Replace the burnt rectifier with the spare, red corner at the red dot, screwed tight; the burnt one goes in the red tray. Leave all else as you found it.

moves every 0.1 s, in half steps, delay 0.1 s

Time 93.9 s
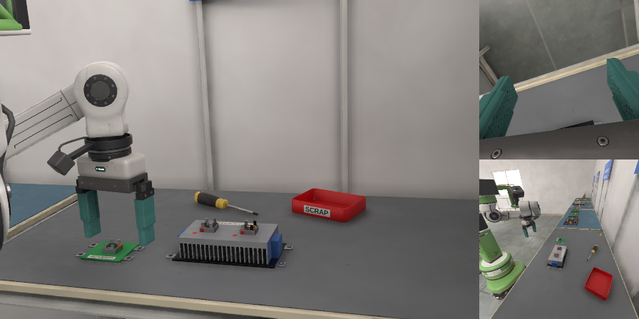C513 R450575447500600500410500543094e376551443

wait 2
Re498498499
Re497496495
R500502500e497494492
Re495492490
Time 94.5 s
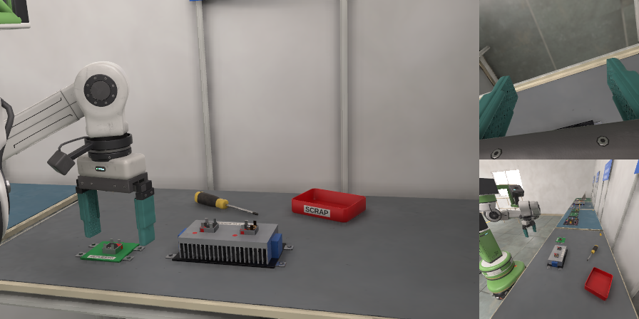C513 R450575447500600500410500543094e375551442

Re495490490
Re495488490
Re496488489
Re495486488
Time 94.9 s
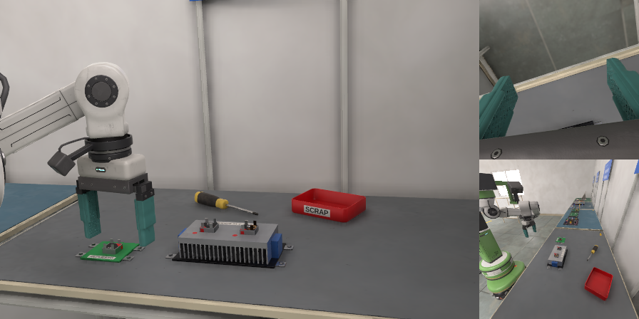C513 R450575447500600500410500543094e374548440

Re495484488
Re495486488
R501498498e496486486
Re496486489
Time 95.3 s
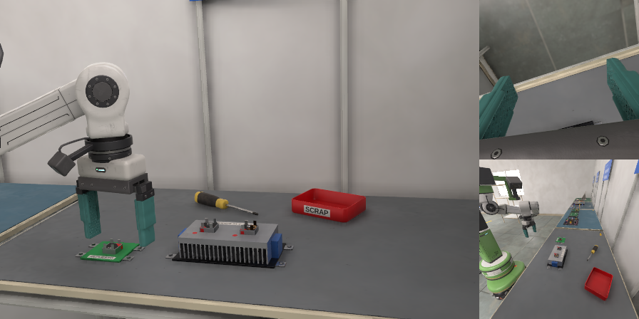C513 R450575447500600500410500544094e373545437

Re497488492
hold
R500496500e500496497
hold
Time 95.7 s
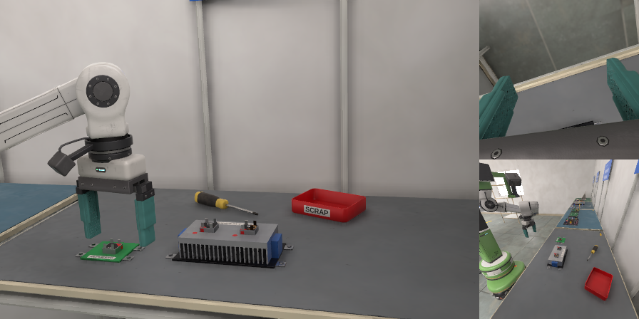C513 R450575447500600500410500543094e373544436

hold
hold
hold
R517500502496494502462e513482519
R540502506492488503500e531462540
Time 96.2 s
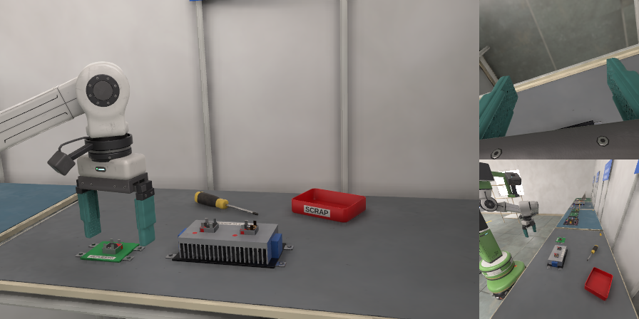C513 R450575447500600500410500543094e374542437

R569506509488480505500e555440561
R590506509485474505500e577428570
R604508511482470506500e594430569
R610508514480468504500e603464555
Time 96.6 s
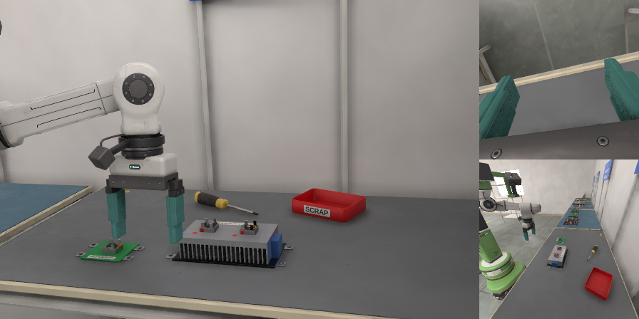C513 R469577449496599488403499526076e389528451

R613508513479468503500e608500541
R614508512479468500500e605518528
R613508513479466500500e602522520
R613508513477466499500e596524512
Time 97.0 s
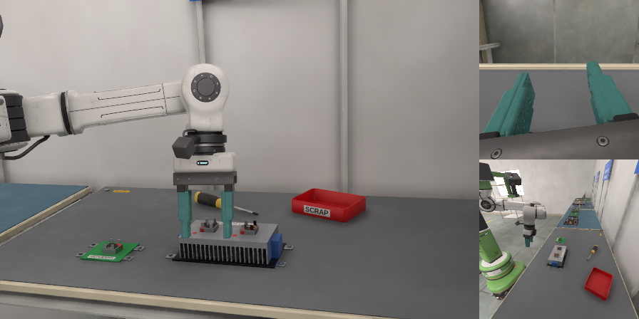C513 R490578452498596474400499505056e412530458

R616508513479468497500e595524506
R616508513480468496500e592522501
R614510515478466494500e589522495
R614508515480466493500
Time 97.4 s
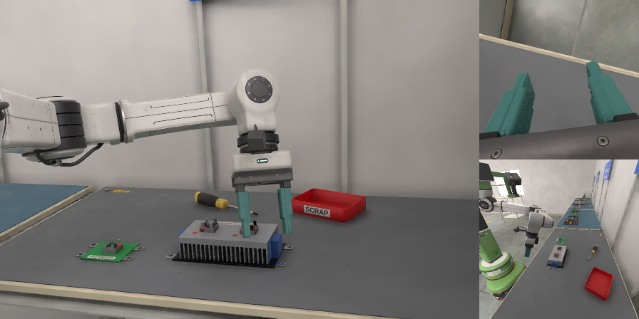C513 R514580455507591459402499481056e432534459

R610508514481468491500
R603508513482470493500
R580508511487476494500
R556506506491484495500
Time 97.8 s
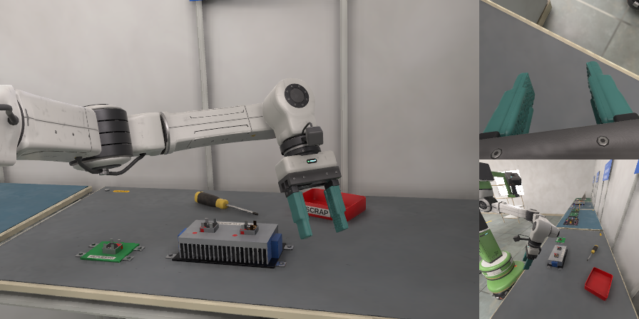C513 R537582457521584450408499460056e449537455

R527502505495490496500
R509500502
hold
hold
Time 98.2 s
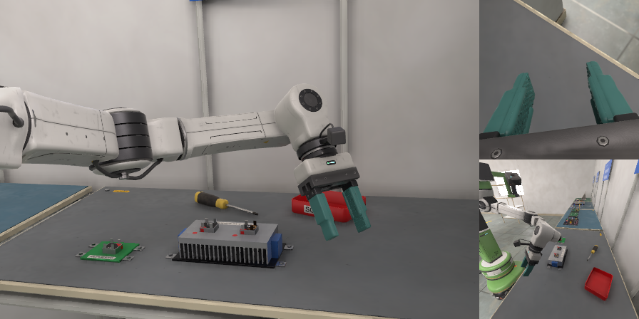C513 R542582458526582449411499455056e451538454

hold
B502500501
B505501504
B509502507
B513503509
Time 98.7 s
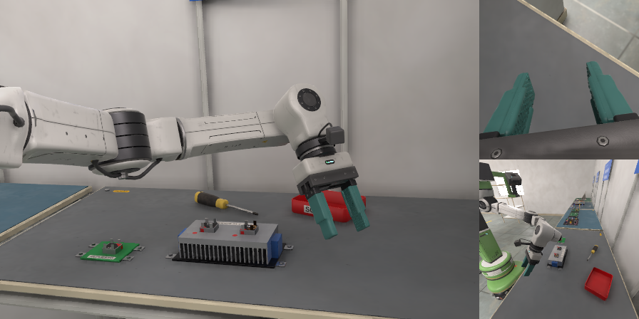C513 R541582461526582449411500454056e450538457

B517504511
B520505513
B523505515
B526506518
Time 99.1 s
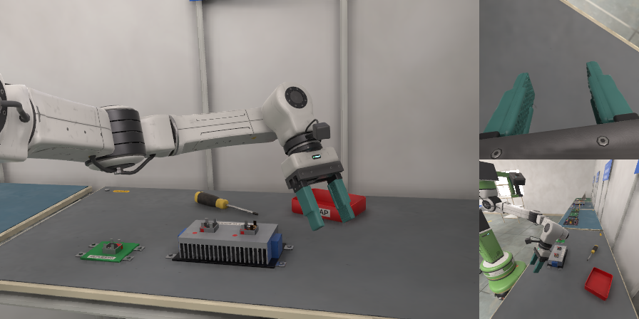C513 R536582474528582450413500451056e445538468

B529507520
B531507521
B533507522
B534508524
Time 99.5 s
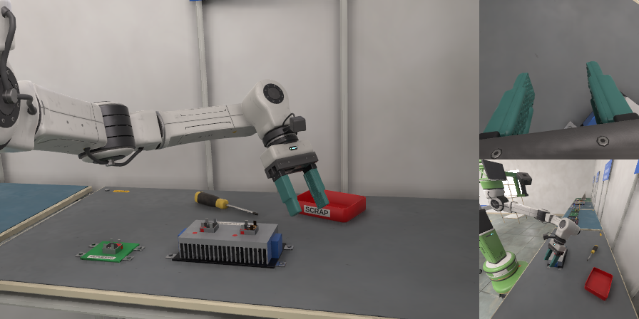C513 R528582495531582452416500445056e437538484

B536509525
B537509525
B537509525
B537509526
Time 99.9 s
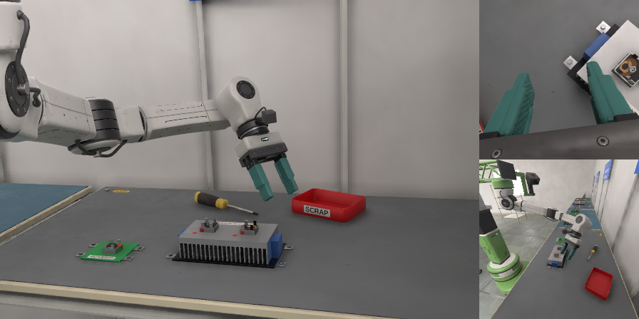C513 R516582521534582454421500439056e426538503

B537509526
B537509525
B536508524
B534508523
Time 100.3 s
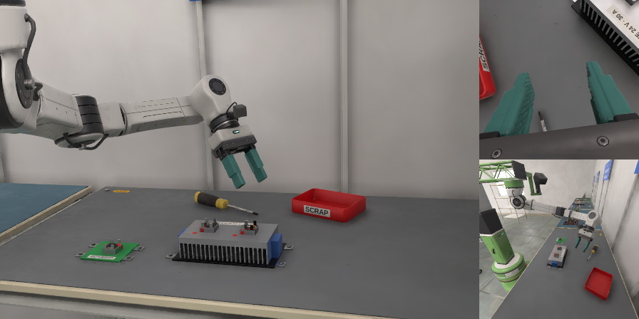C513 R501582546538582457426500433056e412538522

B532507522
B530507521
B528507519
B525506517
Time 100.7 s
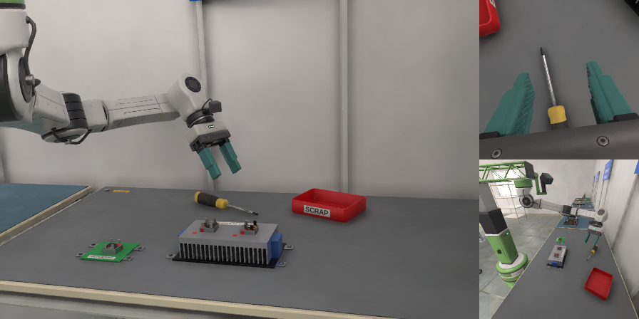C513 R487582567541582460430500428056e401538536

B522505515
B518504512
B515503510
B512502508
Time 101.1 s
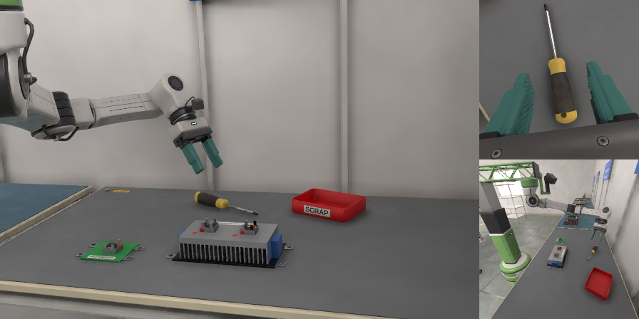C513 R476582581542582462433500425056e393538544

B508502506
hold
hold
hold
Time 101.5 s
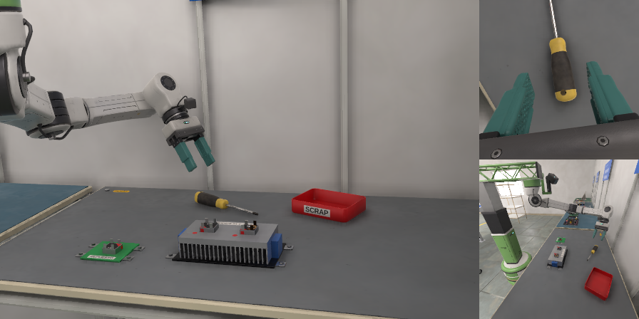C513 R473582584543582462434500425056e391538546

hold
R500502500
R502514499
R502532499
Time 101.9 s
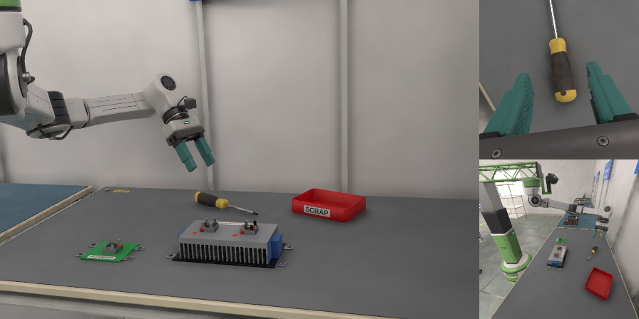C513 R474583583543582462434500425056e391539546

R503556496500498500500
R505572497
R504574498500498500500
R502566499
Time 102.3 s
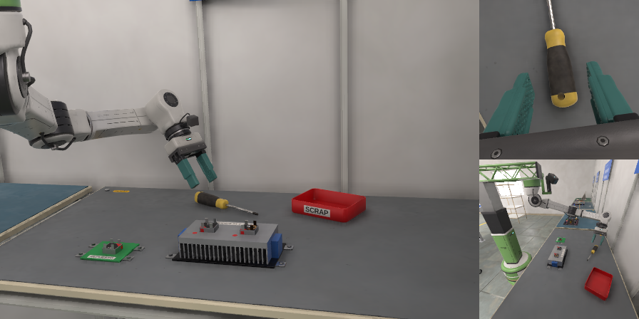C513 R475597583543582462435499424056e393546544

R499552498502498499500
R501538497
R500520500
hold
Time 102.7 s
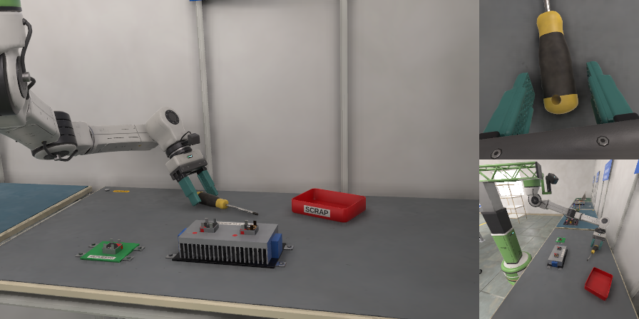C513 R474606583544582463436500423056e395550542

hold
R500498500500500500496
hold
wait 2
R500500500500500500496
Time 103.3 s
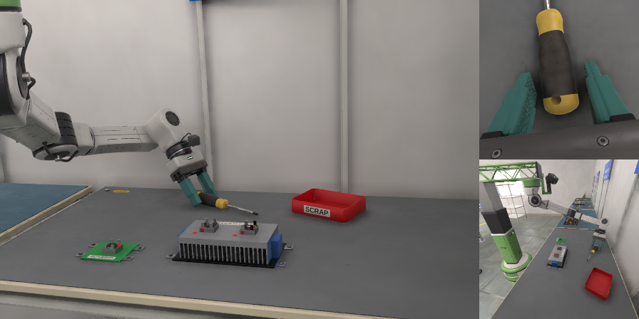C513 R474606583544582463436500423052e395550542

hold
R502500499500500500496
hold
R499498498500500500496
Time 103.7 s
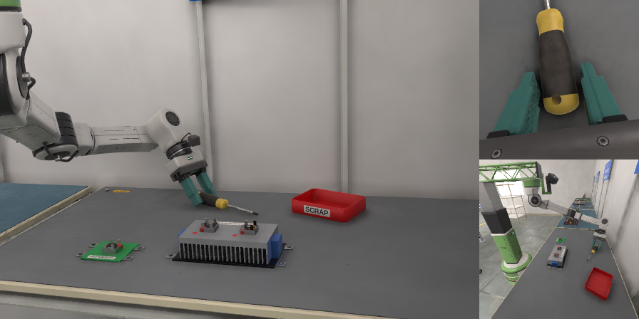C513 R475606583544582463436500423044e395550542

hold
R500500500500500500496
R500500500
R500498500500500500496e497492504
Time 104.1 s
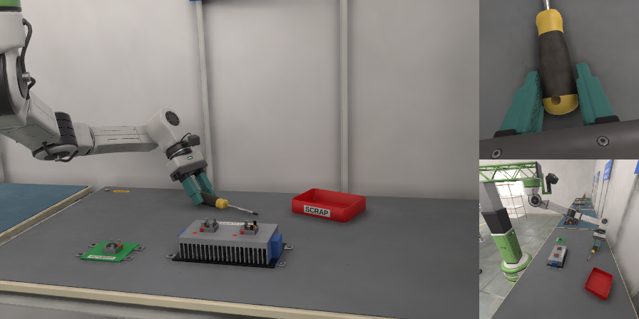C513 R475606583544582463436500423036e395550542

hold
R500498500500500500496
hold
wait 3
R500482500
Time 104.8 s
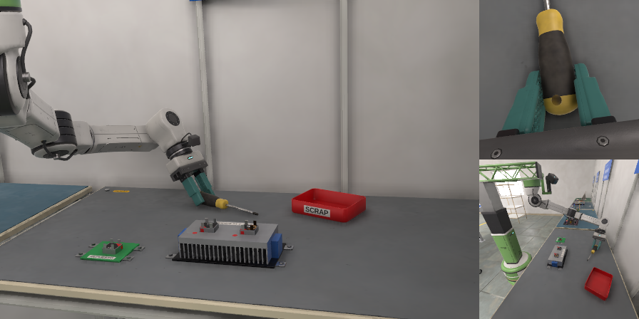C513 R474606583544582463436500423033e394549543

R497460499500502500500
R487436502505508504500
R474422502507516510500
R459420503514526515500
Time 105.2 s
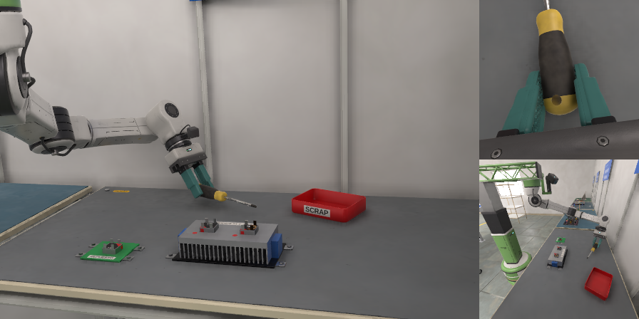C513 R473596583541584464433500426033e392543545

R448430500521534519500
R447440493523540519500e473432514
R449448492525542519500
R456448493531544518500
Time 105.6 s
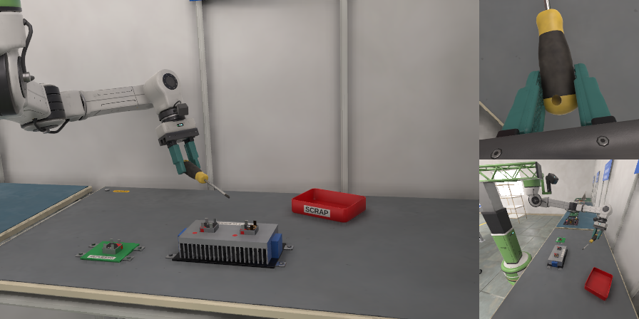C513 R462582583520593470416501446033e386529548

R464444496538548517500
R477436503544556516500
R488432513551564512500e478426500
R510432515556570505500e473430496
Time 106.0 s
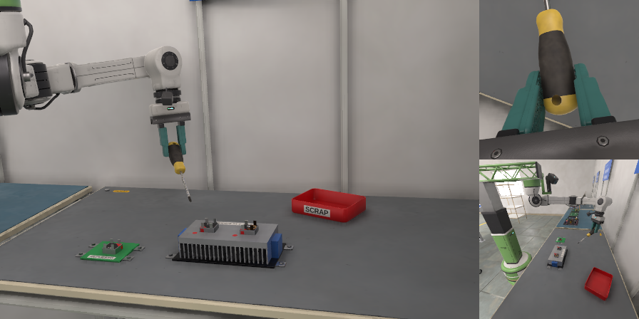C513 R456570583502600496402501481033e380515548

R533436512557572498500e471442492
R559444501558572490500
R580448486556572482500
R590458470551566476500
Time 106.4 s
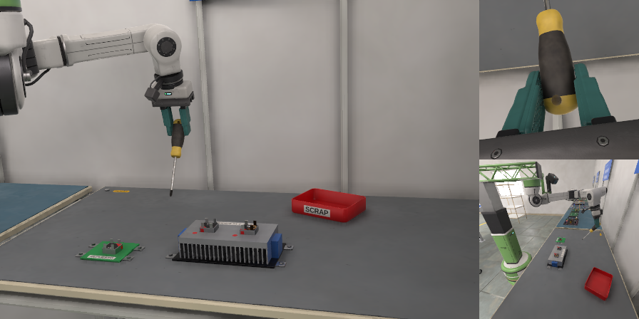C513 R464557584513593535406500534033e375507547

R593470457543560474500e479520495
R586480445535556471500e481532494
R579484435529552469500e478540493
R572494430523546470500
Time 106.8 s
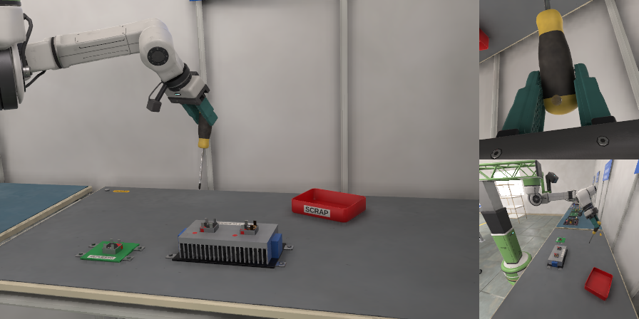C513 R485552573553571547433500575033e371513546

R566492428521540471500
R560502429516536474500
R554506434514534475500
R549518441511532477500e498552492
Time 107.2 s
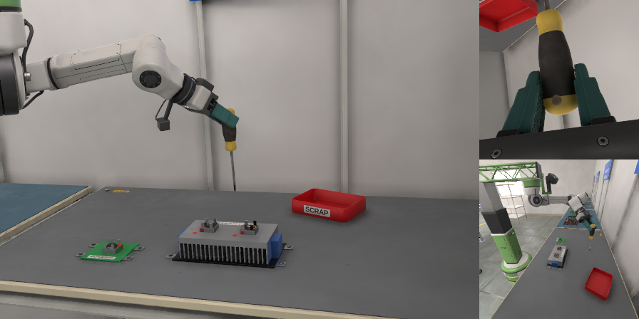C513 R497551560574555539454500589033e371525544

R542530451507530478500
R533544463504522482500
R521552476504516487500
R512552487
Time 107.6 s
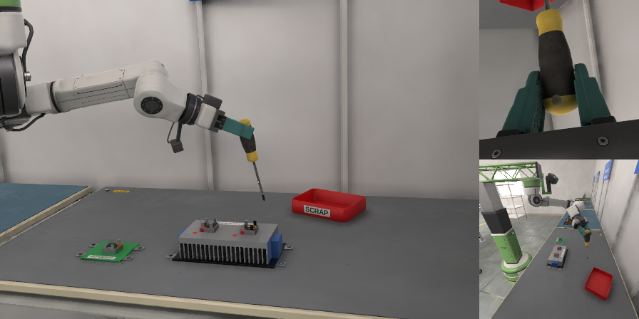C513 R505558550587541526471501596033e371536542

R504542495501504497500
R502528499
R497516499
R485510497500500504500
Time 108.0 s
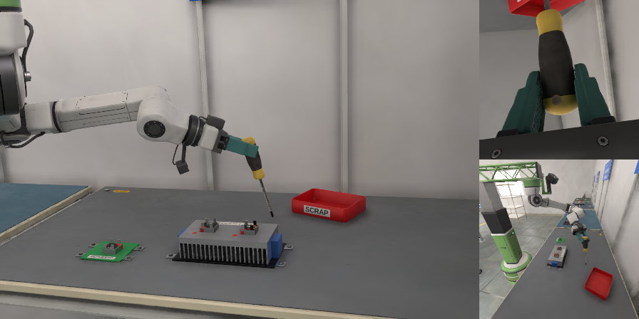C513 R506566549589539523475500597033e371541540

R471514492497500508500
R459522490494500519500
R450528485491500531500e485428514
R445528485490500541500e498406521
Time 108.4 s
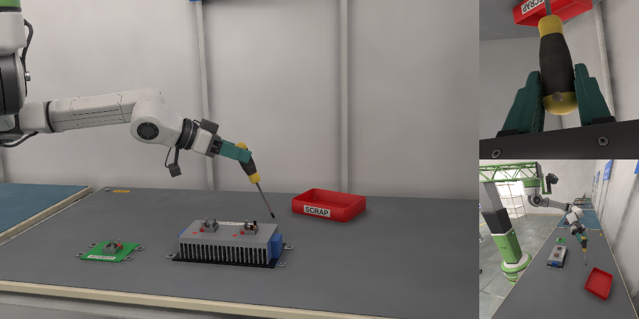C513 R498570547584550522474500597032e366533541

R447532484487500545496e511408521
R455530487489500539500e515426517
R466524491493500530500e517450511
R484514495496500518500e511474508
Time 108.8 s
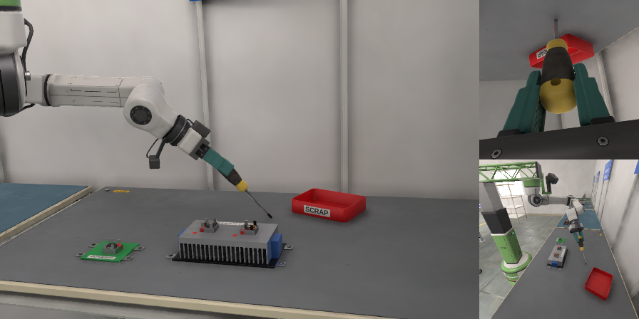C513 R489576545568571518474500597032e368518544

Re505488504
hold
R500500500
hold
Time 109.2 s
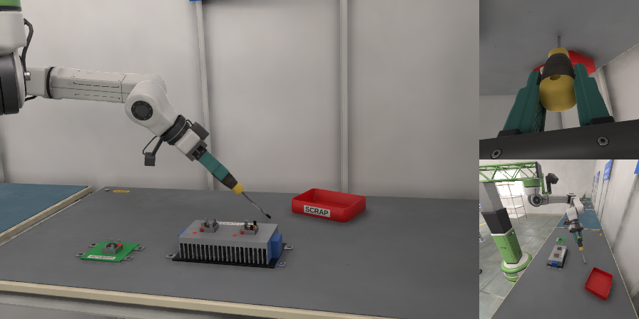C513 R488577544565574517474500597031e369517545

R500500500500500500506
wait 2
R500482500501500502490
R500462500501504502500
R500436504499516503500
R499420512498528505500
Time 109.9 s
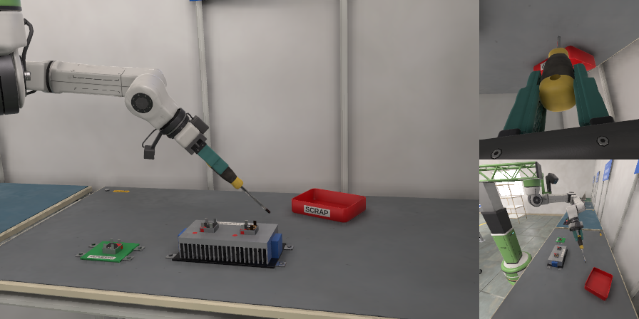C513 R488570545564575514479500598031e369511545

R502426517500542509500
R506444517500550509500e509530504
R513456516500560509500e534554514
R520462512502572513500e565536521
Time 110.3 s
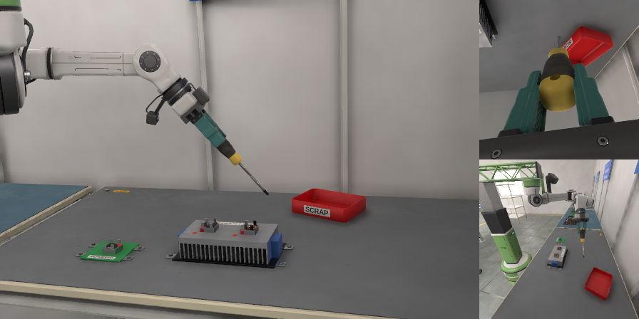C513 R489557548559580491514500599031e371513546

R532468506506584515500e602506528
R543478496510592515500e626486527
R548484484514594515500e638478519
R552484471517594511500e640470507
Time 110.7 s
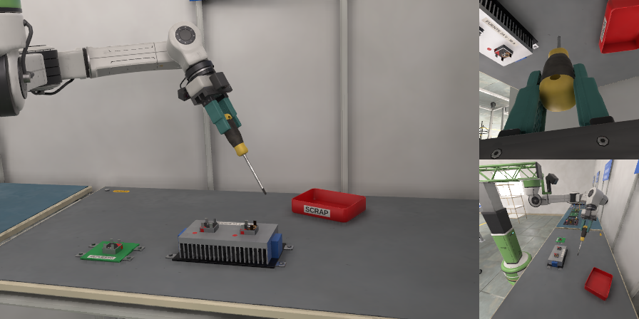C513 R497552548535587465571500571031e396511551

R552488457519594511500e637468495
R550490443520594508500e627458484
R545488434520594503500e616452477
R536490425521594501500e596460473
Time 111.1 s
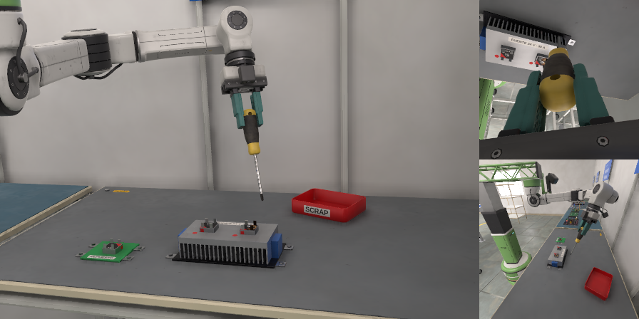C513 R507550537503593464600500509031e423503548

R528490418521592496500e577470474
R517490410519592493500e560472476
R509492408518592491500e545476479
R497492407514594488500e532480484
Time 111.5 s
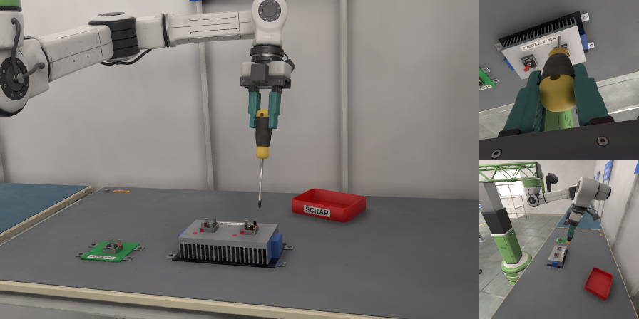C513 R511548519488598482583500444031e437497543

R487494410513594486500e517482489
R477496415510594484500e506488495
R471496421507592483500e498498501
R467500431504590482500e488504506
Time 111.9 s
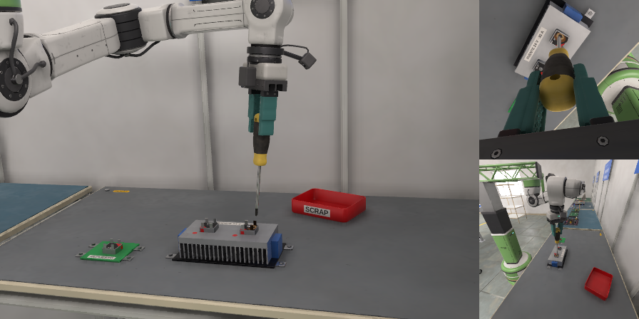C513 R507547500492600498528500404031e439494541

R468504447503580483500e482508509
R480502470499548489500
R495500489498516496500
hold
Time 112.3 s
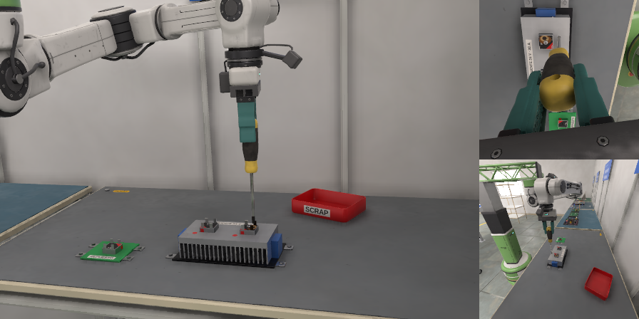C513 R503548493501600500490500401031e437496543

hold
R495500516500502500500
R490502532500504500500
R489504539500504500500
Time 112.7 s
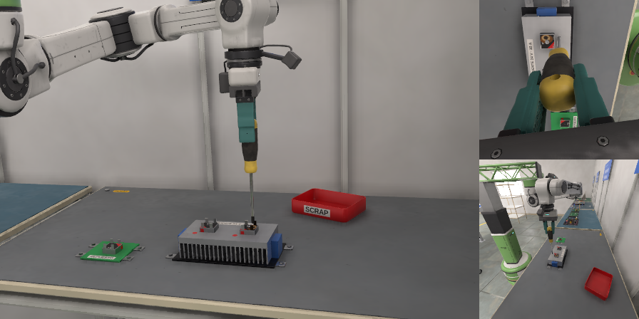C513 R502548496500600500488500401031e434497544

R490508534501504502500
R495514521
R497518508
R501516502e500502500
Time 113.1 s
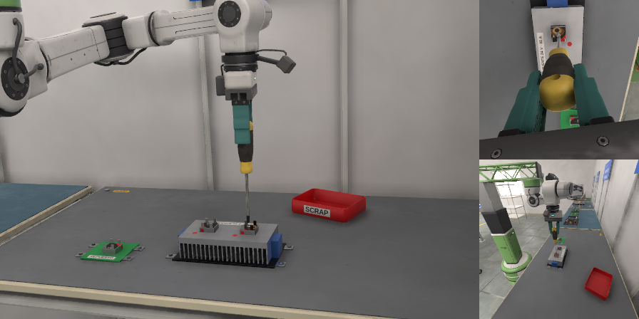C513 R501551501500600500487500401031e431499545

R500514500
hold
hold
hold
R500506500500454500500
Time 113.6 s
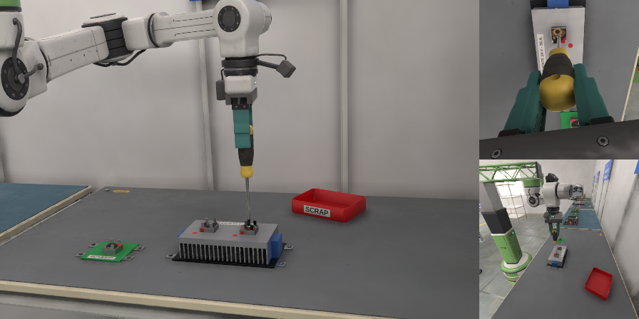C513 R501552501500600500487500401031e431499545

R500506500500408500500e499490498
R500506500501386502500
R500506500501384502500e499484498
R499504498503386501500
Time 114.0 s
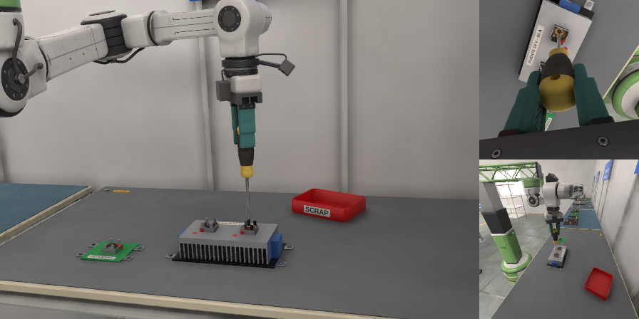C513 R501552501500600500547500412031e431496545

R497506499503386501500e498478496
R498504501501384502500
R498504501501384502500e498480496
R500504500501386502500
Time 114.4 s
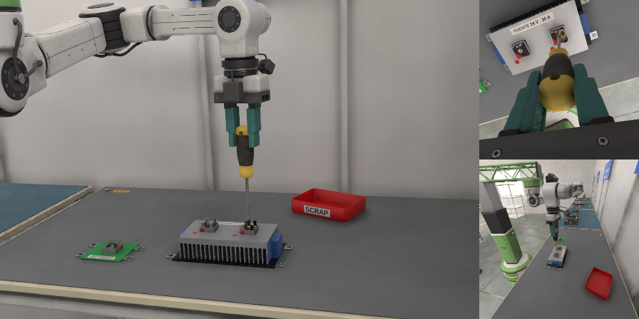C513 R501552501500600499597500476031e430492544

R500504500501386502500e501472493
R500504500501384502500
R500504500501384502500e501474493
R498504501501386502500
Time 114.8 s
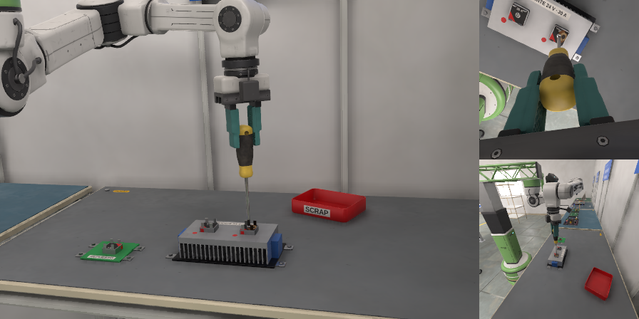C513 R501552501500600500583500555031e429487543

R498504501501386502500e503476492
R498504501501386502500e502470490
R499506498501386502500e504486494
R499506498501384502500e504500498
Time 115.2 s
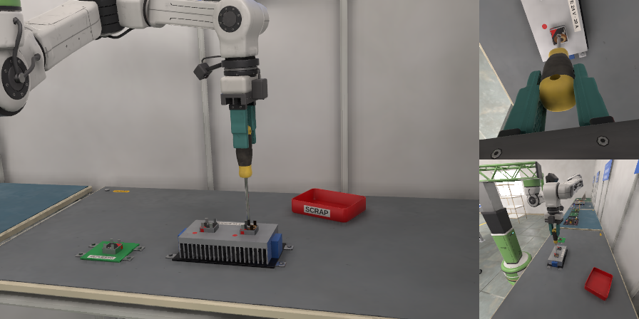C513 R501552501501600500516500599031e429483542

R498504501501384502500
R498506501501386502500e502510504
R498506501501386502500
R498504501501386502500
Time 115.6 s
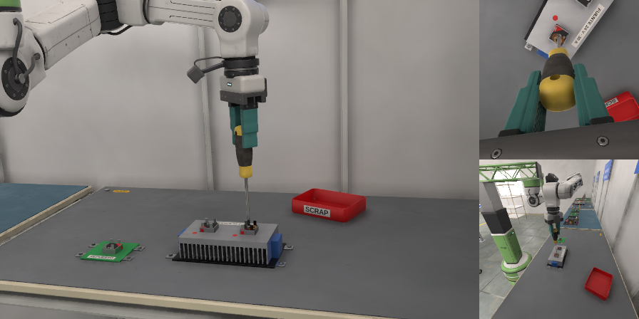C513 R501552501500600500438500578031e429483542

R498504501501384502500e501504502
R498504501501384502500
R498506501501386502500
R497504499501386502500e501506502
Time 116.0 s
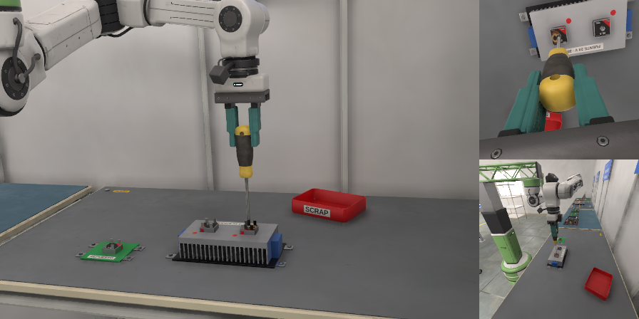C513 R501552501500600500400500497031e429482542

R497504499501392502500
R498504501500430500500
hold
hold
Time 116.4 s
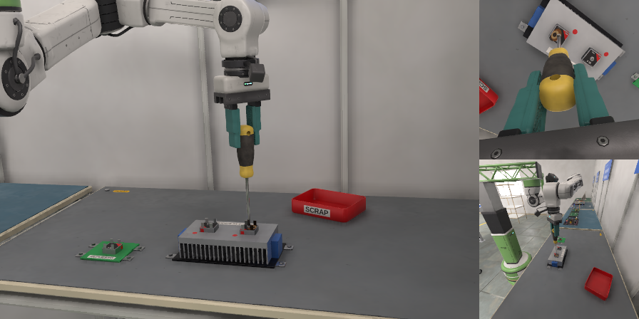C513 R501552502500600500414500448031e429483542

hold
R499500498
R499494498501508502500
R501494497501548502500
R501496497500594500500e503520505
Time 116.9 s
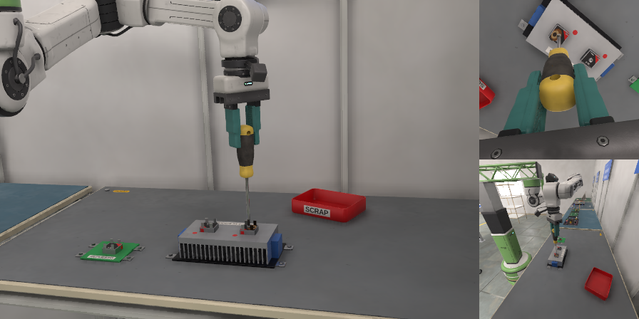C513 R501551501500600500408500460031e429484542

R500500500500618500500
R500498500500622500500e502526508
R500498500500622500500
R502498499500622500500e503522505
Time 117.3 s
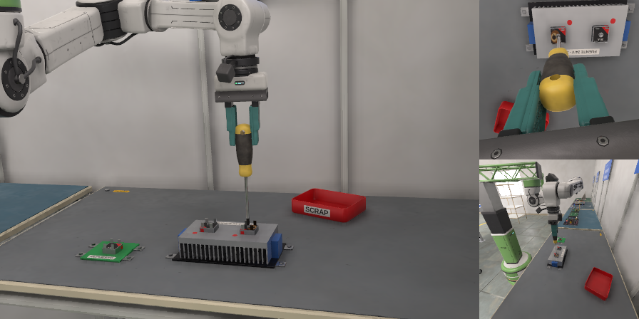C513 R501551501500600500411500545031e430490544

R499500498500622500500
R501500497500622500500e504518503
R500500500500622500500
R500498500500622500500e504520503
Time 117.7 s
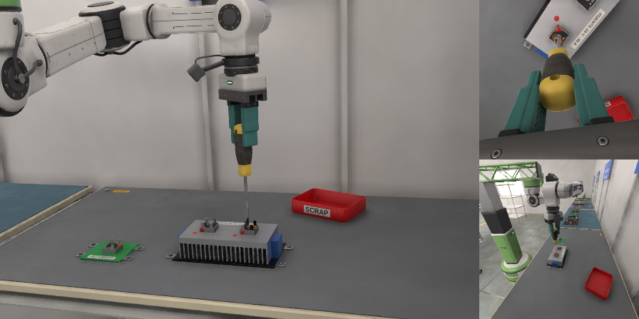C513 R501551501500600500468500595031e431494544

R499500498500624500500
R499500498500624500500e502518504
R499500498500622500500
R500498500500622500500e503514501
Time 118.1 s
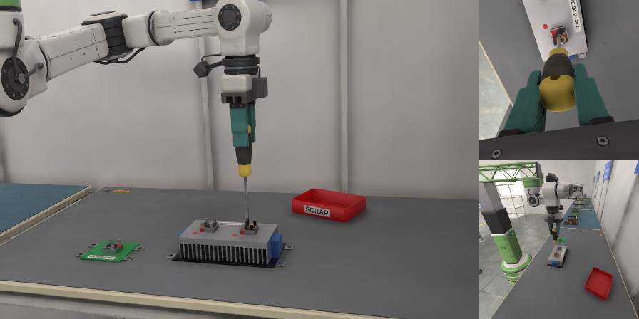C513 R501551501500600500563500578031e431499545

R500500500500622500500
R500500500500622500500e501514502
R500500500500624500500
R500500500499624498500e497514504
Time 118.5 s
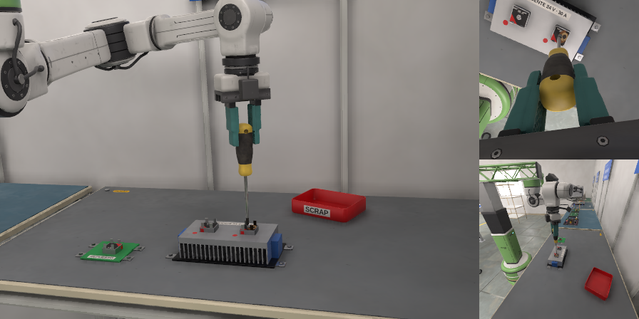C513 R501551501499600500599501511031e432502545

R500500500499622498500
R498500501500622500500e500508500
R497500499500622500500
R500500500500614500500e502508499
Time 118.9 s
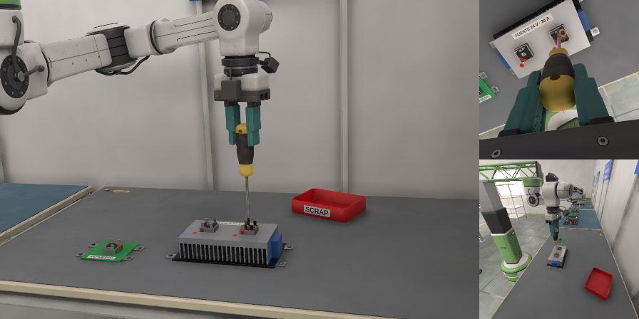C513 R501551501500600500570500429031e432505545

R500504500500574500500
R500508500500520500500
R498508501500456500500
R500506500501406502500e502492499
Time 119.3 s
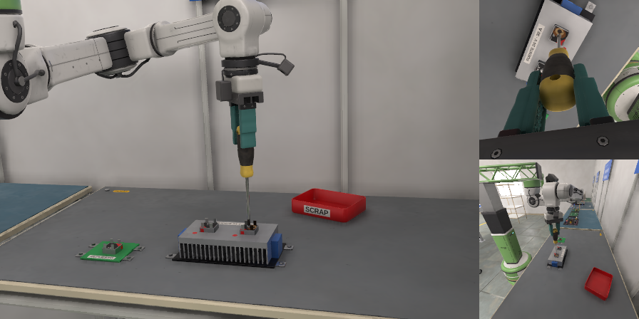C513 R501552501500600500539500408031e432506546

R500506500501380502500
R500506500501374502500
R500506500501376502500e498492501
R500506500501376502500
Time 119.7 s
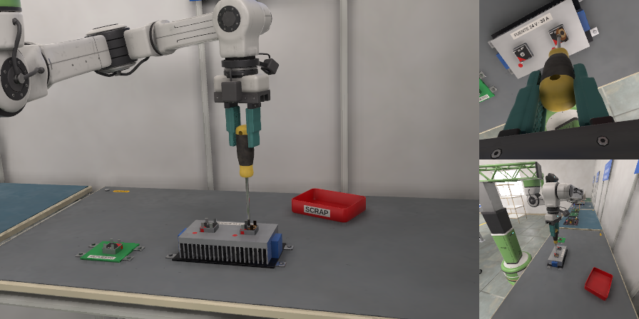C513 R501552501500600500598500478031e432504545

R498506501501374502500e497484499
R498506501501374502500
R500506500501376502500e499484498
R500506500501376502500
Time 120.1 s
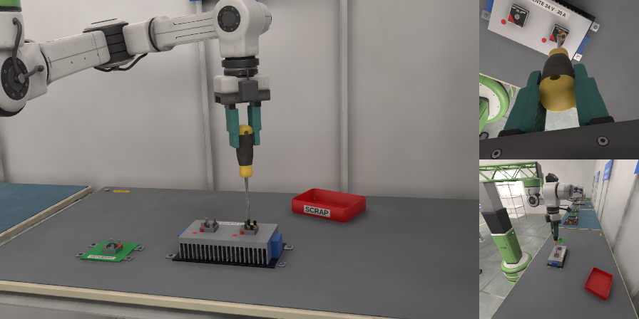C513 R501552501501600500585500553031e431501545

R498506501501374502500e499484498
R498506501501374502500
R498506501501376502500e497484499
R498506501501376502500
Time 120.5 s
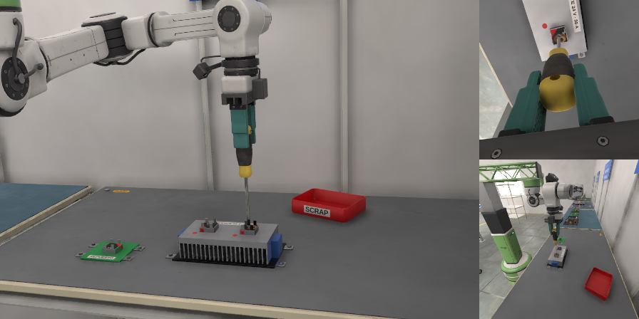C513 R501552501501600500511500599031e431497545

R498506501499374503500e498478496
R498506501499374503500
R499506498501376502500
R499506498501376502500e500478496
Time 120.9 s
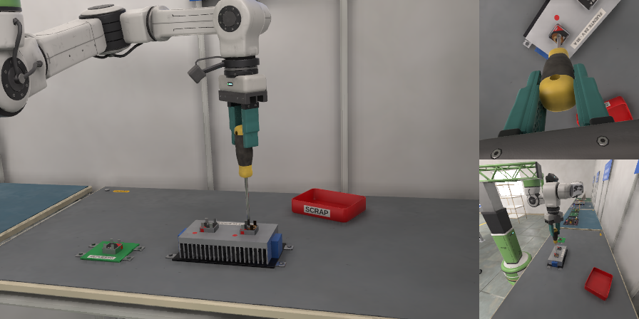C513 R501552501500600500429500571031e430493544

R498506501501374502500
R498506501500374500500e495476496
R498506501500376500500
R499506498500384500500e499476494
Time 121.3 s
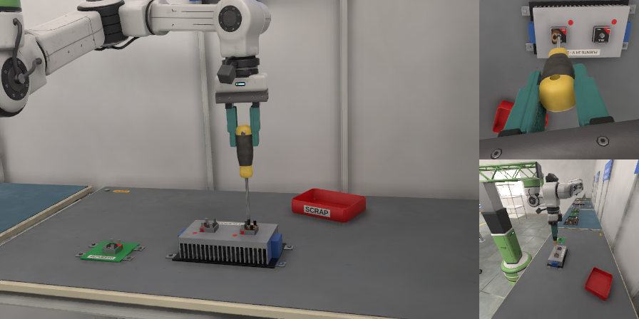C513 R501552501500600500402500478031e430488543

R499506498500424500500
hold
R500506500500494500500
hold
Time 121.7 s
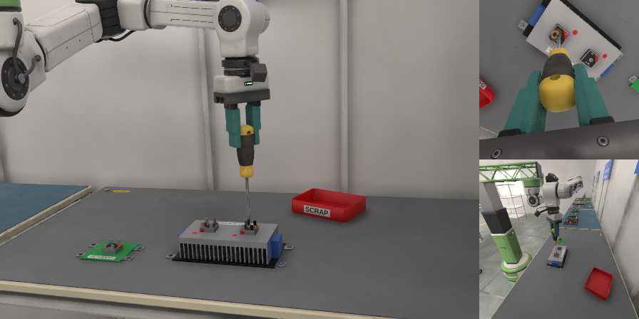C513 R501552501500600500415500448031e429486543

hold
R500500500
R500494500500506500500
R500494500500548500500
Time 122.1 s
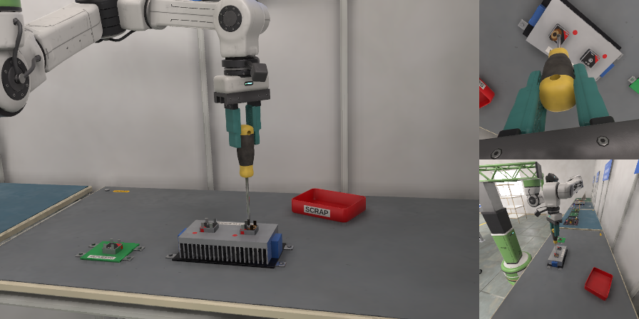C513 R501552501500600500414500449031e429486543

R500496500500594500500e502514504
R500500500500618500500
R502498499500622500500
R500500500500622500500e505524504
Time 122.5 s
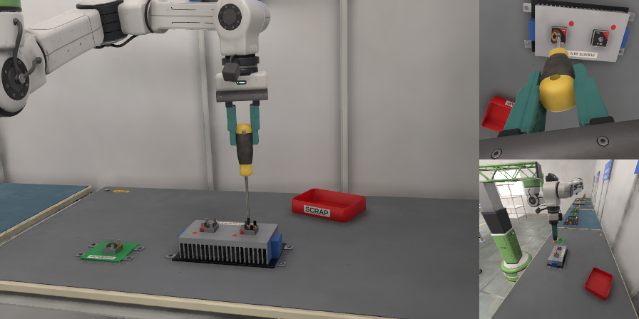C513 R501551501500600500403500524031e430491544

R499498498500622500500
R499498498500622500500e504518503
R502500499500624500500
R500500500500624500500e504520503
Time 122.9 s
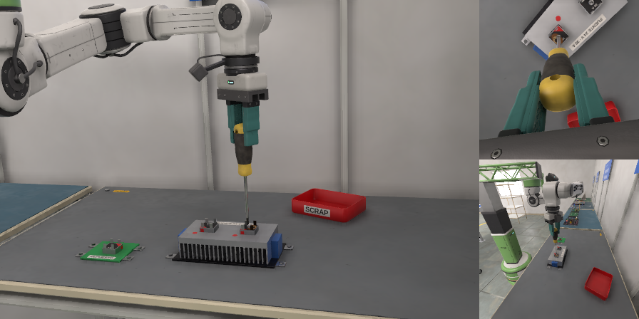C513 R501551501500600500458500591031e431495545

R500500500500622500500
R499498498500622500500e504514500
R499500498500622500500
R499500498500622500500e503512501
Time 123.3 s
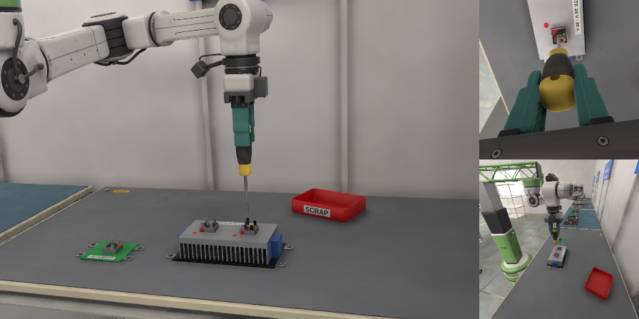C513 R501551501500600500544500590031e431499545

R500500500500622500500
R500500500500624500500e503512501
R498500501500624500500
R497498499500622500500e499514503
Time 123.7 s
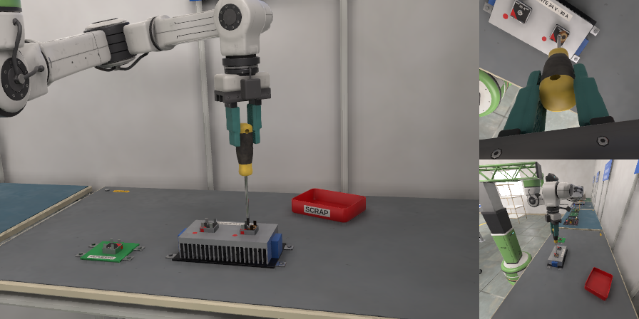C513 R501551501500600500598500521031e432502545

R497500499500622500500
R500500500500622500500e503512501
R500500500500622500500
R500500500500622500500e502506499
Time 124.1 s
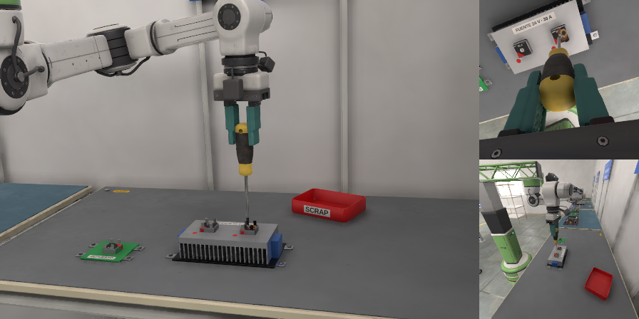C513 R501551501500600500578501438031e432505545

R500500500500616500500
R500506500500574500500
R500510500500520500500
R500512500500456500500e496500502
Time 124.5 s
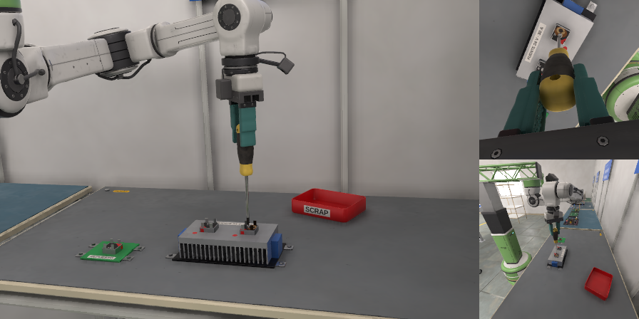C513 R501551501500600501539501408031e433507545

R500512500500404500500e495498503
R500512500500380500500e495498503
R500512500500376500500e497492499
R500508500501374502500e501488497
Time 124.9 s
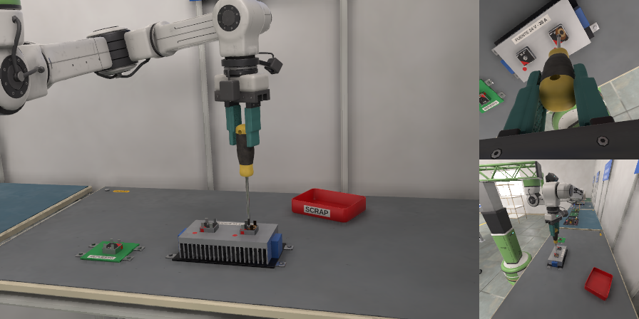C513 R501552501500600500590499457031e432505546

R500508500501374502500e500494500
R500508500501374502500e500490500
R498508501501374502500e499486498
R498508501501374502500e501488497
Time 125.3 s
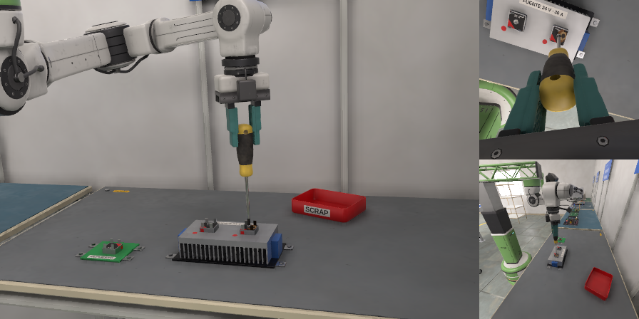C513 R501552501501600500590499544031e431502545

R498508501501374502500e498494501
R498508501501376502500e498492501
R498508501499376503500e499486498
R499508503499374503500e497486499
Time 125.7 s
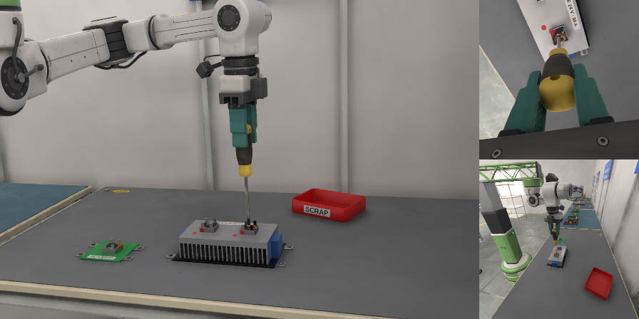C513 R501552501501600500523500597031e431499545

R498508501499374503500e499486498
R498508501501374502500e499486498
R498508501501374502500e499486498
R498508501501374502500e499486498
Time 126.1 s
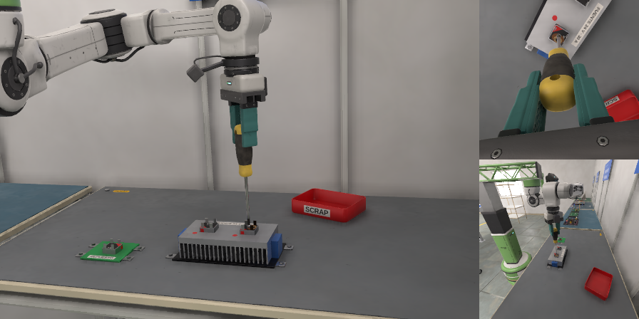C513 R501551501500600500438500578031e431496545

R498508501501374502500e498478496
R498508501501374502500e498478496
R498508501500374500500e496482497
R498508501500376500500e498482496
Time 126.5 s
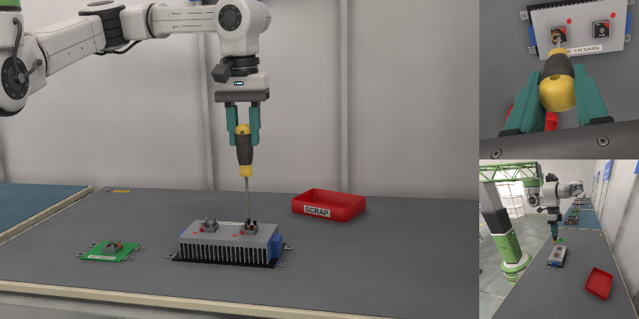C513 R501551501500600500401500489031e430491544

R500508500501384502500e500480496
R500508500501424502500e500484496
R500508500500468500500
R498508501
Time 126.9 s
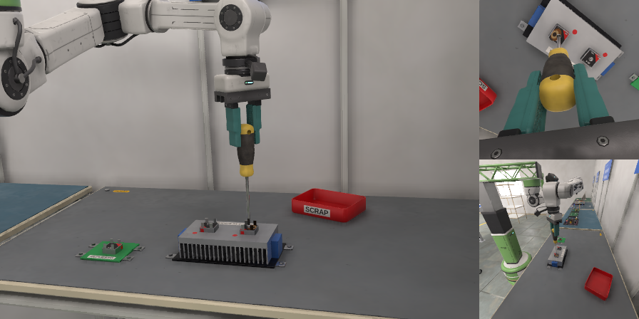C513 R501551501500600500414500448031e430488543

hold
hold
R500502500
R500496500500506500500
R500494500500548500500
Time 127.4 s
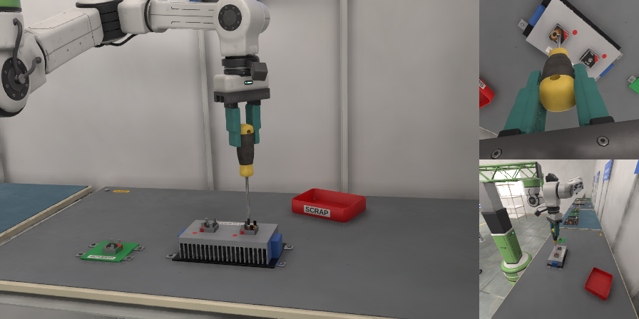C513 R501551502500600500414500449031e429488543

R499494498500594500500e504514503
R499498498500618500500
R502498499500622500500
R500500500500622500500e503524505
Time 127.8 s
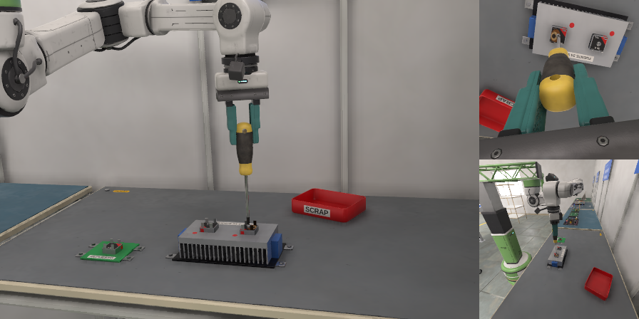C513 R501551501500600500401500513031e430493544

R500500500500622500500
R499500498500622500500e504518503
R502500499500622500500
R501498497500624500500e504512500
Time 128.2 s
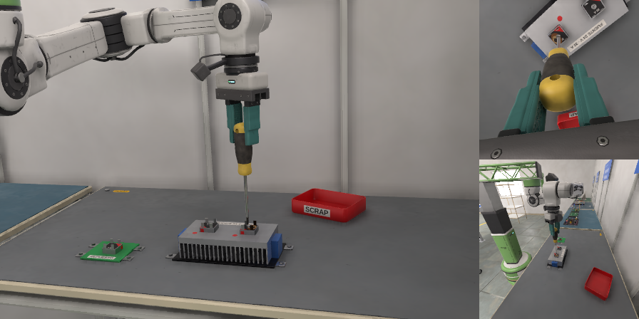C513 R501551501499600500448500585031e431497545

R500500500500624500500
R500500500500622500500e501514502
R500500500499622498500
R499498498500622500500e503512501
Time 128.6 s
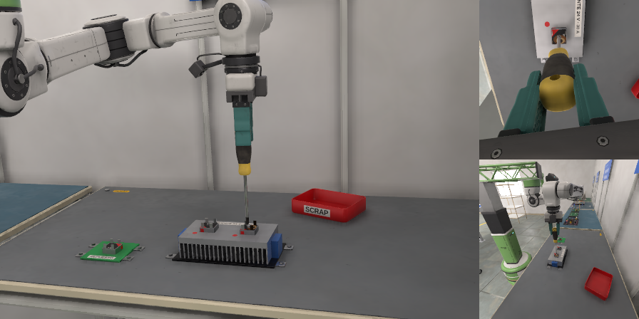C513 R501551501500600500534500594031e432501545

R497498499500622500500
R499498498500624500500e501512502
R500500500500624500500
R500500500500622500500e501512502
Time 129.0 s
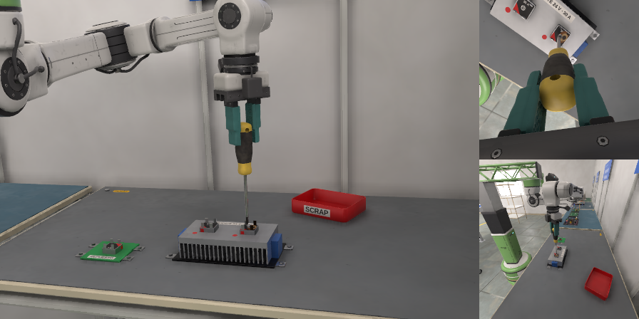C513 R501551501500600500595500532031e432504545

R500500500499622498500
R498498501499622498500e496510502
R499500498500622500500
R499498498500624500500e502504499
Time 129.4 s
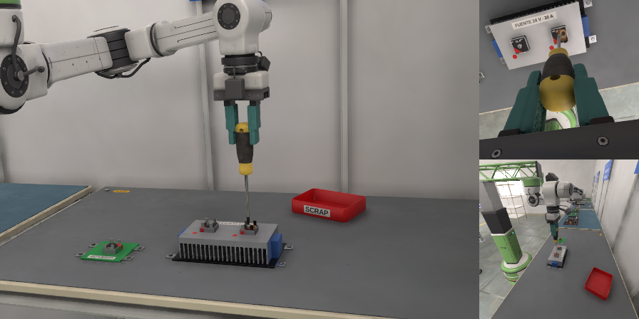C513 R500551501500600500585500447031e432506545

R500500500500616500500
R498506501500572500500
R500510500500520500500
R500510500500456500500
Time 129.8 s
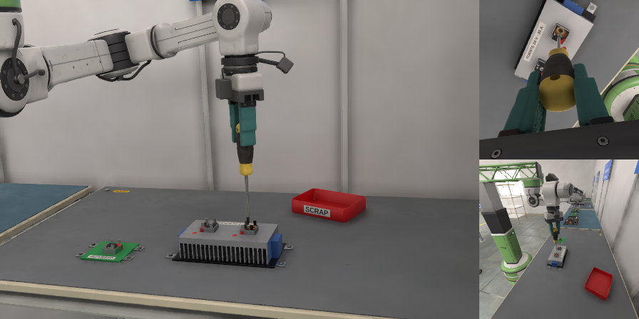C513 R500551501500600500535500406031e432507545

R500510500500404500500e496498502
R500510500500380500500e497490499
R502510499500376500500e498492501
R502510499500374500500e498498501
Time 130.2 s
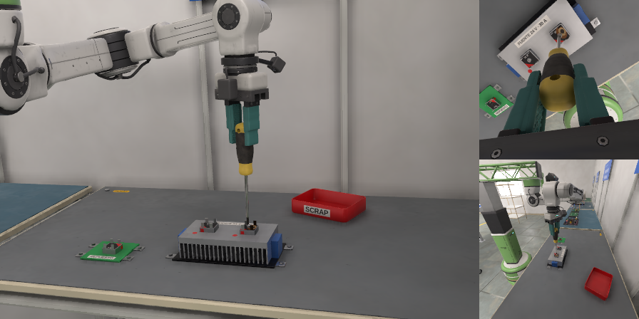C513 R500551501500600500590500457031e432506545

R500510500500374500500e496496502
R500510500502374499500e499492498
R501510502501374502500e499490498
R501510502501374502500e498494501
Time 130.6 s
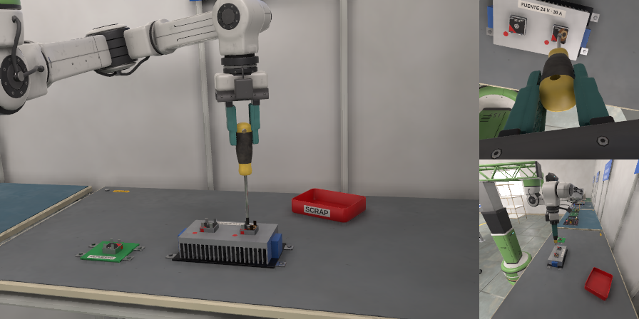C513 R501551501500600500594500533031e432503545

R499510503503376501500e496494502
R499510503503376501500e499488498
R499510503501374502500e499488498
R499510503501374502500e501486497
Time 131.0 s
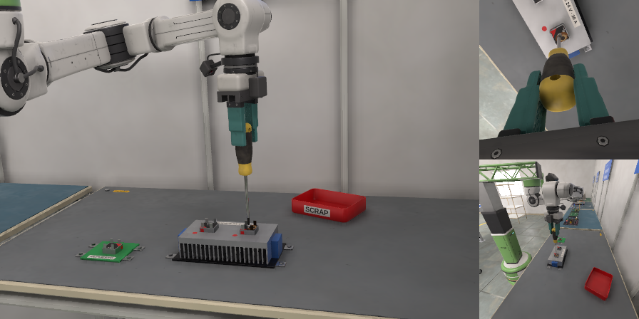C513 R501551501501600499534500594031e431501545

R498510501502374504500e500490500
R498510501502374504500e500490500
R496510502501374502500e497486499
R496510502501374502500e500482496
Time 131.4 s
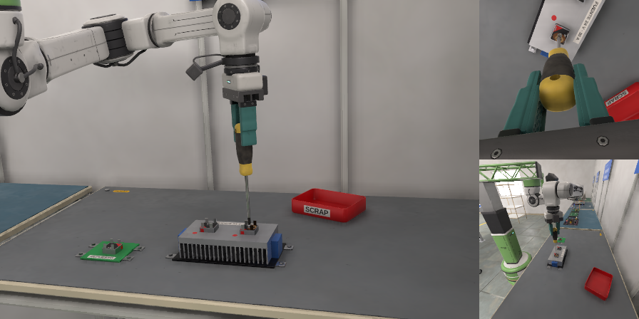C513 R501551501501600500447501585031e431498545

R496510502499374503500e500482496
R498510501499374503500e501486497
R498510501499376503500e501486497
R497510499499376503500e500480496
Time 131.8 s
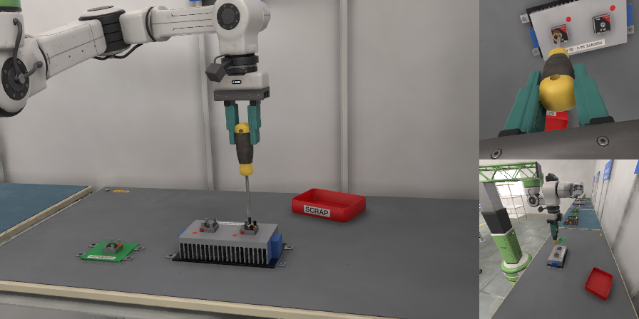C513 R501551501501600500401501512031e430494545

R497510499499382503500e500482496
R497510499499424503500
R497510499499470503500
hold
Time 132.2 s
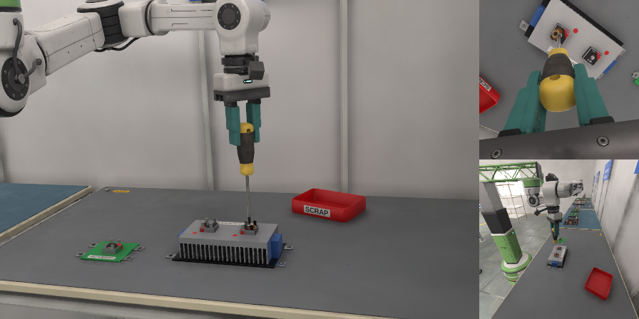C513 R501551501501600501414501448031e430490544

hold
R497498499
R496488497
R489482483
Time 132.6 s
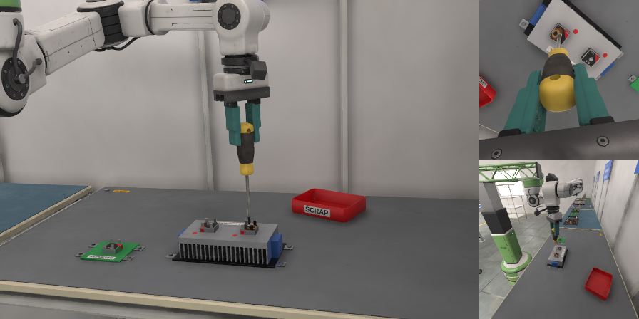C513 R500550501500600500415500448031e430490544

R480484470
R476492465
R479496472
R489498483
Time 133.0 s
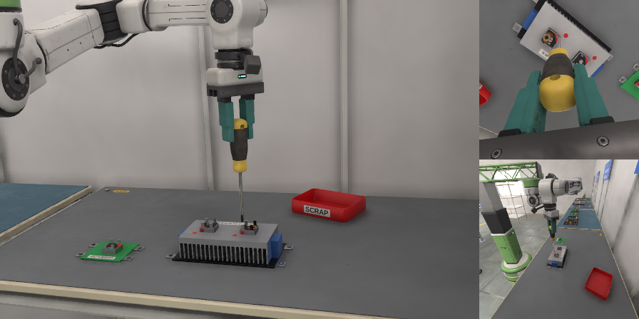C513 R497548496500600500415500448031e429488543

R496498493
hold
hold
R509500513
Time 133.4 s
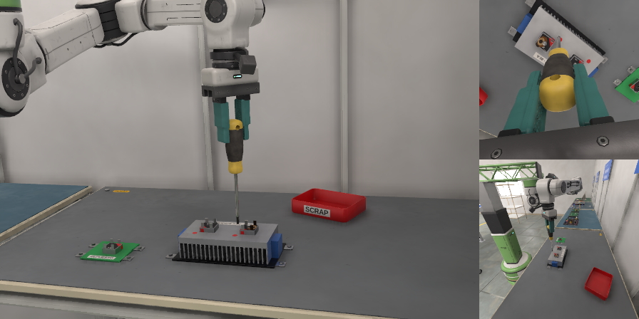C513 R496548494500600500415500448031e429488543

R518502527499500498500
R524506533e496502502
R523508531e500500500
R515510520e503506501
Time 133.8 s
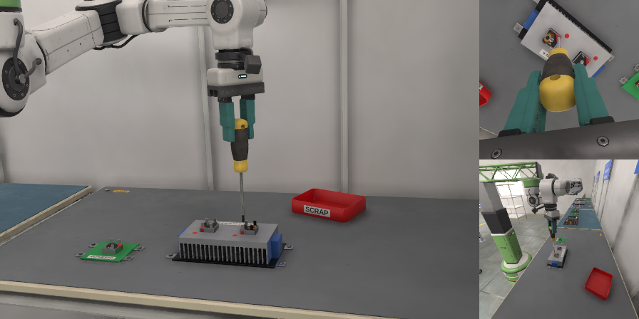C513 R499549500500600500415500448031e429489544

R504516507
R500516500
R500512500
hold
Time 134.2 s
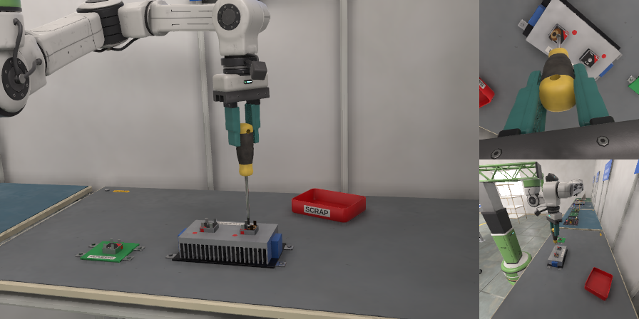C513 R501552501500600500415500448031e430491544

R500506500
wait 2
R500500500
R500496500500508500500
R500494500500550500500
R500496500500594500500e502516504
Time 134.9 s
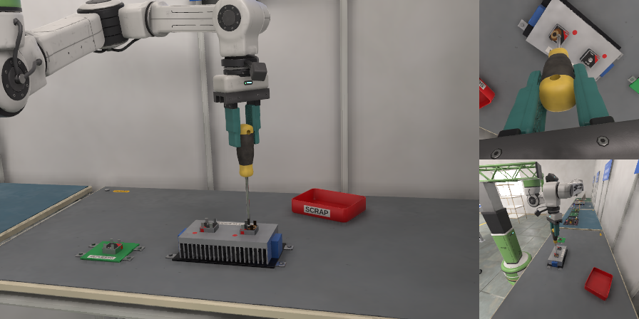C513 R501551501500600500412500453031e430492544

R500498500500616500500
R502498499502622499500e504518503
R502500499502622499500
R500498500500622500500e502518504
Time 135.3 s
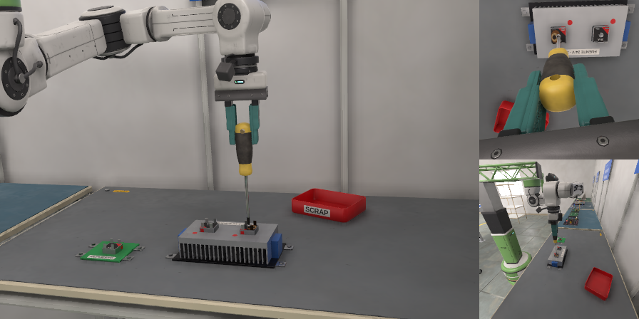C513 R501551502500600500406500534031e430496545

R499498498500622500500
R502500499500622500500e504512500
R502500499500624500500
R500498500500624500500e503514501
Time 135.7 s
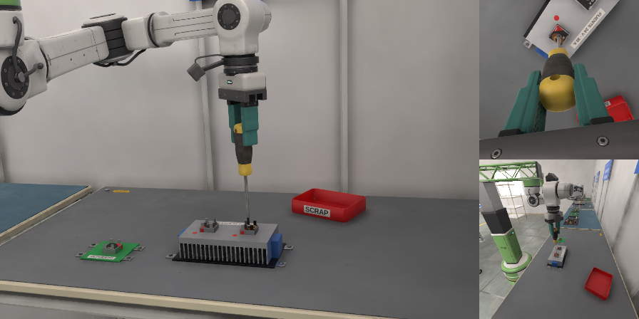C513 R501551501500600500468500595031e431500545

R499498498502622499500
R499500498502622499500e503512501
R499500498500622500500
R500498500500622500500e499514503
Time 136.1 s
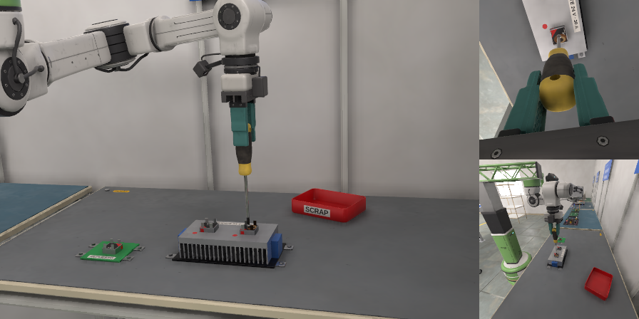C513 R501551501500600500554500584031e432503545

R500498500500622500500e502508499
R499500498500624500500
R499500498500624500500e499512503
R499498498500622500500
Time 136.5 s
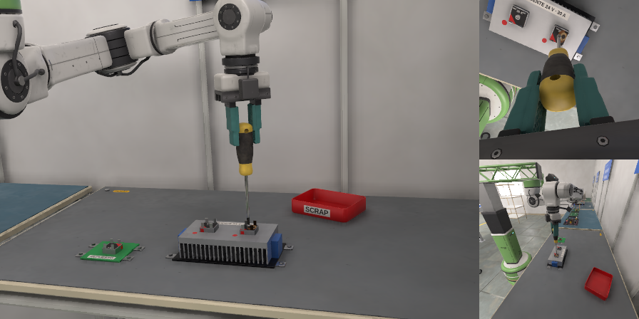C513 R501551501500600500599500511031e432506545

R500500500502622499500e502504499
R499502498499624498500
R497498499500622500500e500506500
R500498500500614500500
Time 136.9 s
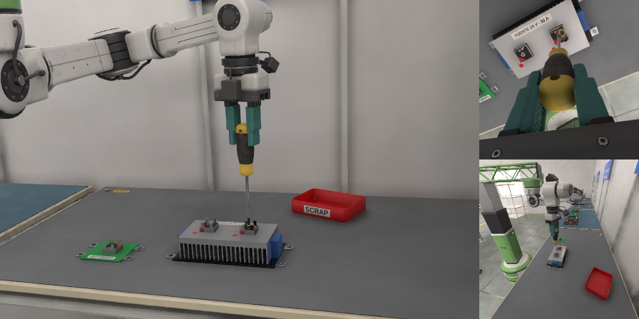C513 R501551501500600500570500429031e432508545

R500504500500574500500
R500510500500520500500
R500508500500454500500e498500501
R500506500500406500500e496496502
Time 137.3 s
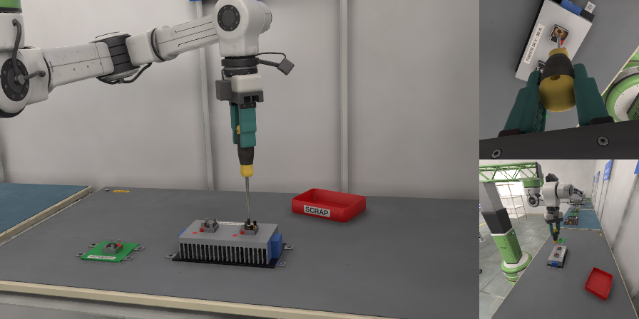C513 R501552501500600500539500408031e433508545

R500506500500382500500
R500506500500376500500e497494499
R500506500500374500500
R500506500498374501500e498492501
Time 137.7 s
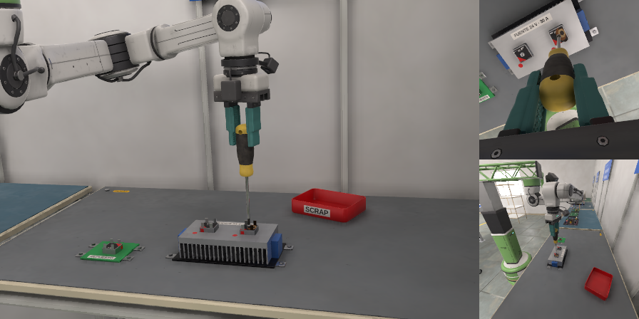C513 R501552501501600500594499467031e432507545

R501506502498374501500
R500506500499374503500e498492501
R500506500501376502500
R500506500501376502500e498494501
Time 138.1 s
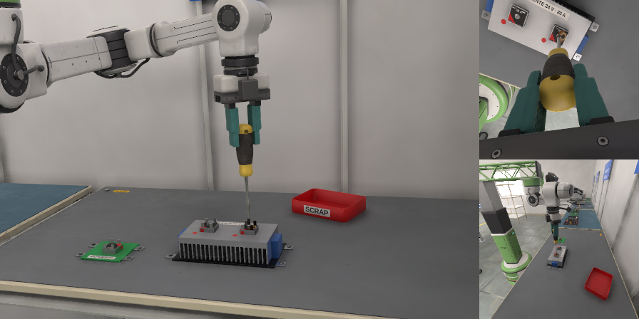C513 R501551501501600500584499554031e432505545

R500506500498376501500e499488498
R499506503498376501500
R498506501498376501500
R498506501498376501500e497488499
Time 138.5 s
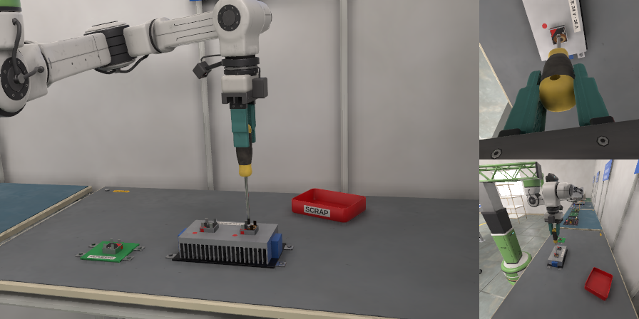C513 R501551501501600500511500599031e431503545

R500506500498376501500
R500506500498376501500
R500506500498376501500e497486499
R499506498500376500500
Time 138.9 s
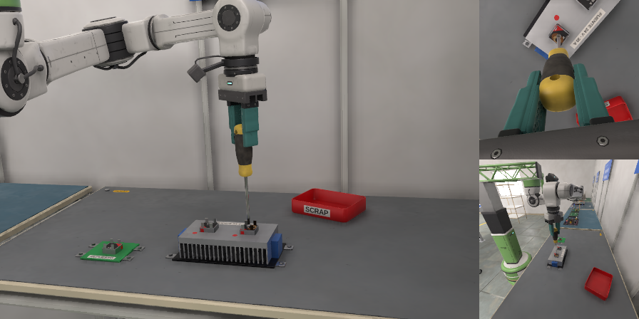C513 R501551501500600500429500571031e431499545

R499506498500376500500e494486501
R500506500498376501500
R500506500498376501500e495482498
R499506498500384500500
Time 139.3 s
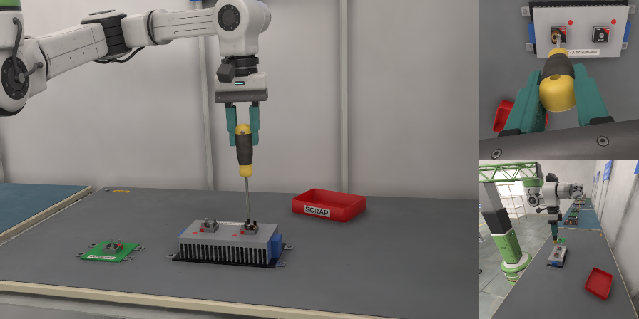C513 R501551501500600500402500478031e430496545

R499506498500424500500
hold
hold
hold
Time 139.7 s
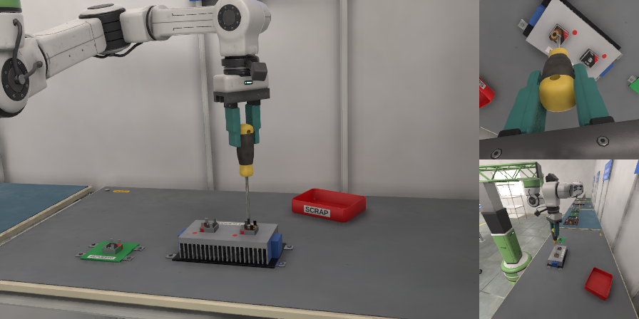C513 R501551501500600500415500448031e430494545

R500500500
R500496500500508500500
R500494500500548500500
R500494500500594500500e501508502
R500498500500618500500
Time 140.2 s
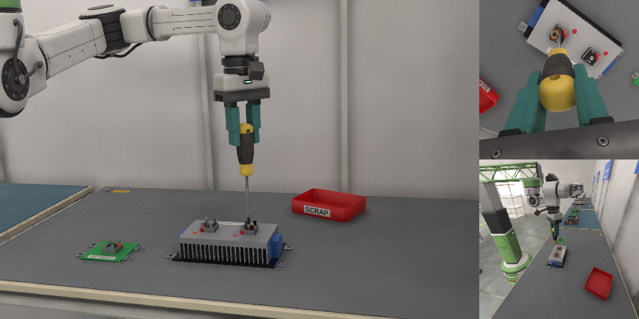C513 R501551501500600500405500469031e430495545

R500498500502622499500
R502500499499622498500e500520504
R502500499500622500500
R500498500502622499500e503512501
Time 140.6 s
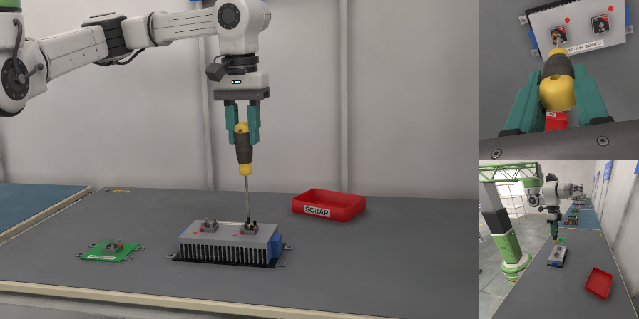C513 R501551501500600499416501554031e431499545

R499500498502624499500
R500498500500624500500e501514502
R502500499500622500500
R502498499500622500500e501512502
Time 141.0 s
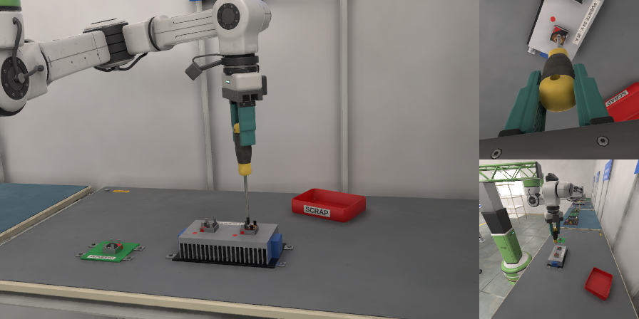C513 R501551501500600500501500600031e432503545

R499500498502622499500
R499500498502622499500e504506498
R499500498500622500500
R500498500500624500500e503512501
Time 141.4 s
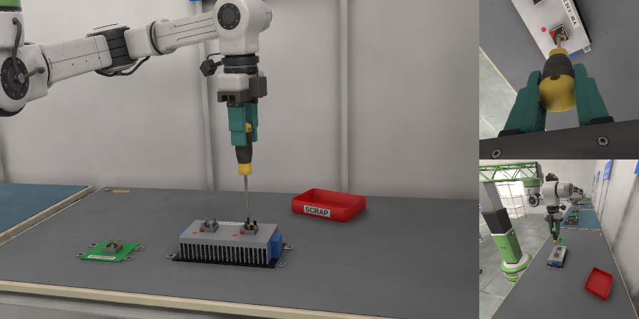C513 R501551501500600500578500562031e432505545

R500498500500624500500
R499500498502622499500e502504499
R499502498502622499500
R498496501500622500500e500506500
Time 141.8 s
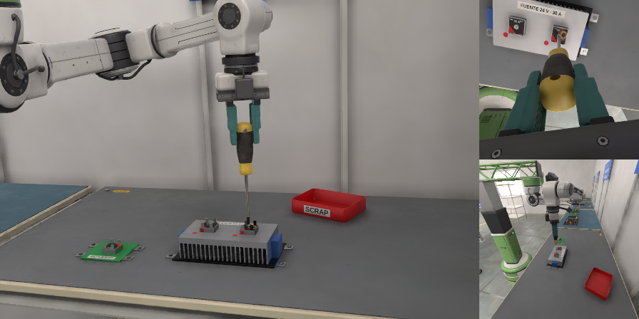C513 R501551501501600500599500489031e432507545

R500498500500624500500
R499500498500624500500e497482499
R499500498500614500500e494474501
R498502501500572500500
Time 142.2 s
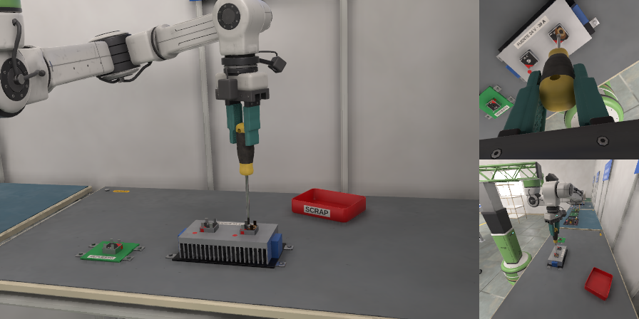C513 R501551501500600500553500415031e432505545

R500510500499520498500
R500510500500456500500e496500502
R500508500500406500500e496496502
R500508500500380500500e497490499
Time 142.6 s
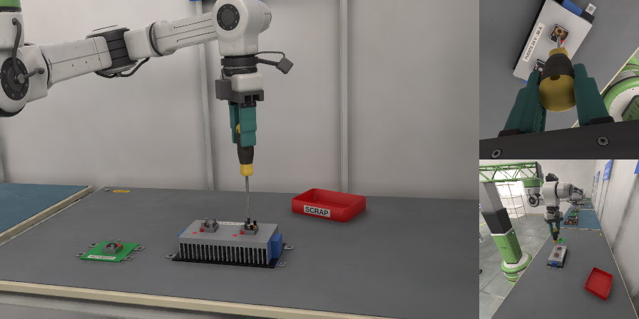C513 R501551501500600500563500422031e432505546

R500506500500376500500e499488498
R501506502500374500500
R501506502498374501500e498494501
R501506502501374502500
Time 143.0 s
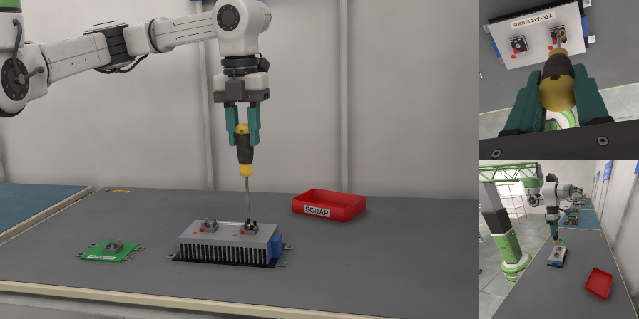C513 R501551501501600500599499489031e431502546

R500506500501376502500e501484497
R500506500501376502500
R498506501498376501500e496484497
R499506503498374501500
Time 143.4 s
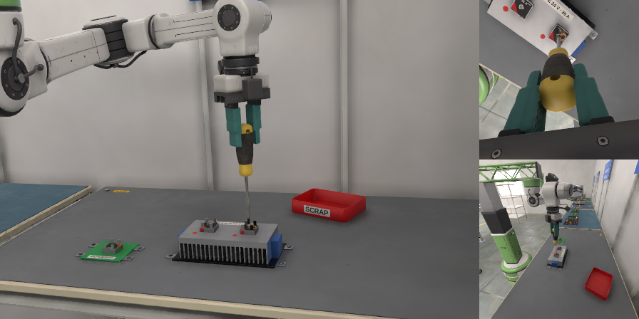C513 R501551501501600500563500578031e431499545

R498506501498374501500
R500506500499376503500e501482497
R500506500499376503500
R499506498499376503500
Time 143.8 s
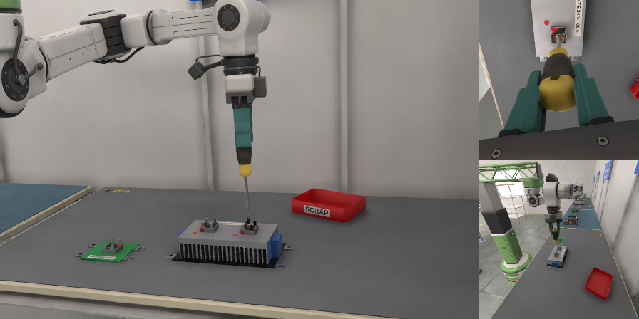C513 R501551501501600500489500599031e430495545

R497506499500378500500
R497506499498380501500
R498506501498378501500
R500506500498376501500
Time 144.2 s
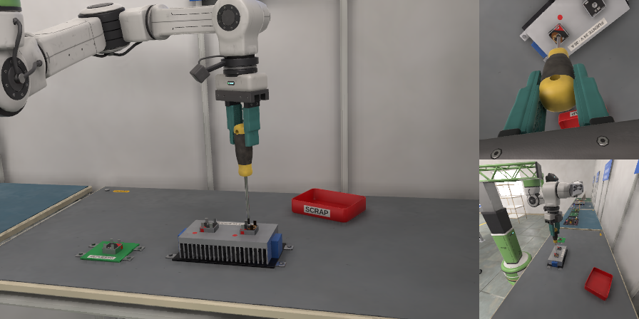C513 R501551502501600500417501556031e430493544

R499506498498374501500e498482496
R499506498500374500500
R499506498500380500500e497474495
R500506500500420500500
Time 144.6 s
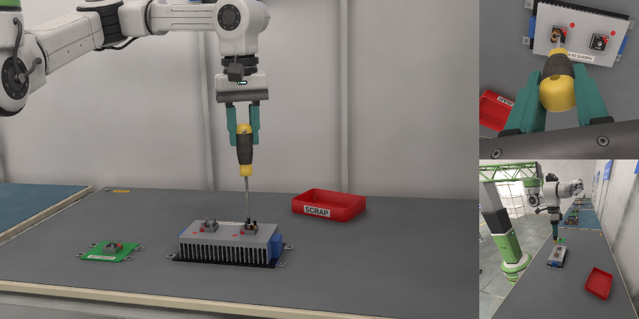C513 R501551501500600500405500470031e429488543

R500506500500466500500
hold
hold
R500500500
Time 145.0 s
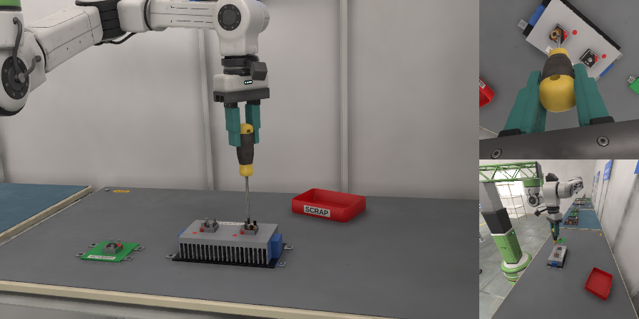C513 R501551501500600500415500448031e429487543

R500496500500508500500
R500494500500550500500
R500494500500594500500e500516504
R500498500500616500500
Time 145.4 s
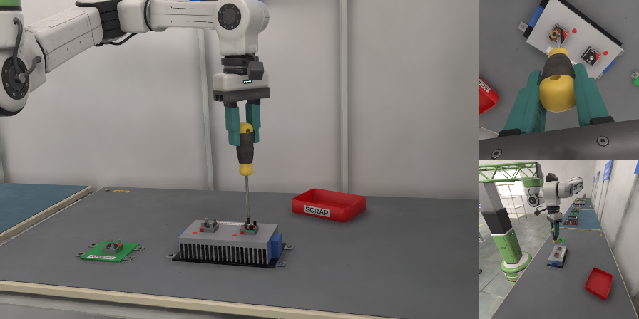C513 R501551502500600500402500480031e429489544

R502500499500622500500e503522505
R502500499500622500500
R502500499502622499500e502518504
R500498500501622497500
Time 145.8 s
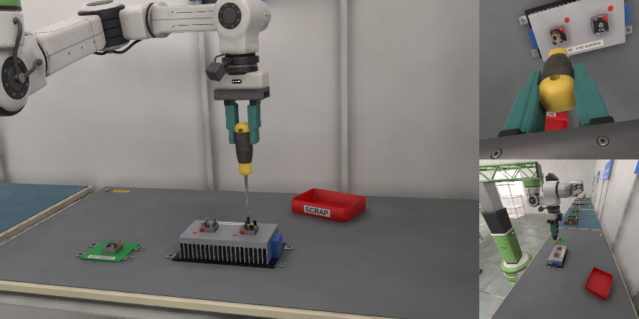C513 R501551501500600500416500554031e430494545

R499498498500624500500e502520504
R500500500500624500500
R501500497500622500500e504518503
R502500499502622499500
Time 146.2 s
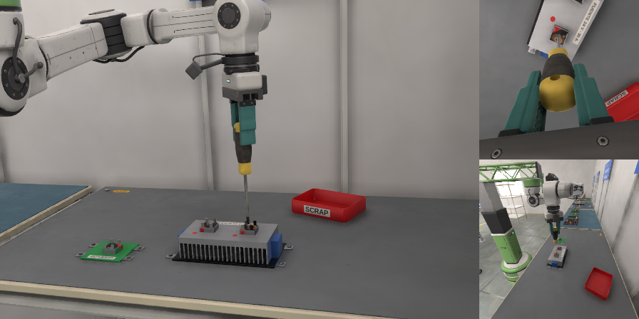C513 R501551501500600500490501599031e431499545

R501498497502622499500e504512500
R499500498500622500500
R497498499500624500500e499514503
R500498500500624500500
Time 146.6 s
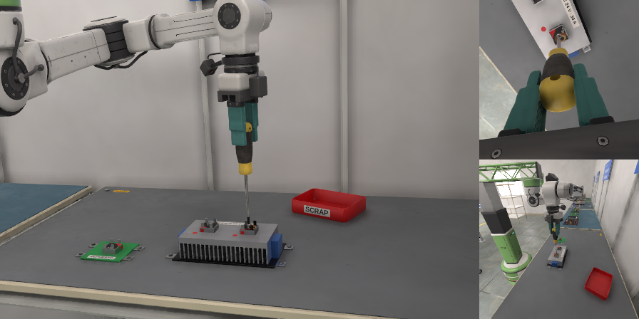C513 R501551501500600500579500562031e431502545

R500500500502622499500e501512502
R500500500502622499500
R499498498500622500500e502506499
R499500498500622500500
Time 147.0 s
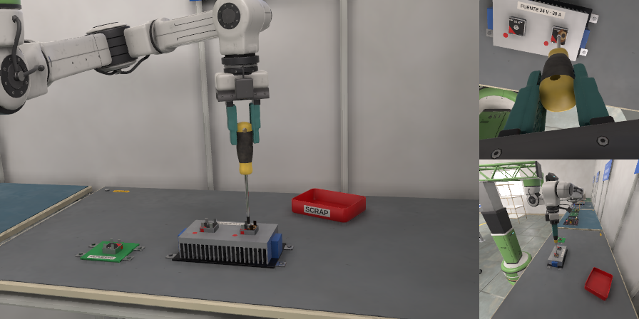C513 R501551501500600500599500488031e432504545

R500498500499622498500e500508500
R500498500500624500500
R498500501502616499500
R497506499500574500500
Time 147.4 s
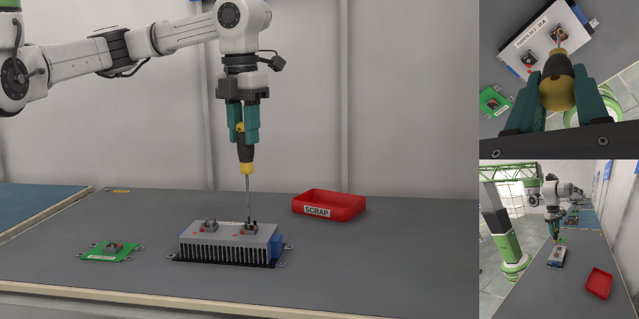C513 R501551501500600500553500415031e432507545

R499510498500520500500e498502501
R500508500500456500500e496498502
R500508500500408500500e496498502
R500508500500384500500e498496501
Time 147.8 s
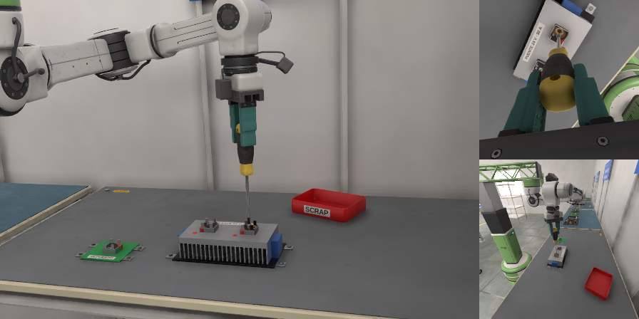C513 R501551501501600500554499416031e432507546

R502506499501380502500e498494501
R501506502498380501500
R500506500500378500500e499490498
R500506500501378502500
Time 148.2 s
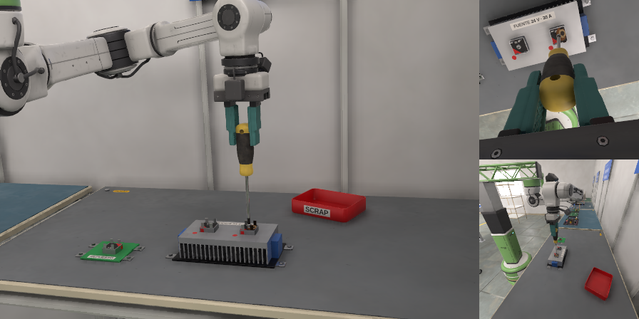C513 R501551501501600499599499486031e432505546

R500506500501380502500e498490501
R501506502498380501500e497486499
R501506502498378501500
R500506500499378503500
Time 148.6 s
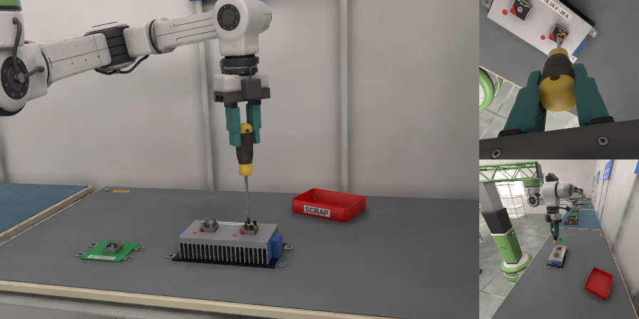C513 R501551501501600500575500566031e431502545

R500506500501378502500e498490501
R498506501500380500500
R498506501498380501500e496486500
R498506501498378501500
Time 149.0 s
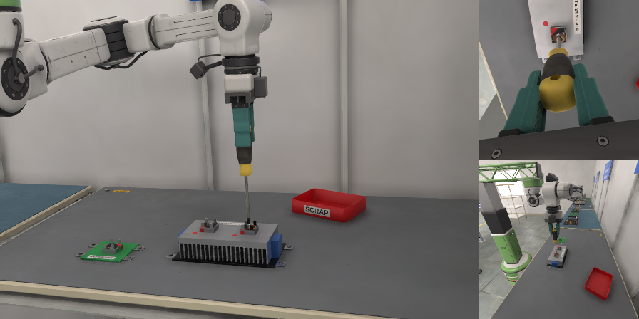C513 R501551501501600500498500600031e431499545

R500506500498378501500e496486500
R497506499498380501500
R497506499498380501500e496482497
R499506498498380501500
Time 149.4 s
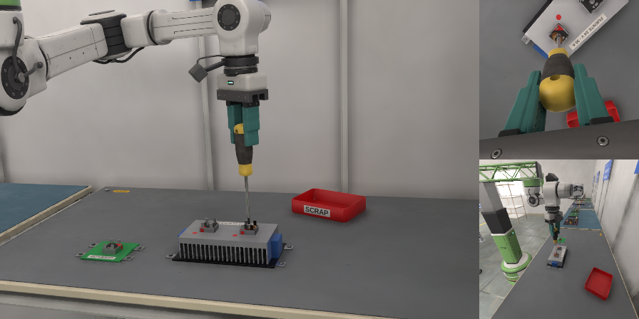C513 R501551501501600500422501563031e430496545

R500506500498378501500
R500506500498378501500e498480496
R499506498500378500500
R499506498500380500500
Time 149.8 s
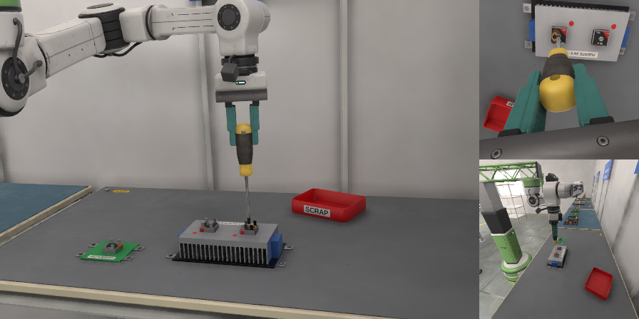C513 R501551501500600500402500481031e430491544

R499506498500388500500e498482496
R500506500500428500500
R500506500500470500500
hold
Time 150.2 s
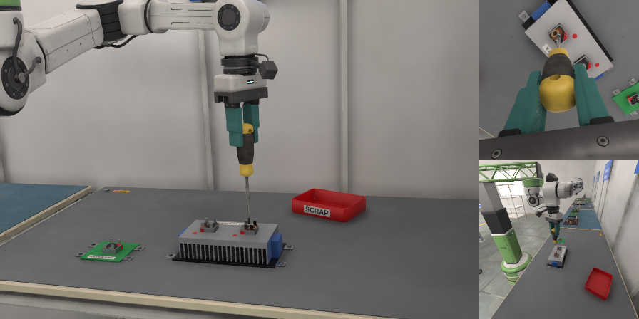C513 R501551501500600500432500427031e429489544

hold
R500500500
R500496500500508500500
R500494500500548500500e500502500
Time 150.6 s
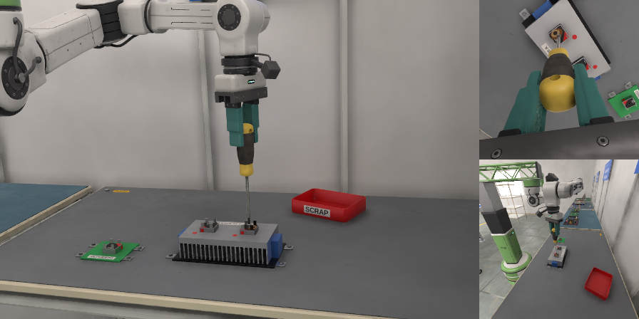C513 R501551501500600500431500428031e429489544

R500496500500594500500
R500498500500616500500e503524505
R502498499500622500500
R502498499502622499500e504518503
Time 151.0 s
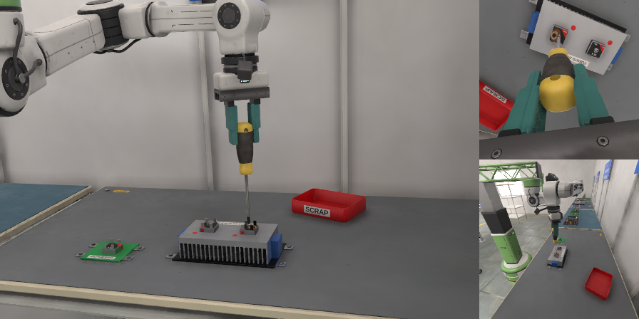C513 R501551501500600500400500495031e430493544

R500500500500622500500
R500500500500622500500e502520504
R502500499500614500500
R502504499500572500500
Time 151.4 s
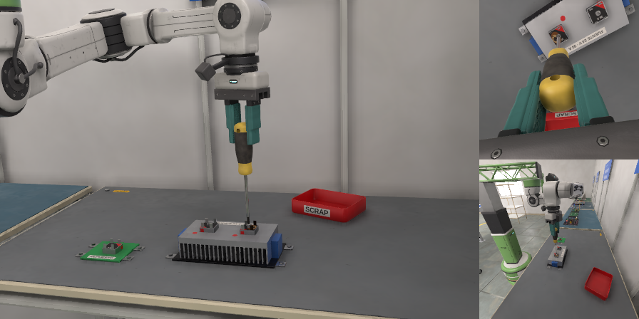C513 R501551501500600500432500573031e431497545

R500510500500520500500
R497508499500456500500e496492500
R497506499500406500500e493482499
R498506501500380500500
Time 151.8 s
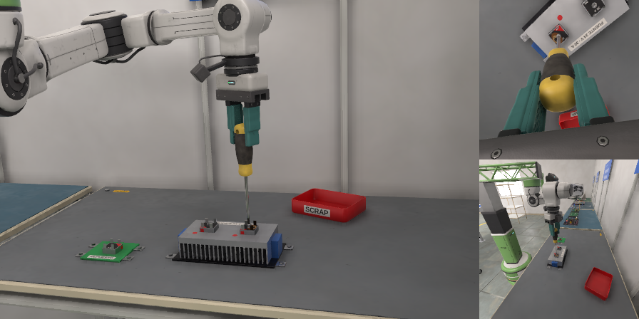C513 R501551501500600500418500557031e430496545

R500506500500376500500e497486499
R500506500500376500500
R499506498500376500500e495480498
R499506498499376498500
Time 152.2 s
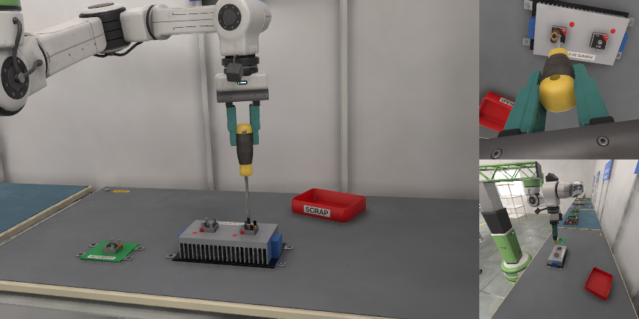C513 R501551501500600500407500462031e430492544

R500506500499384498500e494478496
R500506500500424500500
R500506500500468500500
hold
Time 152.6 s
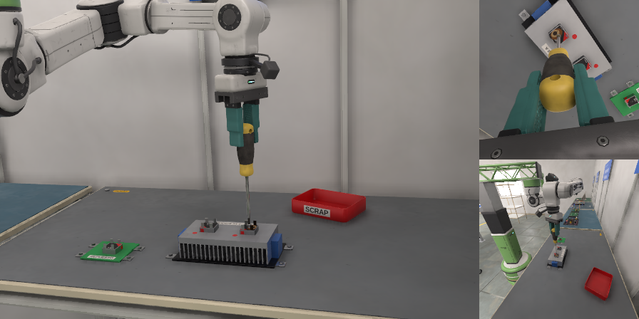C513 R501551501500600500432500426031e430489544

hold
R500500500
R498496501500508500500
R498494501500548500500
R500496500500594500500e500516504
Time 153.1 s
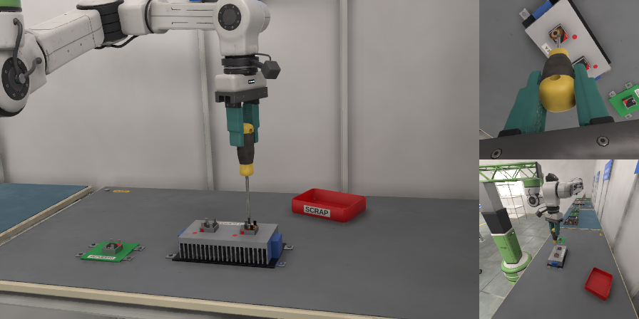C513 R500551501500600500428500431031e429490544

R502498499500616500500
R500498500500622500500e502518504
R500500500499622498500
R500498500500622500500
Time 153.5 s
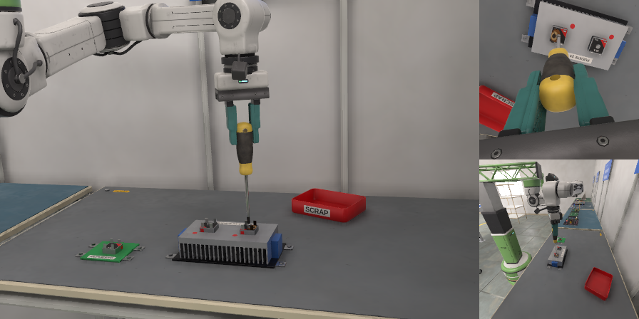C513 R501551501500600500400500507031e430494545

R502500499502622499500e504518503
R502500499502614499500
R500506500500572500500
R500510500500520500500
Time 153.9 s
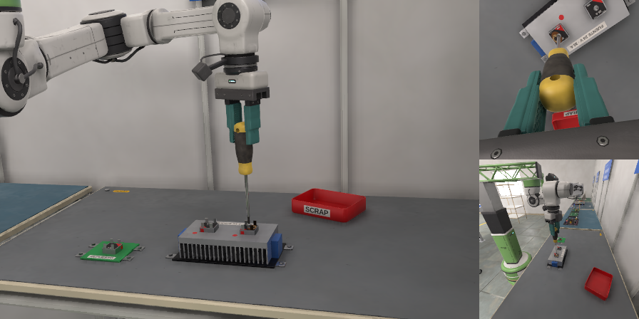C513 R501551501500600500440500580031e431498545

R500508500500456500500e496496502
R500508500500406500500e497486499
R500508500498380501500e495482498
R498506501498376501500e495484498
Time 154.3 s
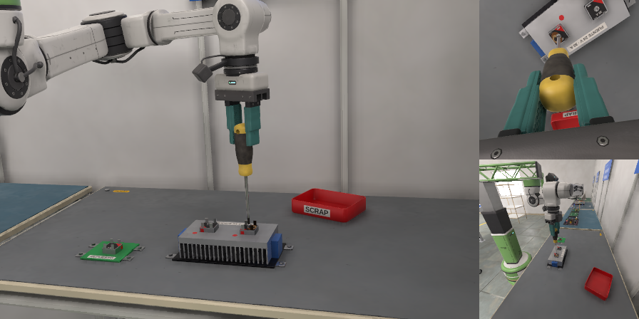C513 R501551501500600500412500548031e430496545

R498506501500376500500
R499506498500376500500e496480497
R499506498500376500500
R499506498500384500500
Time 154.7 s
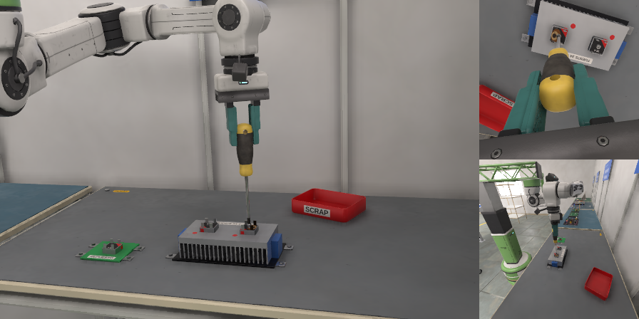C513 R501551501500600500407500462031e430491544

R500506500500424500500
hold
hold
hold
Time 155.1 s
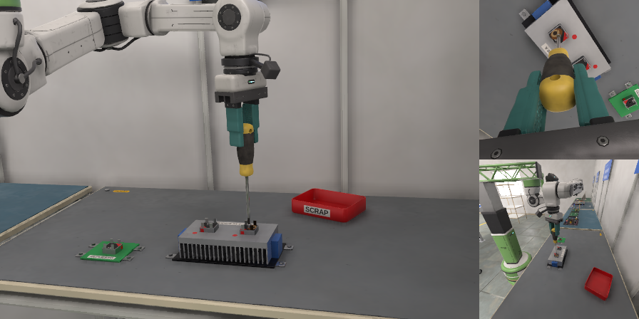C513 R501551501500600500432500426031e430490544

R500500500
R500496500500506500500e497492499
R500494500500548500500e498500501
R500494500500594500500
R500498500500616500500e501524506
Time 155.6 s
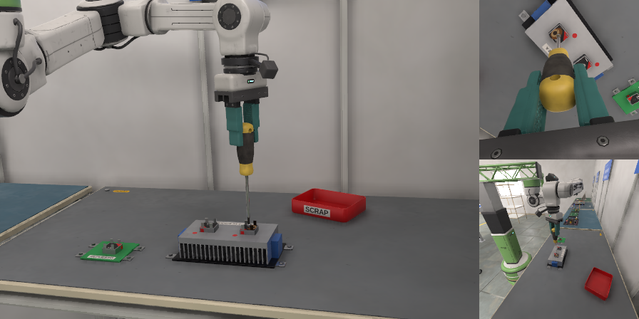C513 R501551501500600500412500453031e430492544

R500500500500620500500
R500498500500622500500e502520504
R500500500500622500500
R500498500502622499500e502518504
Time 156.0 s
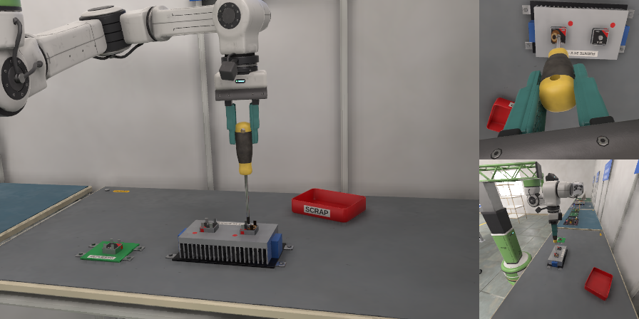C513 R501551501500600500404500528031e430496545

R502500499499614498500
R502506499500574500500e501510502
R500510500500520500500
R499506498500456500500
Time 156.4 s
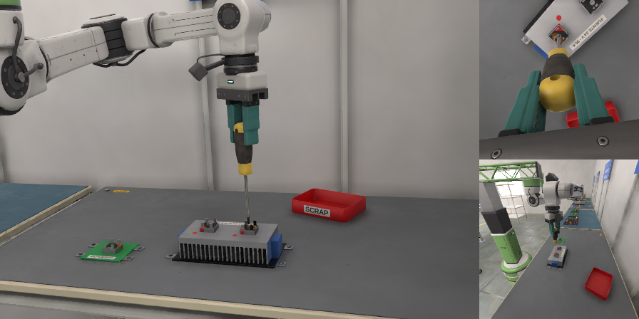C513 R501551502500600500441500581031e431499545

R498506501500406500500e496490500
R498506501498382501500
R498506501498376501500e495482498
R499506498500374500500
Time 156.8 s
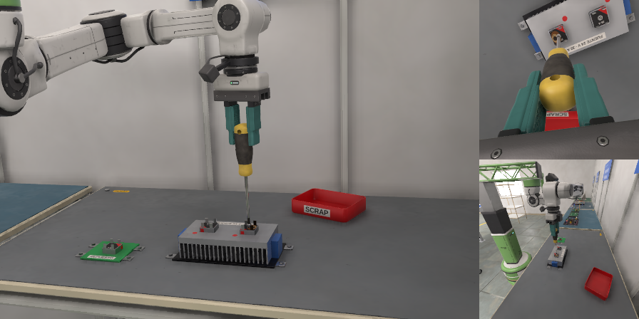C513 R501551502500600500404500528031e430496545

R499506498500374500500
R499506498498376501500e496482497
R500506500498384501500
R500506500500424500500
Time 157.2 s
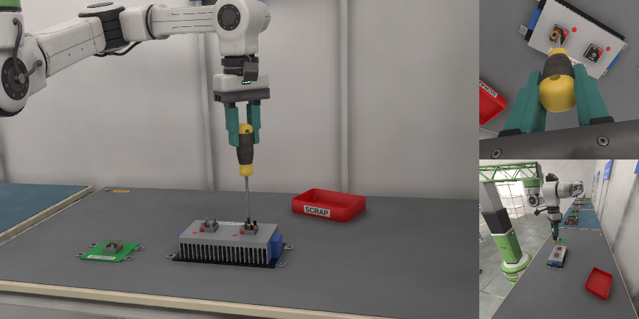C513 R501551501500600500418500443031e430491544

hold
hold
hold
R500500500
R500496500500506500500
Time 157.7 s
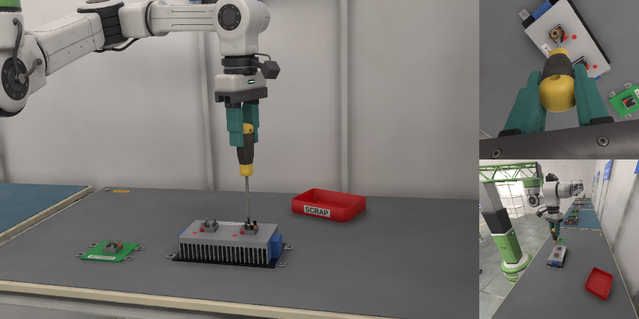C513 R501551501500600500432500427031e430491544

R500494500500548500500e498500501
R500496500500592500500
R500498500502616499500
R500500500502622499500e503524505
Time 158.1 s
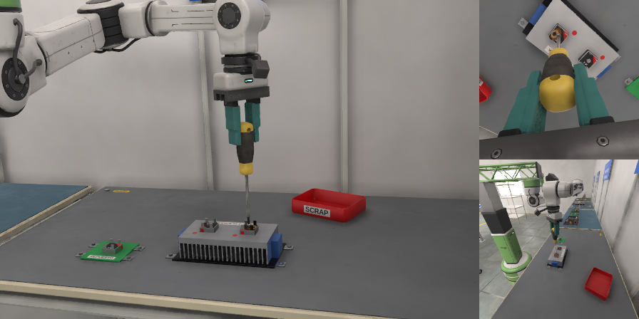C513 R501551501500600500407500463031e430494545

R500498500500622500500
R500500500500622500500e501514502
R500500500500622500500
R500500500500614500500
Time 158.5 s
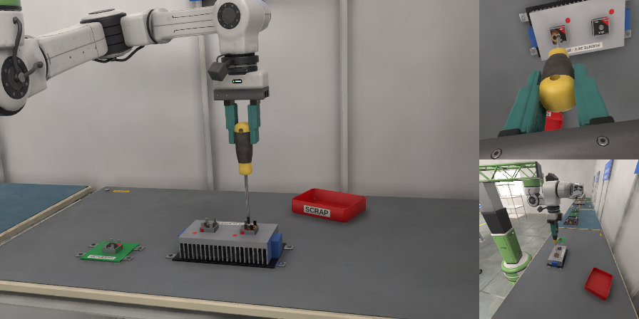C513 R501551502500600500413500549031e430498545

R502504499500572500500
R502510499500520500500
R499508498500456500500e498494501
R497506499500406500500e496486500
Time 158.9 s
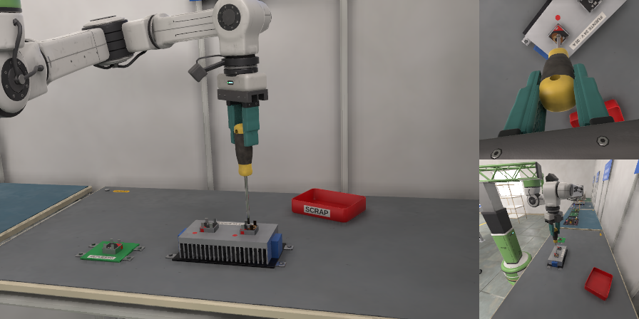C513 R501551501500600500437500578031e431499545

R498506501500380500500e496480497
R498506501498376501500
R500506500498376501500e495482498
R499506498500376500500
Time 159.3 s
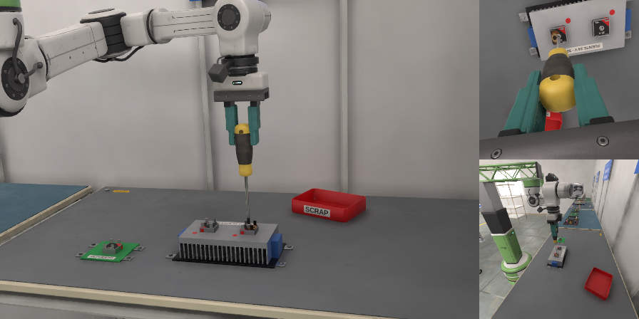C513 R501551501500600500400500495031e430495545

R499506498500374500500
R500506500500382500500e497486499
R500506500500424500500
hold
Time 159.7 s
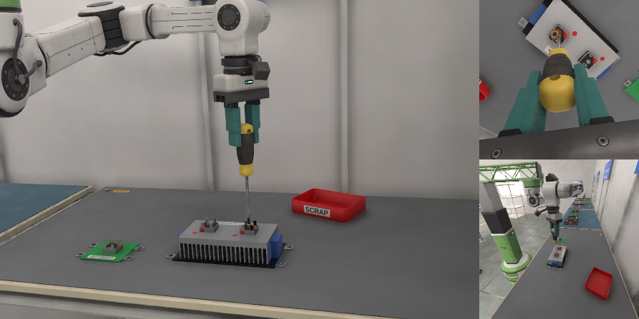C513 R501551501500600500429500430031e430492544

R498506501500494500500
hold
hold
R500500500
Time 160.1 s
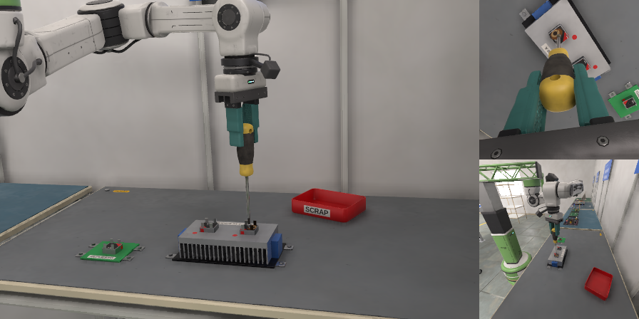C513 R501551501500600500432500426031e430492544

R500496500500506500500
R500494500500548500500e500502500
R500496500500594500500
R500498500502616499500e502518504
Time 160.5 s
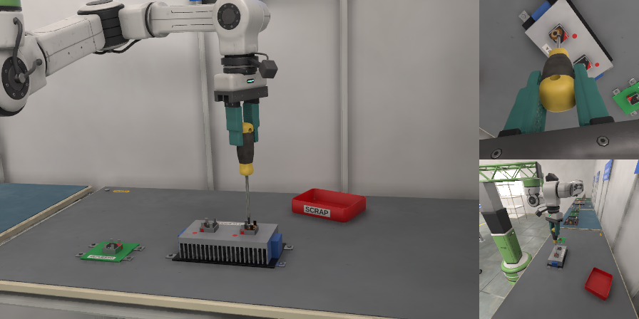C513 R501551501500600500417500444031e430493544

R500498500502620499500
R500500500500622500500e502520504
R502500499500622500500
R502498499500622500500e504518503
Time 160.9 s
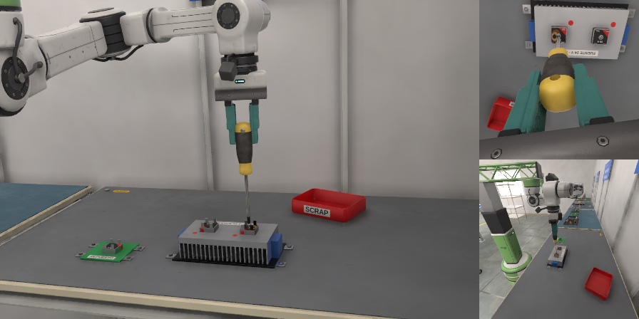C513 R501551501500600500408500539031e430498545

R500500500500614500500
R500506500500572500500
R500510500500520500500
R499508498500456500500e497492499
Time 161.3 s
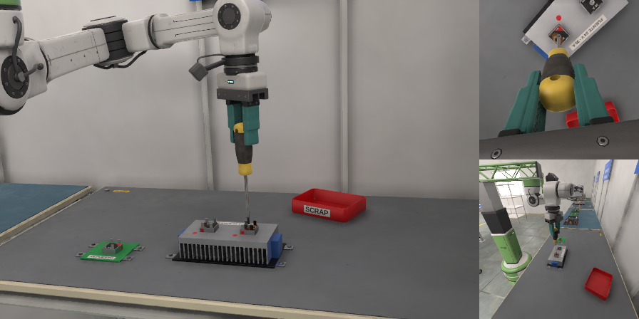C513 R501551501500600500440500580031e431501545

R498506501500406500500e496482497
R498506501500382500500
R498506501500376500500e497488499
R499506498500376500500e497484499
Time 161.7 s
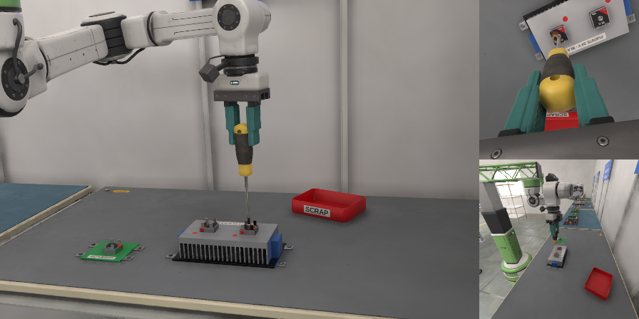C513 R501551501501600500404501528031e430497545

R499506498498376501500
R500506500498376501500e496482497
R500506500498382501500
R500506500500424500500
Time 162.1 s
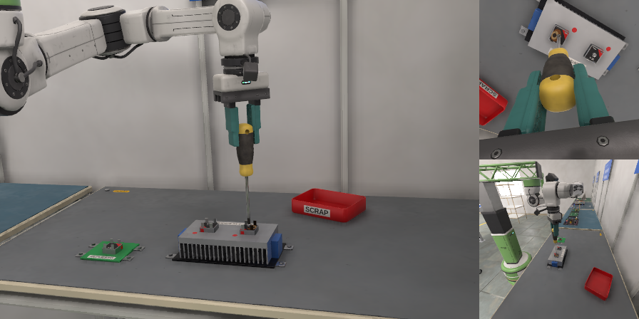C513 R501551501500600500417500444031e430493544

R499506498500470500500
hold
hold
R501490502499498498507
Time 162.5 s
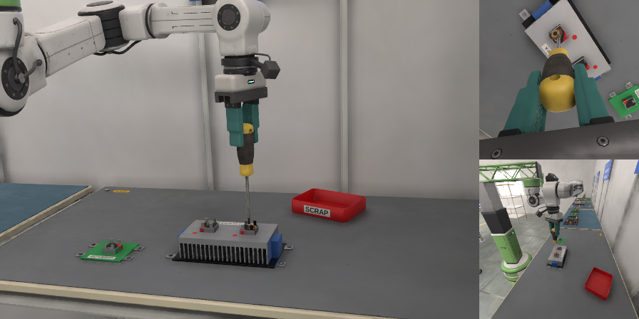C513 R501551501500600500432500426031e430493544

R504476507495498496500
R513468525486500485500e460510514
R523474544475502473500e436538524
R532490558467504465500e429572528
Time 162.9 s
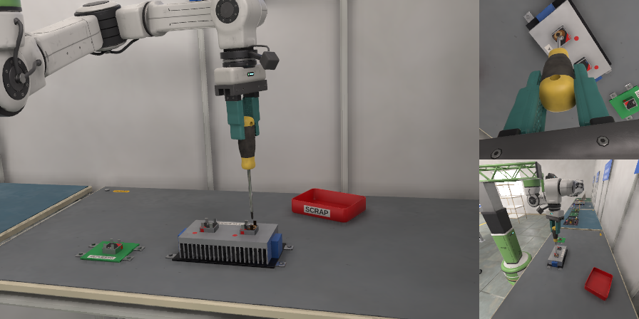C513 R502547505508599493432500427031e422496547

R535508560465504462500e429596523
R537526560465504462500
R537536555468502465500
R534548545471502470500
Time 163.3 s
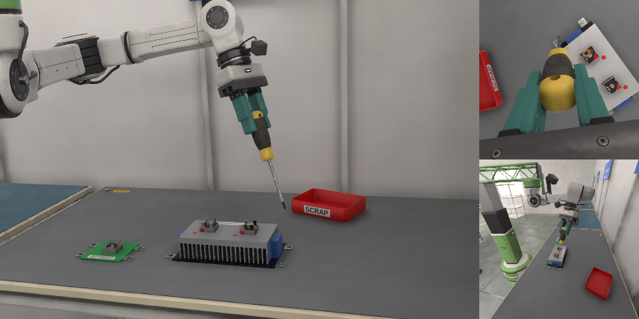C513 R510549517533589467430500429031e411518550

R530558536476502474500
R525560527481502481500
R520558521486502485500e496564484
R514556513490502489500
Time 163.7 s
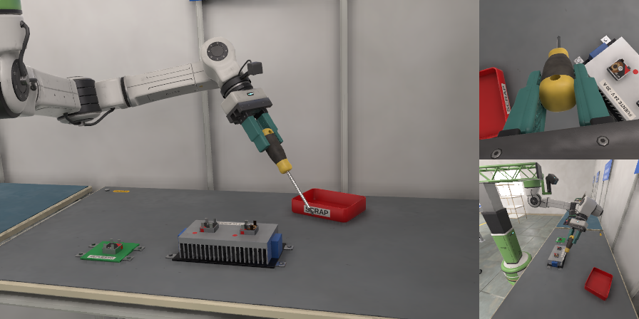C513 R516561525546575453429500430031e408537547

R509554509495500494500
R506552504496500497500
R504546503498500496500
R501540502
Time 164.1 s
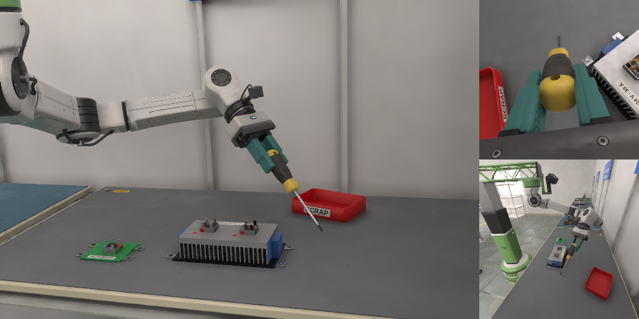C513 R518573526549571449428500431031e408545544

R499536503500500500500
R493534508505500504500
R484536517509500509500
R475548526514500513507e494486505
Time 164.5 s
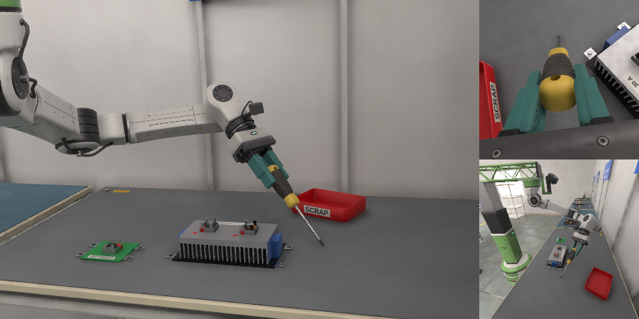C513 R517581528549572451428501430032e407548543

R473558530515500517500e496484506
R473566527518500518500e498488505
R474570524518500518500
R481566519518500518500
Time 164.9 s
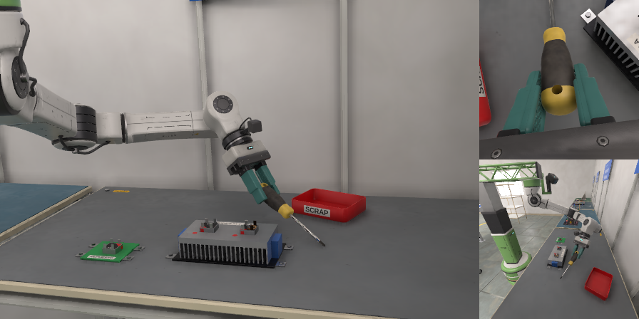C513 R511595534538583460428500431032e407546544

R485558514518500518500
R491548509517500516500
R495536507514500513521
R496520505508500507500
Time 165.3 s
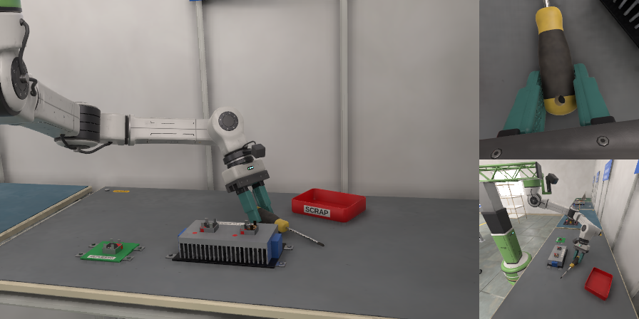C513 R509605536530590469428500431032e410545544

R499506503504500503500
hold
hold
hold
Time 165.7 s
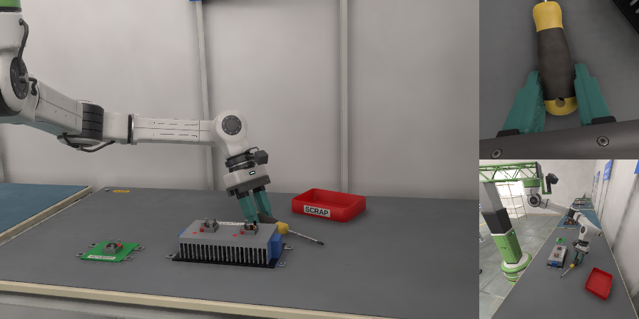C513 R508606537527592471428500431041e411544544

hold
hold
hold
hold
R502486499e500486504
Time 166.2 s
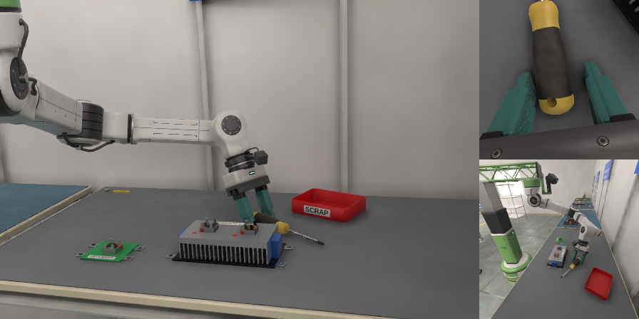C513 R508606537527592472428500431052e411544545

R502466499
R499438494505506504500
R497422486512514510500
R494422471523528518500
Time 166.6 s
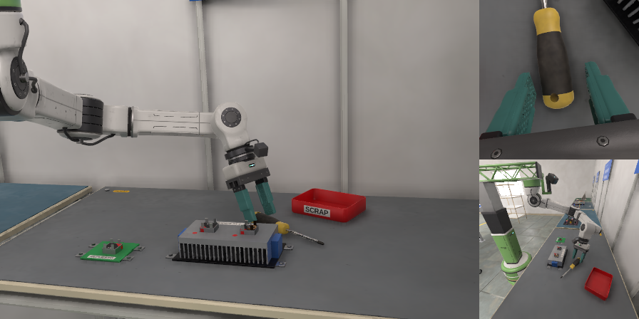C513 R508598536525593473426500433053e412536547

R491436460532538524500e559406510
R491456451541546526500e566406502
R489470447544548525500e572418492
R489482447547548521500e570428487
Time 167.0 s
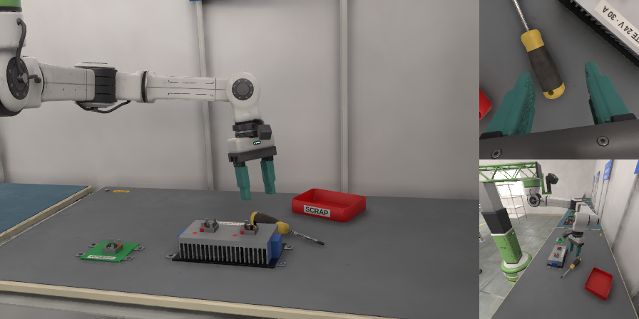C513 R507586528504600494410501457053e425517547

R489488447548546516500
R489492447548546511500
R490494449547546508500
R490498449547544503500
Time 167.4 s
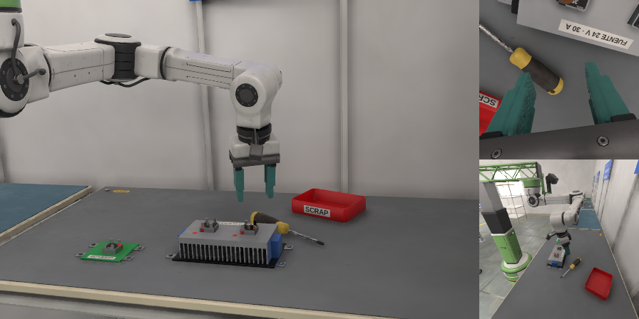C513 R504583515499594533400501494053e440506542

R489500447545542500500e573464458
R489506447543542496500e575474453
R490512454539538493500e570488453
R494510471524522494500
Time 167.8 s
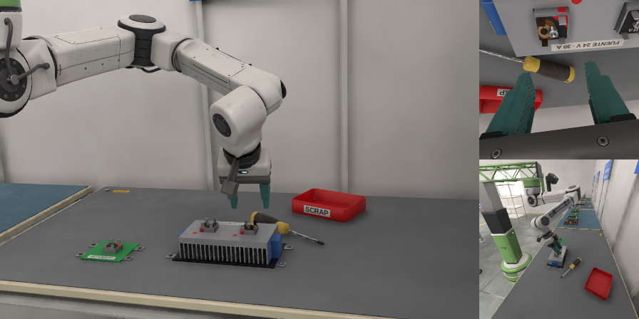C513 R502584506513581557402501522053e455500533

R499502489508508498500
hold
hold
R499518498
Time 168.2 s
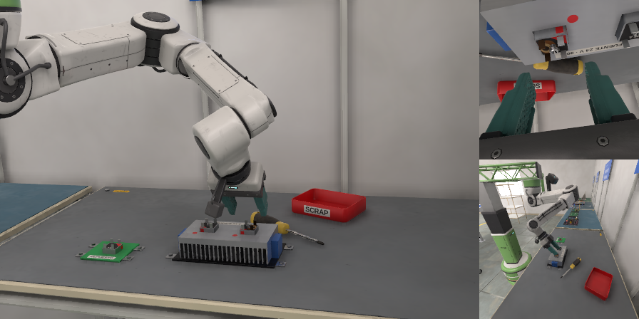C513 R502585503519576562404501528053e457500532

R499536498
R499540498499500503500
R500532500
R500520500
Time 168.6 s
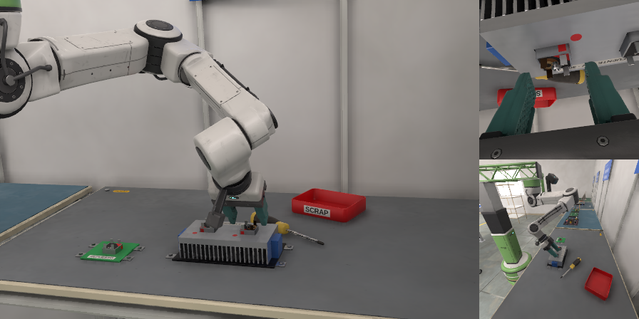C513 R502592503518577562404500528053e458506531

hold
hold
R500498500500500500493
hold
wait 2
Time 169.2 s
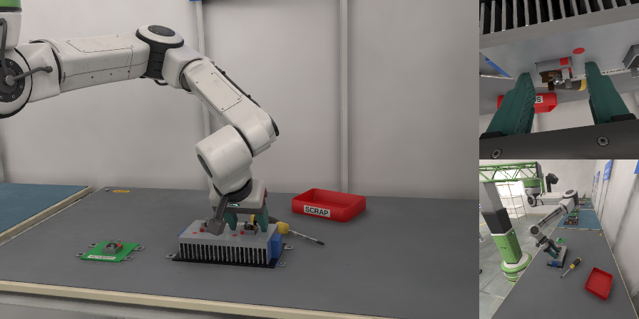C513 R502593503518577561404500528052e458507532

R500500500500500500493
hold
R499500498500500500493
Re506492495
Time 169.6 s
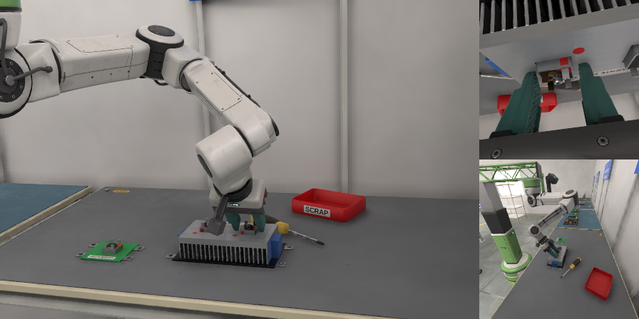C513 R502593503518577561404500528037e458507532

R500500500500500500493
hold
R500500500
hold
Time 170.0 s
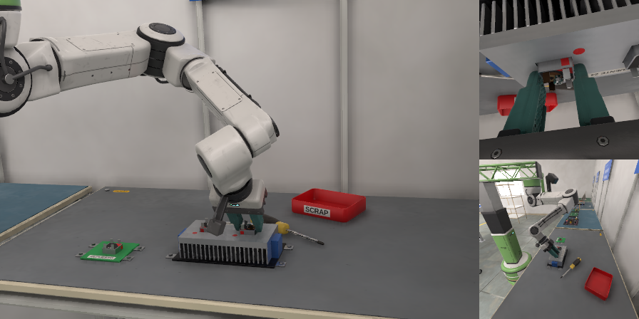C513 R502593503518577561404500528031e459506531

R500498500500500500493
R500498500500500500504
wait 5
R500484500
R505466504
R519450524
R534448545
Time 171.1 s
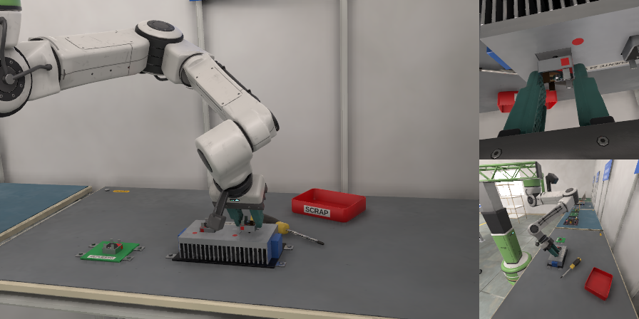C513 R502589504518577561404499528031e457502532

R550460567e472466515
R562476576e477478512
R567488583e486490507
R565496583e488502508
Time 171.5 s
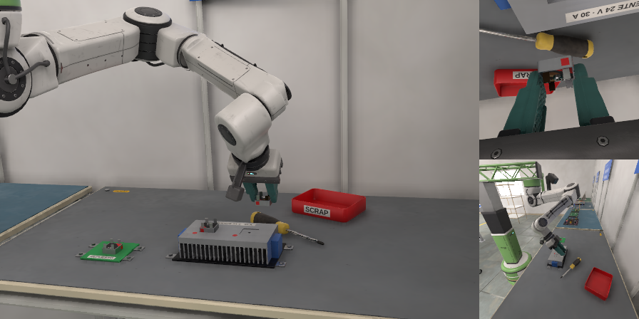C513 R514581518517577561404499528031e452497535

R565500583e496508505
R565502583e499514503
R565500583e508518498
R565500583e509518495
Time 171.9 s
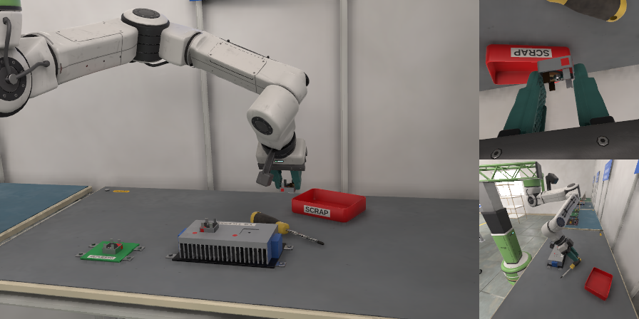C513 R528581536517577561404499528031e452500535

R563504580501500497500e518522491
R562512576e525532487
R556520570e528540485
R549532560e527542482
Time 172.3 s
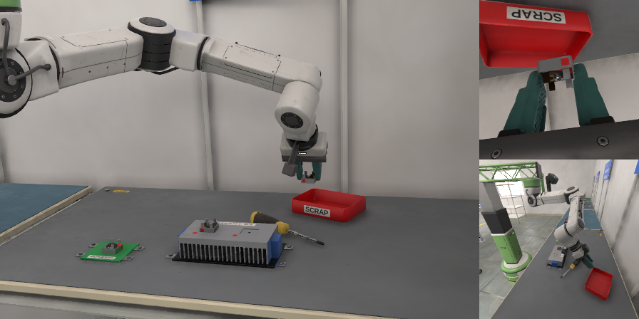C513 R541583553517577562404500527031e457506533

R538546543
R524554526
R510540511
R503516501
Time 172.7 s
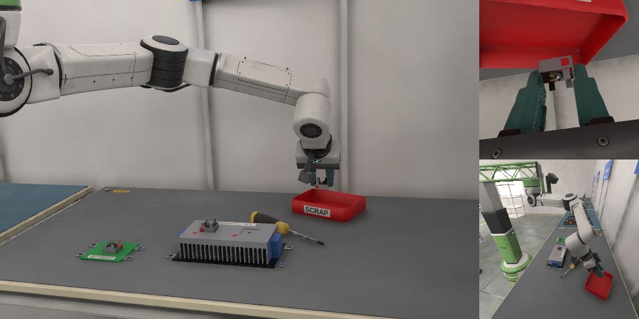C513 R548592562517577562404500528031e461515529

hold
hold
hold
hold
R500514500
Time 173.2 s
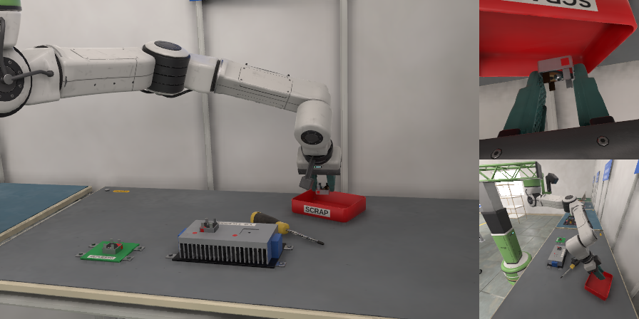C513 R548593562518577562404500528031e461515529

R502530499
R502542499
R500542500
R499534498
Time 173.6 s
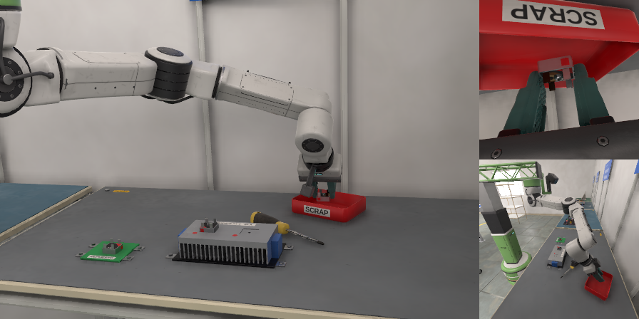C513 R548600562518577562404500528031e462520528

R501522497500500500518e505506493
R502510499
hold
R498500501
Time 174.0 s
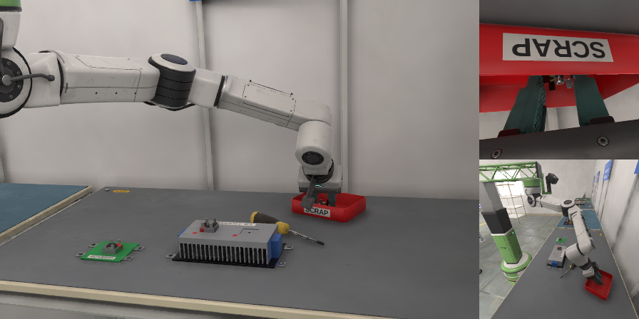C513 R548604562518577562404500528031e464522527

hold
hold
hold
hold
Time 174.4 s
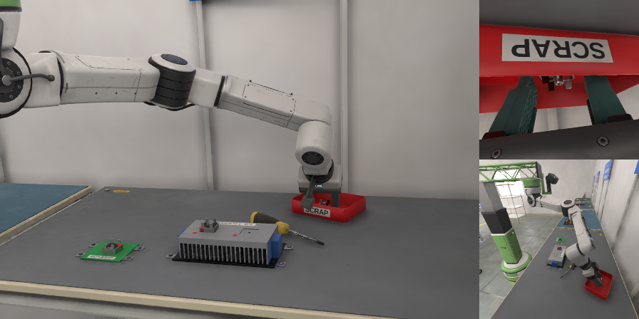C513 R548604562518577562404500528049e463522527

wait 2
R500482500
R497462499498502501500
R480442492496516502500
R460438483494532501505
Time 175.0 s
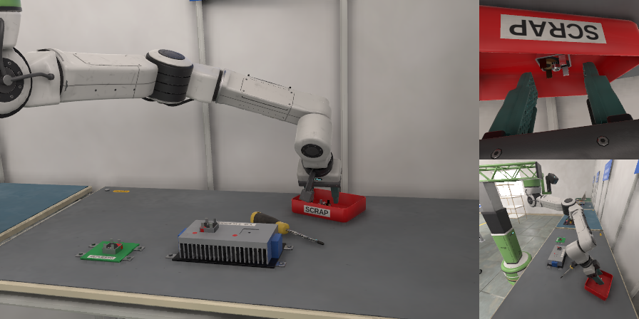C513 R547597561520578560405500532049e460517530

R434452473491550505500
R416472464487564509500e375444568
R403488460485574510500e360452560
R398494455486578512500e363470548
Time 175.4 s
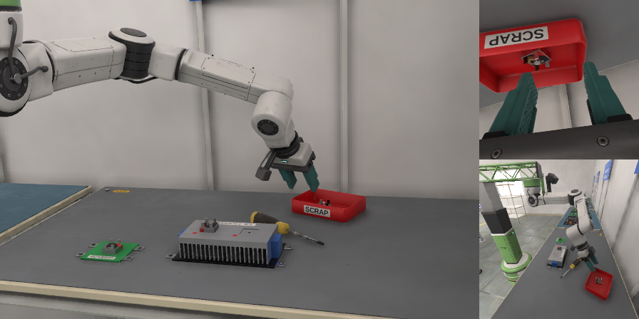C513 R527590553540584537433500574054e435505545

R398500454488580513500e372484534
R401498456491578514500e383480522
R402500458492576515500e401488513
R405500459495574516500e405504508
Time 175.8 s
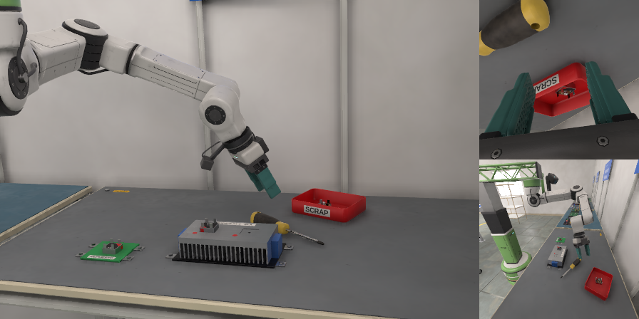C513 R509590545543589512475499597054e410501550

R404500457497576515500e408518505
R400500454499580516500e417520500
R398500455502582517500e427514497
R398500454505582518500e439506495
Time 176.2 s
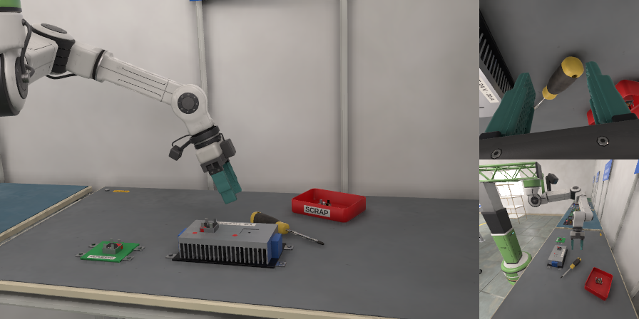C513 R488590536532594490531499595054e393504550

R396500455508582516500e447494493
R396500455509582513500e457484491
R396500455511580512500e461476489
R396500455513580512500e462472488
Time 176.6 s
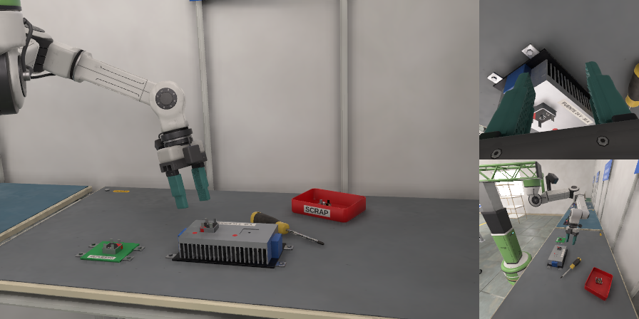C513 R464590526512598483583499556054e382500548

R396500455514582511500e460468487
R397500456515582508500e460464484
R399502457516578505500e459464481
R405502459516572501500e457464477
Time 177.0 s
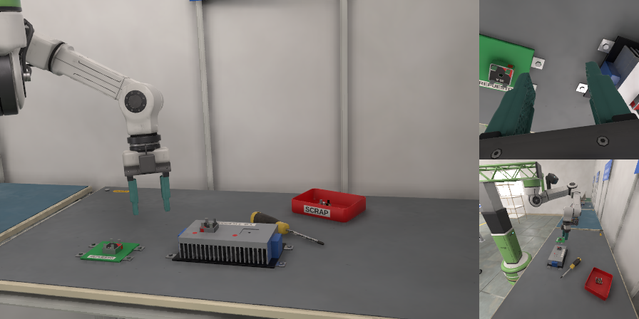C513 R445590518501600491600500508054e374493544

R416508462513566500500
R425516467513558498500
R451514478508538498500
R479506490503516501500
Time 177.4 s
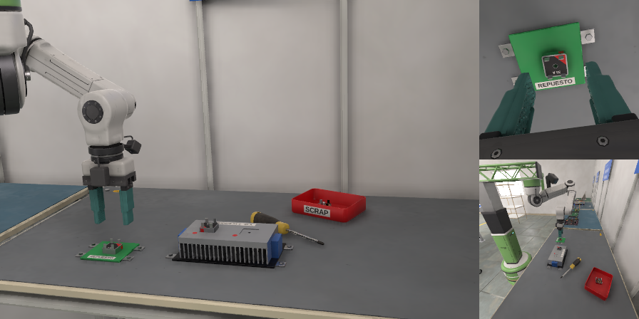C513 R429592511500600499595499468054e365490540

hold
hold
R502516499500498500500
R504532498
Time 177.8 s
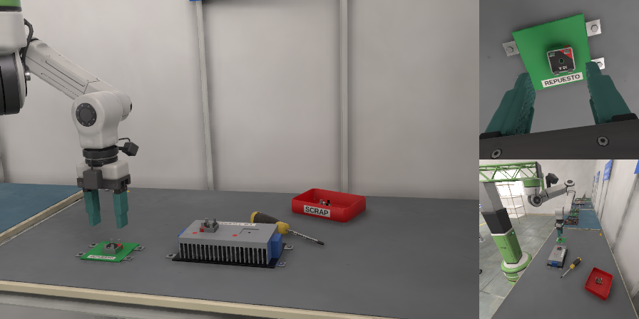C513 R429594511500600500594500466054e366491541

R503544496502498499500
R502548499502498499500
R502544499
R500534500
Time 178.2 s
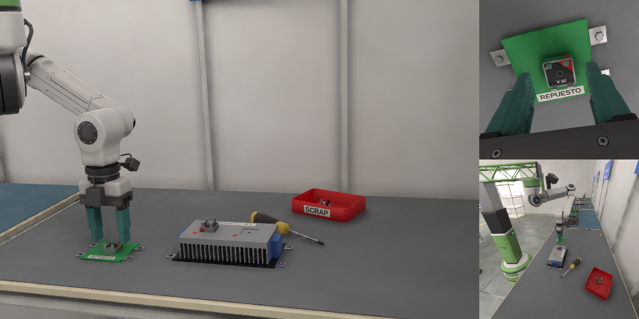C513 R429603511500600500595500468054e368500544

R500518500
hold
hold
R499498498500500500493
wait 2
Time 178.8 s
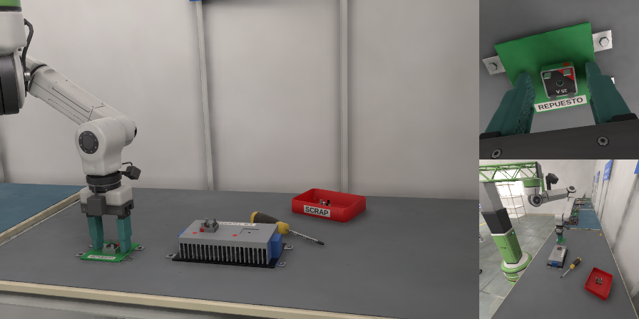C513 R429606511500600500595500468054e368502544

hold
R502500499500500500493
hold
R500500500500500500493
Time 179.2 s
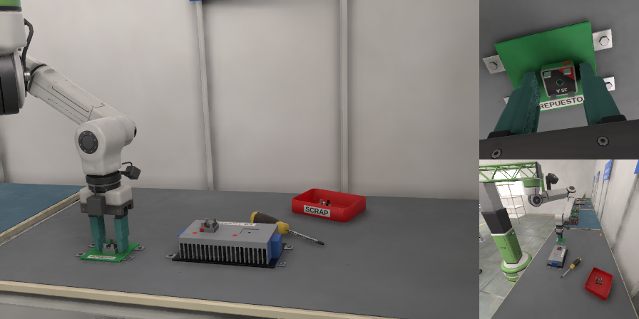C513 R429606511500600500595500468040e368502544

hold
R500498500500500500493
hold
hold
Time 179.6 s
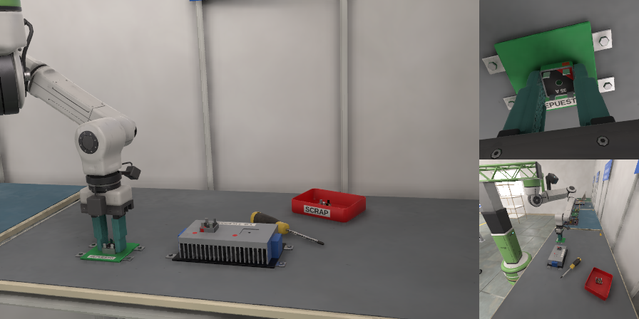C513 R429605511500600500595500468031e368502544

R500500500
R500500500500500500493
R500500500500500500504
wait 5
R500480500500498500500e501478497
R504456498500496500500e497458495
R514430497500482500500e500446491
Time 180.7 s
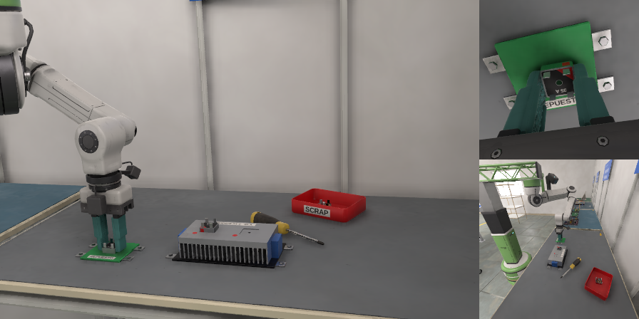C513 R430603511500600500595500468031e368498543

R529416496500462500500e505448493
R551422494500434500500e529464503
R567440490500412500500e557486516
R578466489498400501500e575504524
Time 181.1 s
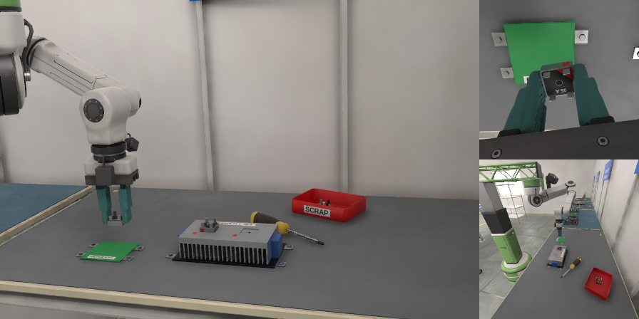C513 R437587510500600501600500503031e374490544

R582484489498398501500e585516526
R582496489500396500500e586522523
R579498488500396500500e587522516
R579500488500396500500e581520513
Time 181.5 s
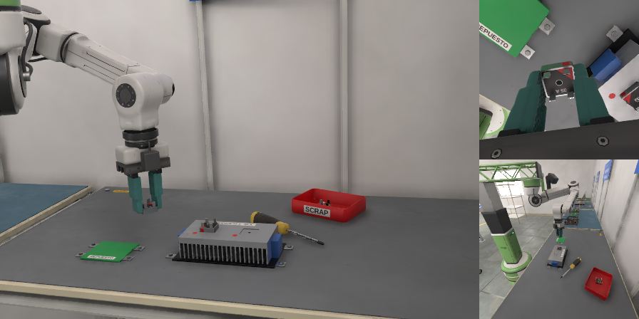C513 R456584507500600500564500577031e392494549

R580500490499396498500e581518505
R580498490502396499500e581516504
R579498488500396500500e579516500
R579500488500396500500e576512495
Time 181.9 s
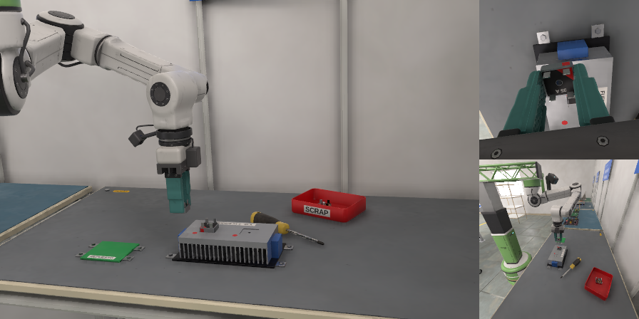C513 R471584505500600500503500600031e409498549

R579500491500396500500e574510491
R578500489500398500500e574508487
R579504488501398497500e571510486
R578514489501398497500e571518481
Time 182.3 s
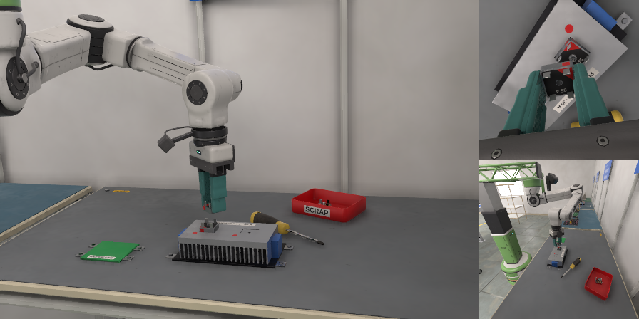C513 R488584503500600500434500575031e425500547

R571522490500406500500e565522482
R546534494500438500500e542528490
R520538499499472498500e521526494
R504526498
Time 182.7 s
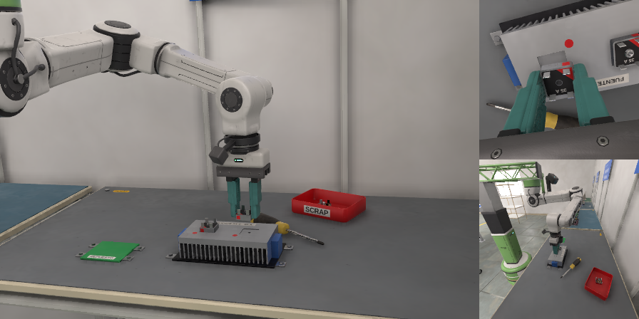C513 R501590501500600500404500529031e435505544

R500508500
R500498500
hold
R499500498501500502500
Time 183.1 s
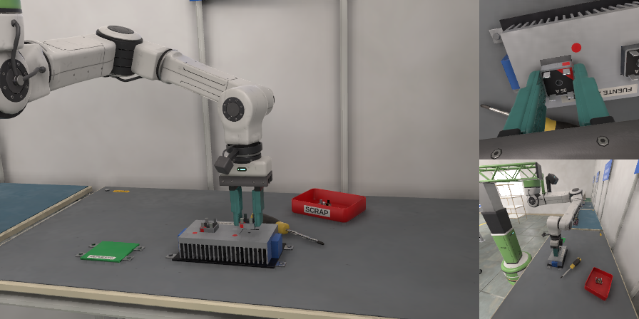C513 R501592502501600500404501528031e435506544

R498506496497500508500
R498512496495500512500
R498512496495500512500
R499506498496500509500
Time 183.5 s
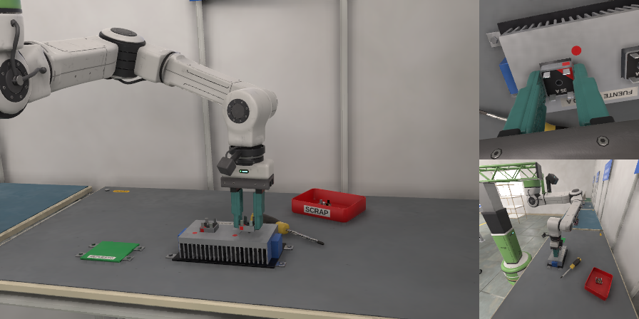C513 R500594501494600497404495527031e438508544

R500504500
R501502502
R504502503
R505500502
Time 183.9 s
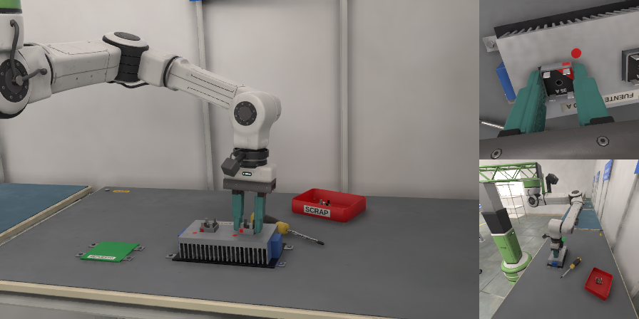C513 R501595501492600496404493528031e438509543

R504500500503500496500
R503500501504500494500
R500502500505500488500
R500502500505500488500
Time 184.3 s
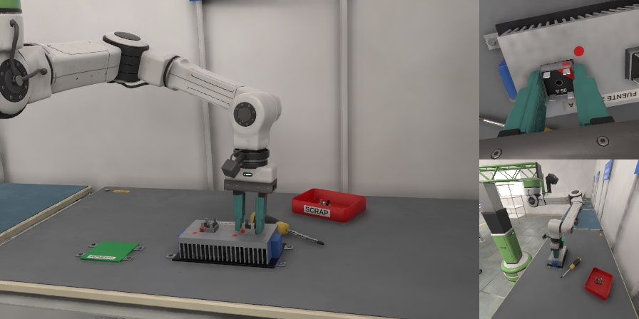C513 R501595501495600498404496528031e437509544

R500502500505500493500
R500502500
R497502499
hold
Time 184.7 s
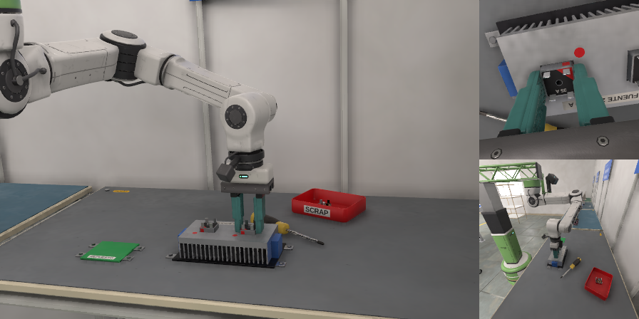C513 R501595501500600501404500528031e437508544

hold
hold
R499504498500500500519
hold
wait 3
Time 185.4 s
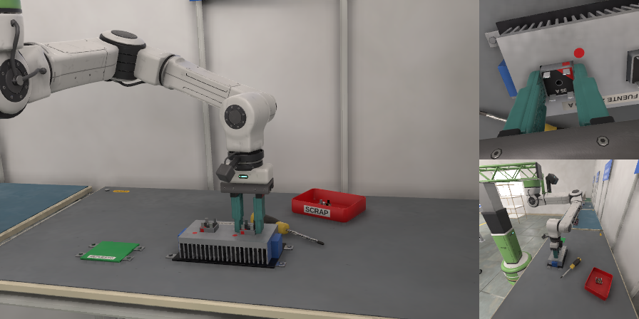C513 R501596501500600501404500528044e437509544

R500500500
hold
R500500500
R500490500
R500474500e498480501
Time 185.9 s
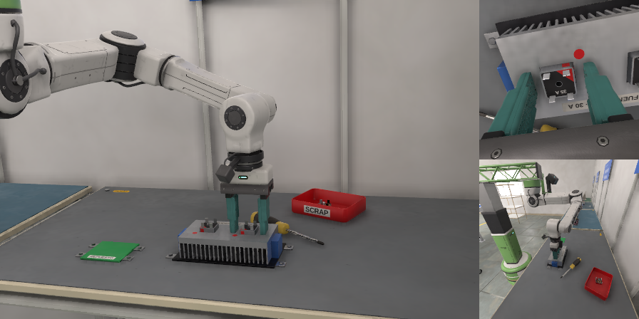C513 R501596501500600500404500528050e436508544

R509458513504500498500e499466498
R527450536512500496500e504460495
R545456558518500495493e513466491
R559468575524500494500e526466485
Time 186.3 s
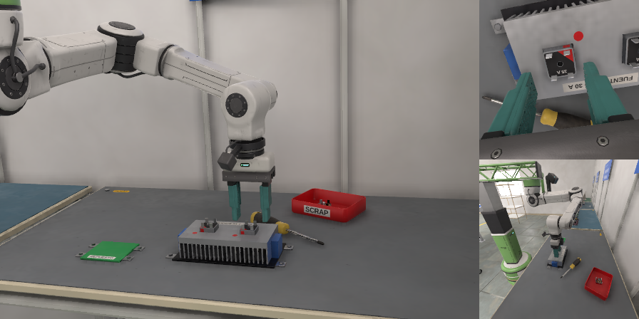C513 R506586508502600508404500528050e437501543

R565488583528500493500e533476481
R569492586528500493500e536490482
R568494589528500493500e536496482
R568498589529502492493e535496480
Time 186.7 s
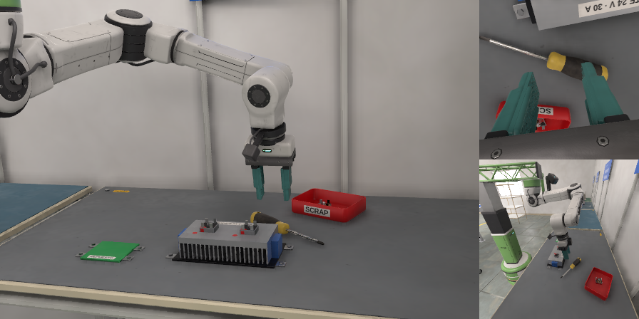C513 R519584524506597524404499527043e445498539

R567498587529502490500e538498478
R567496587529500490493
R566500585529500492500
R564506582528500493494
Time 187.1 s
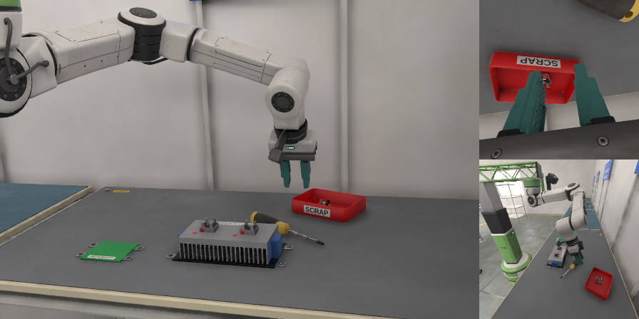C513 R533583542512589543404500528029e453499535

R560512577525500492500e543526474
R554524571523502493500e540532473
R543540554520502494500e536544475
R528556537513500495500e529550478
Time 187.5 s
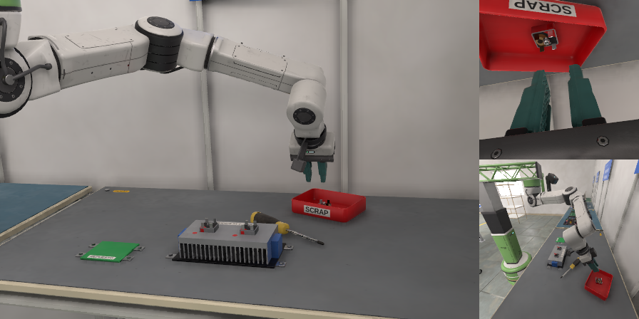C513 R545587558516580558404499528023e461507529

R515552520509500495500
R505528506
hold
R500500500
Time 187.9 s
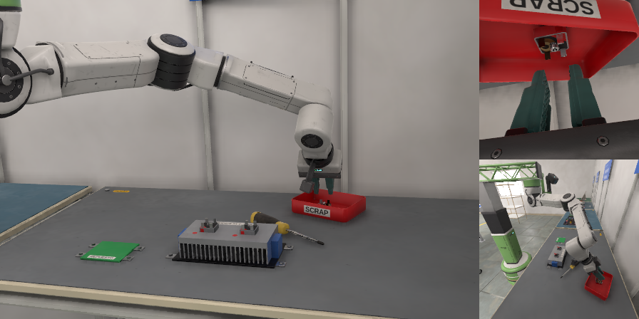C513 R548595562518576562404500528023e464512527

hold
R500506500
R499514498
R499522498498500501500
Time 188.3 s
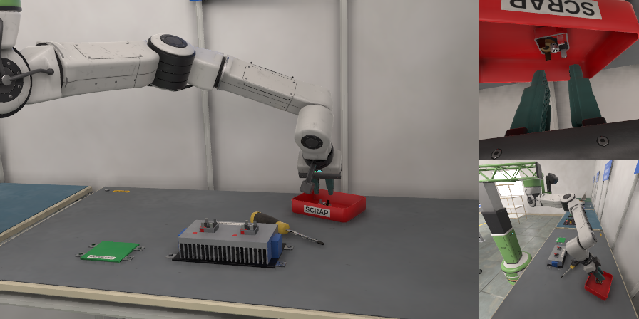C513 R548596562518576562404500528023e464513527

R497524499
R499520498
R499516498
R499512498
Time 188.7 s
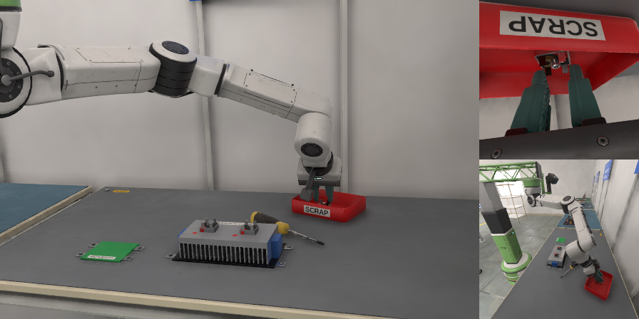C513 R548600562518577562404500528023e465516526

R500506500
hold
hold
R500500500500500500494
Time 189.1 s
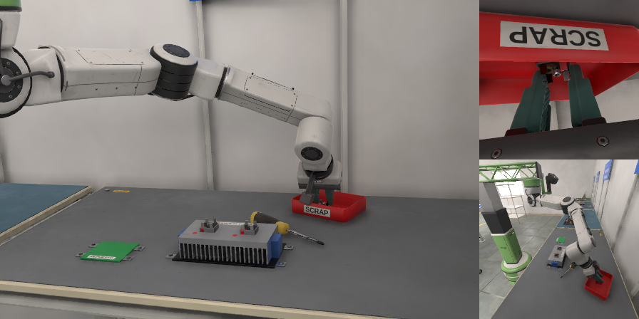C513 R548602562518577561404500528023e465517526

hold
hold
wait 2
R499498498500500500494
hold
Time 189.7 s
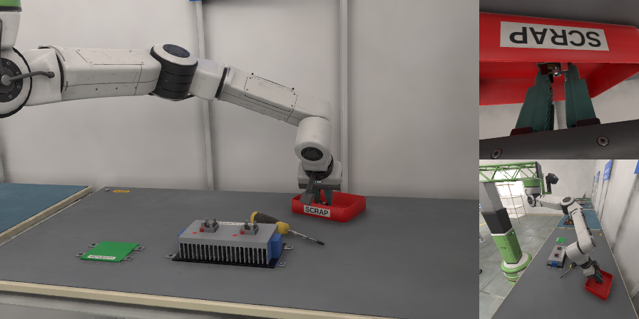C513 R548602562518577561404500528011e465517526

R500498500500500500497
hold
R500500500500500500497
hold
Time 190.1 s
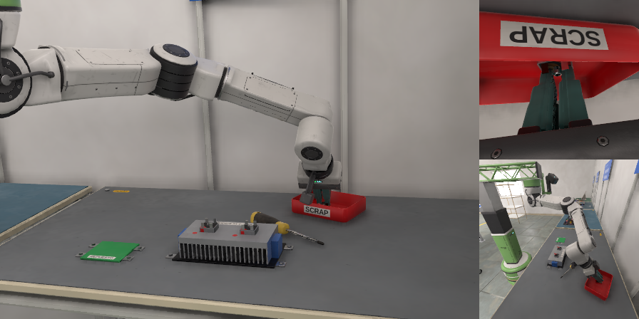C513 R548602562518577561404500528008e465517526

hold
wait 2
R500482500
R499462498
R494436492e491450509
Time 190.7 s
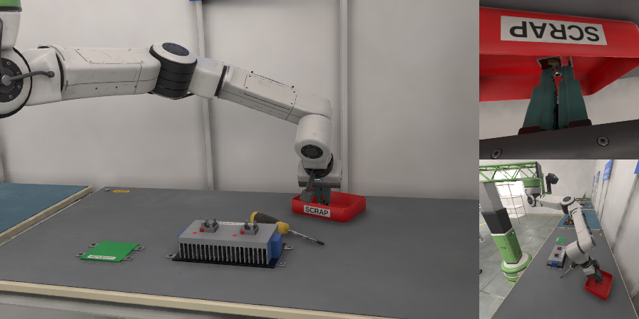C513 R548596561518577561404500528008e464514527

R484420481e483434515
R468420460e473426518
R451436440e469432518
R440458427e471438513
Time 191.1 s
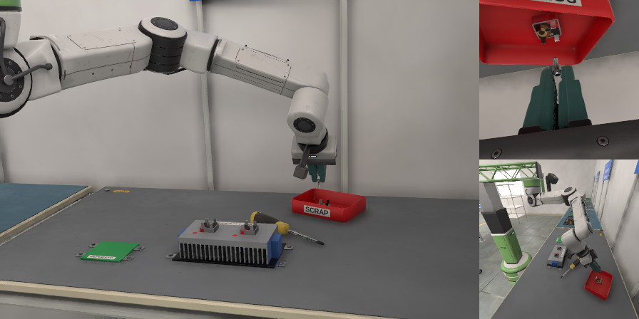C513 R542583554518577562404500528008e458500531

R435478421e477450507
R434494415e482464505
R431498414e489472501
R431500414e495474496
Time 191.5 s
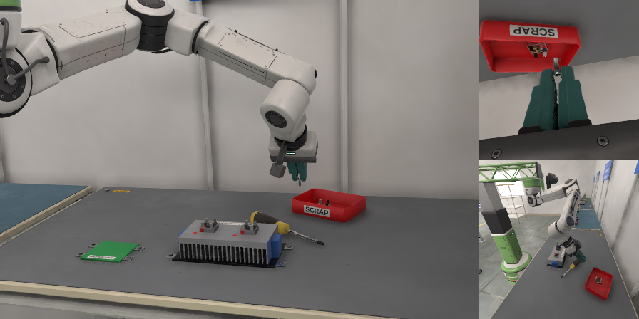C513 R528580536518577562404500528008e454491532

R434500415e501480493
R434502415e504488494
R434502415e509490491
R438504419e516496487
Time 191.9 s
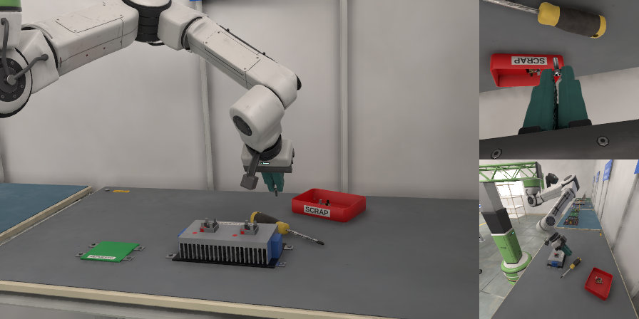C513 R513580519518577562404500528008e455487530

R444508425e521504485
R449516436e522512486
R457524448e523518488
R475530468
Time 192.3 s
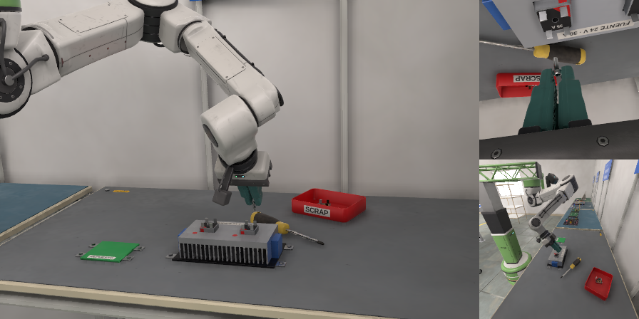C513 R502583505518577561404500528008e459489527

R490532485
R498522496
R500508500
hold
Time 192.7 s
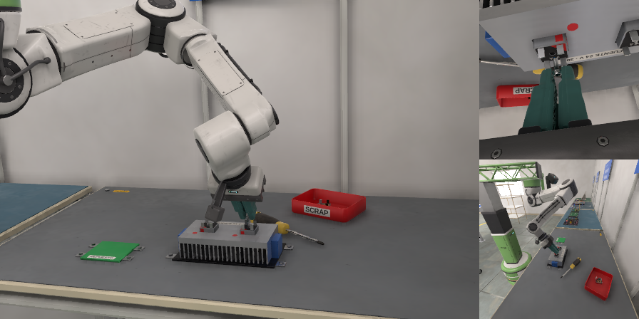C513 R501587504518577562404500528008e461493527

hold
R501502497
R501506497
R501508497
R502508499
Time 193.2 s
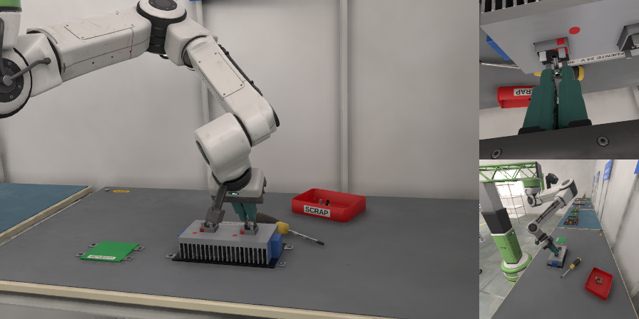C513 R501588503518577561404500528008e462494527

hold
R500502500
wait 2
R500502500
R500506500
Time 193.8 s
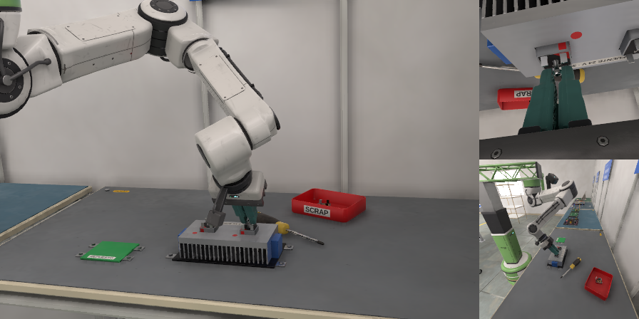C513 R502589503518577561404500528008e462495527

R500508500
R500508500500500500515
R500506500
hold
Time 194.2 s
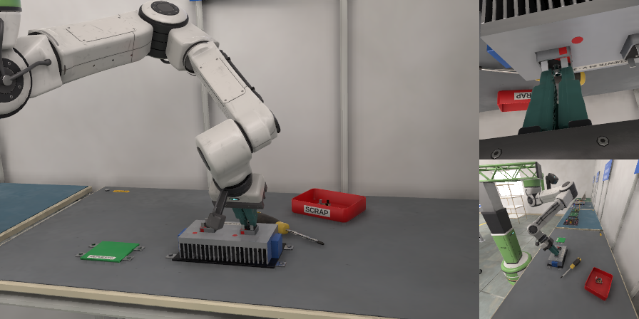C513 R502591503518577561404500528008e462496527

hold
hold
hold
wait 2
R501484502498500501500e494482501
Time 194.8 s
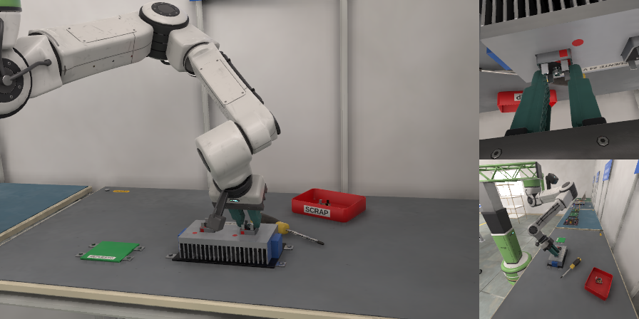C513 R502591503518577561404500528023e462496527

R501470506494496501500e480470510
R502470517478484505500e452476534
R504482529462472508533e430494552
R507492539450464508500e416510559
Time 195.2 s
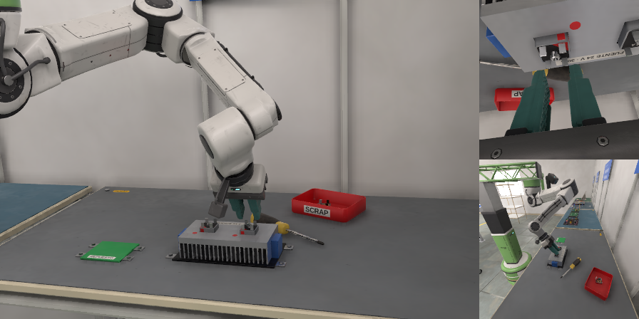C513 R502586507509586551402500517023e454492533

R508496541444460504500
R508498543442460501500
R508500543444460495500
R511502544444460491500
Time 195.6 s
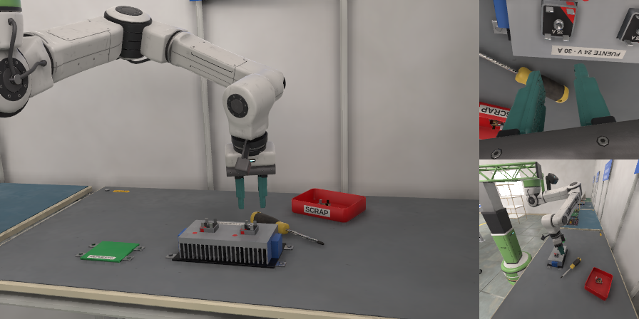C513 R504586514498598518400500492042e435501544

R511502544444460486500e415572532
R511502544444460484500e415576523
R511502544446458478500e420586514
R510506546446458474500e418596506
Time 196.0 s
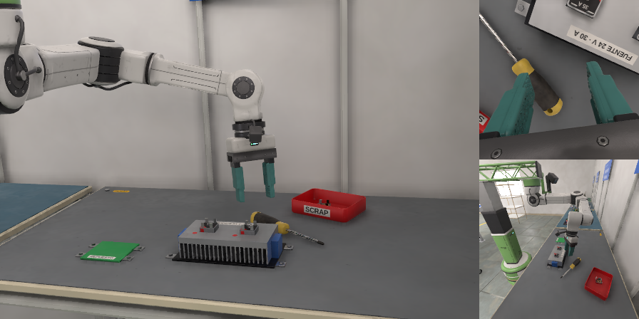C513 R506586524509597477407500463056e418518549

R513502547448458468500
R513514547451458466500
R511516544458462466500
R507512526475476477500
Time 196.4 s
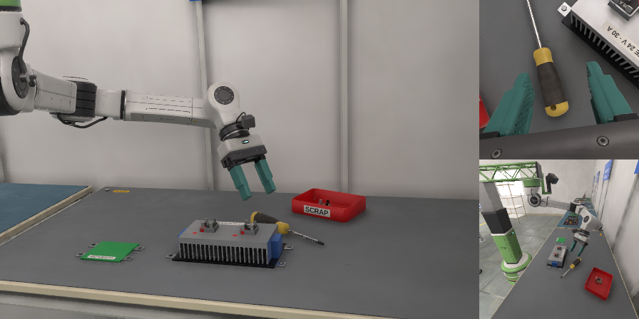C513 R509588534540578452423500436056e402540546

hold
hold
R500500500
R500504500
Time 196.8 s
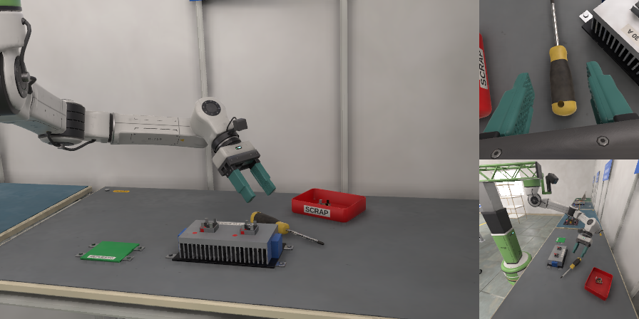C513 R509589536549571449428501431056e400543545

R502518499498502501500
R503536501
R503554501
R501564502500502500500e512526489
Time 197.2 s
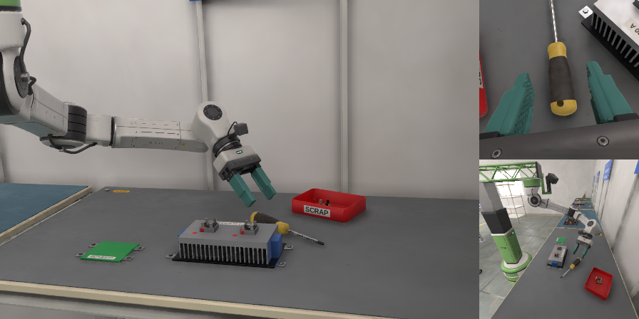C513 R510594536549570448427500431056e402547544

R502560499
R500544500
R500524500
hold
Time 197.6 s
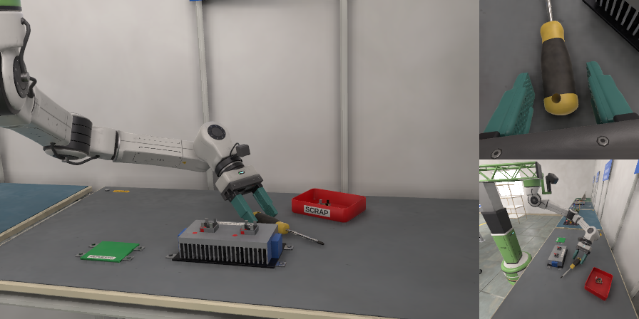C513 R510605536548570448427499432056e404552542

hold
R500500500501500502496
hold
hold
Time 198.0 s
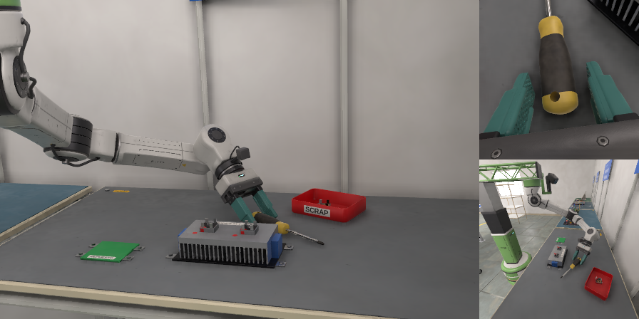C513 R510605537548571448427499432056e404551542

hold
R499500498500500500496
hold
R499500498500500500496
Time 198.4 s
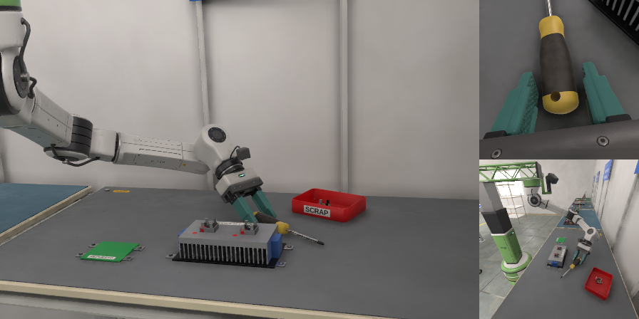C513 R510605537548571448427500432048e404551542

hold
R500500500500500500496
hold
R500500500500500500496
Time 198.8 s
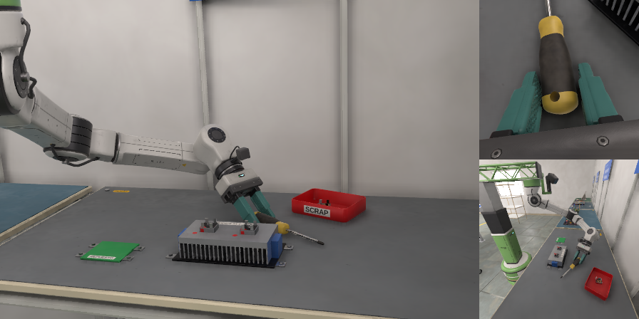C513 R510605537548571448427500432040e404551542

hold
R500500500500500500496
hold
R500500500500500500496
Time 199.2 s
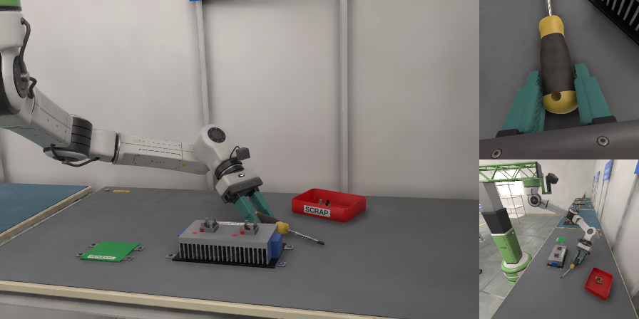C513 R510605537548571448427500432033e404551542

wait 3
R499482498
R500462500501500502500
R494432505505500504500
R484414508510500511500e486424530
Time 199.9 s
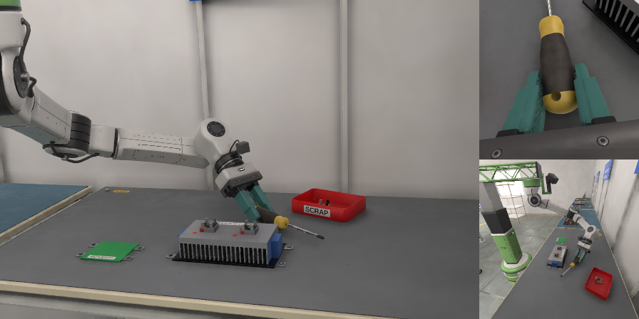C513 R509596537546573450427500432033e403547544

R469404514519500519500
R459402516527500527500
R454404519534502532500
R450406517540502538500e512348514
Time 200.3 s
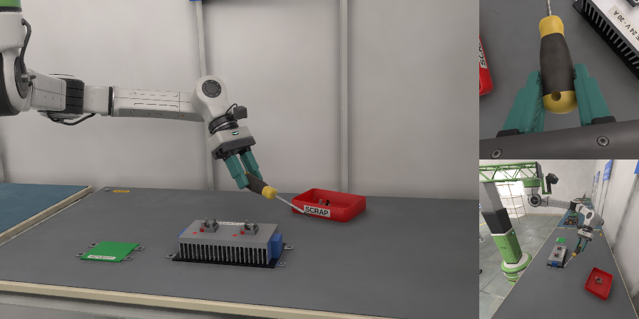C513 R501578541533588465427500432033e400522550

R452410511544500542500e530338501
R454412506549500547500
R458420497552502550500
R463426490554502553500e583384464
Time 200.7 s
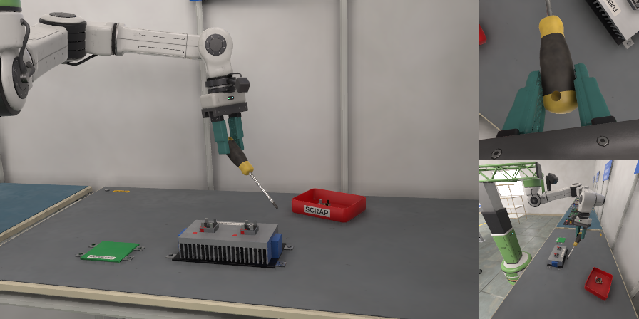C513 R491560542501600499427500432033e409490548

R469438482557500554500e598416459
R475450477557500554500e610432451
R479470472554500553500
R484492472552500550500
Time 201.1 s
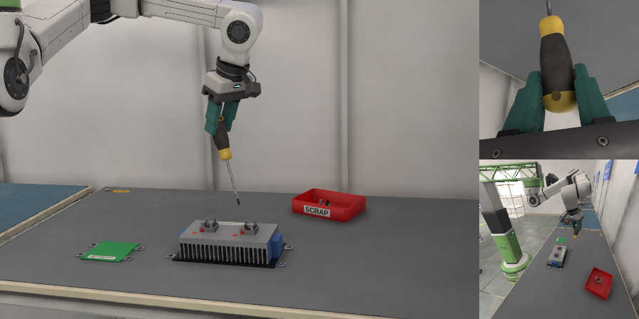C513 R485549538465585538427500432033e431474538

R487520475547500543500e614506451
R488540477539500536500e603526456
R491556482527500527500e579542471
R495562489515500517500e555552485
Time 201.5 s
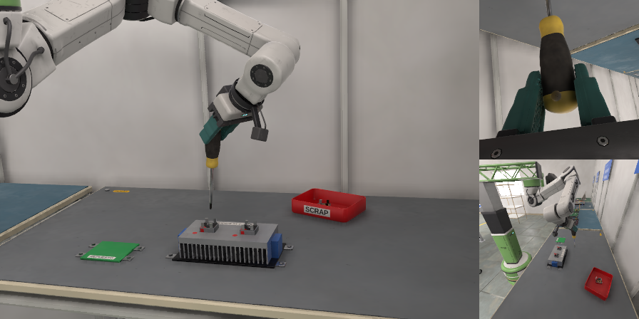C513 R483557533445559559427500432033e451479529

R497556495507500510500
R498544496
R499528498
R501516497
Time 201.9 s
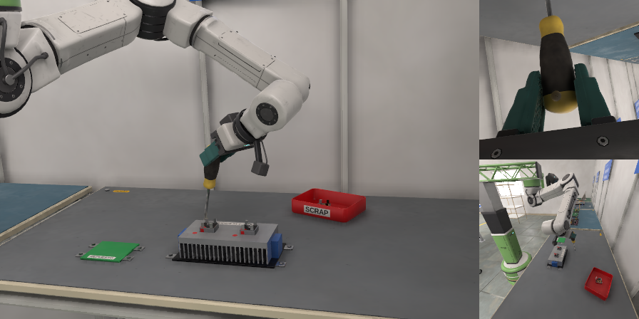C513 R482566533443555561427499432033e456487529

R511510490499500498500
R519516481495500496500
R529524469490502489500
R536530461486502485500e512514494
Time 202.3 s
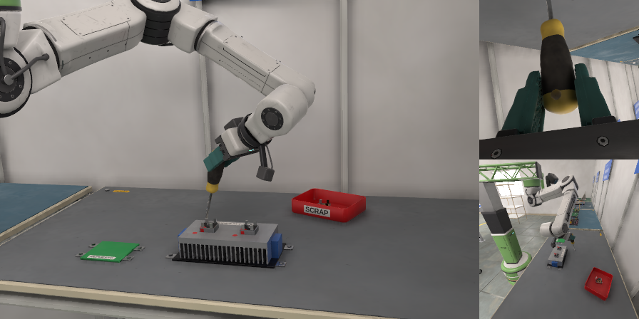C513 R486569529444558560427500432033e459490528

R539530458482500482500
R537530458479500481506
R528530468482500482500
R522524477486500487500
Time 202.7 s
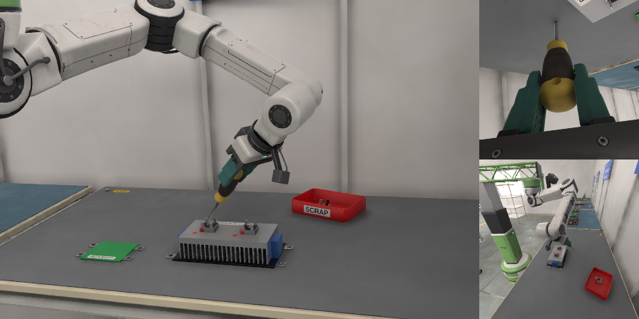C513 R493575521452571551427500432032e460493528

R512514487
R504504495496500497500
hold
hold
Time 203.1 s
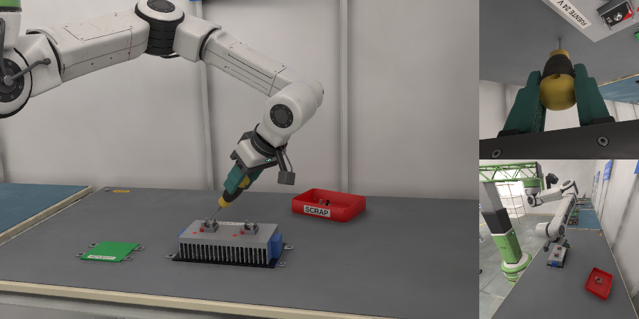C513 R495577519454574549427500432032e460494528

R500498500500500500506
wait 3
R499484498500500500490
R499464498
R501438493496500497500e486456498
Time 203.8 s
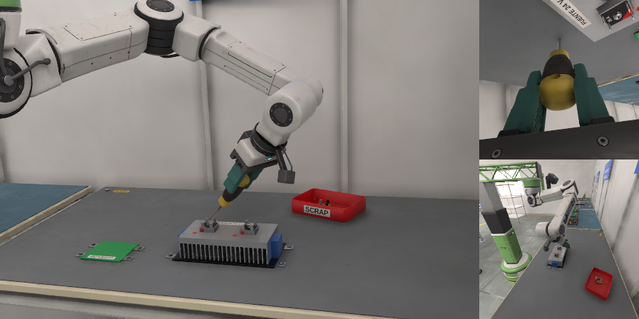C513 R495575519455575549427500432031e459492529

R503422485492498493500e478444500
R508414471486498487500e465442507
R509418461479498481500e456450511
R509432453474498475500e450462517
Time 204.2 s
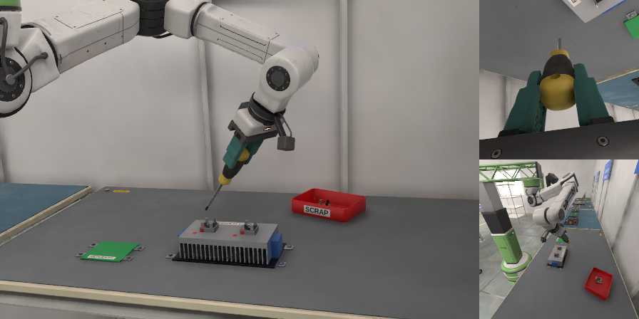C513 R497557513462583540427500431031e452481530

R508448449472496472500e448476522
R507464447470496473500e450490526
R506474450470498473500e451500527
R503482453470498473500e450510530
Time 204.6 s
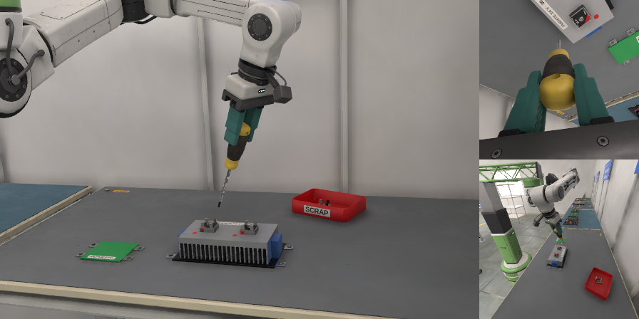C513 R498549504477595523428500430031e441478535

R501488454473498473500e452514529
R502496456474496475500
R501500462477498478500
R500500478486498487500
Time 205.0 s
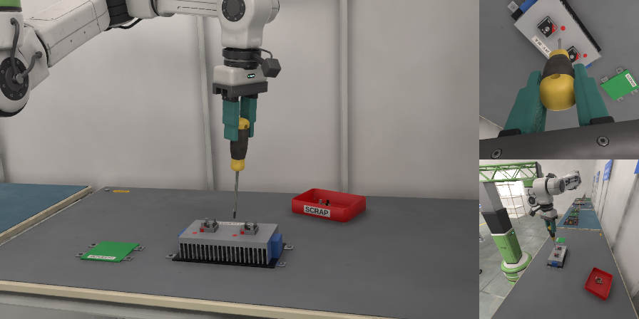C513 R498547494496600504430500429031e432482540

hold
hold
hold
R506502515500502500500
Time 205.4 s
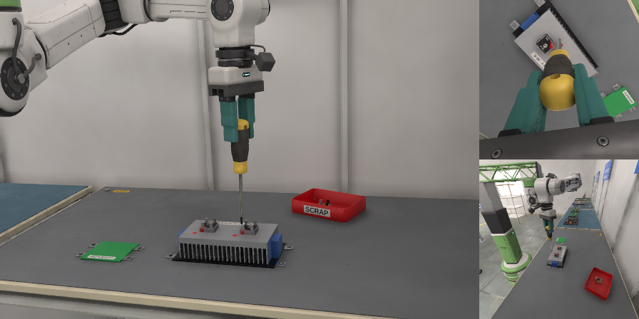C513 R498547493500600500430500429031e431483541

R511502530
R515504537
R513506534
R509510522501500497500
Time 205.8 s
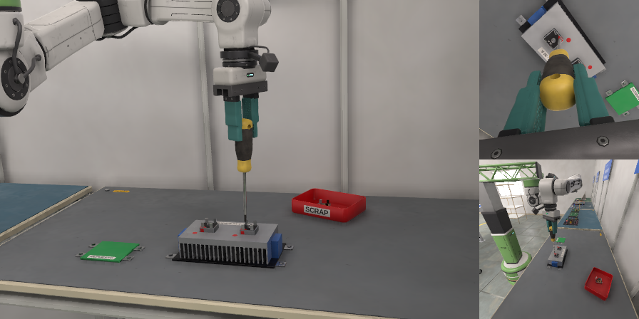C513 R501548499500600499429499429031e430485542

R505514509
R501514502
R500512500
hold
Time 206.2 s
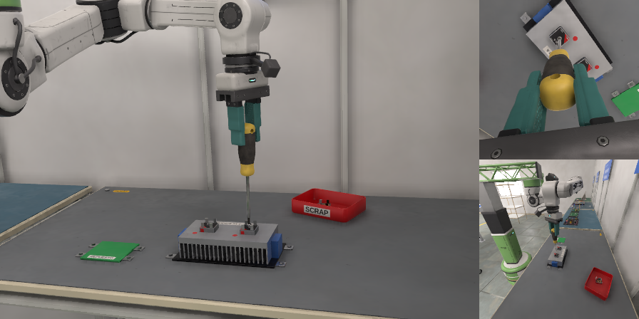C513 R501551501501600500429500430031e430487543

R500508500
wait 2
R499508498500544500500e501508502
R497508499500590500500e502518504
R497506499500612500500e501524506
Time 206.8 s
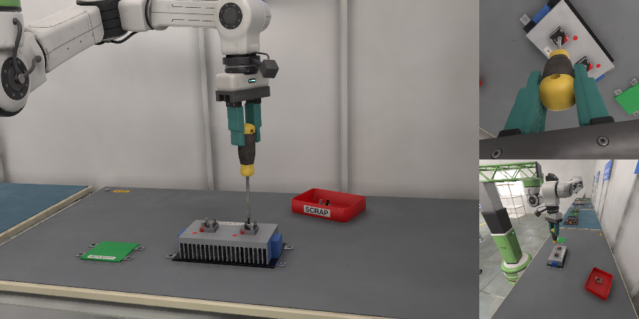C513 R501551500500600500416500446031e430488543

R496506500500616500500
R496506500500616500500
R496506500500616500500e501526506
R496506502500614500500
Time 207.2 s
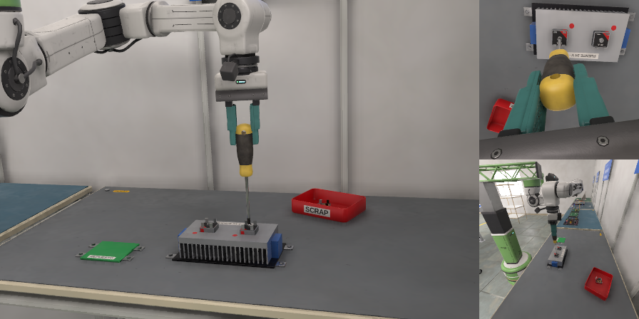C513 R501551500500600499403500526031e430493544

R496506502500614500500e498522505
R496506502502616499500
R497506504502616499500e499518503
R497506504500616500500
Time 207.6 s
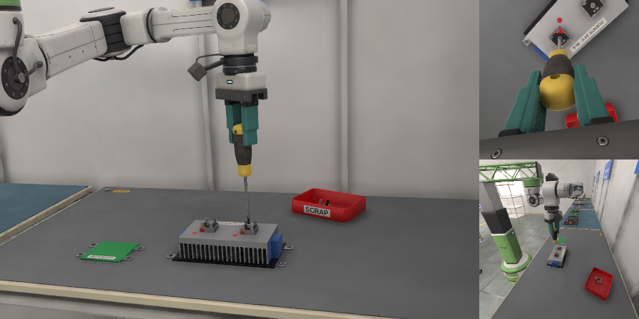C513 R500551501500600500454500589031e430497545

R498506505500616500500e499518503
R500506504502616499500
R500506504502614499500e503516501
R502506504503614501500
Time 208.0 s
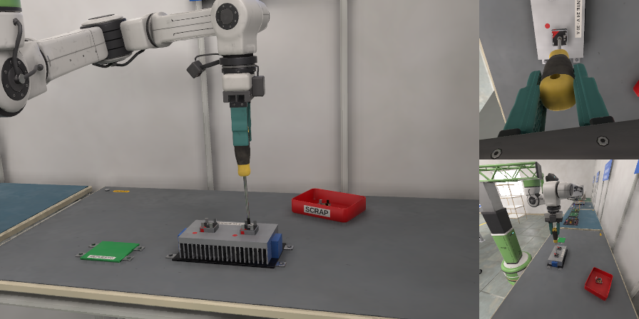C513 R500551502500600500535500594031e430501546

R502506504502616499500e503514501
R504506503500616500500
R504506503500614500500e503514501
R503506501502614499500
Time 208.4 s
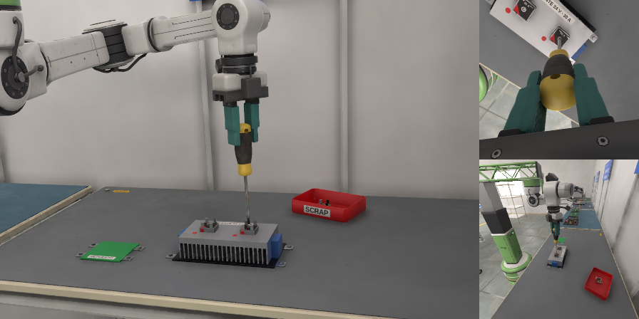C513 R501551502500600500596500528031e431503546

R503506501502616499500e505508497
R504506500502616499500
R504506500500616500500e504514500
R504506498500614500500
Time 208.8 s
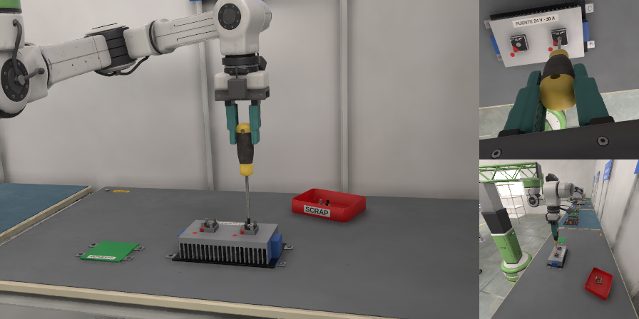C513 R501551502500600500590500456031e432505545

R503506496502608499500e503510501
R501506497502570499500
R500506500
hold
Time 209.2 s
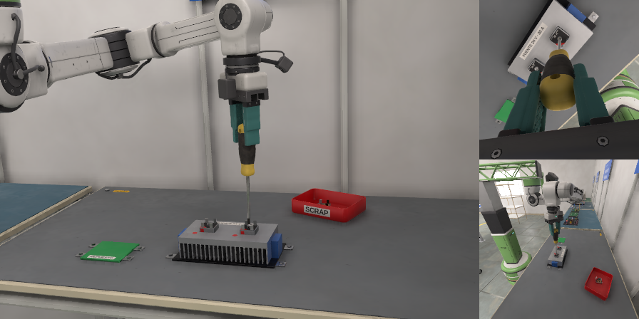C513 R502551502501600500548500412031e433506545

hold
R500500500
R501496502500492500500
R499494503500452500500
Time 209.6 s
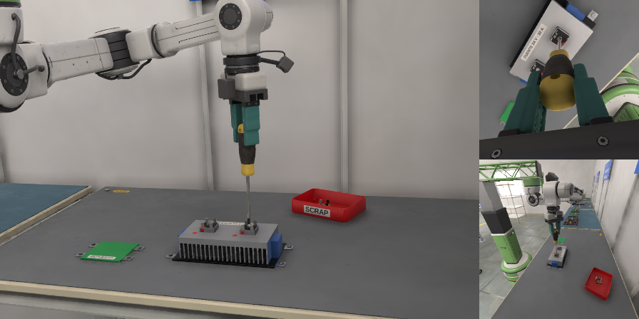C513 R502551502501600500550500413031e433506545

R497496504500406500500e497488499
R496498502500382500500
R496498500501378502500
R496498500501378502500e496490502
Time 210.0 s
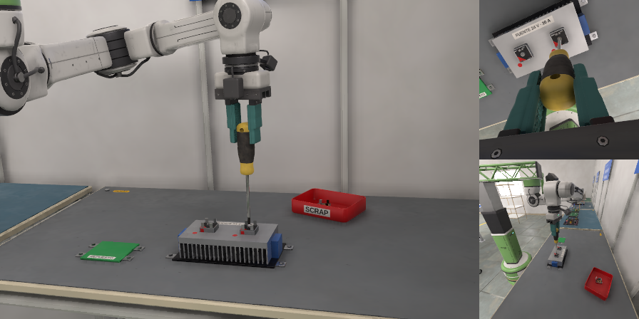C513 R501550502500600500596500473031e432505546

R496500500500378500500
R496500500500378500500e496486500
R496500497500378500500
R496498497500376500500e499484498
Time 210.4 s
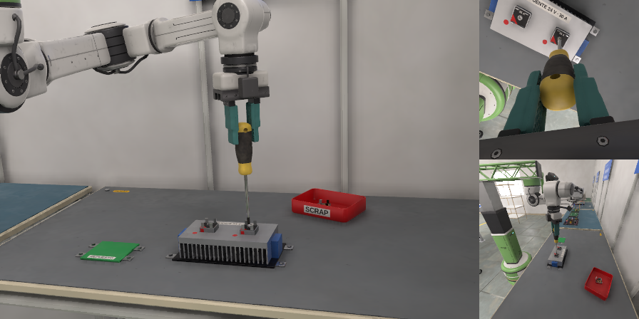C513 R500550502500600500582500557031e431503546

R498498496500376500500
R498498496501378502500
R499500494500378500500e501484497
R500500496500378500500
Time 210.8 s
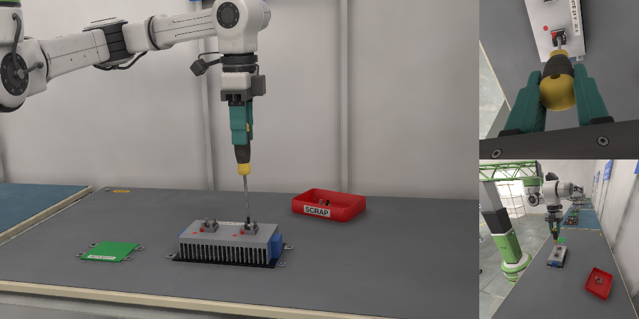C513 R500550501500600500495500600031e431500545

R500498496500378500500
R503498496500378500500e501482497
R503500496500376500500
R503500496500376500500e499482498
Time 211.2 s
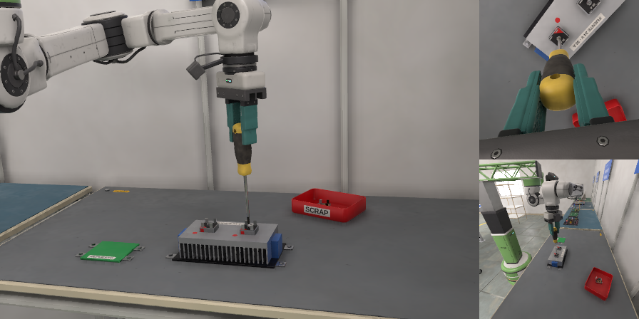C513 R500550501500600500419500558031e431497545

R504500498500378500500
R504498498500378500500e500476496
R504498500500378500500
R503498501500376500500
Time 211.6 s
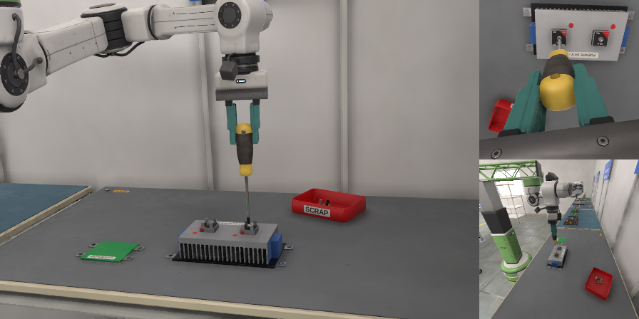C513 R501550500500600500401500485031e431492544

R503500501500384500500e498480496
R503506501499426498500
R500510500500480500500
R498508501500546500500
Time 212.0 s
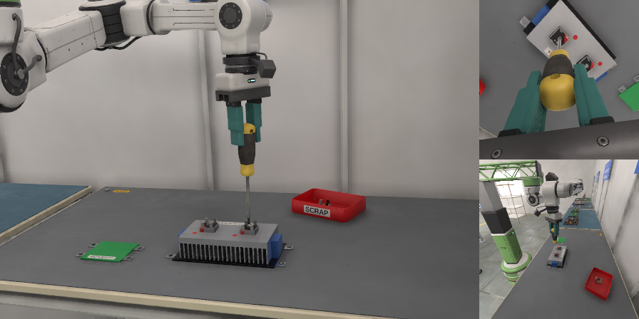C513 R501551500501600500421500439031e431490544

R497510499500596500500e502520504
R496508500500620500500e500522504
R496508500502624499500e500524504
R496508500500624500500e500524504
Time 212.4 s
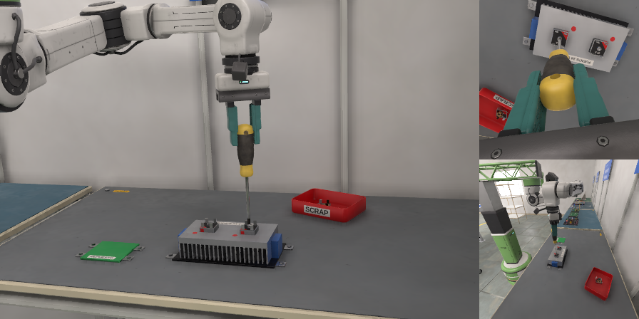C513 R501551500500600499400500507031e431494545

R496508502500626500500e498524505
R496508502500626500500e500524504
R497508504502626499500e499518503
R497508504500624500500e499520503
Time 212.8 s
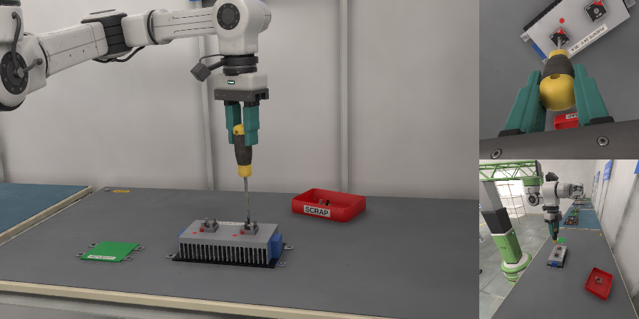C513 R500551501500600500444500583031e431497545

R498508505500624500500e499520503
R498508505502626499500e499520503
R500508504502626499500e501520502
R502508504502624499500e501518502
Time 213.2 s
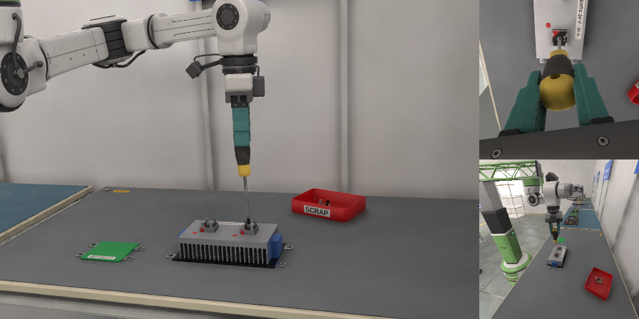C513 R500551502500600500529500596031e431501546

R502508504500624500500e501516502
R502508504500626500500e501516502
R504508503502626499500e503516501
R504508500502626499500e503514501
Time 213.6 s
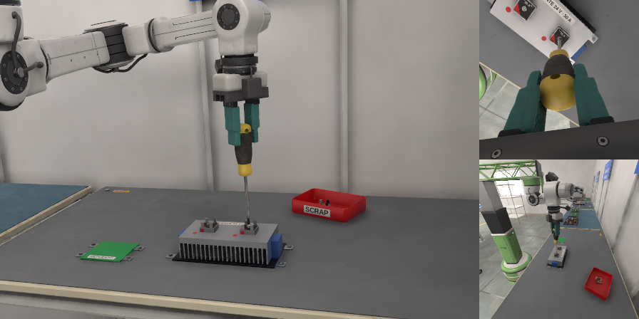C513 R500551502500600500593500537031e431503546

R504508500500624500500e504512498
R504508500500624500500e505510497
R504508498500626500500e503516501
R504508498500626500500e504512500
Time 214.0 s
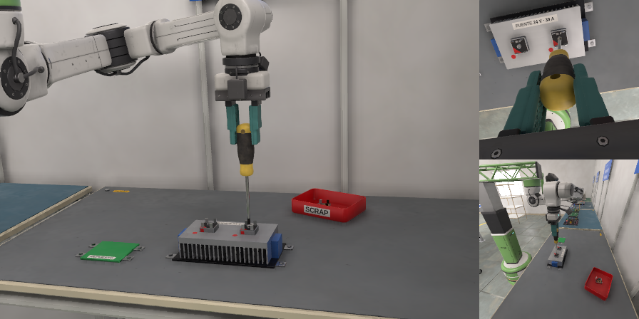C513 R501551502500600500587500451031e432505546

R503508496500618500500e501514502
R502508499500576500500e502510499
Re502504499
hold
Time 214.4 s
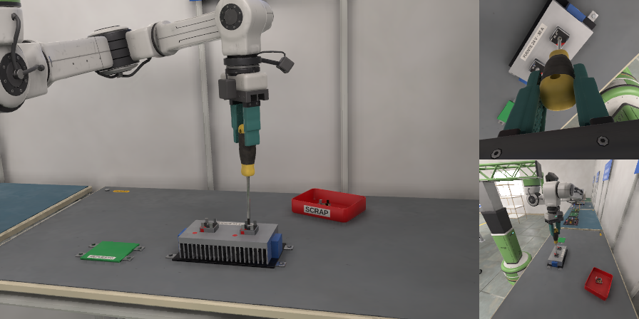C513 R502551502500600500549500413031e433506545

hold
R497502499
R497496499500494500500
R498494501500452500500
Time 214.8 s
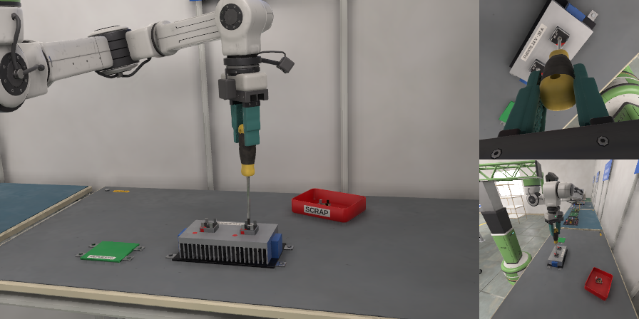C513 R502551502501600500553500415031e432505545

R496496502500406500500
R496498502500384500500e497488499
R496500502501378502500
R496498500501378502500
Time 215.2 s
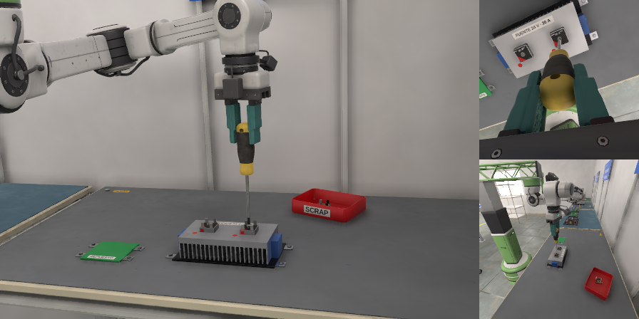C513 R501551502500600501596500472031e432504546

R496498500500378500500e497486499
R496498500500378500500
R496500497500376500500e497484499
R496500497500376500500
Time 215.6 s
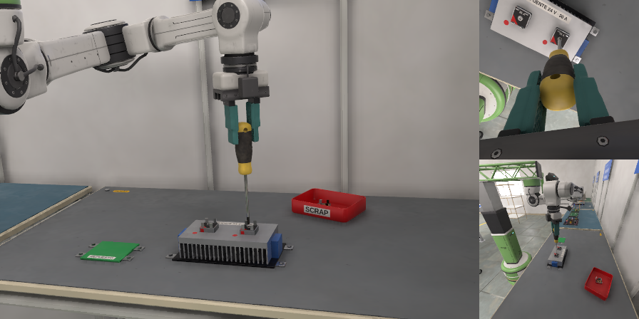C513 R500551502500600501575500566031e431501546

R496498497500378500500
R497500495498378501500e499486498
R499500494498378501500
R500498496500378500500
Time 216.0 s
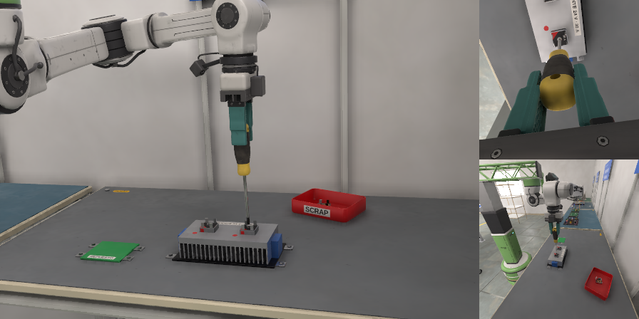C513 R500551501500600500506500600031e430499545

R500498496500376500500e501482497
R502498495500376500500
R503500496500378500500e499482498
R504500498498378501500
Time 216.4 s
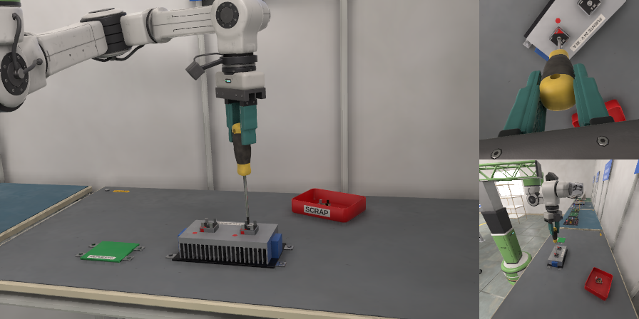C513 R500551501500600500426500567031e430495545

R504498498498378501500e500478496
R504500498500378500500
R504498500500376500500e501472493
R504498500500376500500
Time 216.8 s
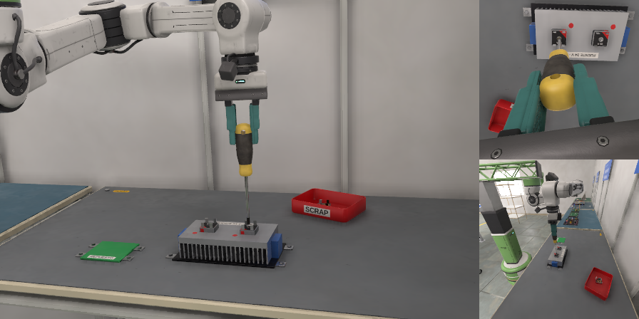C513 R501551500500600499401500484031e430491544

R503500501500386500500
R503506501500428500500
R500510500500480500500
R499508498500544500500e501508502
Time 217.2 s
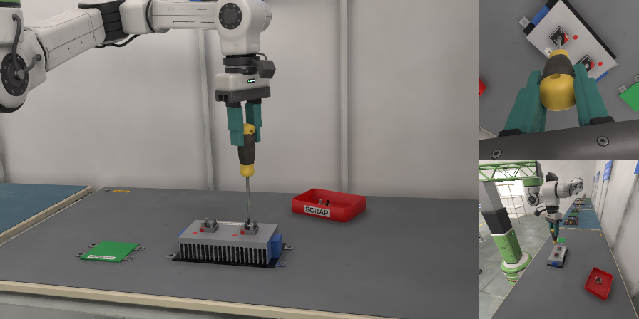C513 R501551500501600500423500436031e431489544

R497510499500594500500e500518504
R496508500500620500500e497528508
R496508500500624500500e497530508
R494508501500624500500e498526505
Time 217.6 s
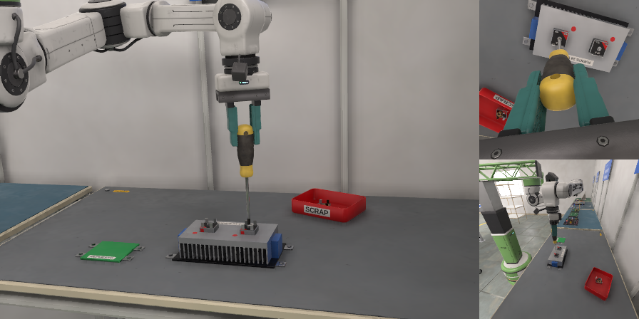C513 R501551500500600500402500518031e431492544

R495508503500626500500e496526506
R495508503500626500500e496526506
R497508504500624500500e498524505
R497508504500624500500e503518501
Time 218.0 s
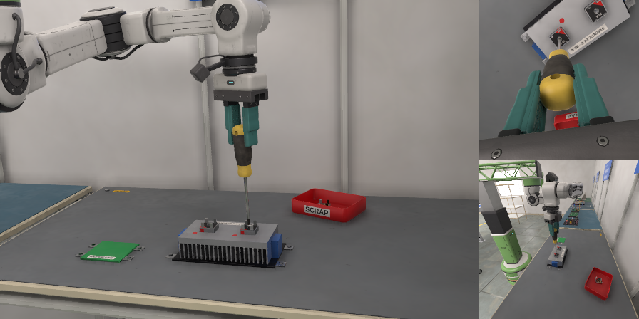C513 R500551501500600500443500582031e430496545

R498508505500626500500e501520502
R500508504500626500500e501520502
R500508504500624500500e503518501
R502508504502624499500e504518500
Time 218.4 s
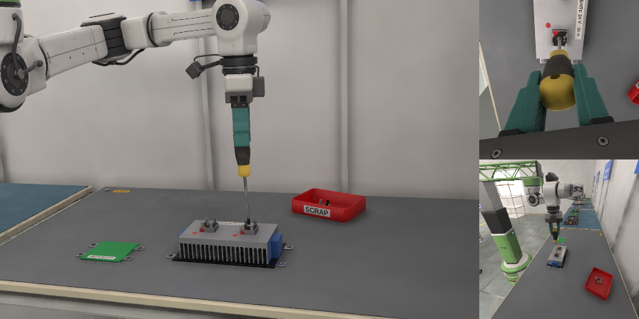C513 R500551502500600500529500596031e430499546

R502508504500626500500e503518501
R502508504500626500500e503518501
R501508502500626500500e503518501
R503508501500624500500e504516500
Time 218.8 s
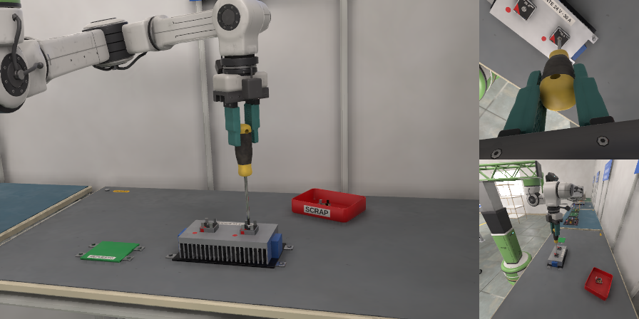C513 R500551502500600500593500537031e431502546

R504508500500624500500e504516500
R504508500500626500500e504518500
R504508498500626500500e503518501
R502508499500624500500e502512499
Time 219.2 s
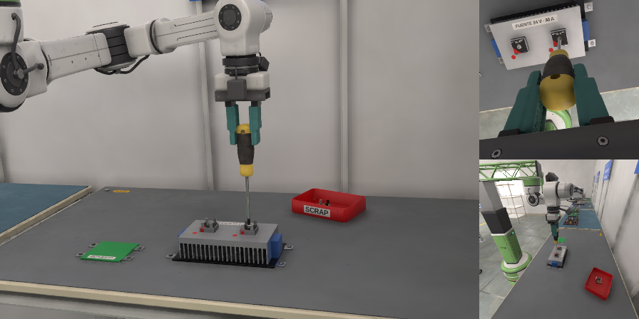C513 R501551502500600501587500451031e432504546

R502508499500616500500e503512501
R502508499500576500500
hold
R500508500500506500500
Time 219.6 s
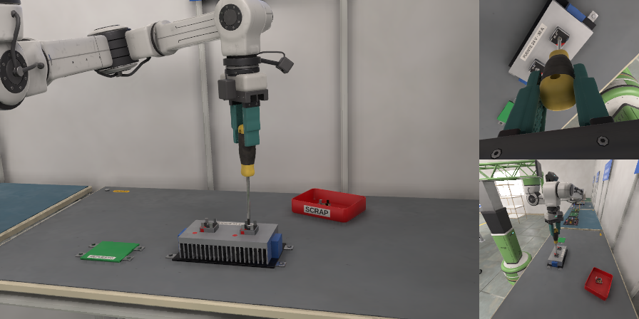C513 R502551502501600500548500412031e433505545

hold
R498506501
R500502500
R500496500500492500500
R498494501500452500500
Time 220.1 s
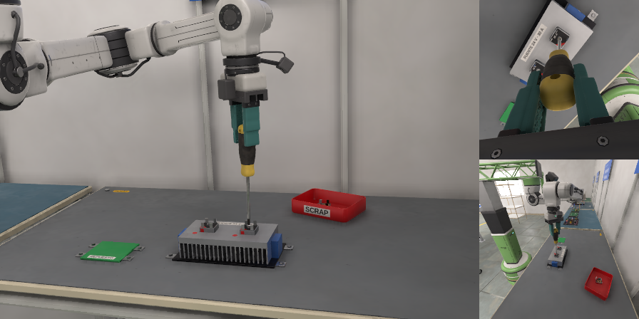C513 R502551502501600500550500413031e432505545

R497496504500406500500e497488499
R497498504500382500500
R496498502500378500500e497486499
R496498500500378500500
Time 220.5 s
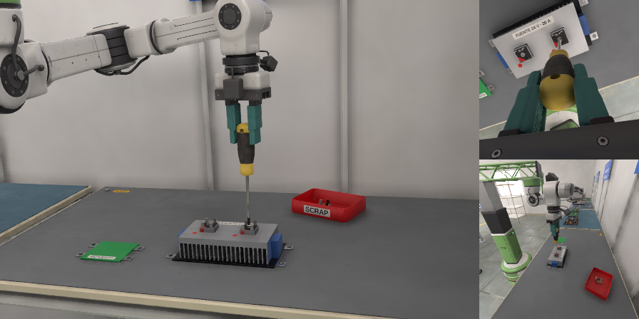C513 R501551502501600501596500472031e432503546

R496500500498378501500e497486499
R496500500498378501500
R495498498501376502500
R495498496501376502500e499484498
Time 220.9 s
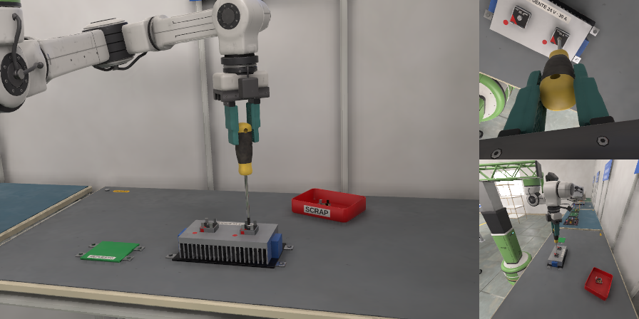C513 R500551502500600501575500567031e431501546

R497498495500378500500
R498500496500378500500e497484499
R500500496500378500500
R500498496500378500500e499482498
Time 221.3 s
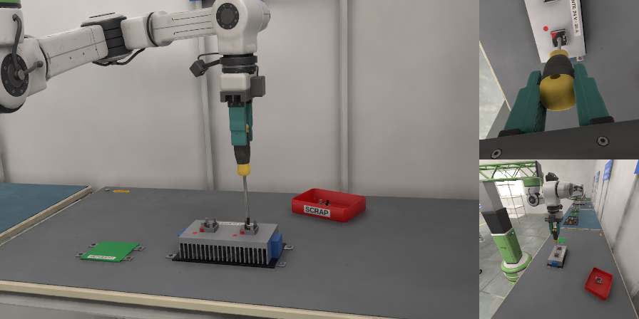C513 R500551501500600500506500600031e430498545

R500500496498378501500
R500498496498376501500e500478496
R503500496500376500500
R503498496500378500500
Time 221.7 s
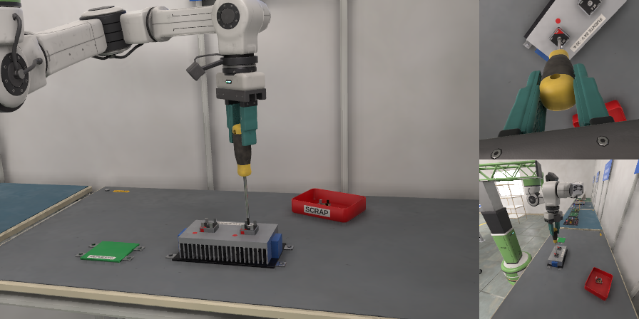C513 R500551501500600500426500567031e430494545

R505500497500378500500e500478496
R504498498500378500500
R504498498500376500500
R503498501500376500500e500478496
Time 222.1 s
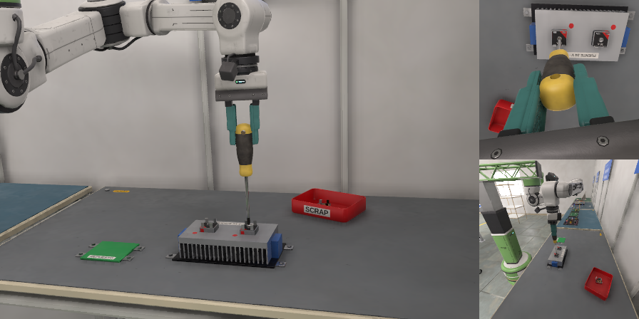C513 R501551500500600500404500473031e430490544

R505500502500386500500
R503506501500428500500e500484496
R500510500500480500500
R497508499500544500500
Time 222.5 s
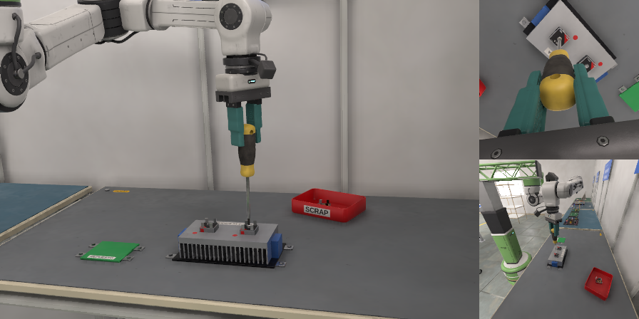C513 R501551500501600500423500436031e430486543

R496510500500596500500e501524506
R496508500500620500500e501526506
R496508500500624500500e499528507
R496508502500624500500e501530506
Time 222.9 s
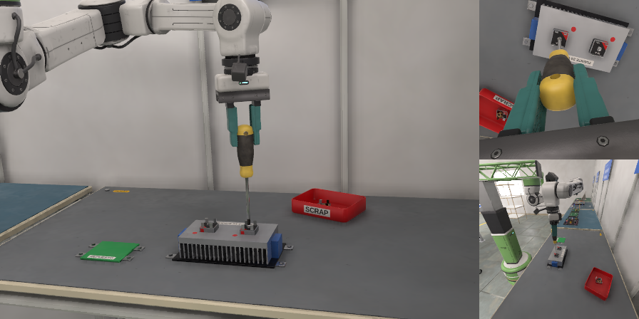C513 R501551500500600499400500508031e430491544

R495508503500624500500e498526505
R495508503500624500500e496526506
R496508505502626499500e496526506
R497508504500626500500e498524505
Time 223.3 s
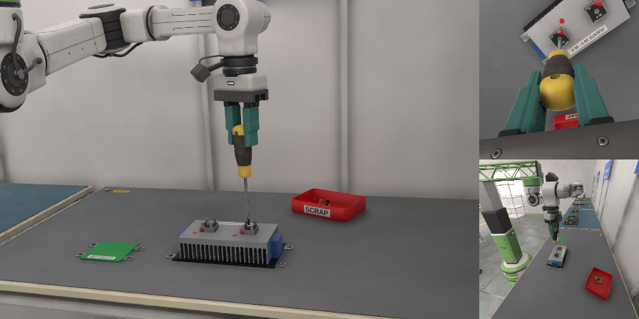C513 R500551501500600500453500588031e430495545

R498508505500624500500e501518502
R500508504500624500500e501518502
R500508504500626500500e501520502
R502508504500626500500e504524503
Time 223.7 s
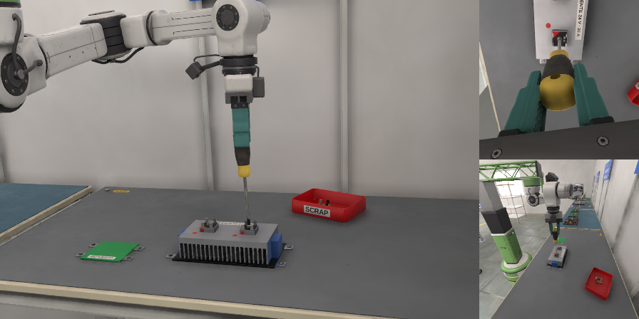C513 R500551502500600500529500596031e430498545

R502508504500624500500e503518501
R502508504500624500500e501516502
R503508501500626500500e504518500
R503508501500626500500e504516500
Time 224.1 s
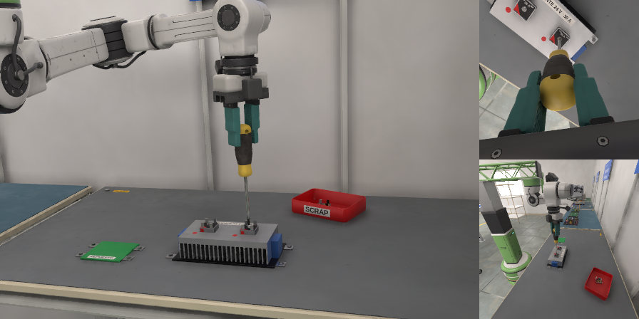C513 R501551502500600501593500537031e431501546

R503508501500626500500e503518501
R503508501500624500500e503518501
R504508498500624500500e504516500
R504508498500624500500e503516501
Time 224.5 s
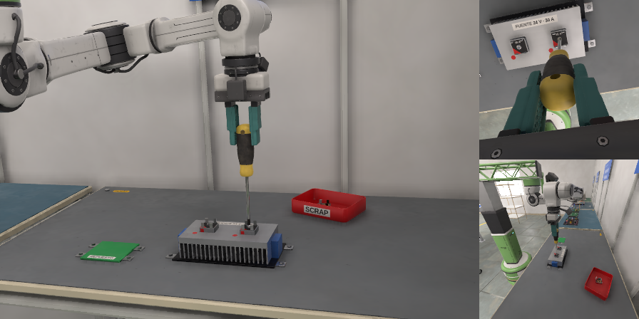C513 R501551502501600501587500451031e432503546

R502508499500618500500e504512498
R502508499500576500500
R500508500500530500500
hold
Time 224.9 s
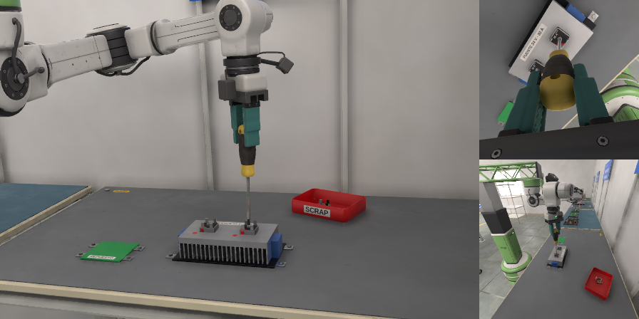C513 R502551502501600500548500412031e432504545

hold
R500502500
R500496500500492500500
R498496501500452500500
R497496504500406500500e497486499
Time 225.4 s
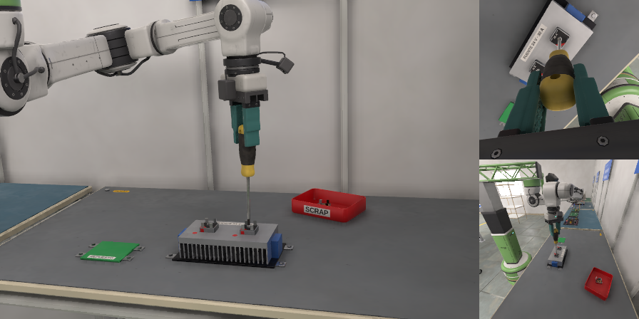C513 R502551502501600500554500416031e432504545

R497498504500382500500
R496498502500378500500e496486500
R496498500498378501500
R496498500498378501500e494486501
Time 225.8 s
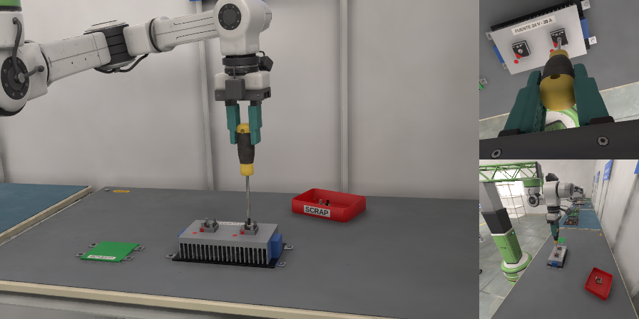C513 R501551502501600501599499483031e431502546

R496500500501378502500
R496500497501378502500e496482500
R495500496500376500500
R495498496500376500500e495480498
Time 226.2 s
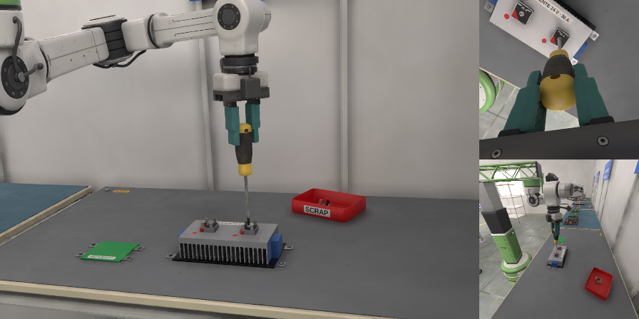C513 R500551502500600500575500566031e430499545

R497498495500378500500
R500498496500378500500e498476496
R500498496498378501500
R500498496498378501500e500478496
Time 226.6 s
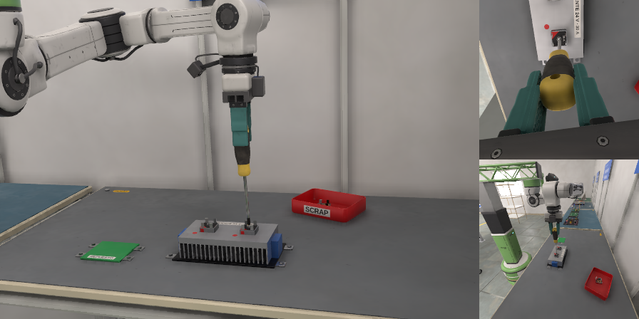C513 R500551501500600500495500600031e430494545

R503500496500376500500
R503500496500376500500e499474494
R503500496500378500500
R504498498500378500500e501474493
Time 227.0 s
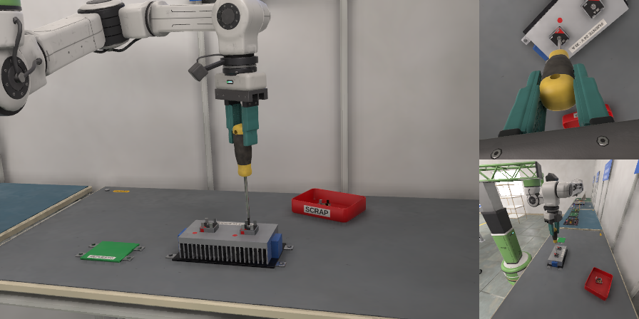C513 R500551500500600500419500558031e430489544

R505498497500378500500
R504500500500378500500e500470491
R503500501500378500500
R504500503500384500500e499468489
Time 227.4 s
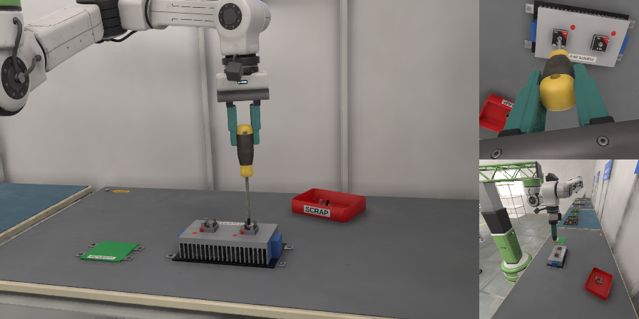C513 R501551500500600499403500474031e430483542

R503504501500426500500
R500508500500480500500
R497510499502546499500
R497510499502596499500e500526509
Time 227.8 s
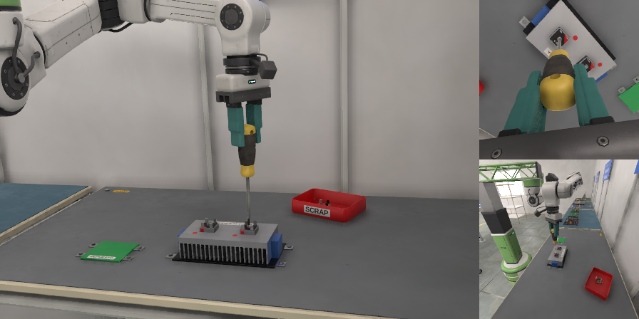C513 R501551500500600500420500439031e430482541

R496508500500618500500e501534511
R496508500500624500500e499534512
R495508503500626500500e498532510
R495508503500626500500e497528508
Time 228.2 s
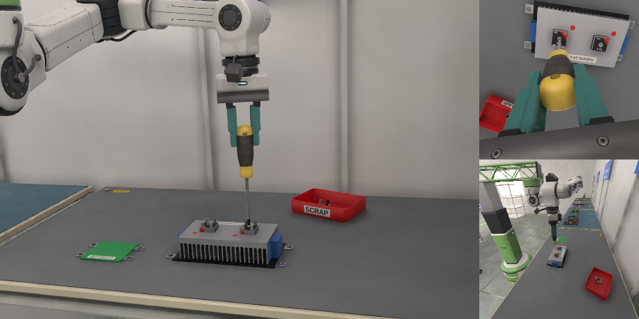C513 R501551500500600500402500519031e430488543

R496508505500624500500e497530508
R497508504500624500500e501528506
R497508504500626500500e501530506
R497508504502626499500e499530507
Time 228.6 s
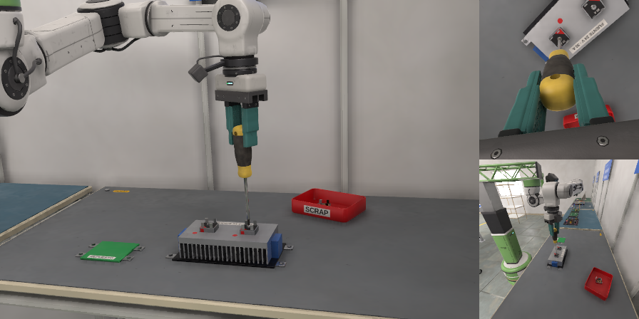C513 R500551501499600500453500588031e430493544

R498508505502626499500e500526504
R501508506500626500500e500524504
R503508505500626500500e502522504
R502508504500624500500e504522503
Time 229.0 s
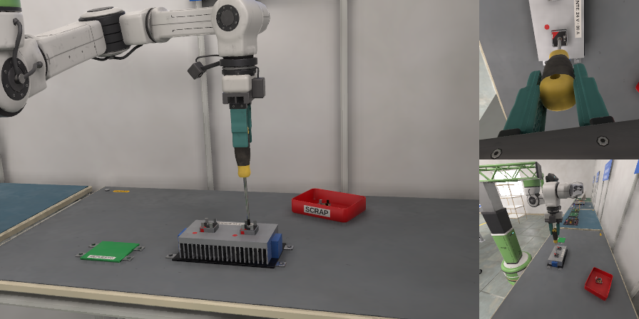C513 R500552502500600500540500592031e430497545

R504508503502624499500e504524503
R504508503500626500500e502524504
R504508503500626500500e503518501
R503508501500626500500e504516500
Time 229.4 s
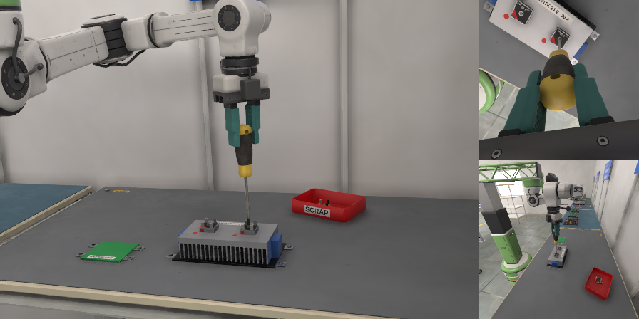C513 R501552502500600500596500527031e431500545

R504508500500626500500e505522502
R504508498500624500500e504522503
R504508498500624500500e503518501
R501508497500618500500e502514499
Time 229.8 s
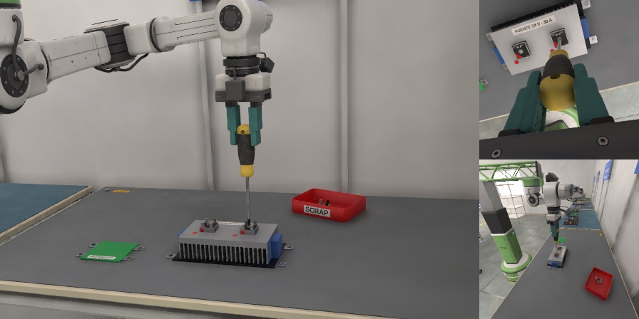C513 R502552502500600501581500442031e432503545

R500508500500576500500
R500508500500530500500
hold
hold
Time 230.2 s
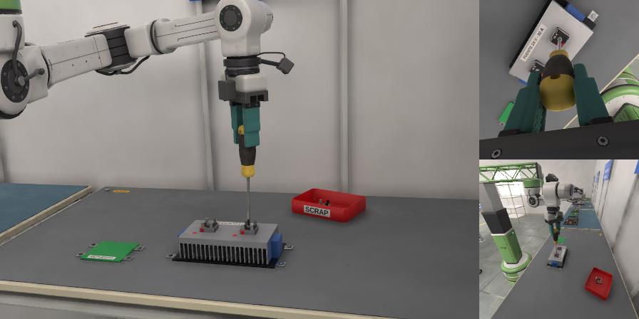C513 R502552502501600500548500412031e432504545

R498502501
R498496501500494500500
R498496501500452500500
R496496502500406500500e496486500
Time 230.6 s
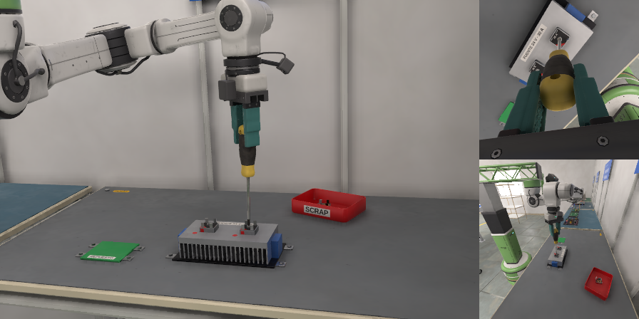C513 R502551502501600500560500420031e432504545

R496498502500384500500
R496498502500378500500e494484501
R496500502500376500500
R496498500501376502500e495478498
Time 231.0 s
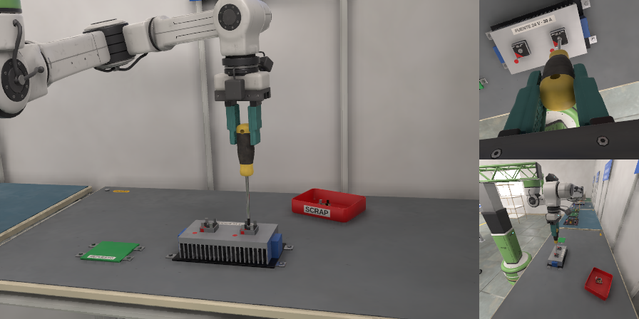C513 R501551502501600501599499483031e431501545

R496500500499378503500
R496498497500378500500e495480498
R496498497500378500500
R495498496500378500500e496478497
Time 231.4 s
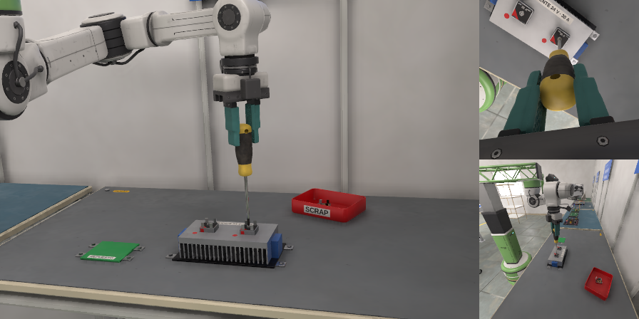C513 R500551502500600501575499566031e430497545

R498500496498378501500
R500498496500376500500e498478496
R500500496500376500500e499474494
R500498496500378500500
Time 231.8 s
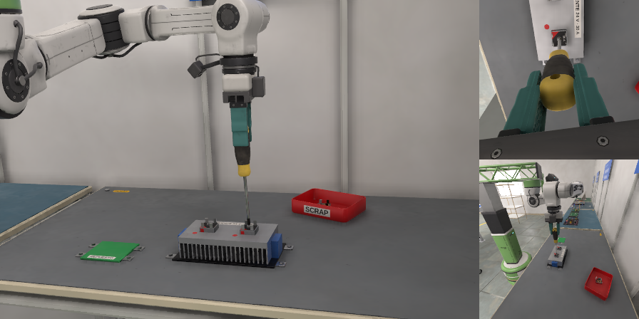C513 R500551501500600500495500600031e429492544

R502500495500378500500e499472494
R503500496500378500500
R503498496500378500500e500470491
R504498498500378500500
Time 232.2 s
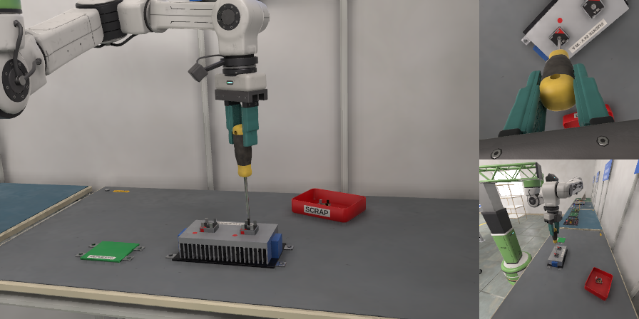C513 R500551500500600500419500559031e429486543

R504498498500376500500e501466488
R504500500500376500500
R504500500500378500500e500464487
R505500502500386500500
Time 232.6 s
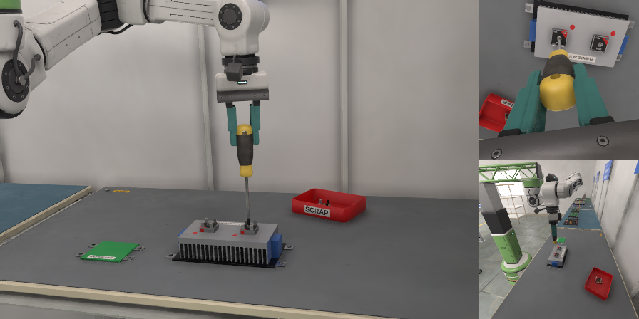C513 R501551500500600500404500473031e430480540

R503504501500428500500
R500510500500480500500e502520508
R497510499502544499500e500544518
R496510500500594500500e500548518
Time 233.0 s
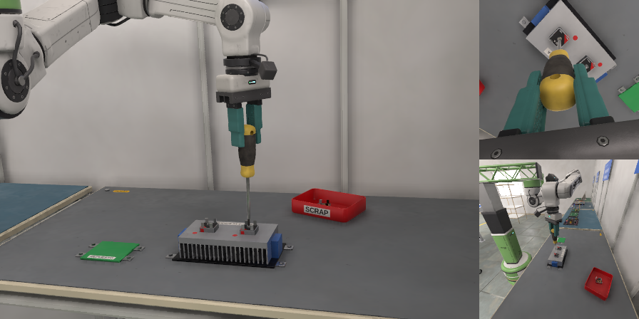C513 R501552500500600500416500446031e430481541

R496508500500620500500e498540514
R494508501500624500500e499538512
R495508503500624500500e498534510
R496508505500626500500e498534510
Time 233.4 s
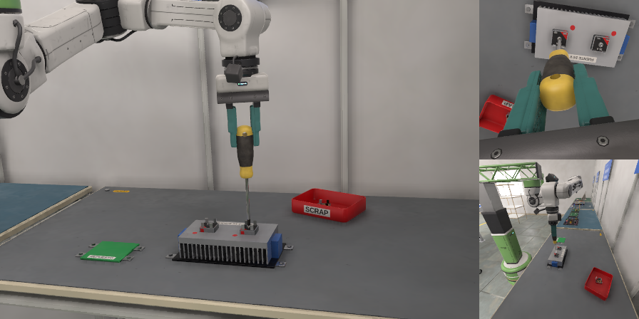C513 R501552500500600500402500518031e430488543

R497508504500626500500e500532509
R497508504500626500500e499528507
R497508504502624499500e498524505
R497508504502624499500e499530507
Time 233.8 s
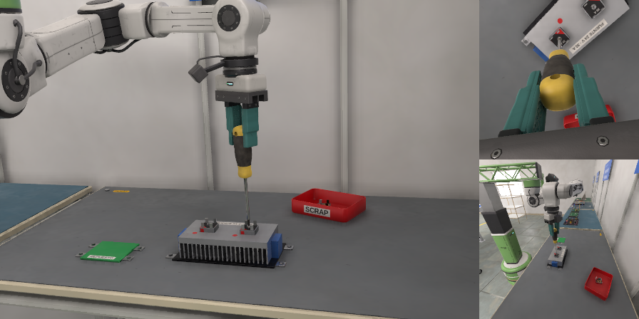C513 R500552501500600500453500588031e430493544

R498508505500624500500e500518504
R501508506500622500500e497510504
R502508504500622500500e501512502
R502508504500624500500e504522503
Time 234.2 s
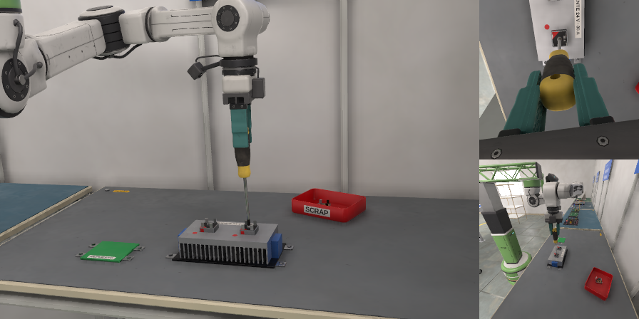C513 R500552502500600500538500593031e430496545

R502508504500624500500e504524503
R504508503500624500500e504524503
R504508503500624500500e505524502
R503508501500626500500e504524503
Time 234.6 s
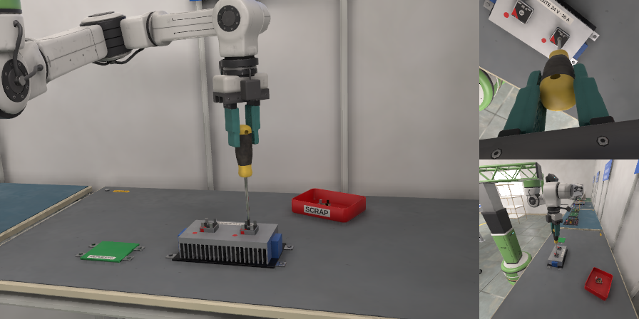C513 R501552502500600501596500529031e431499545

R503508501500626500500e504518500
R504508498500626500500e506516499
R504508498500624500500e505522502
R501508497500620500500e504522503
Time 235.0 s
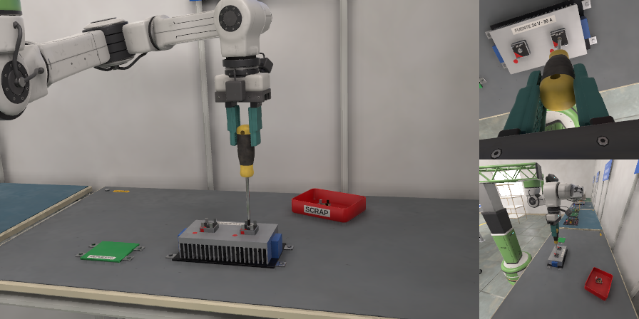C513 R502552502500600500582500443031e432502545

R502508499500580500500e501516502
R500508500500534500500e500508500
hold
hold
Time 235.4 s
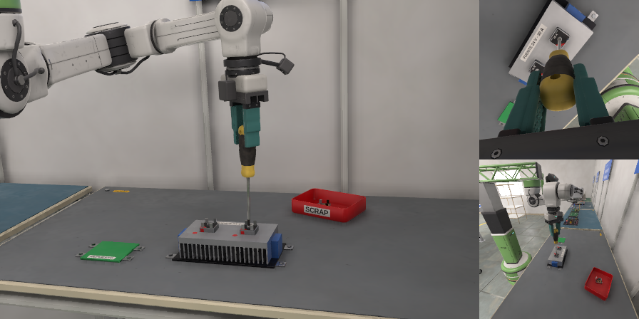C513 R502552502501600500548500412031e432504545

R500502500
R500496500500494500500
R498496501500452500500
R496496502500406500500e496488500
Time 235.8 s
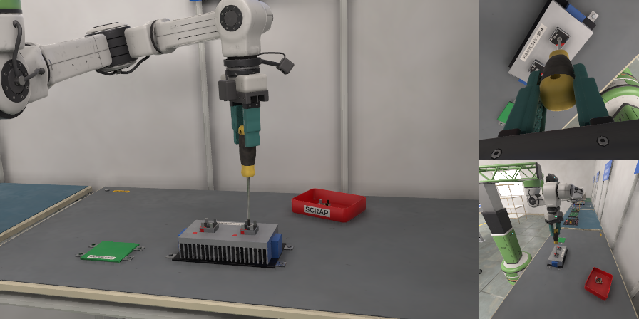C513 R502551502501600500560500420031e432503545

R496498502500382500500
R496498502500378500500e495478498
R496498502500378500500
R496498500501378502500e496482500
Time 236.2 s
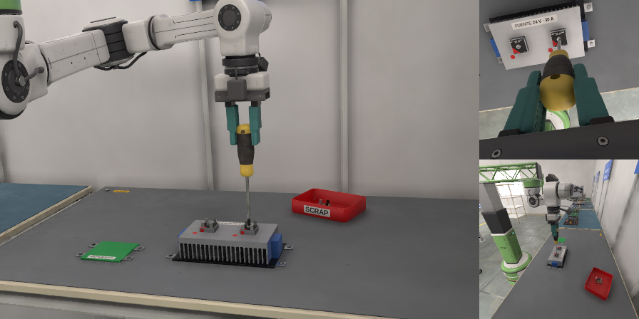C513 R501551502501600501600499494031e431500545

R495500498498376501500
R496500497500376500500e495478498
R496500497500378500500
R498498496500378500500e498478496
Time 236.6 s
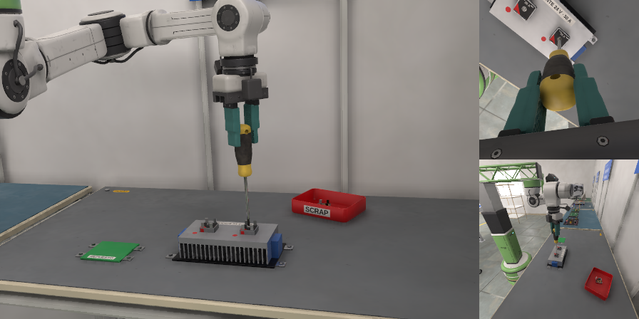C513 R500551502500600501567500574031e430496545

R498498496500378500500
R498498496498378501500e497474495
R500500496498378501500
R500498496500376500500e499474494
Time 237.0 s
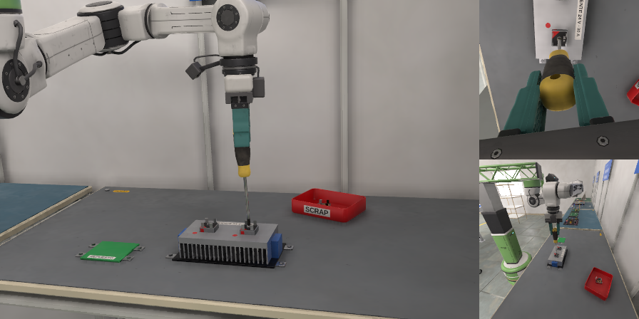C513 R500551501500600500484500599031e429491544

R502498495500376500500e501472493
R503498496500378500500
R504500498498378501500e500472491
R504500498500378500500
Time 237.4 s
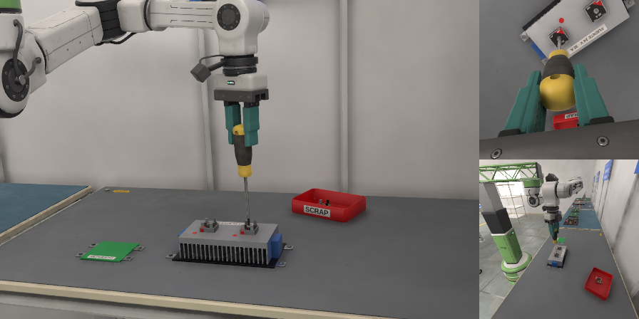C513 R500551501500600499408500539031e429486542

R504498498500378500500e501468488
R504498498500378500500
R504498500500376500500e502464486
R504500500500384500500
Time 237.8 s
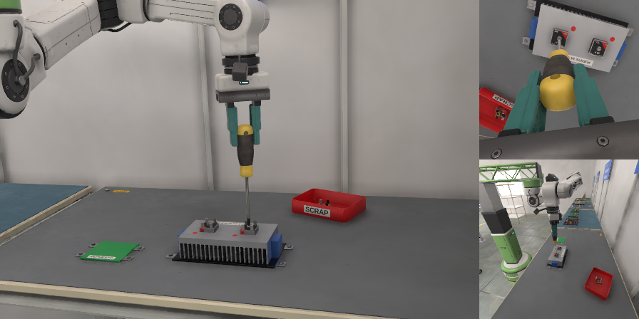C513 R501551500500600500407500463031e430479540

R503504501500426500500
R500510500500480500500e501518506
R498508501500546500500e499542516
R496510500500596500500e498548519
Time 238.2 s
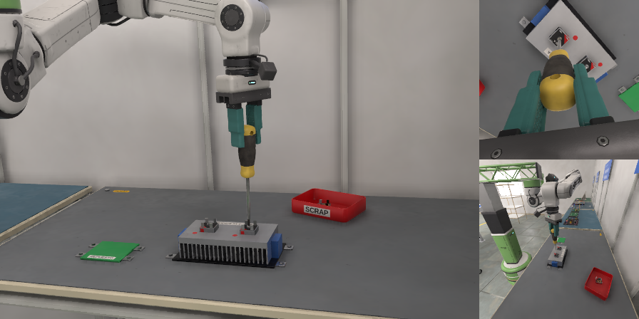C513 R501552500500600500411500454031e430480540

R496508500499618498500e497544517
R496508500500624500500e500538513
R496508502500626500500e499536512
R495508503500626500500e498532510
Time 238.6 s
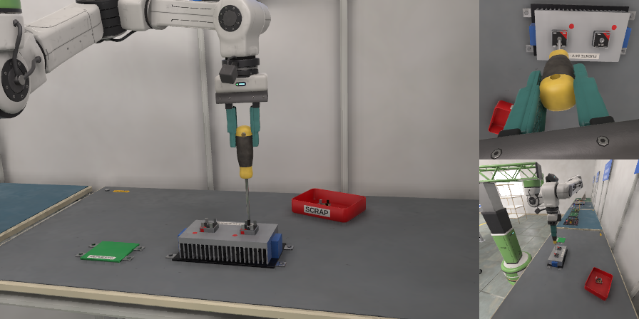C513 R501552500500600500405500530031e430487543

R496508505500624500500e498534510
R497508504500624500500e499528507
R497508504500624500500e499530507
R497508504500626500500e499530507
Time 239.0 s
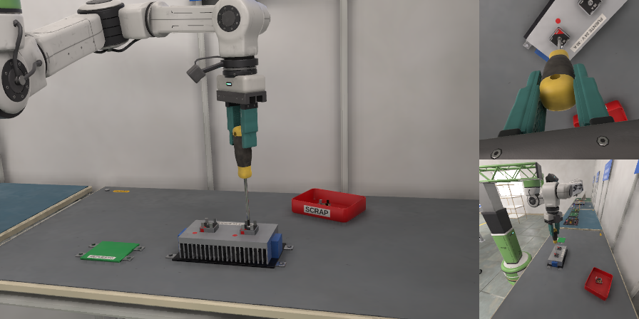C513 R500552501500600500463500593031e430493544

R498508505500624500500e498522505
R500508504500620500500e499510503
R500508504500620500500e501512502
R502508504500624500500e502520504
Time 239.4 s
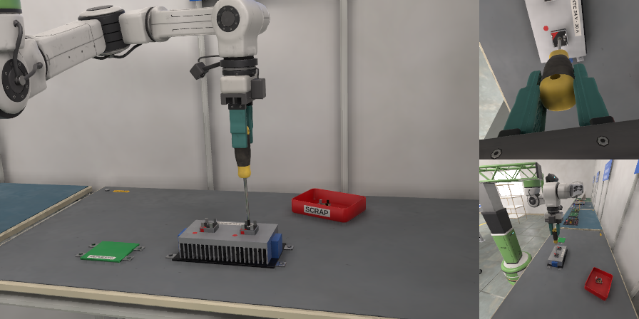C513 R500552502500600500547500588031e430495545

R502508504500626500500e504522503
R504508503500626500500e504522503
R503508501500626500500e504524503
R504508500500626500500e505522502
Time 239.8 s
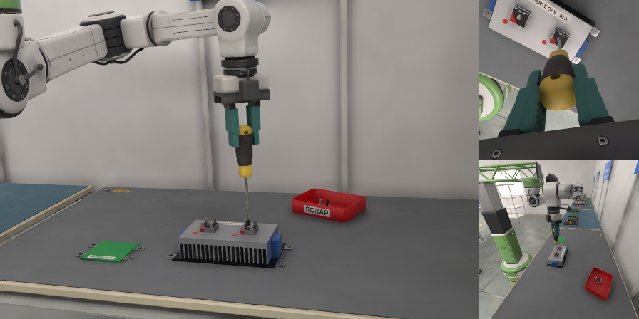C513 R501552502500600501600500508031e430499545

R504508500500626500500e504524503
R504508498500628500500e504524503
R504508498500628500500e506518499
R503508496500624500500e504514500
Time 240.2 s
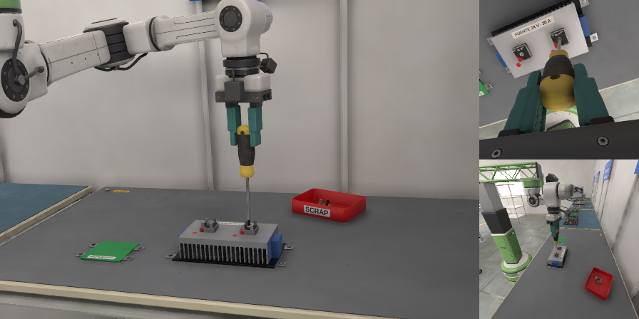C513 R502552502500600500577500436031e432502545

R501508497500586500500e503514501
R499508498500540500500
hold
hold
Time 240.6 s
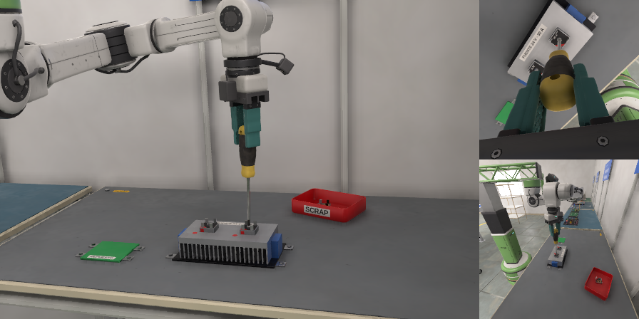C513 R502552502501600500551500414031e432503545

R498508501500496500500
R498508501500484500500
R498508501500484500500
R500508500
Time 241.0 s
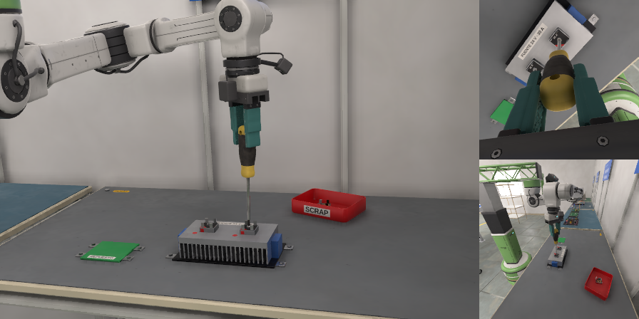C513 R502552502501600500558500418031e432503545

hold
hold
R497490504500498500507
R494472510500492500500
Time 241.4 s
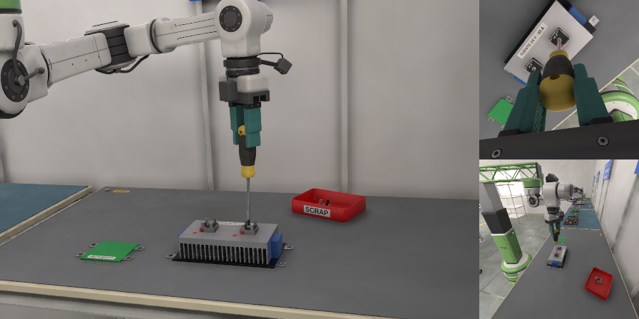C513 R502551502501600500559500420031e432503545

R480460535504468498500
R464462561506442495500e435464513
R454474577510426493500
R453486580512418494500
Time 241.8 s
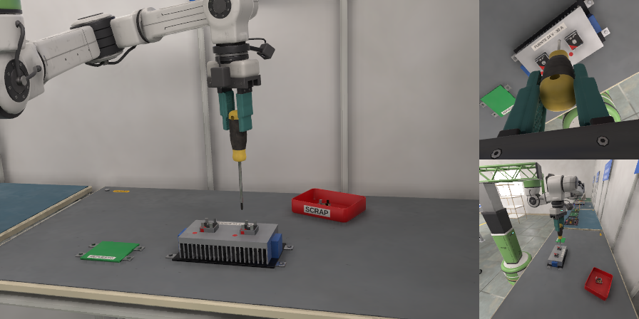C513 R495544513504600505584500446031e420497548

R457496578513412495500
R457500578514410497500e449472501
R453502571514406502500e461468498
R450502564515404503500e467470497
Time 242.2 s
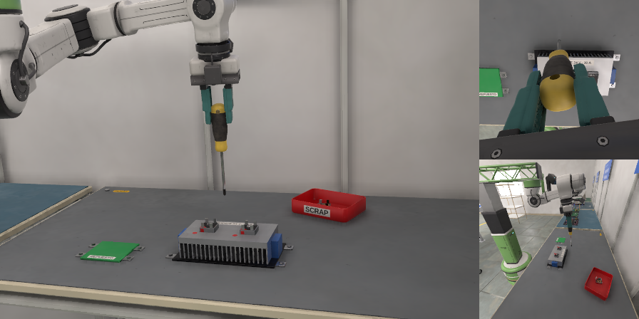C513 R484544531497598517598500517031e409492548

R446502557516402505500e476478497
R441502551515402508500e478478496
R435504544512404510500e480486497
R432506539510406511500e479490498
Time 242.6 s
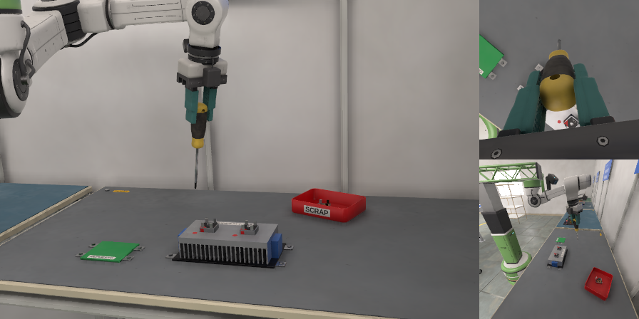C513 R473545541480596519570500572031e404488547

R437506535509406513500e482470491
R447504532506404515500e491470491
R457504526504402516500e499494498
R468508521501402515500e500512504
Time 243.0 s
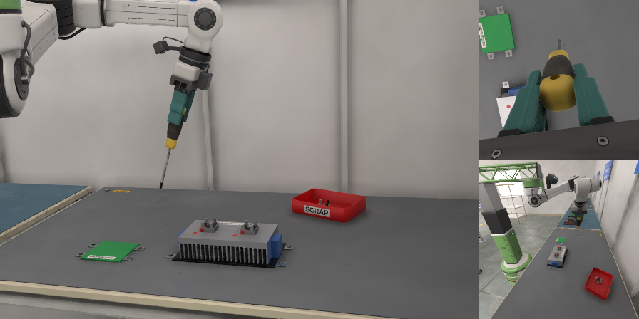C513 R462546547462592502506500600031e402484546

R480510513498402514500e501520506
R489508505495402516500e496524506
R497510504492402515500e493532508
R504508507490402512500e484532508
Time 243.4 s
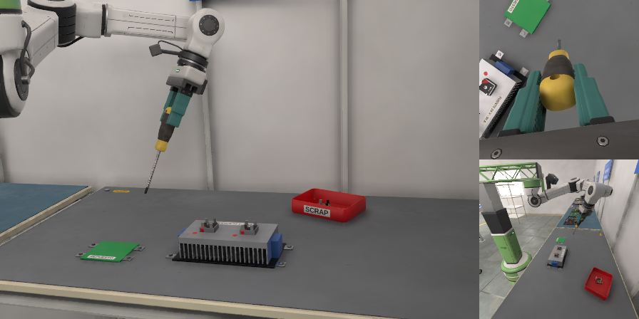C513 R459548549462587470439500579031e401489548

R513510520489402510500e480538508
R521510536487404509500e481542507
R531512547487408505500e483540506
R536512553487412502500e485538506
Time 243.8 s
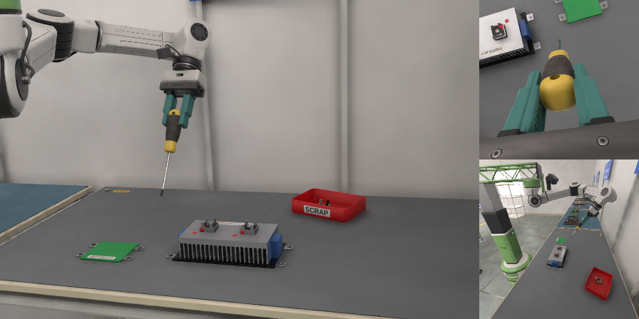C513 R463551556488582443402500521031e397497549

R541510553488422499500e488548506
R543508550488430499500e488546504
R547508543490436498500e489532501
R547510539492442497500
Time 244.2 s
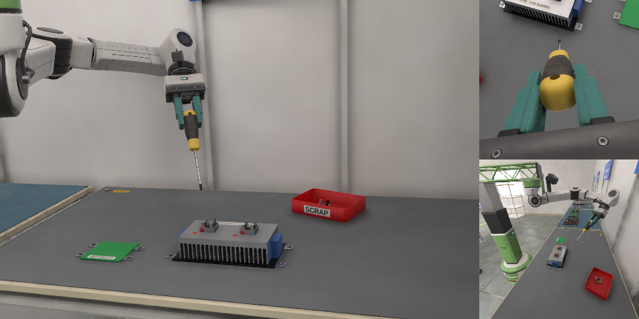C513 R472553567521576439405499467031e395506550

R546514533493446495500
R542520526495450494500
R537532519495456496500
R532546510495464496500
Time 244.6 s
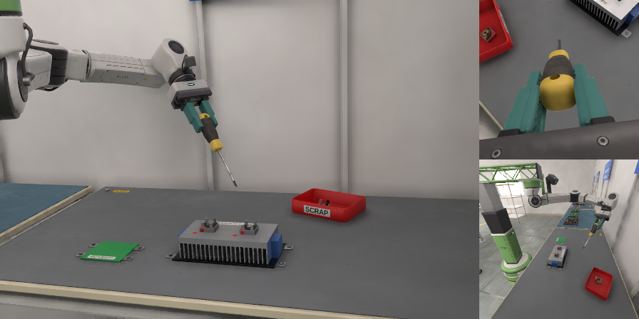C513 R481557573544573447424500435031e391512550

R523554506498474496500
R518556504498482496500
R512556501499488498500
R504554500
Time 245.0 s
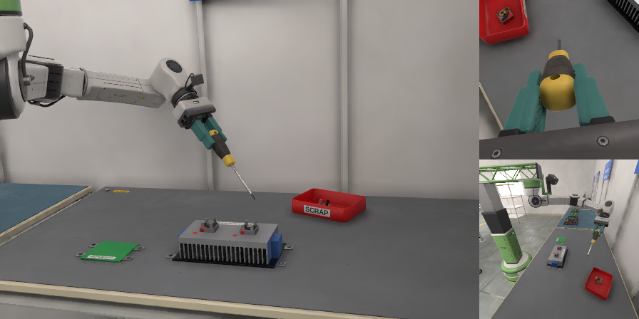C513 R485570574553571454434500425031e389521549

R502544499500498500500
R501538502
R494532505504500503500
R484530513505500506500
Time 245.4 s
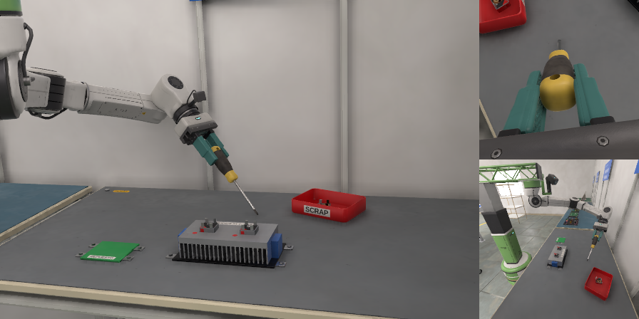C513 R485578575553571455435500424032e389526549

R476538519510500511500e500492500
R472548524512500514507
R471554526513500516500
R473560523515500517500
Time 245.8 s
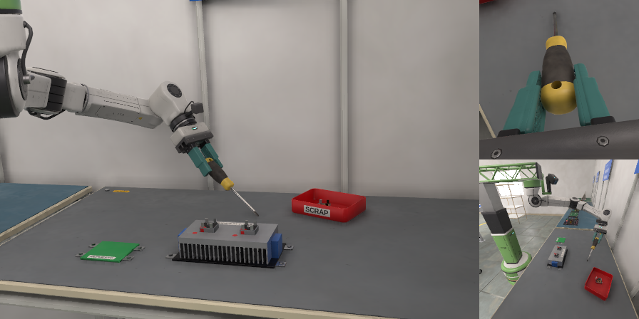C513 R479589580546580461435500424032e390526549

R478560518515500517500
R480560515514498518500
R486554512513500516500e517498503
R490546507514500515500
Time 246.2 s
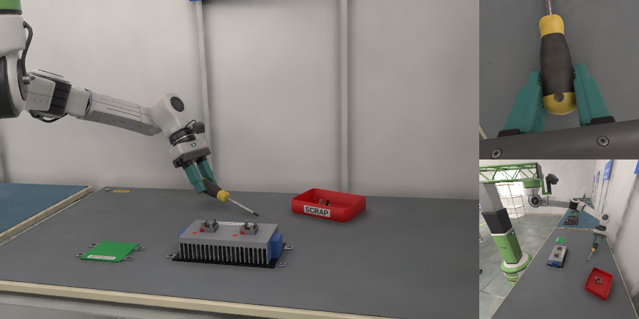C513 R475600583537587468435500424032e393527549

R493536508514500513500
R494530505510500511521
R496516502506500508500
hold
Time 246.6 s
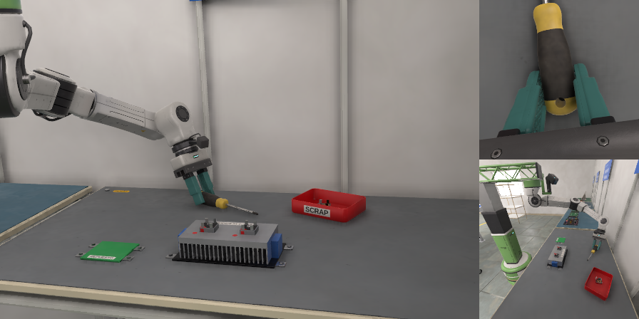C513 R474606584530592475435501424032e395526549

R500504500
hold
hold
hold
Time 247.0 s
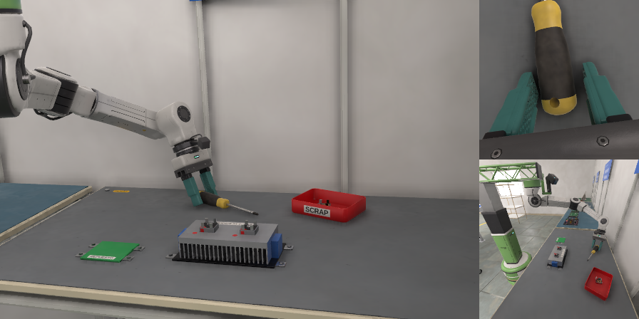C513 R474606584530592475435501424052e395526549

hold
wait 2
R500488496
R499470494498500501540
R496444493499500498540
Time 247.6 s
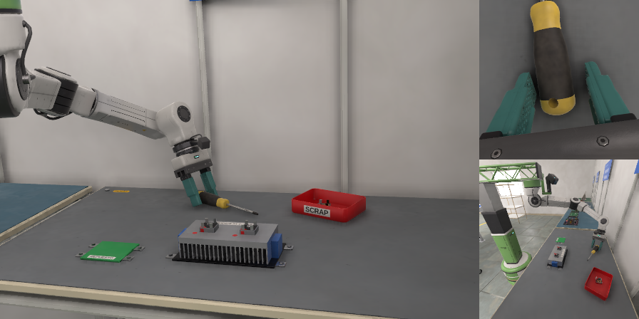C513 R474605584530592475435500424053e394525550

R493428486499500498540e472450503
R485416476500500500540e462436499
R482414464500500500540
R478418462500500500537
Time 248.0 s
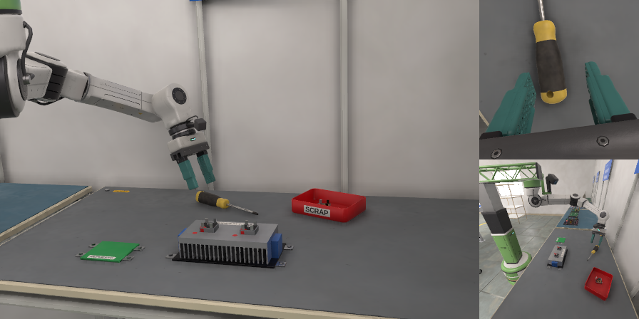C513 R472590580530592475435501424062e386513549

R482426464e461446491
R486442473e476454492
R491460482
R495480491
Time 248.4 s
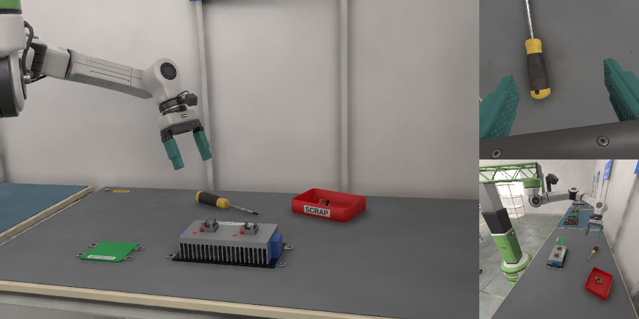C513 R468576573530592476436501424093e380503548

hold
hold
hold
hold
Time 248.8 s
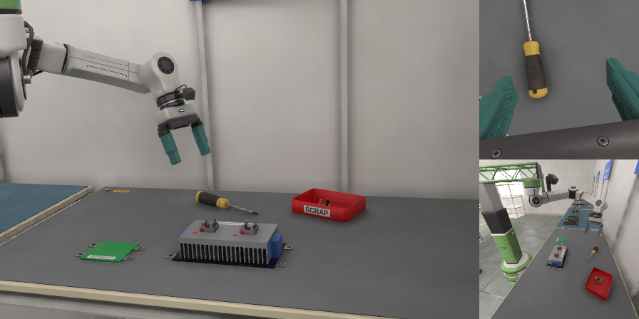C513 R468574573530592475435500424094e380503548

hold
hold
hold
hold
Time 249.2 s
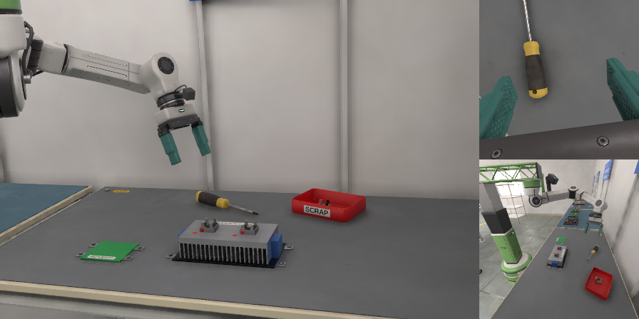C513 R468574573530592475435500424094e380503548

hold
hold
hold
hold
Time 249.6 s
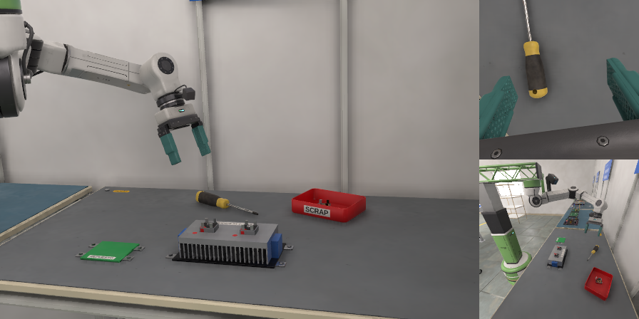C513 R468574573530592475435500424094e380503548

done
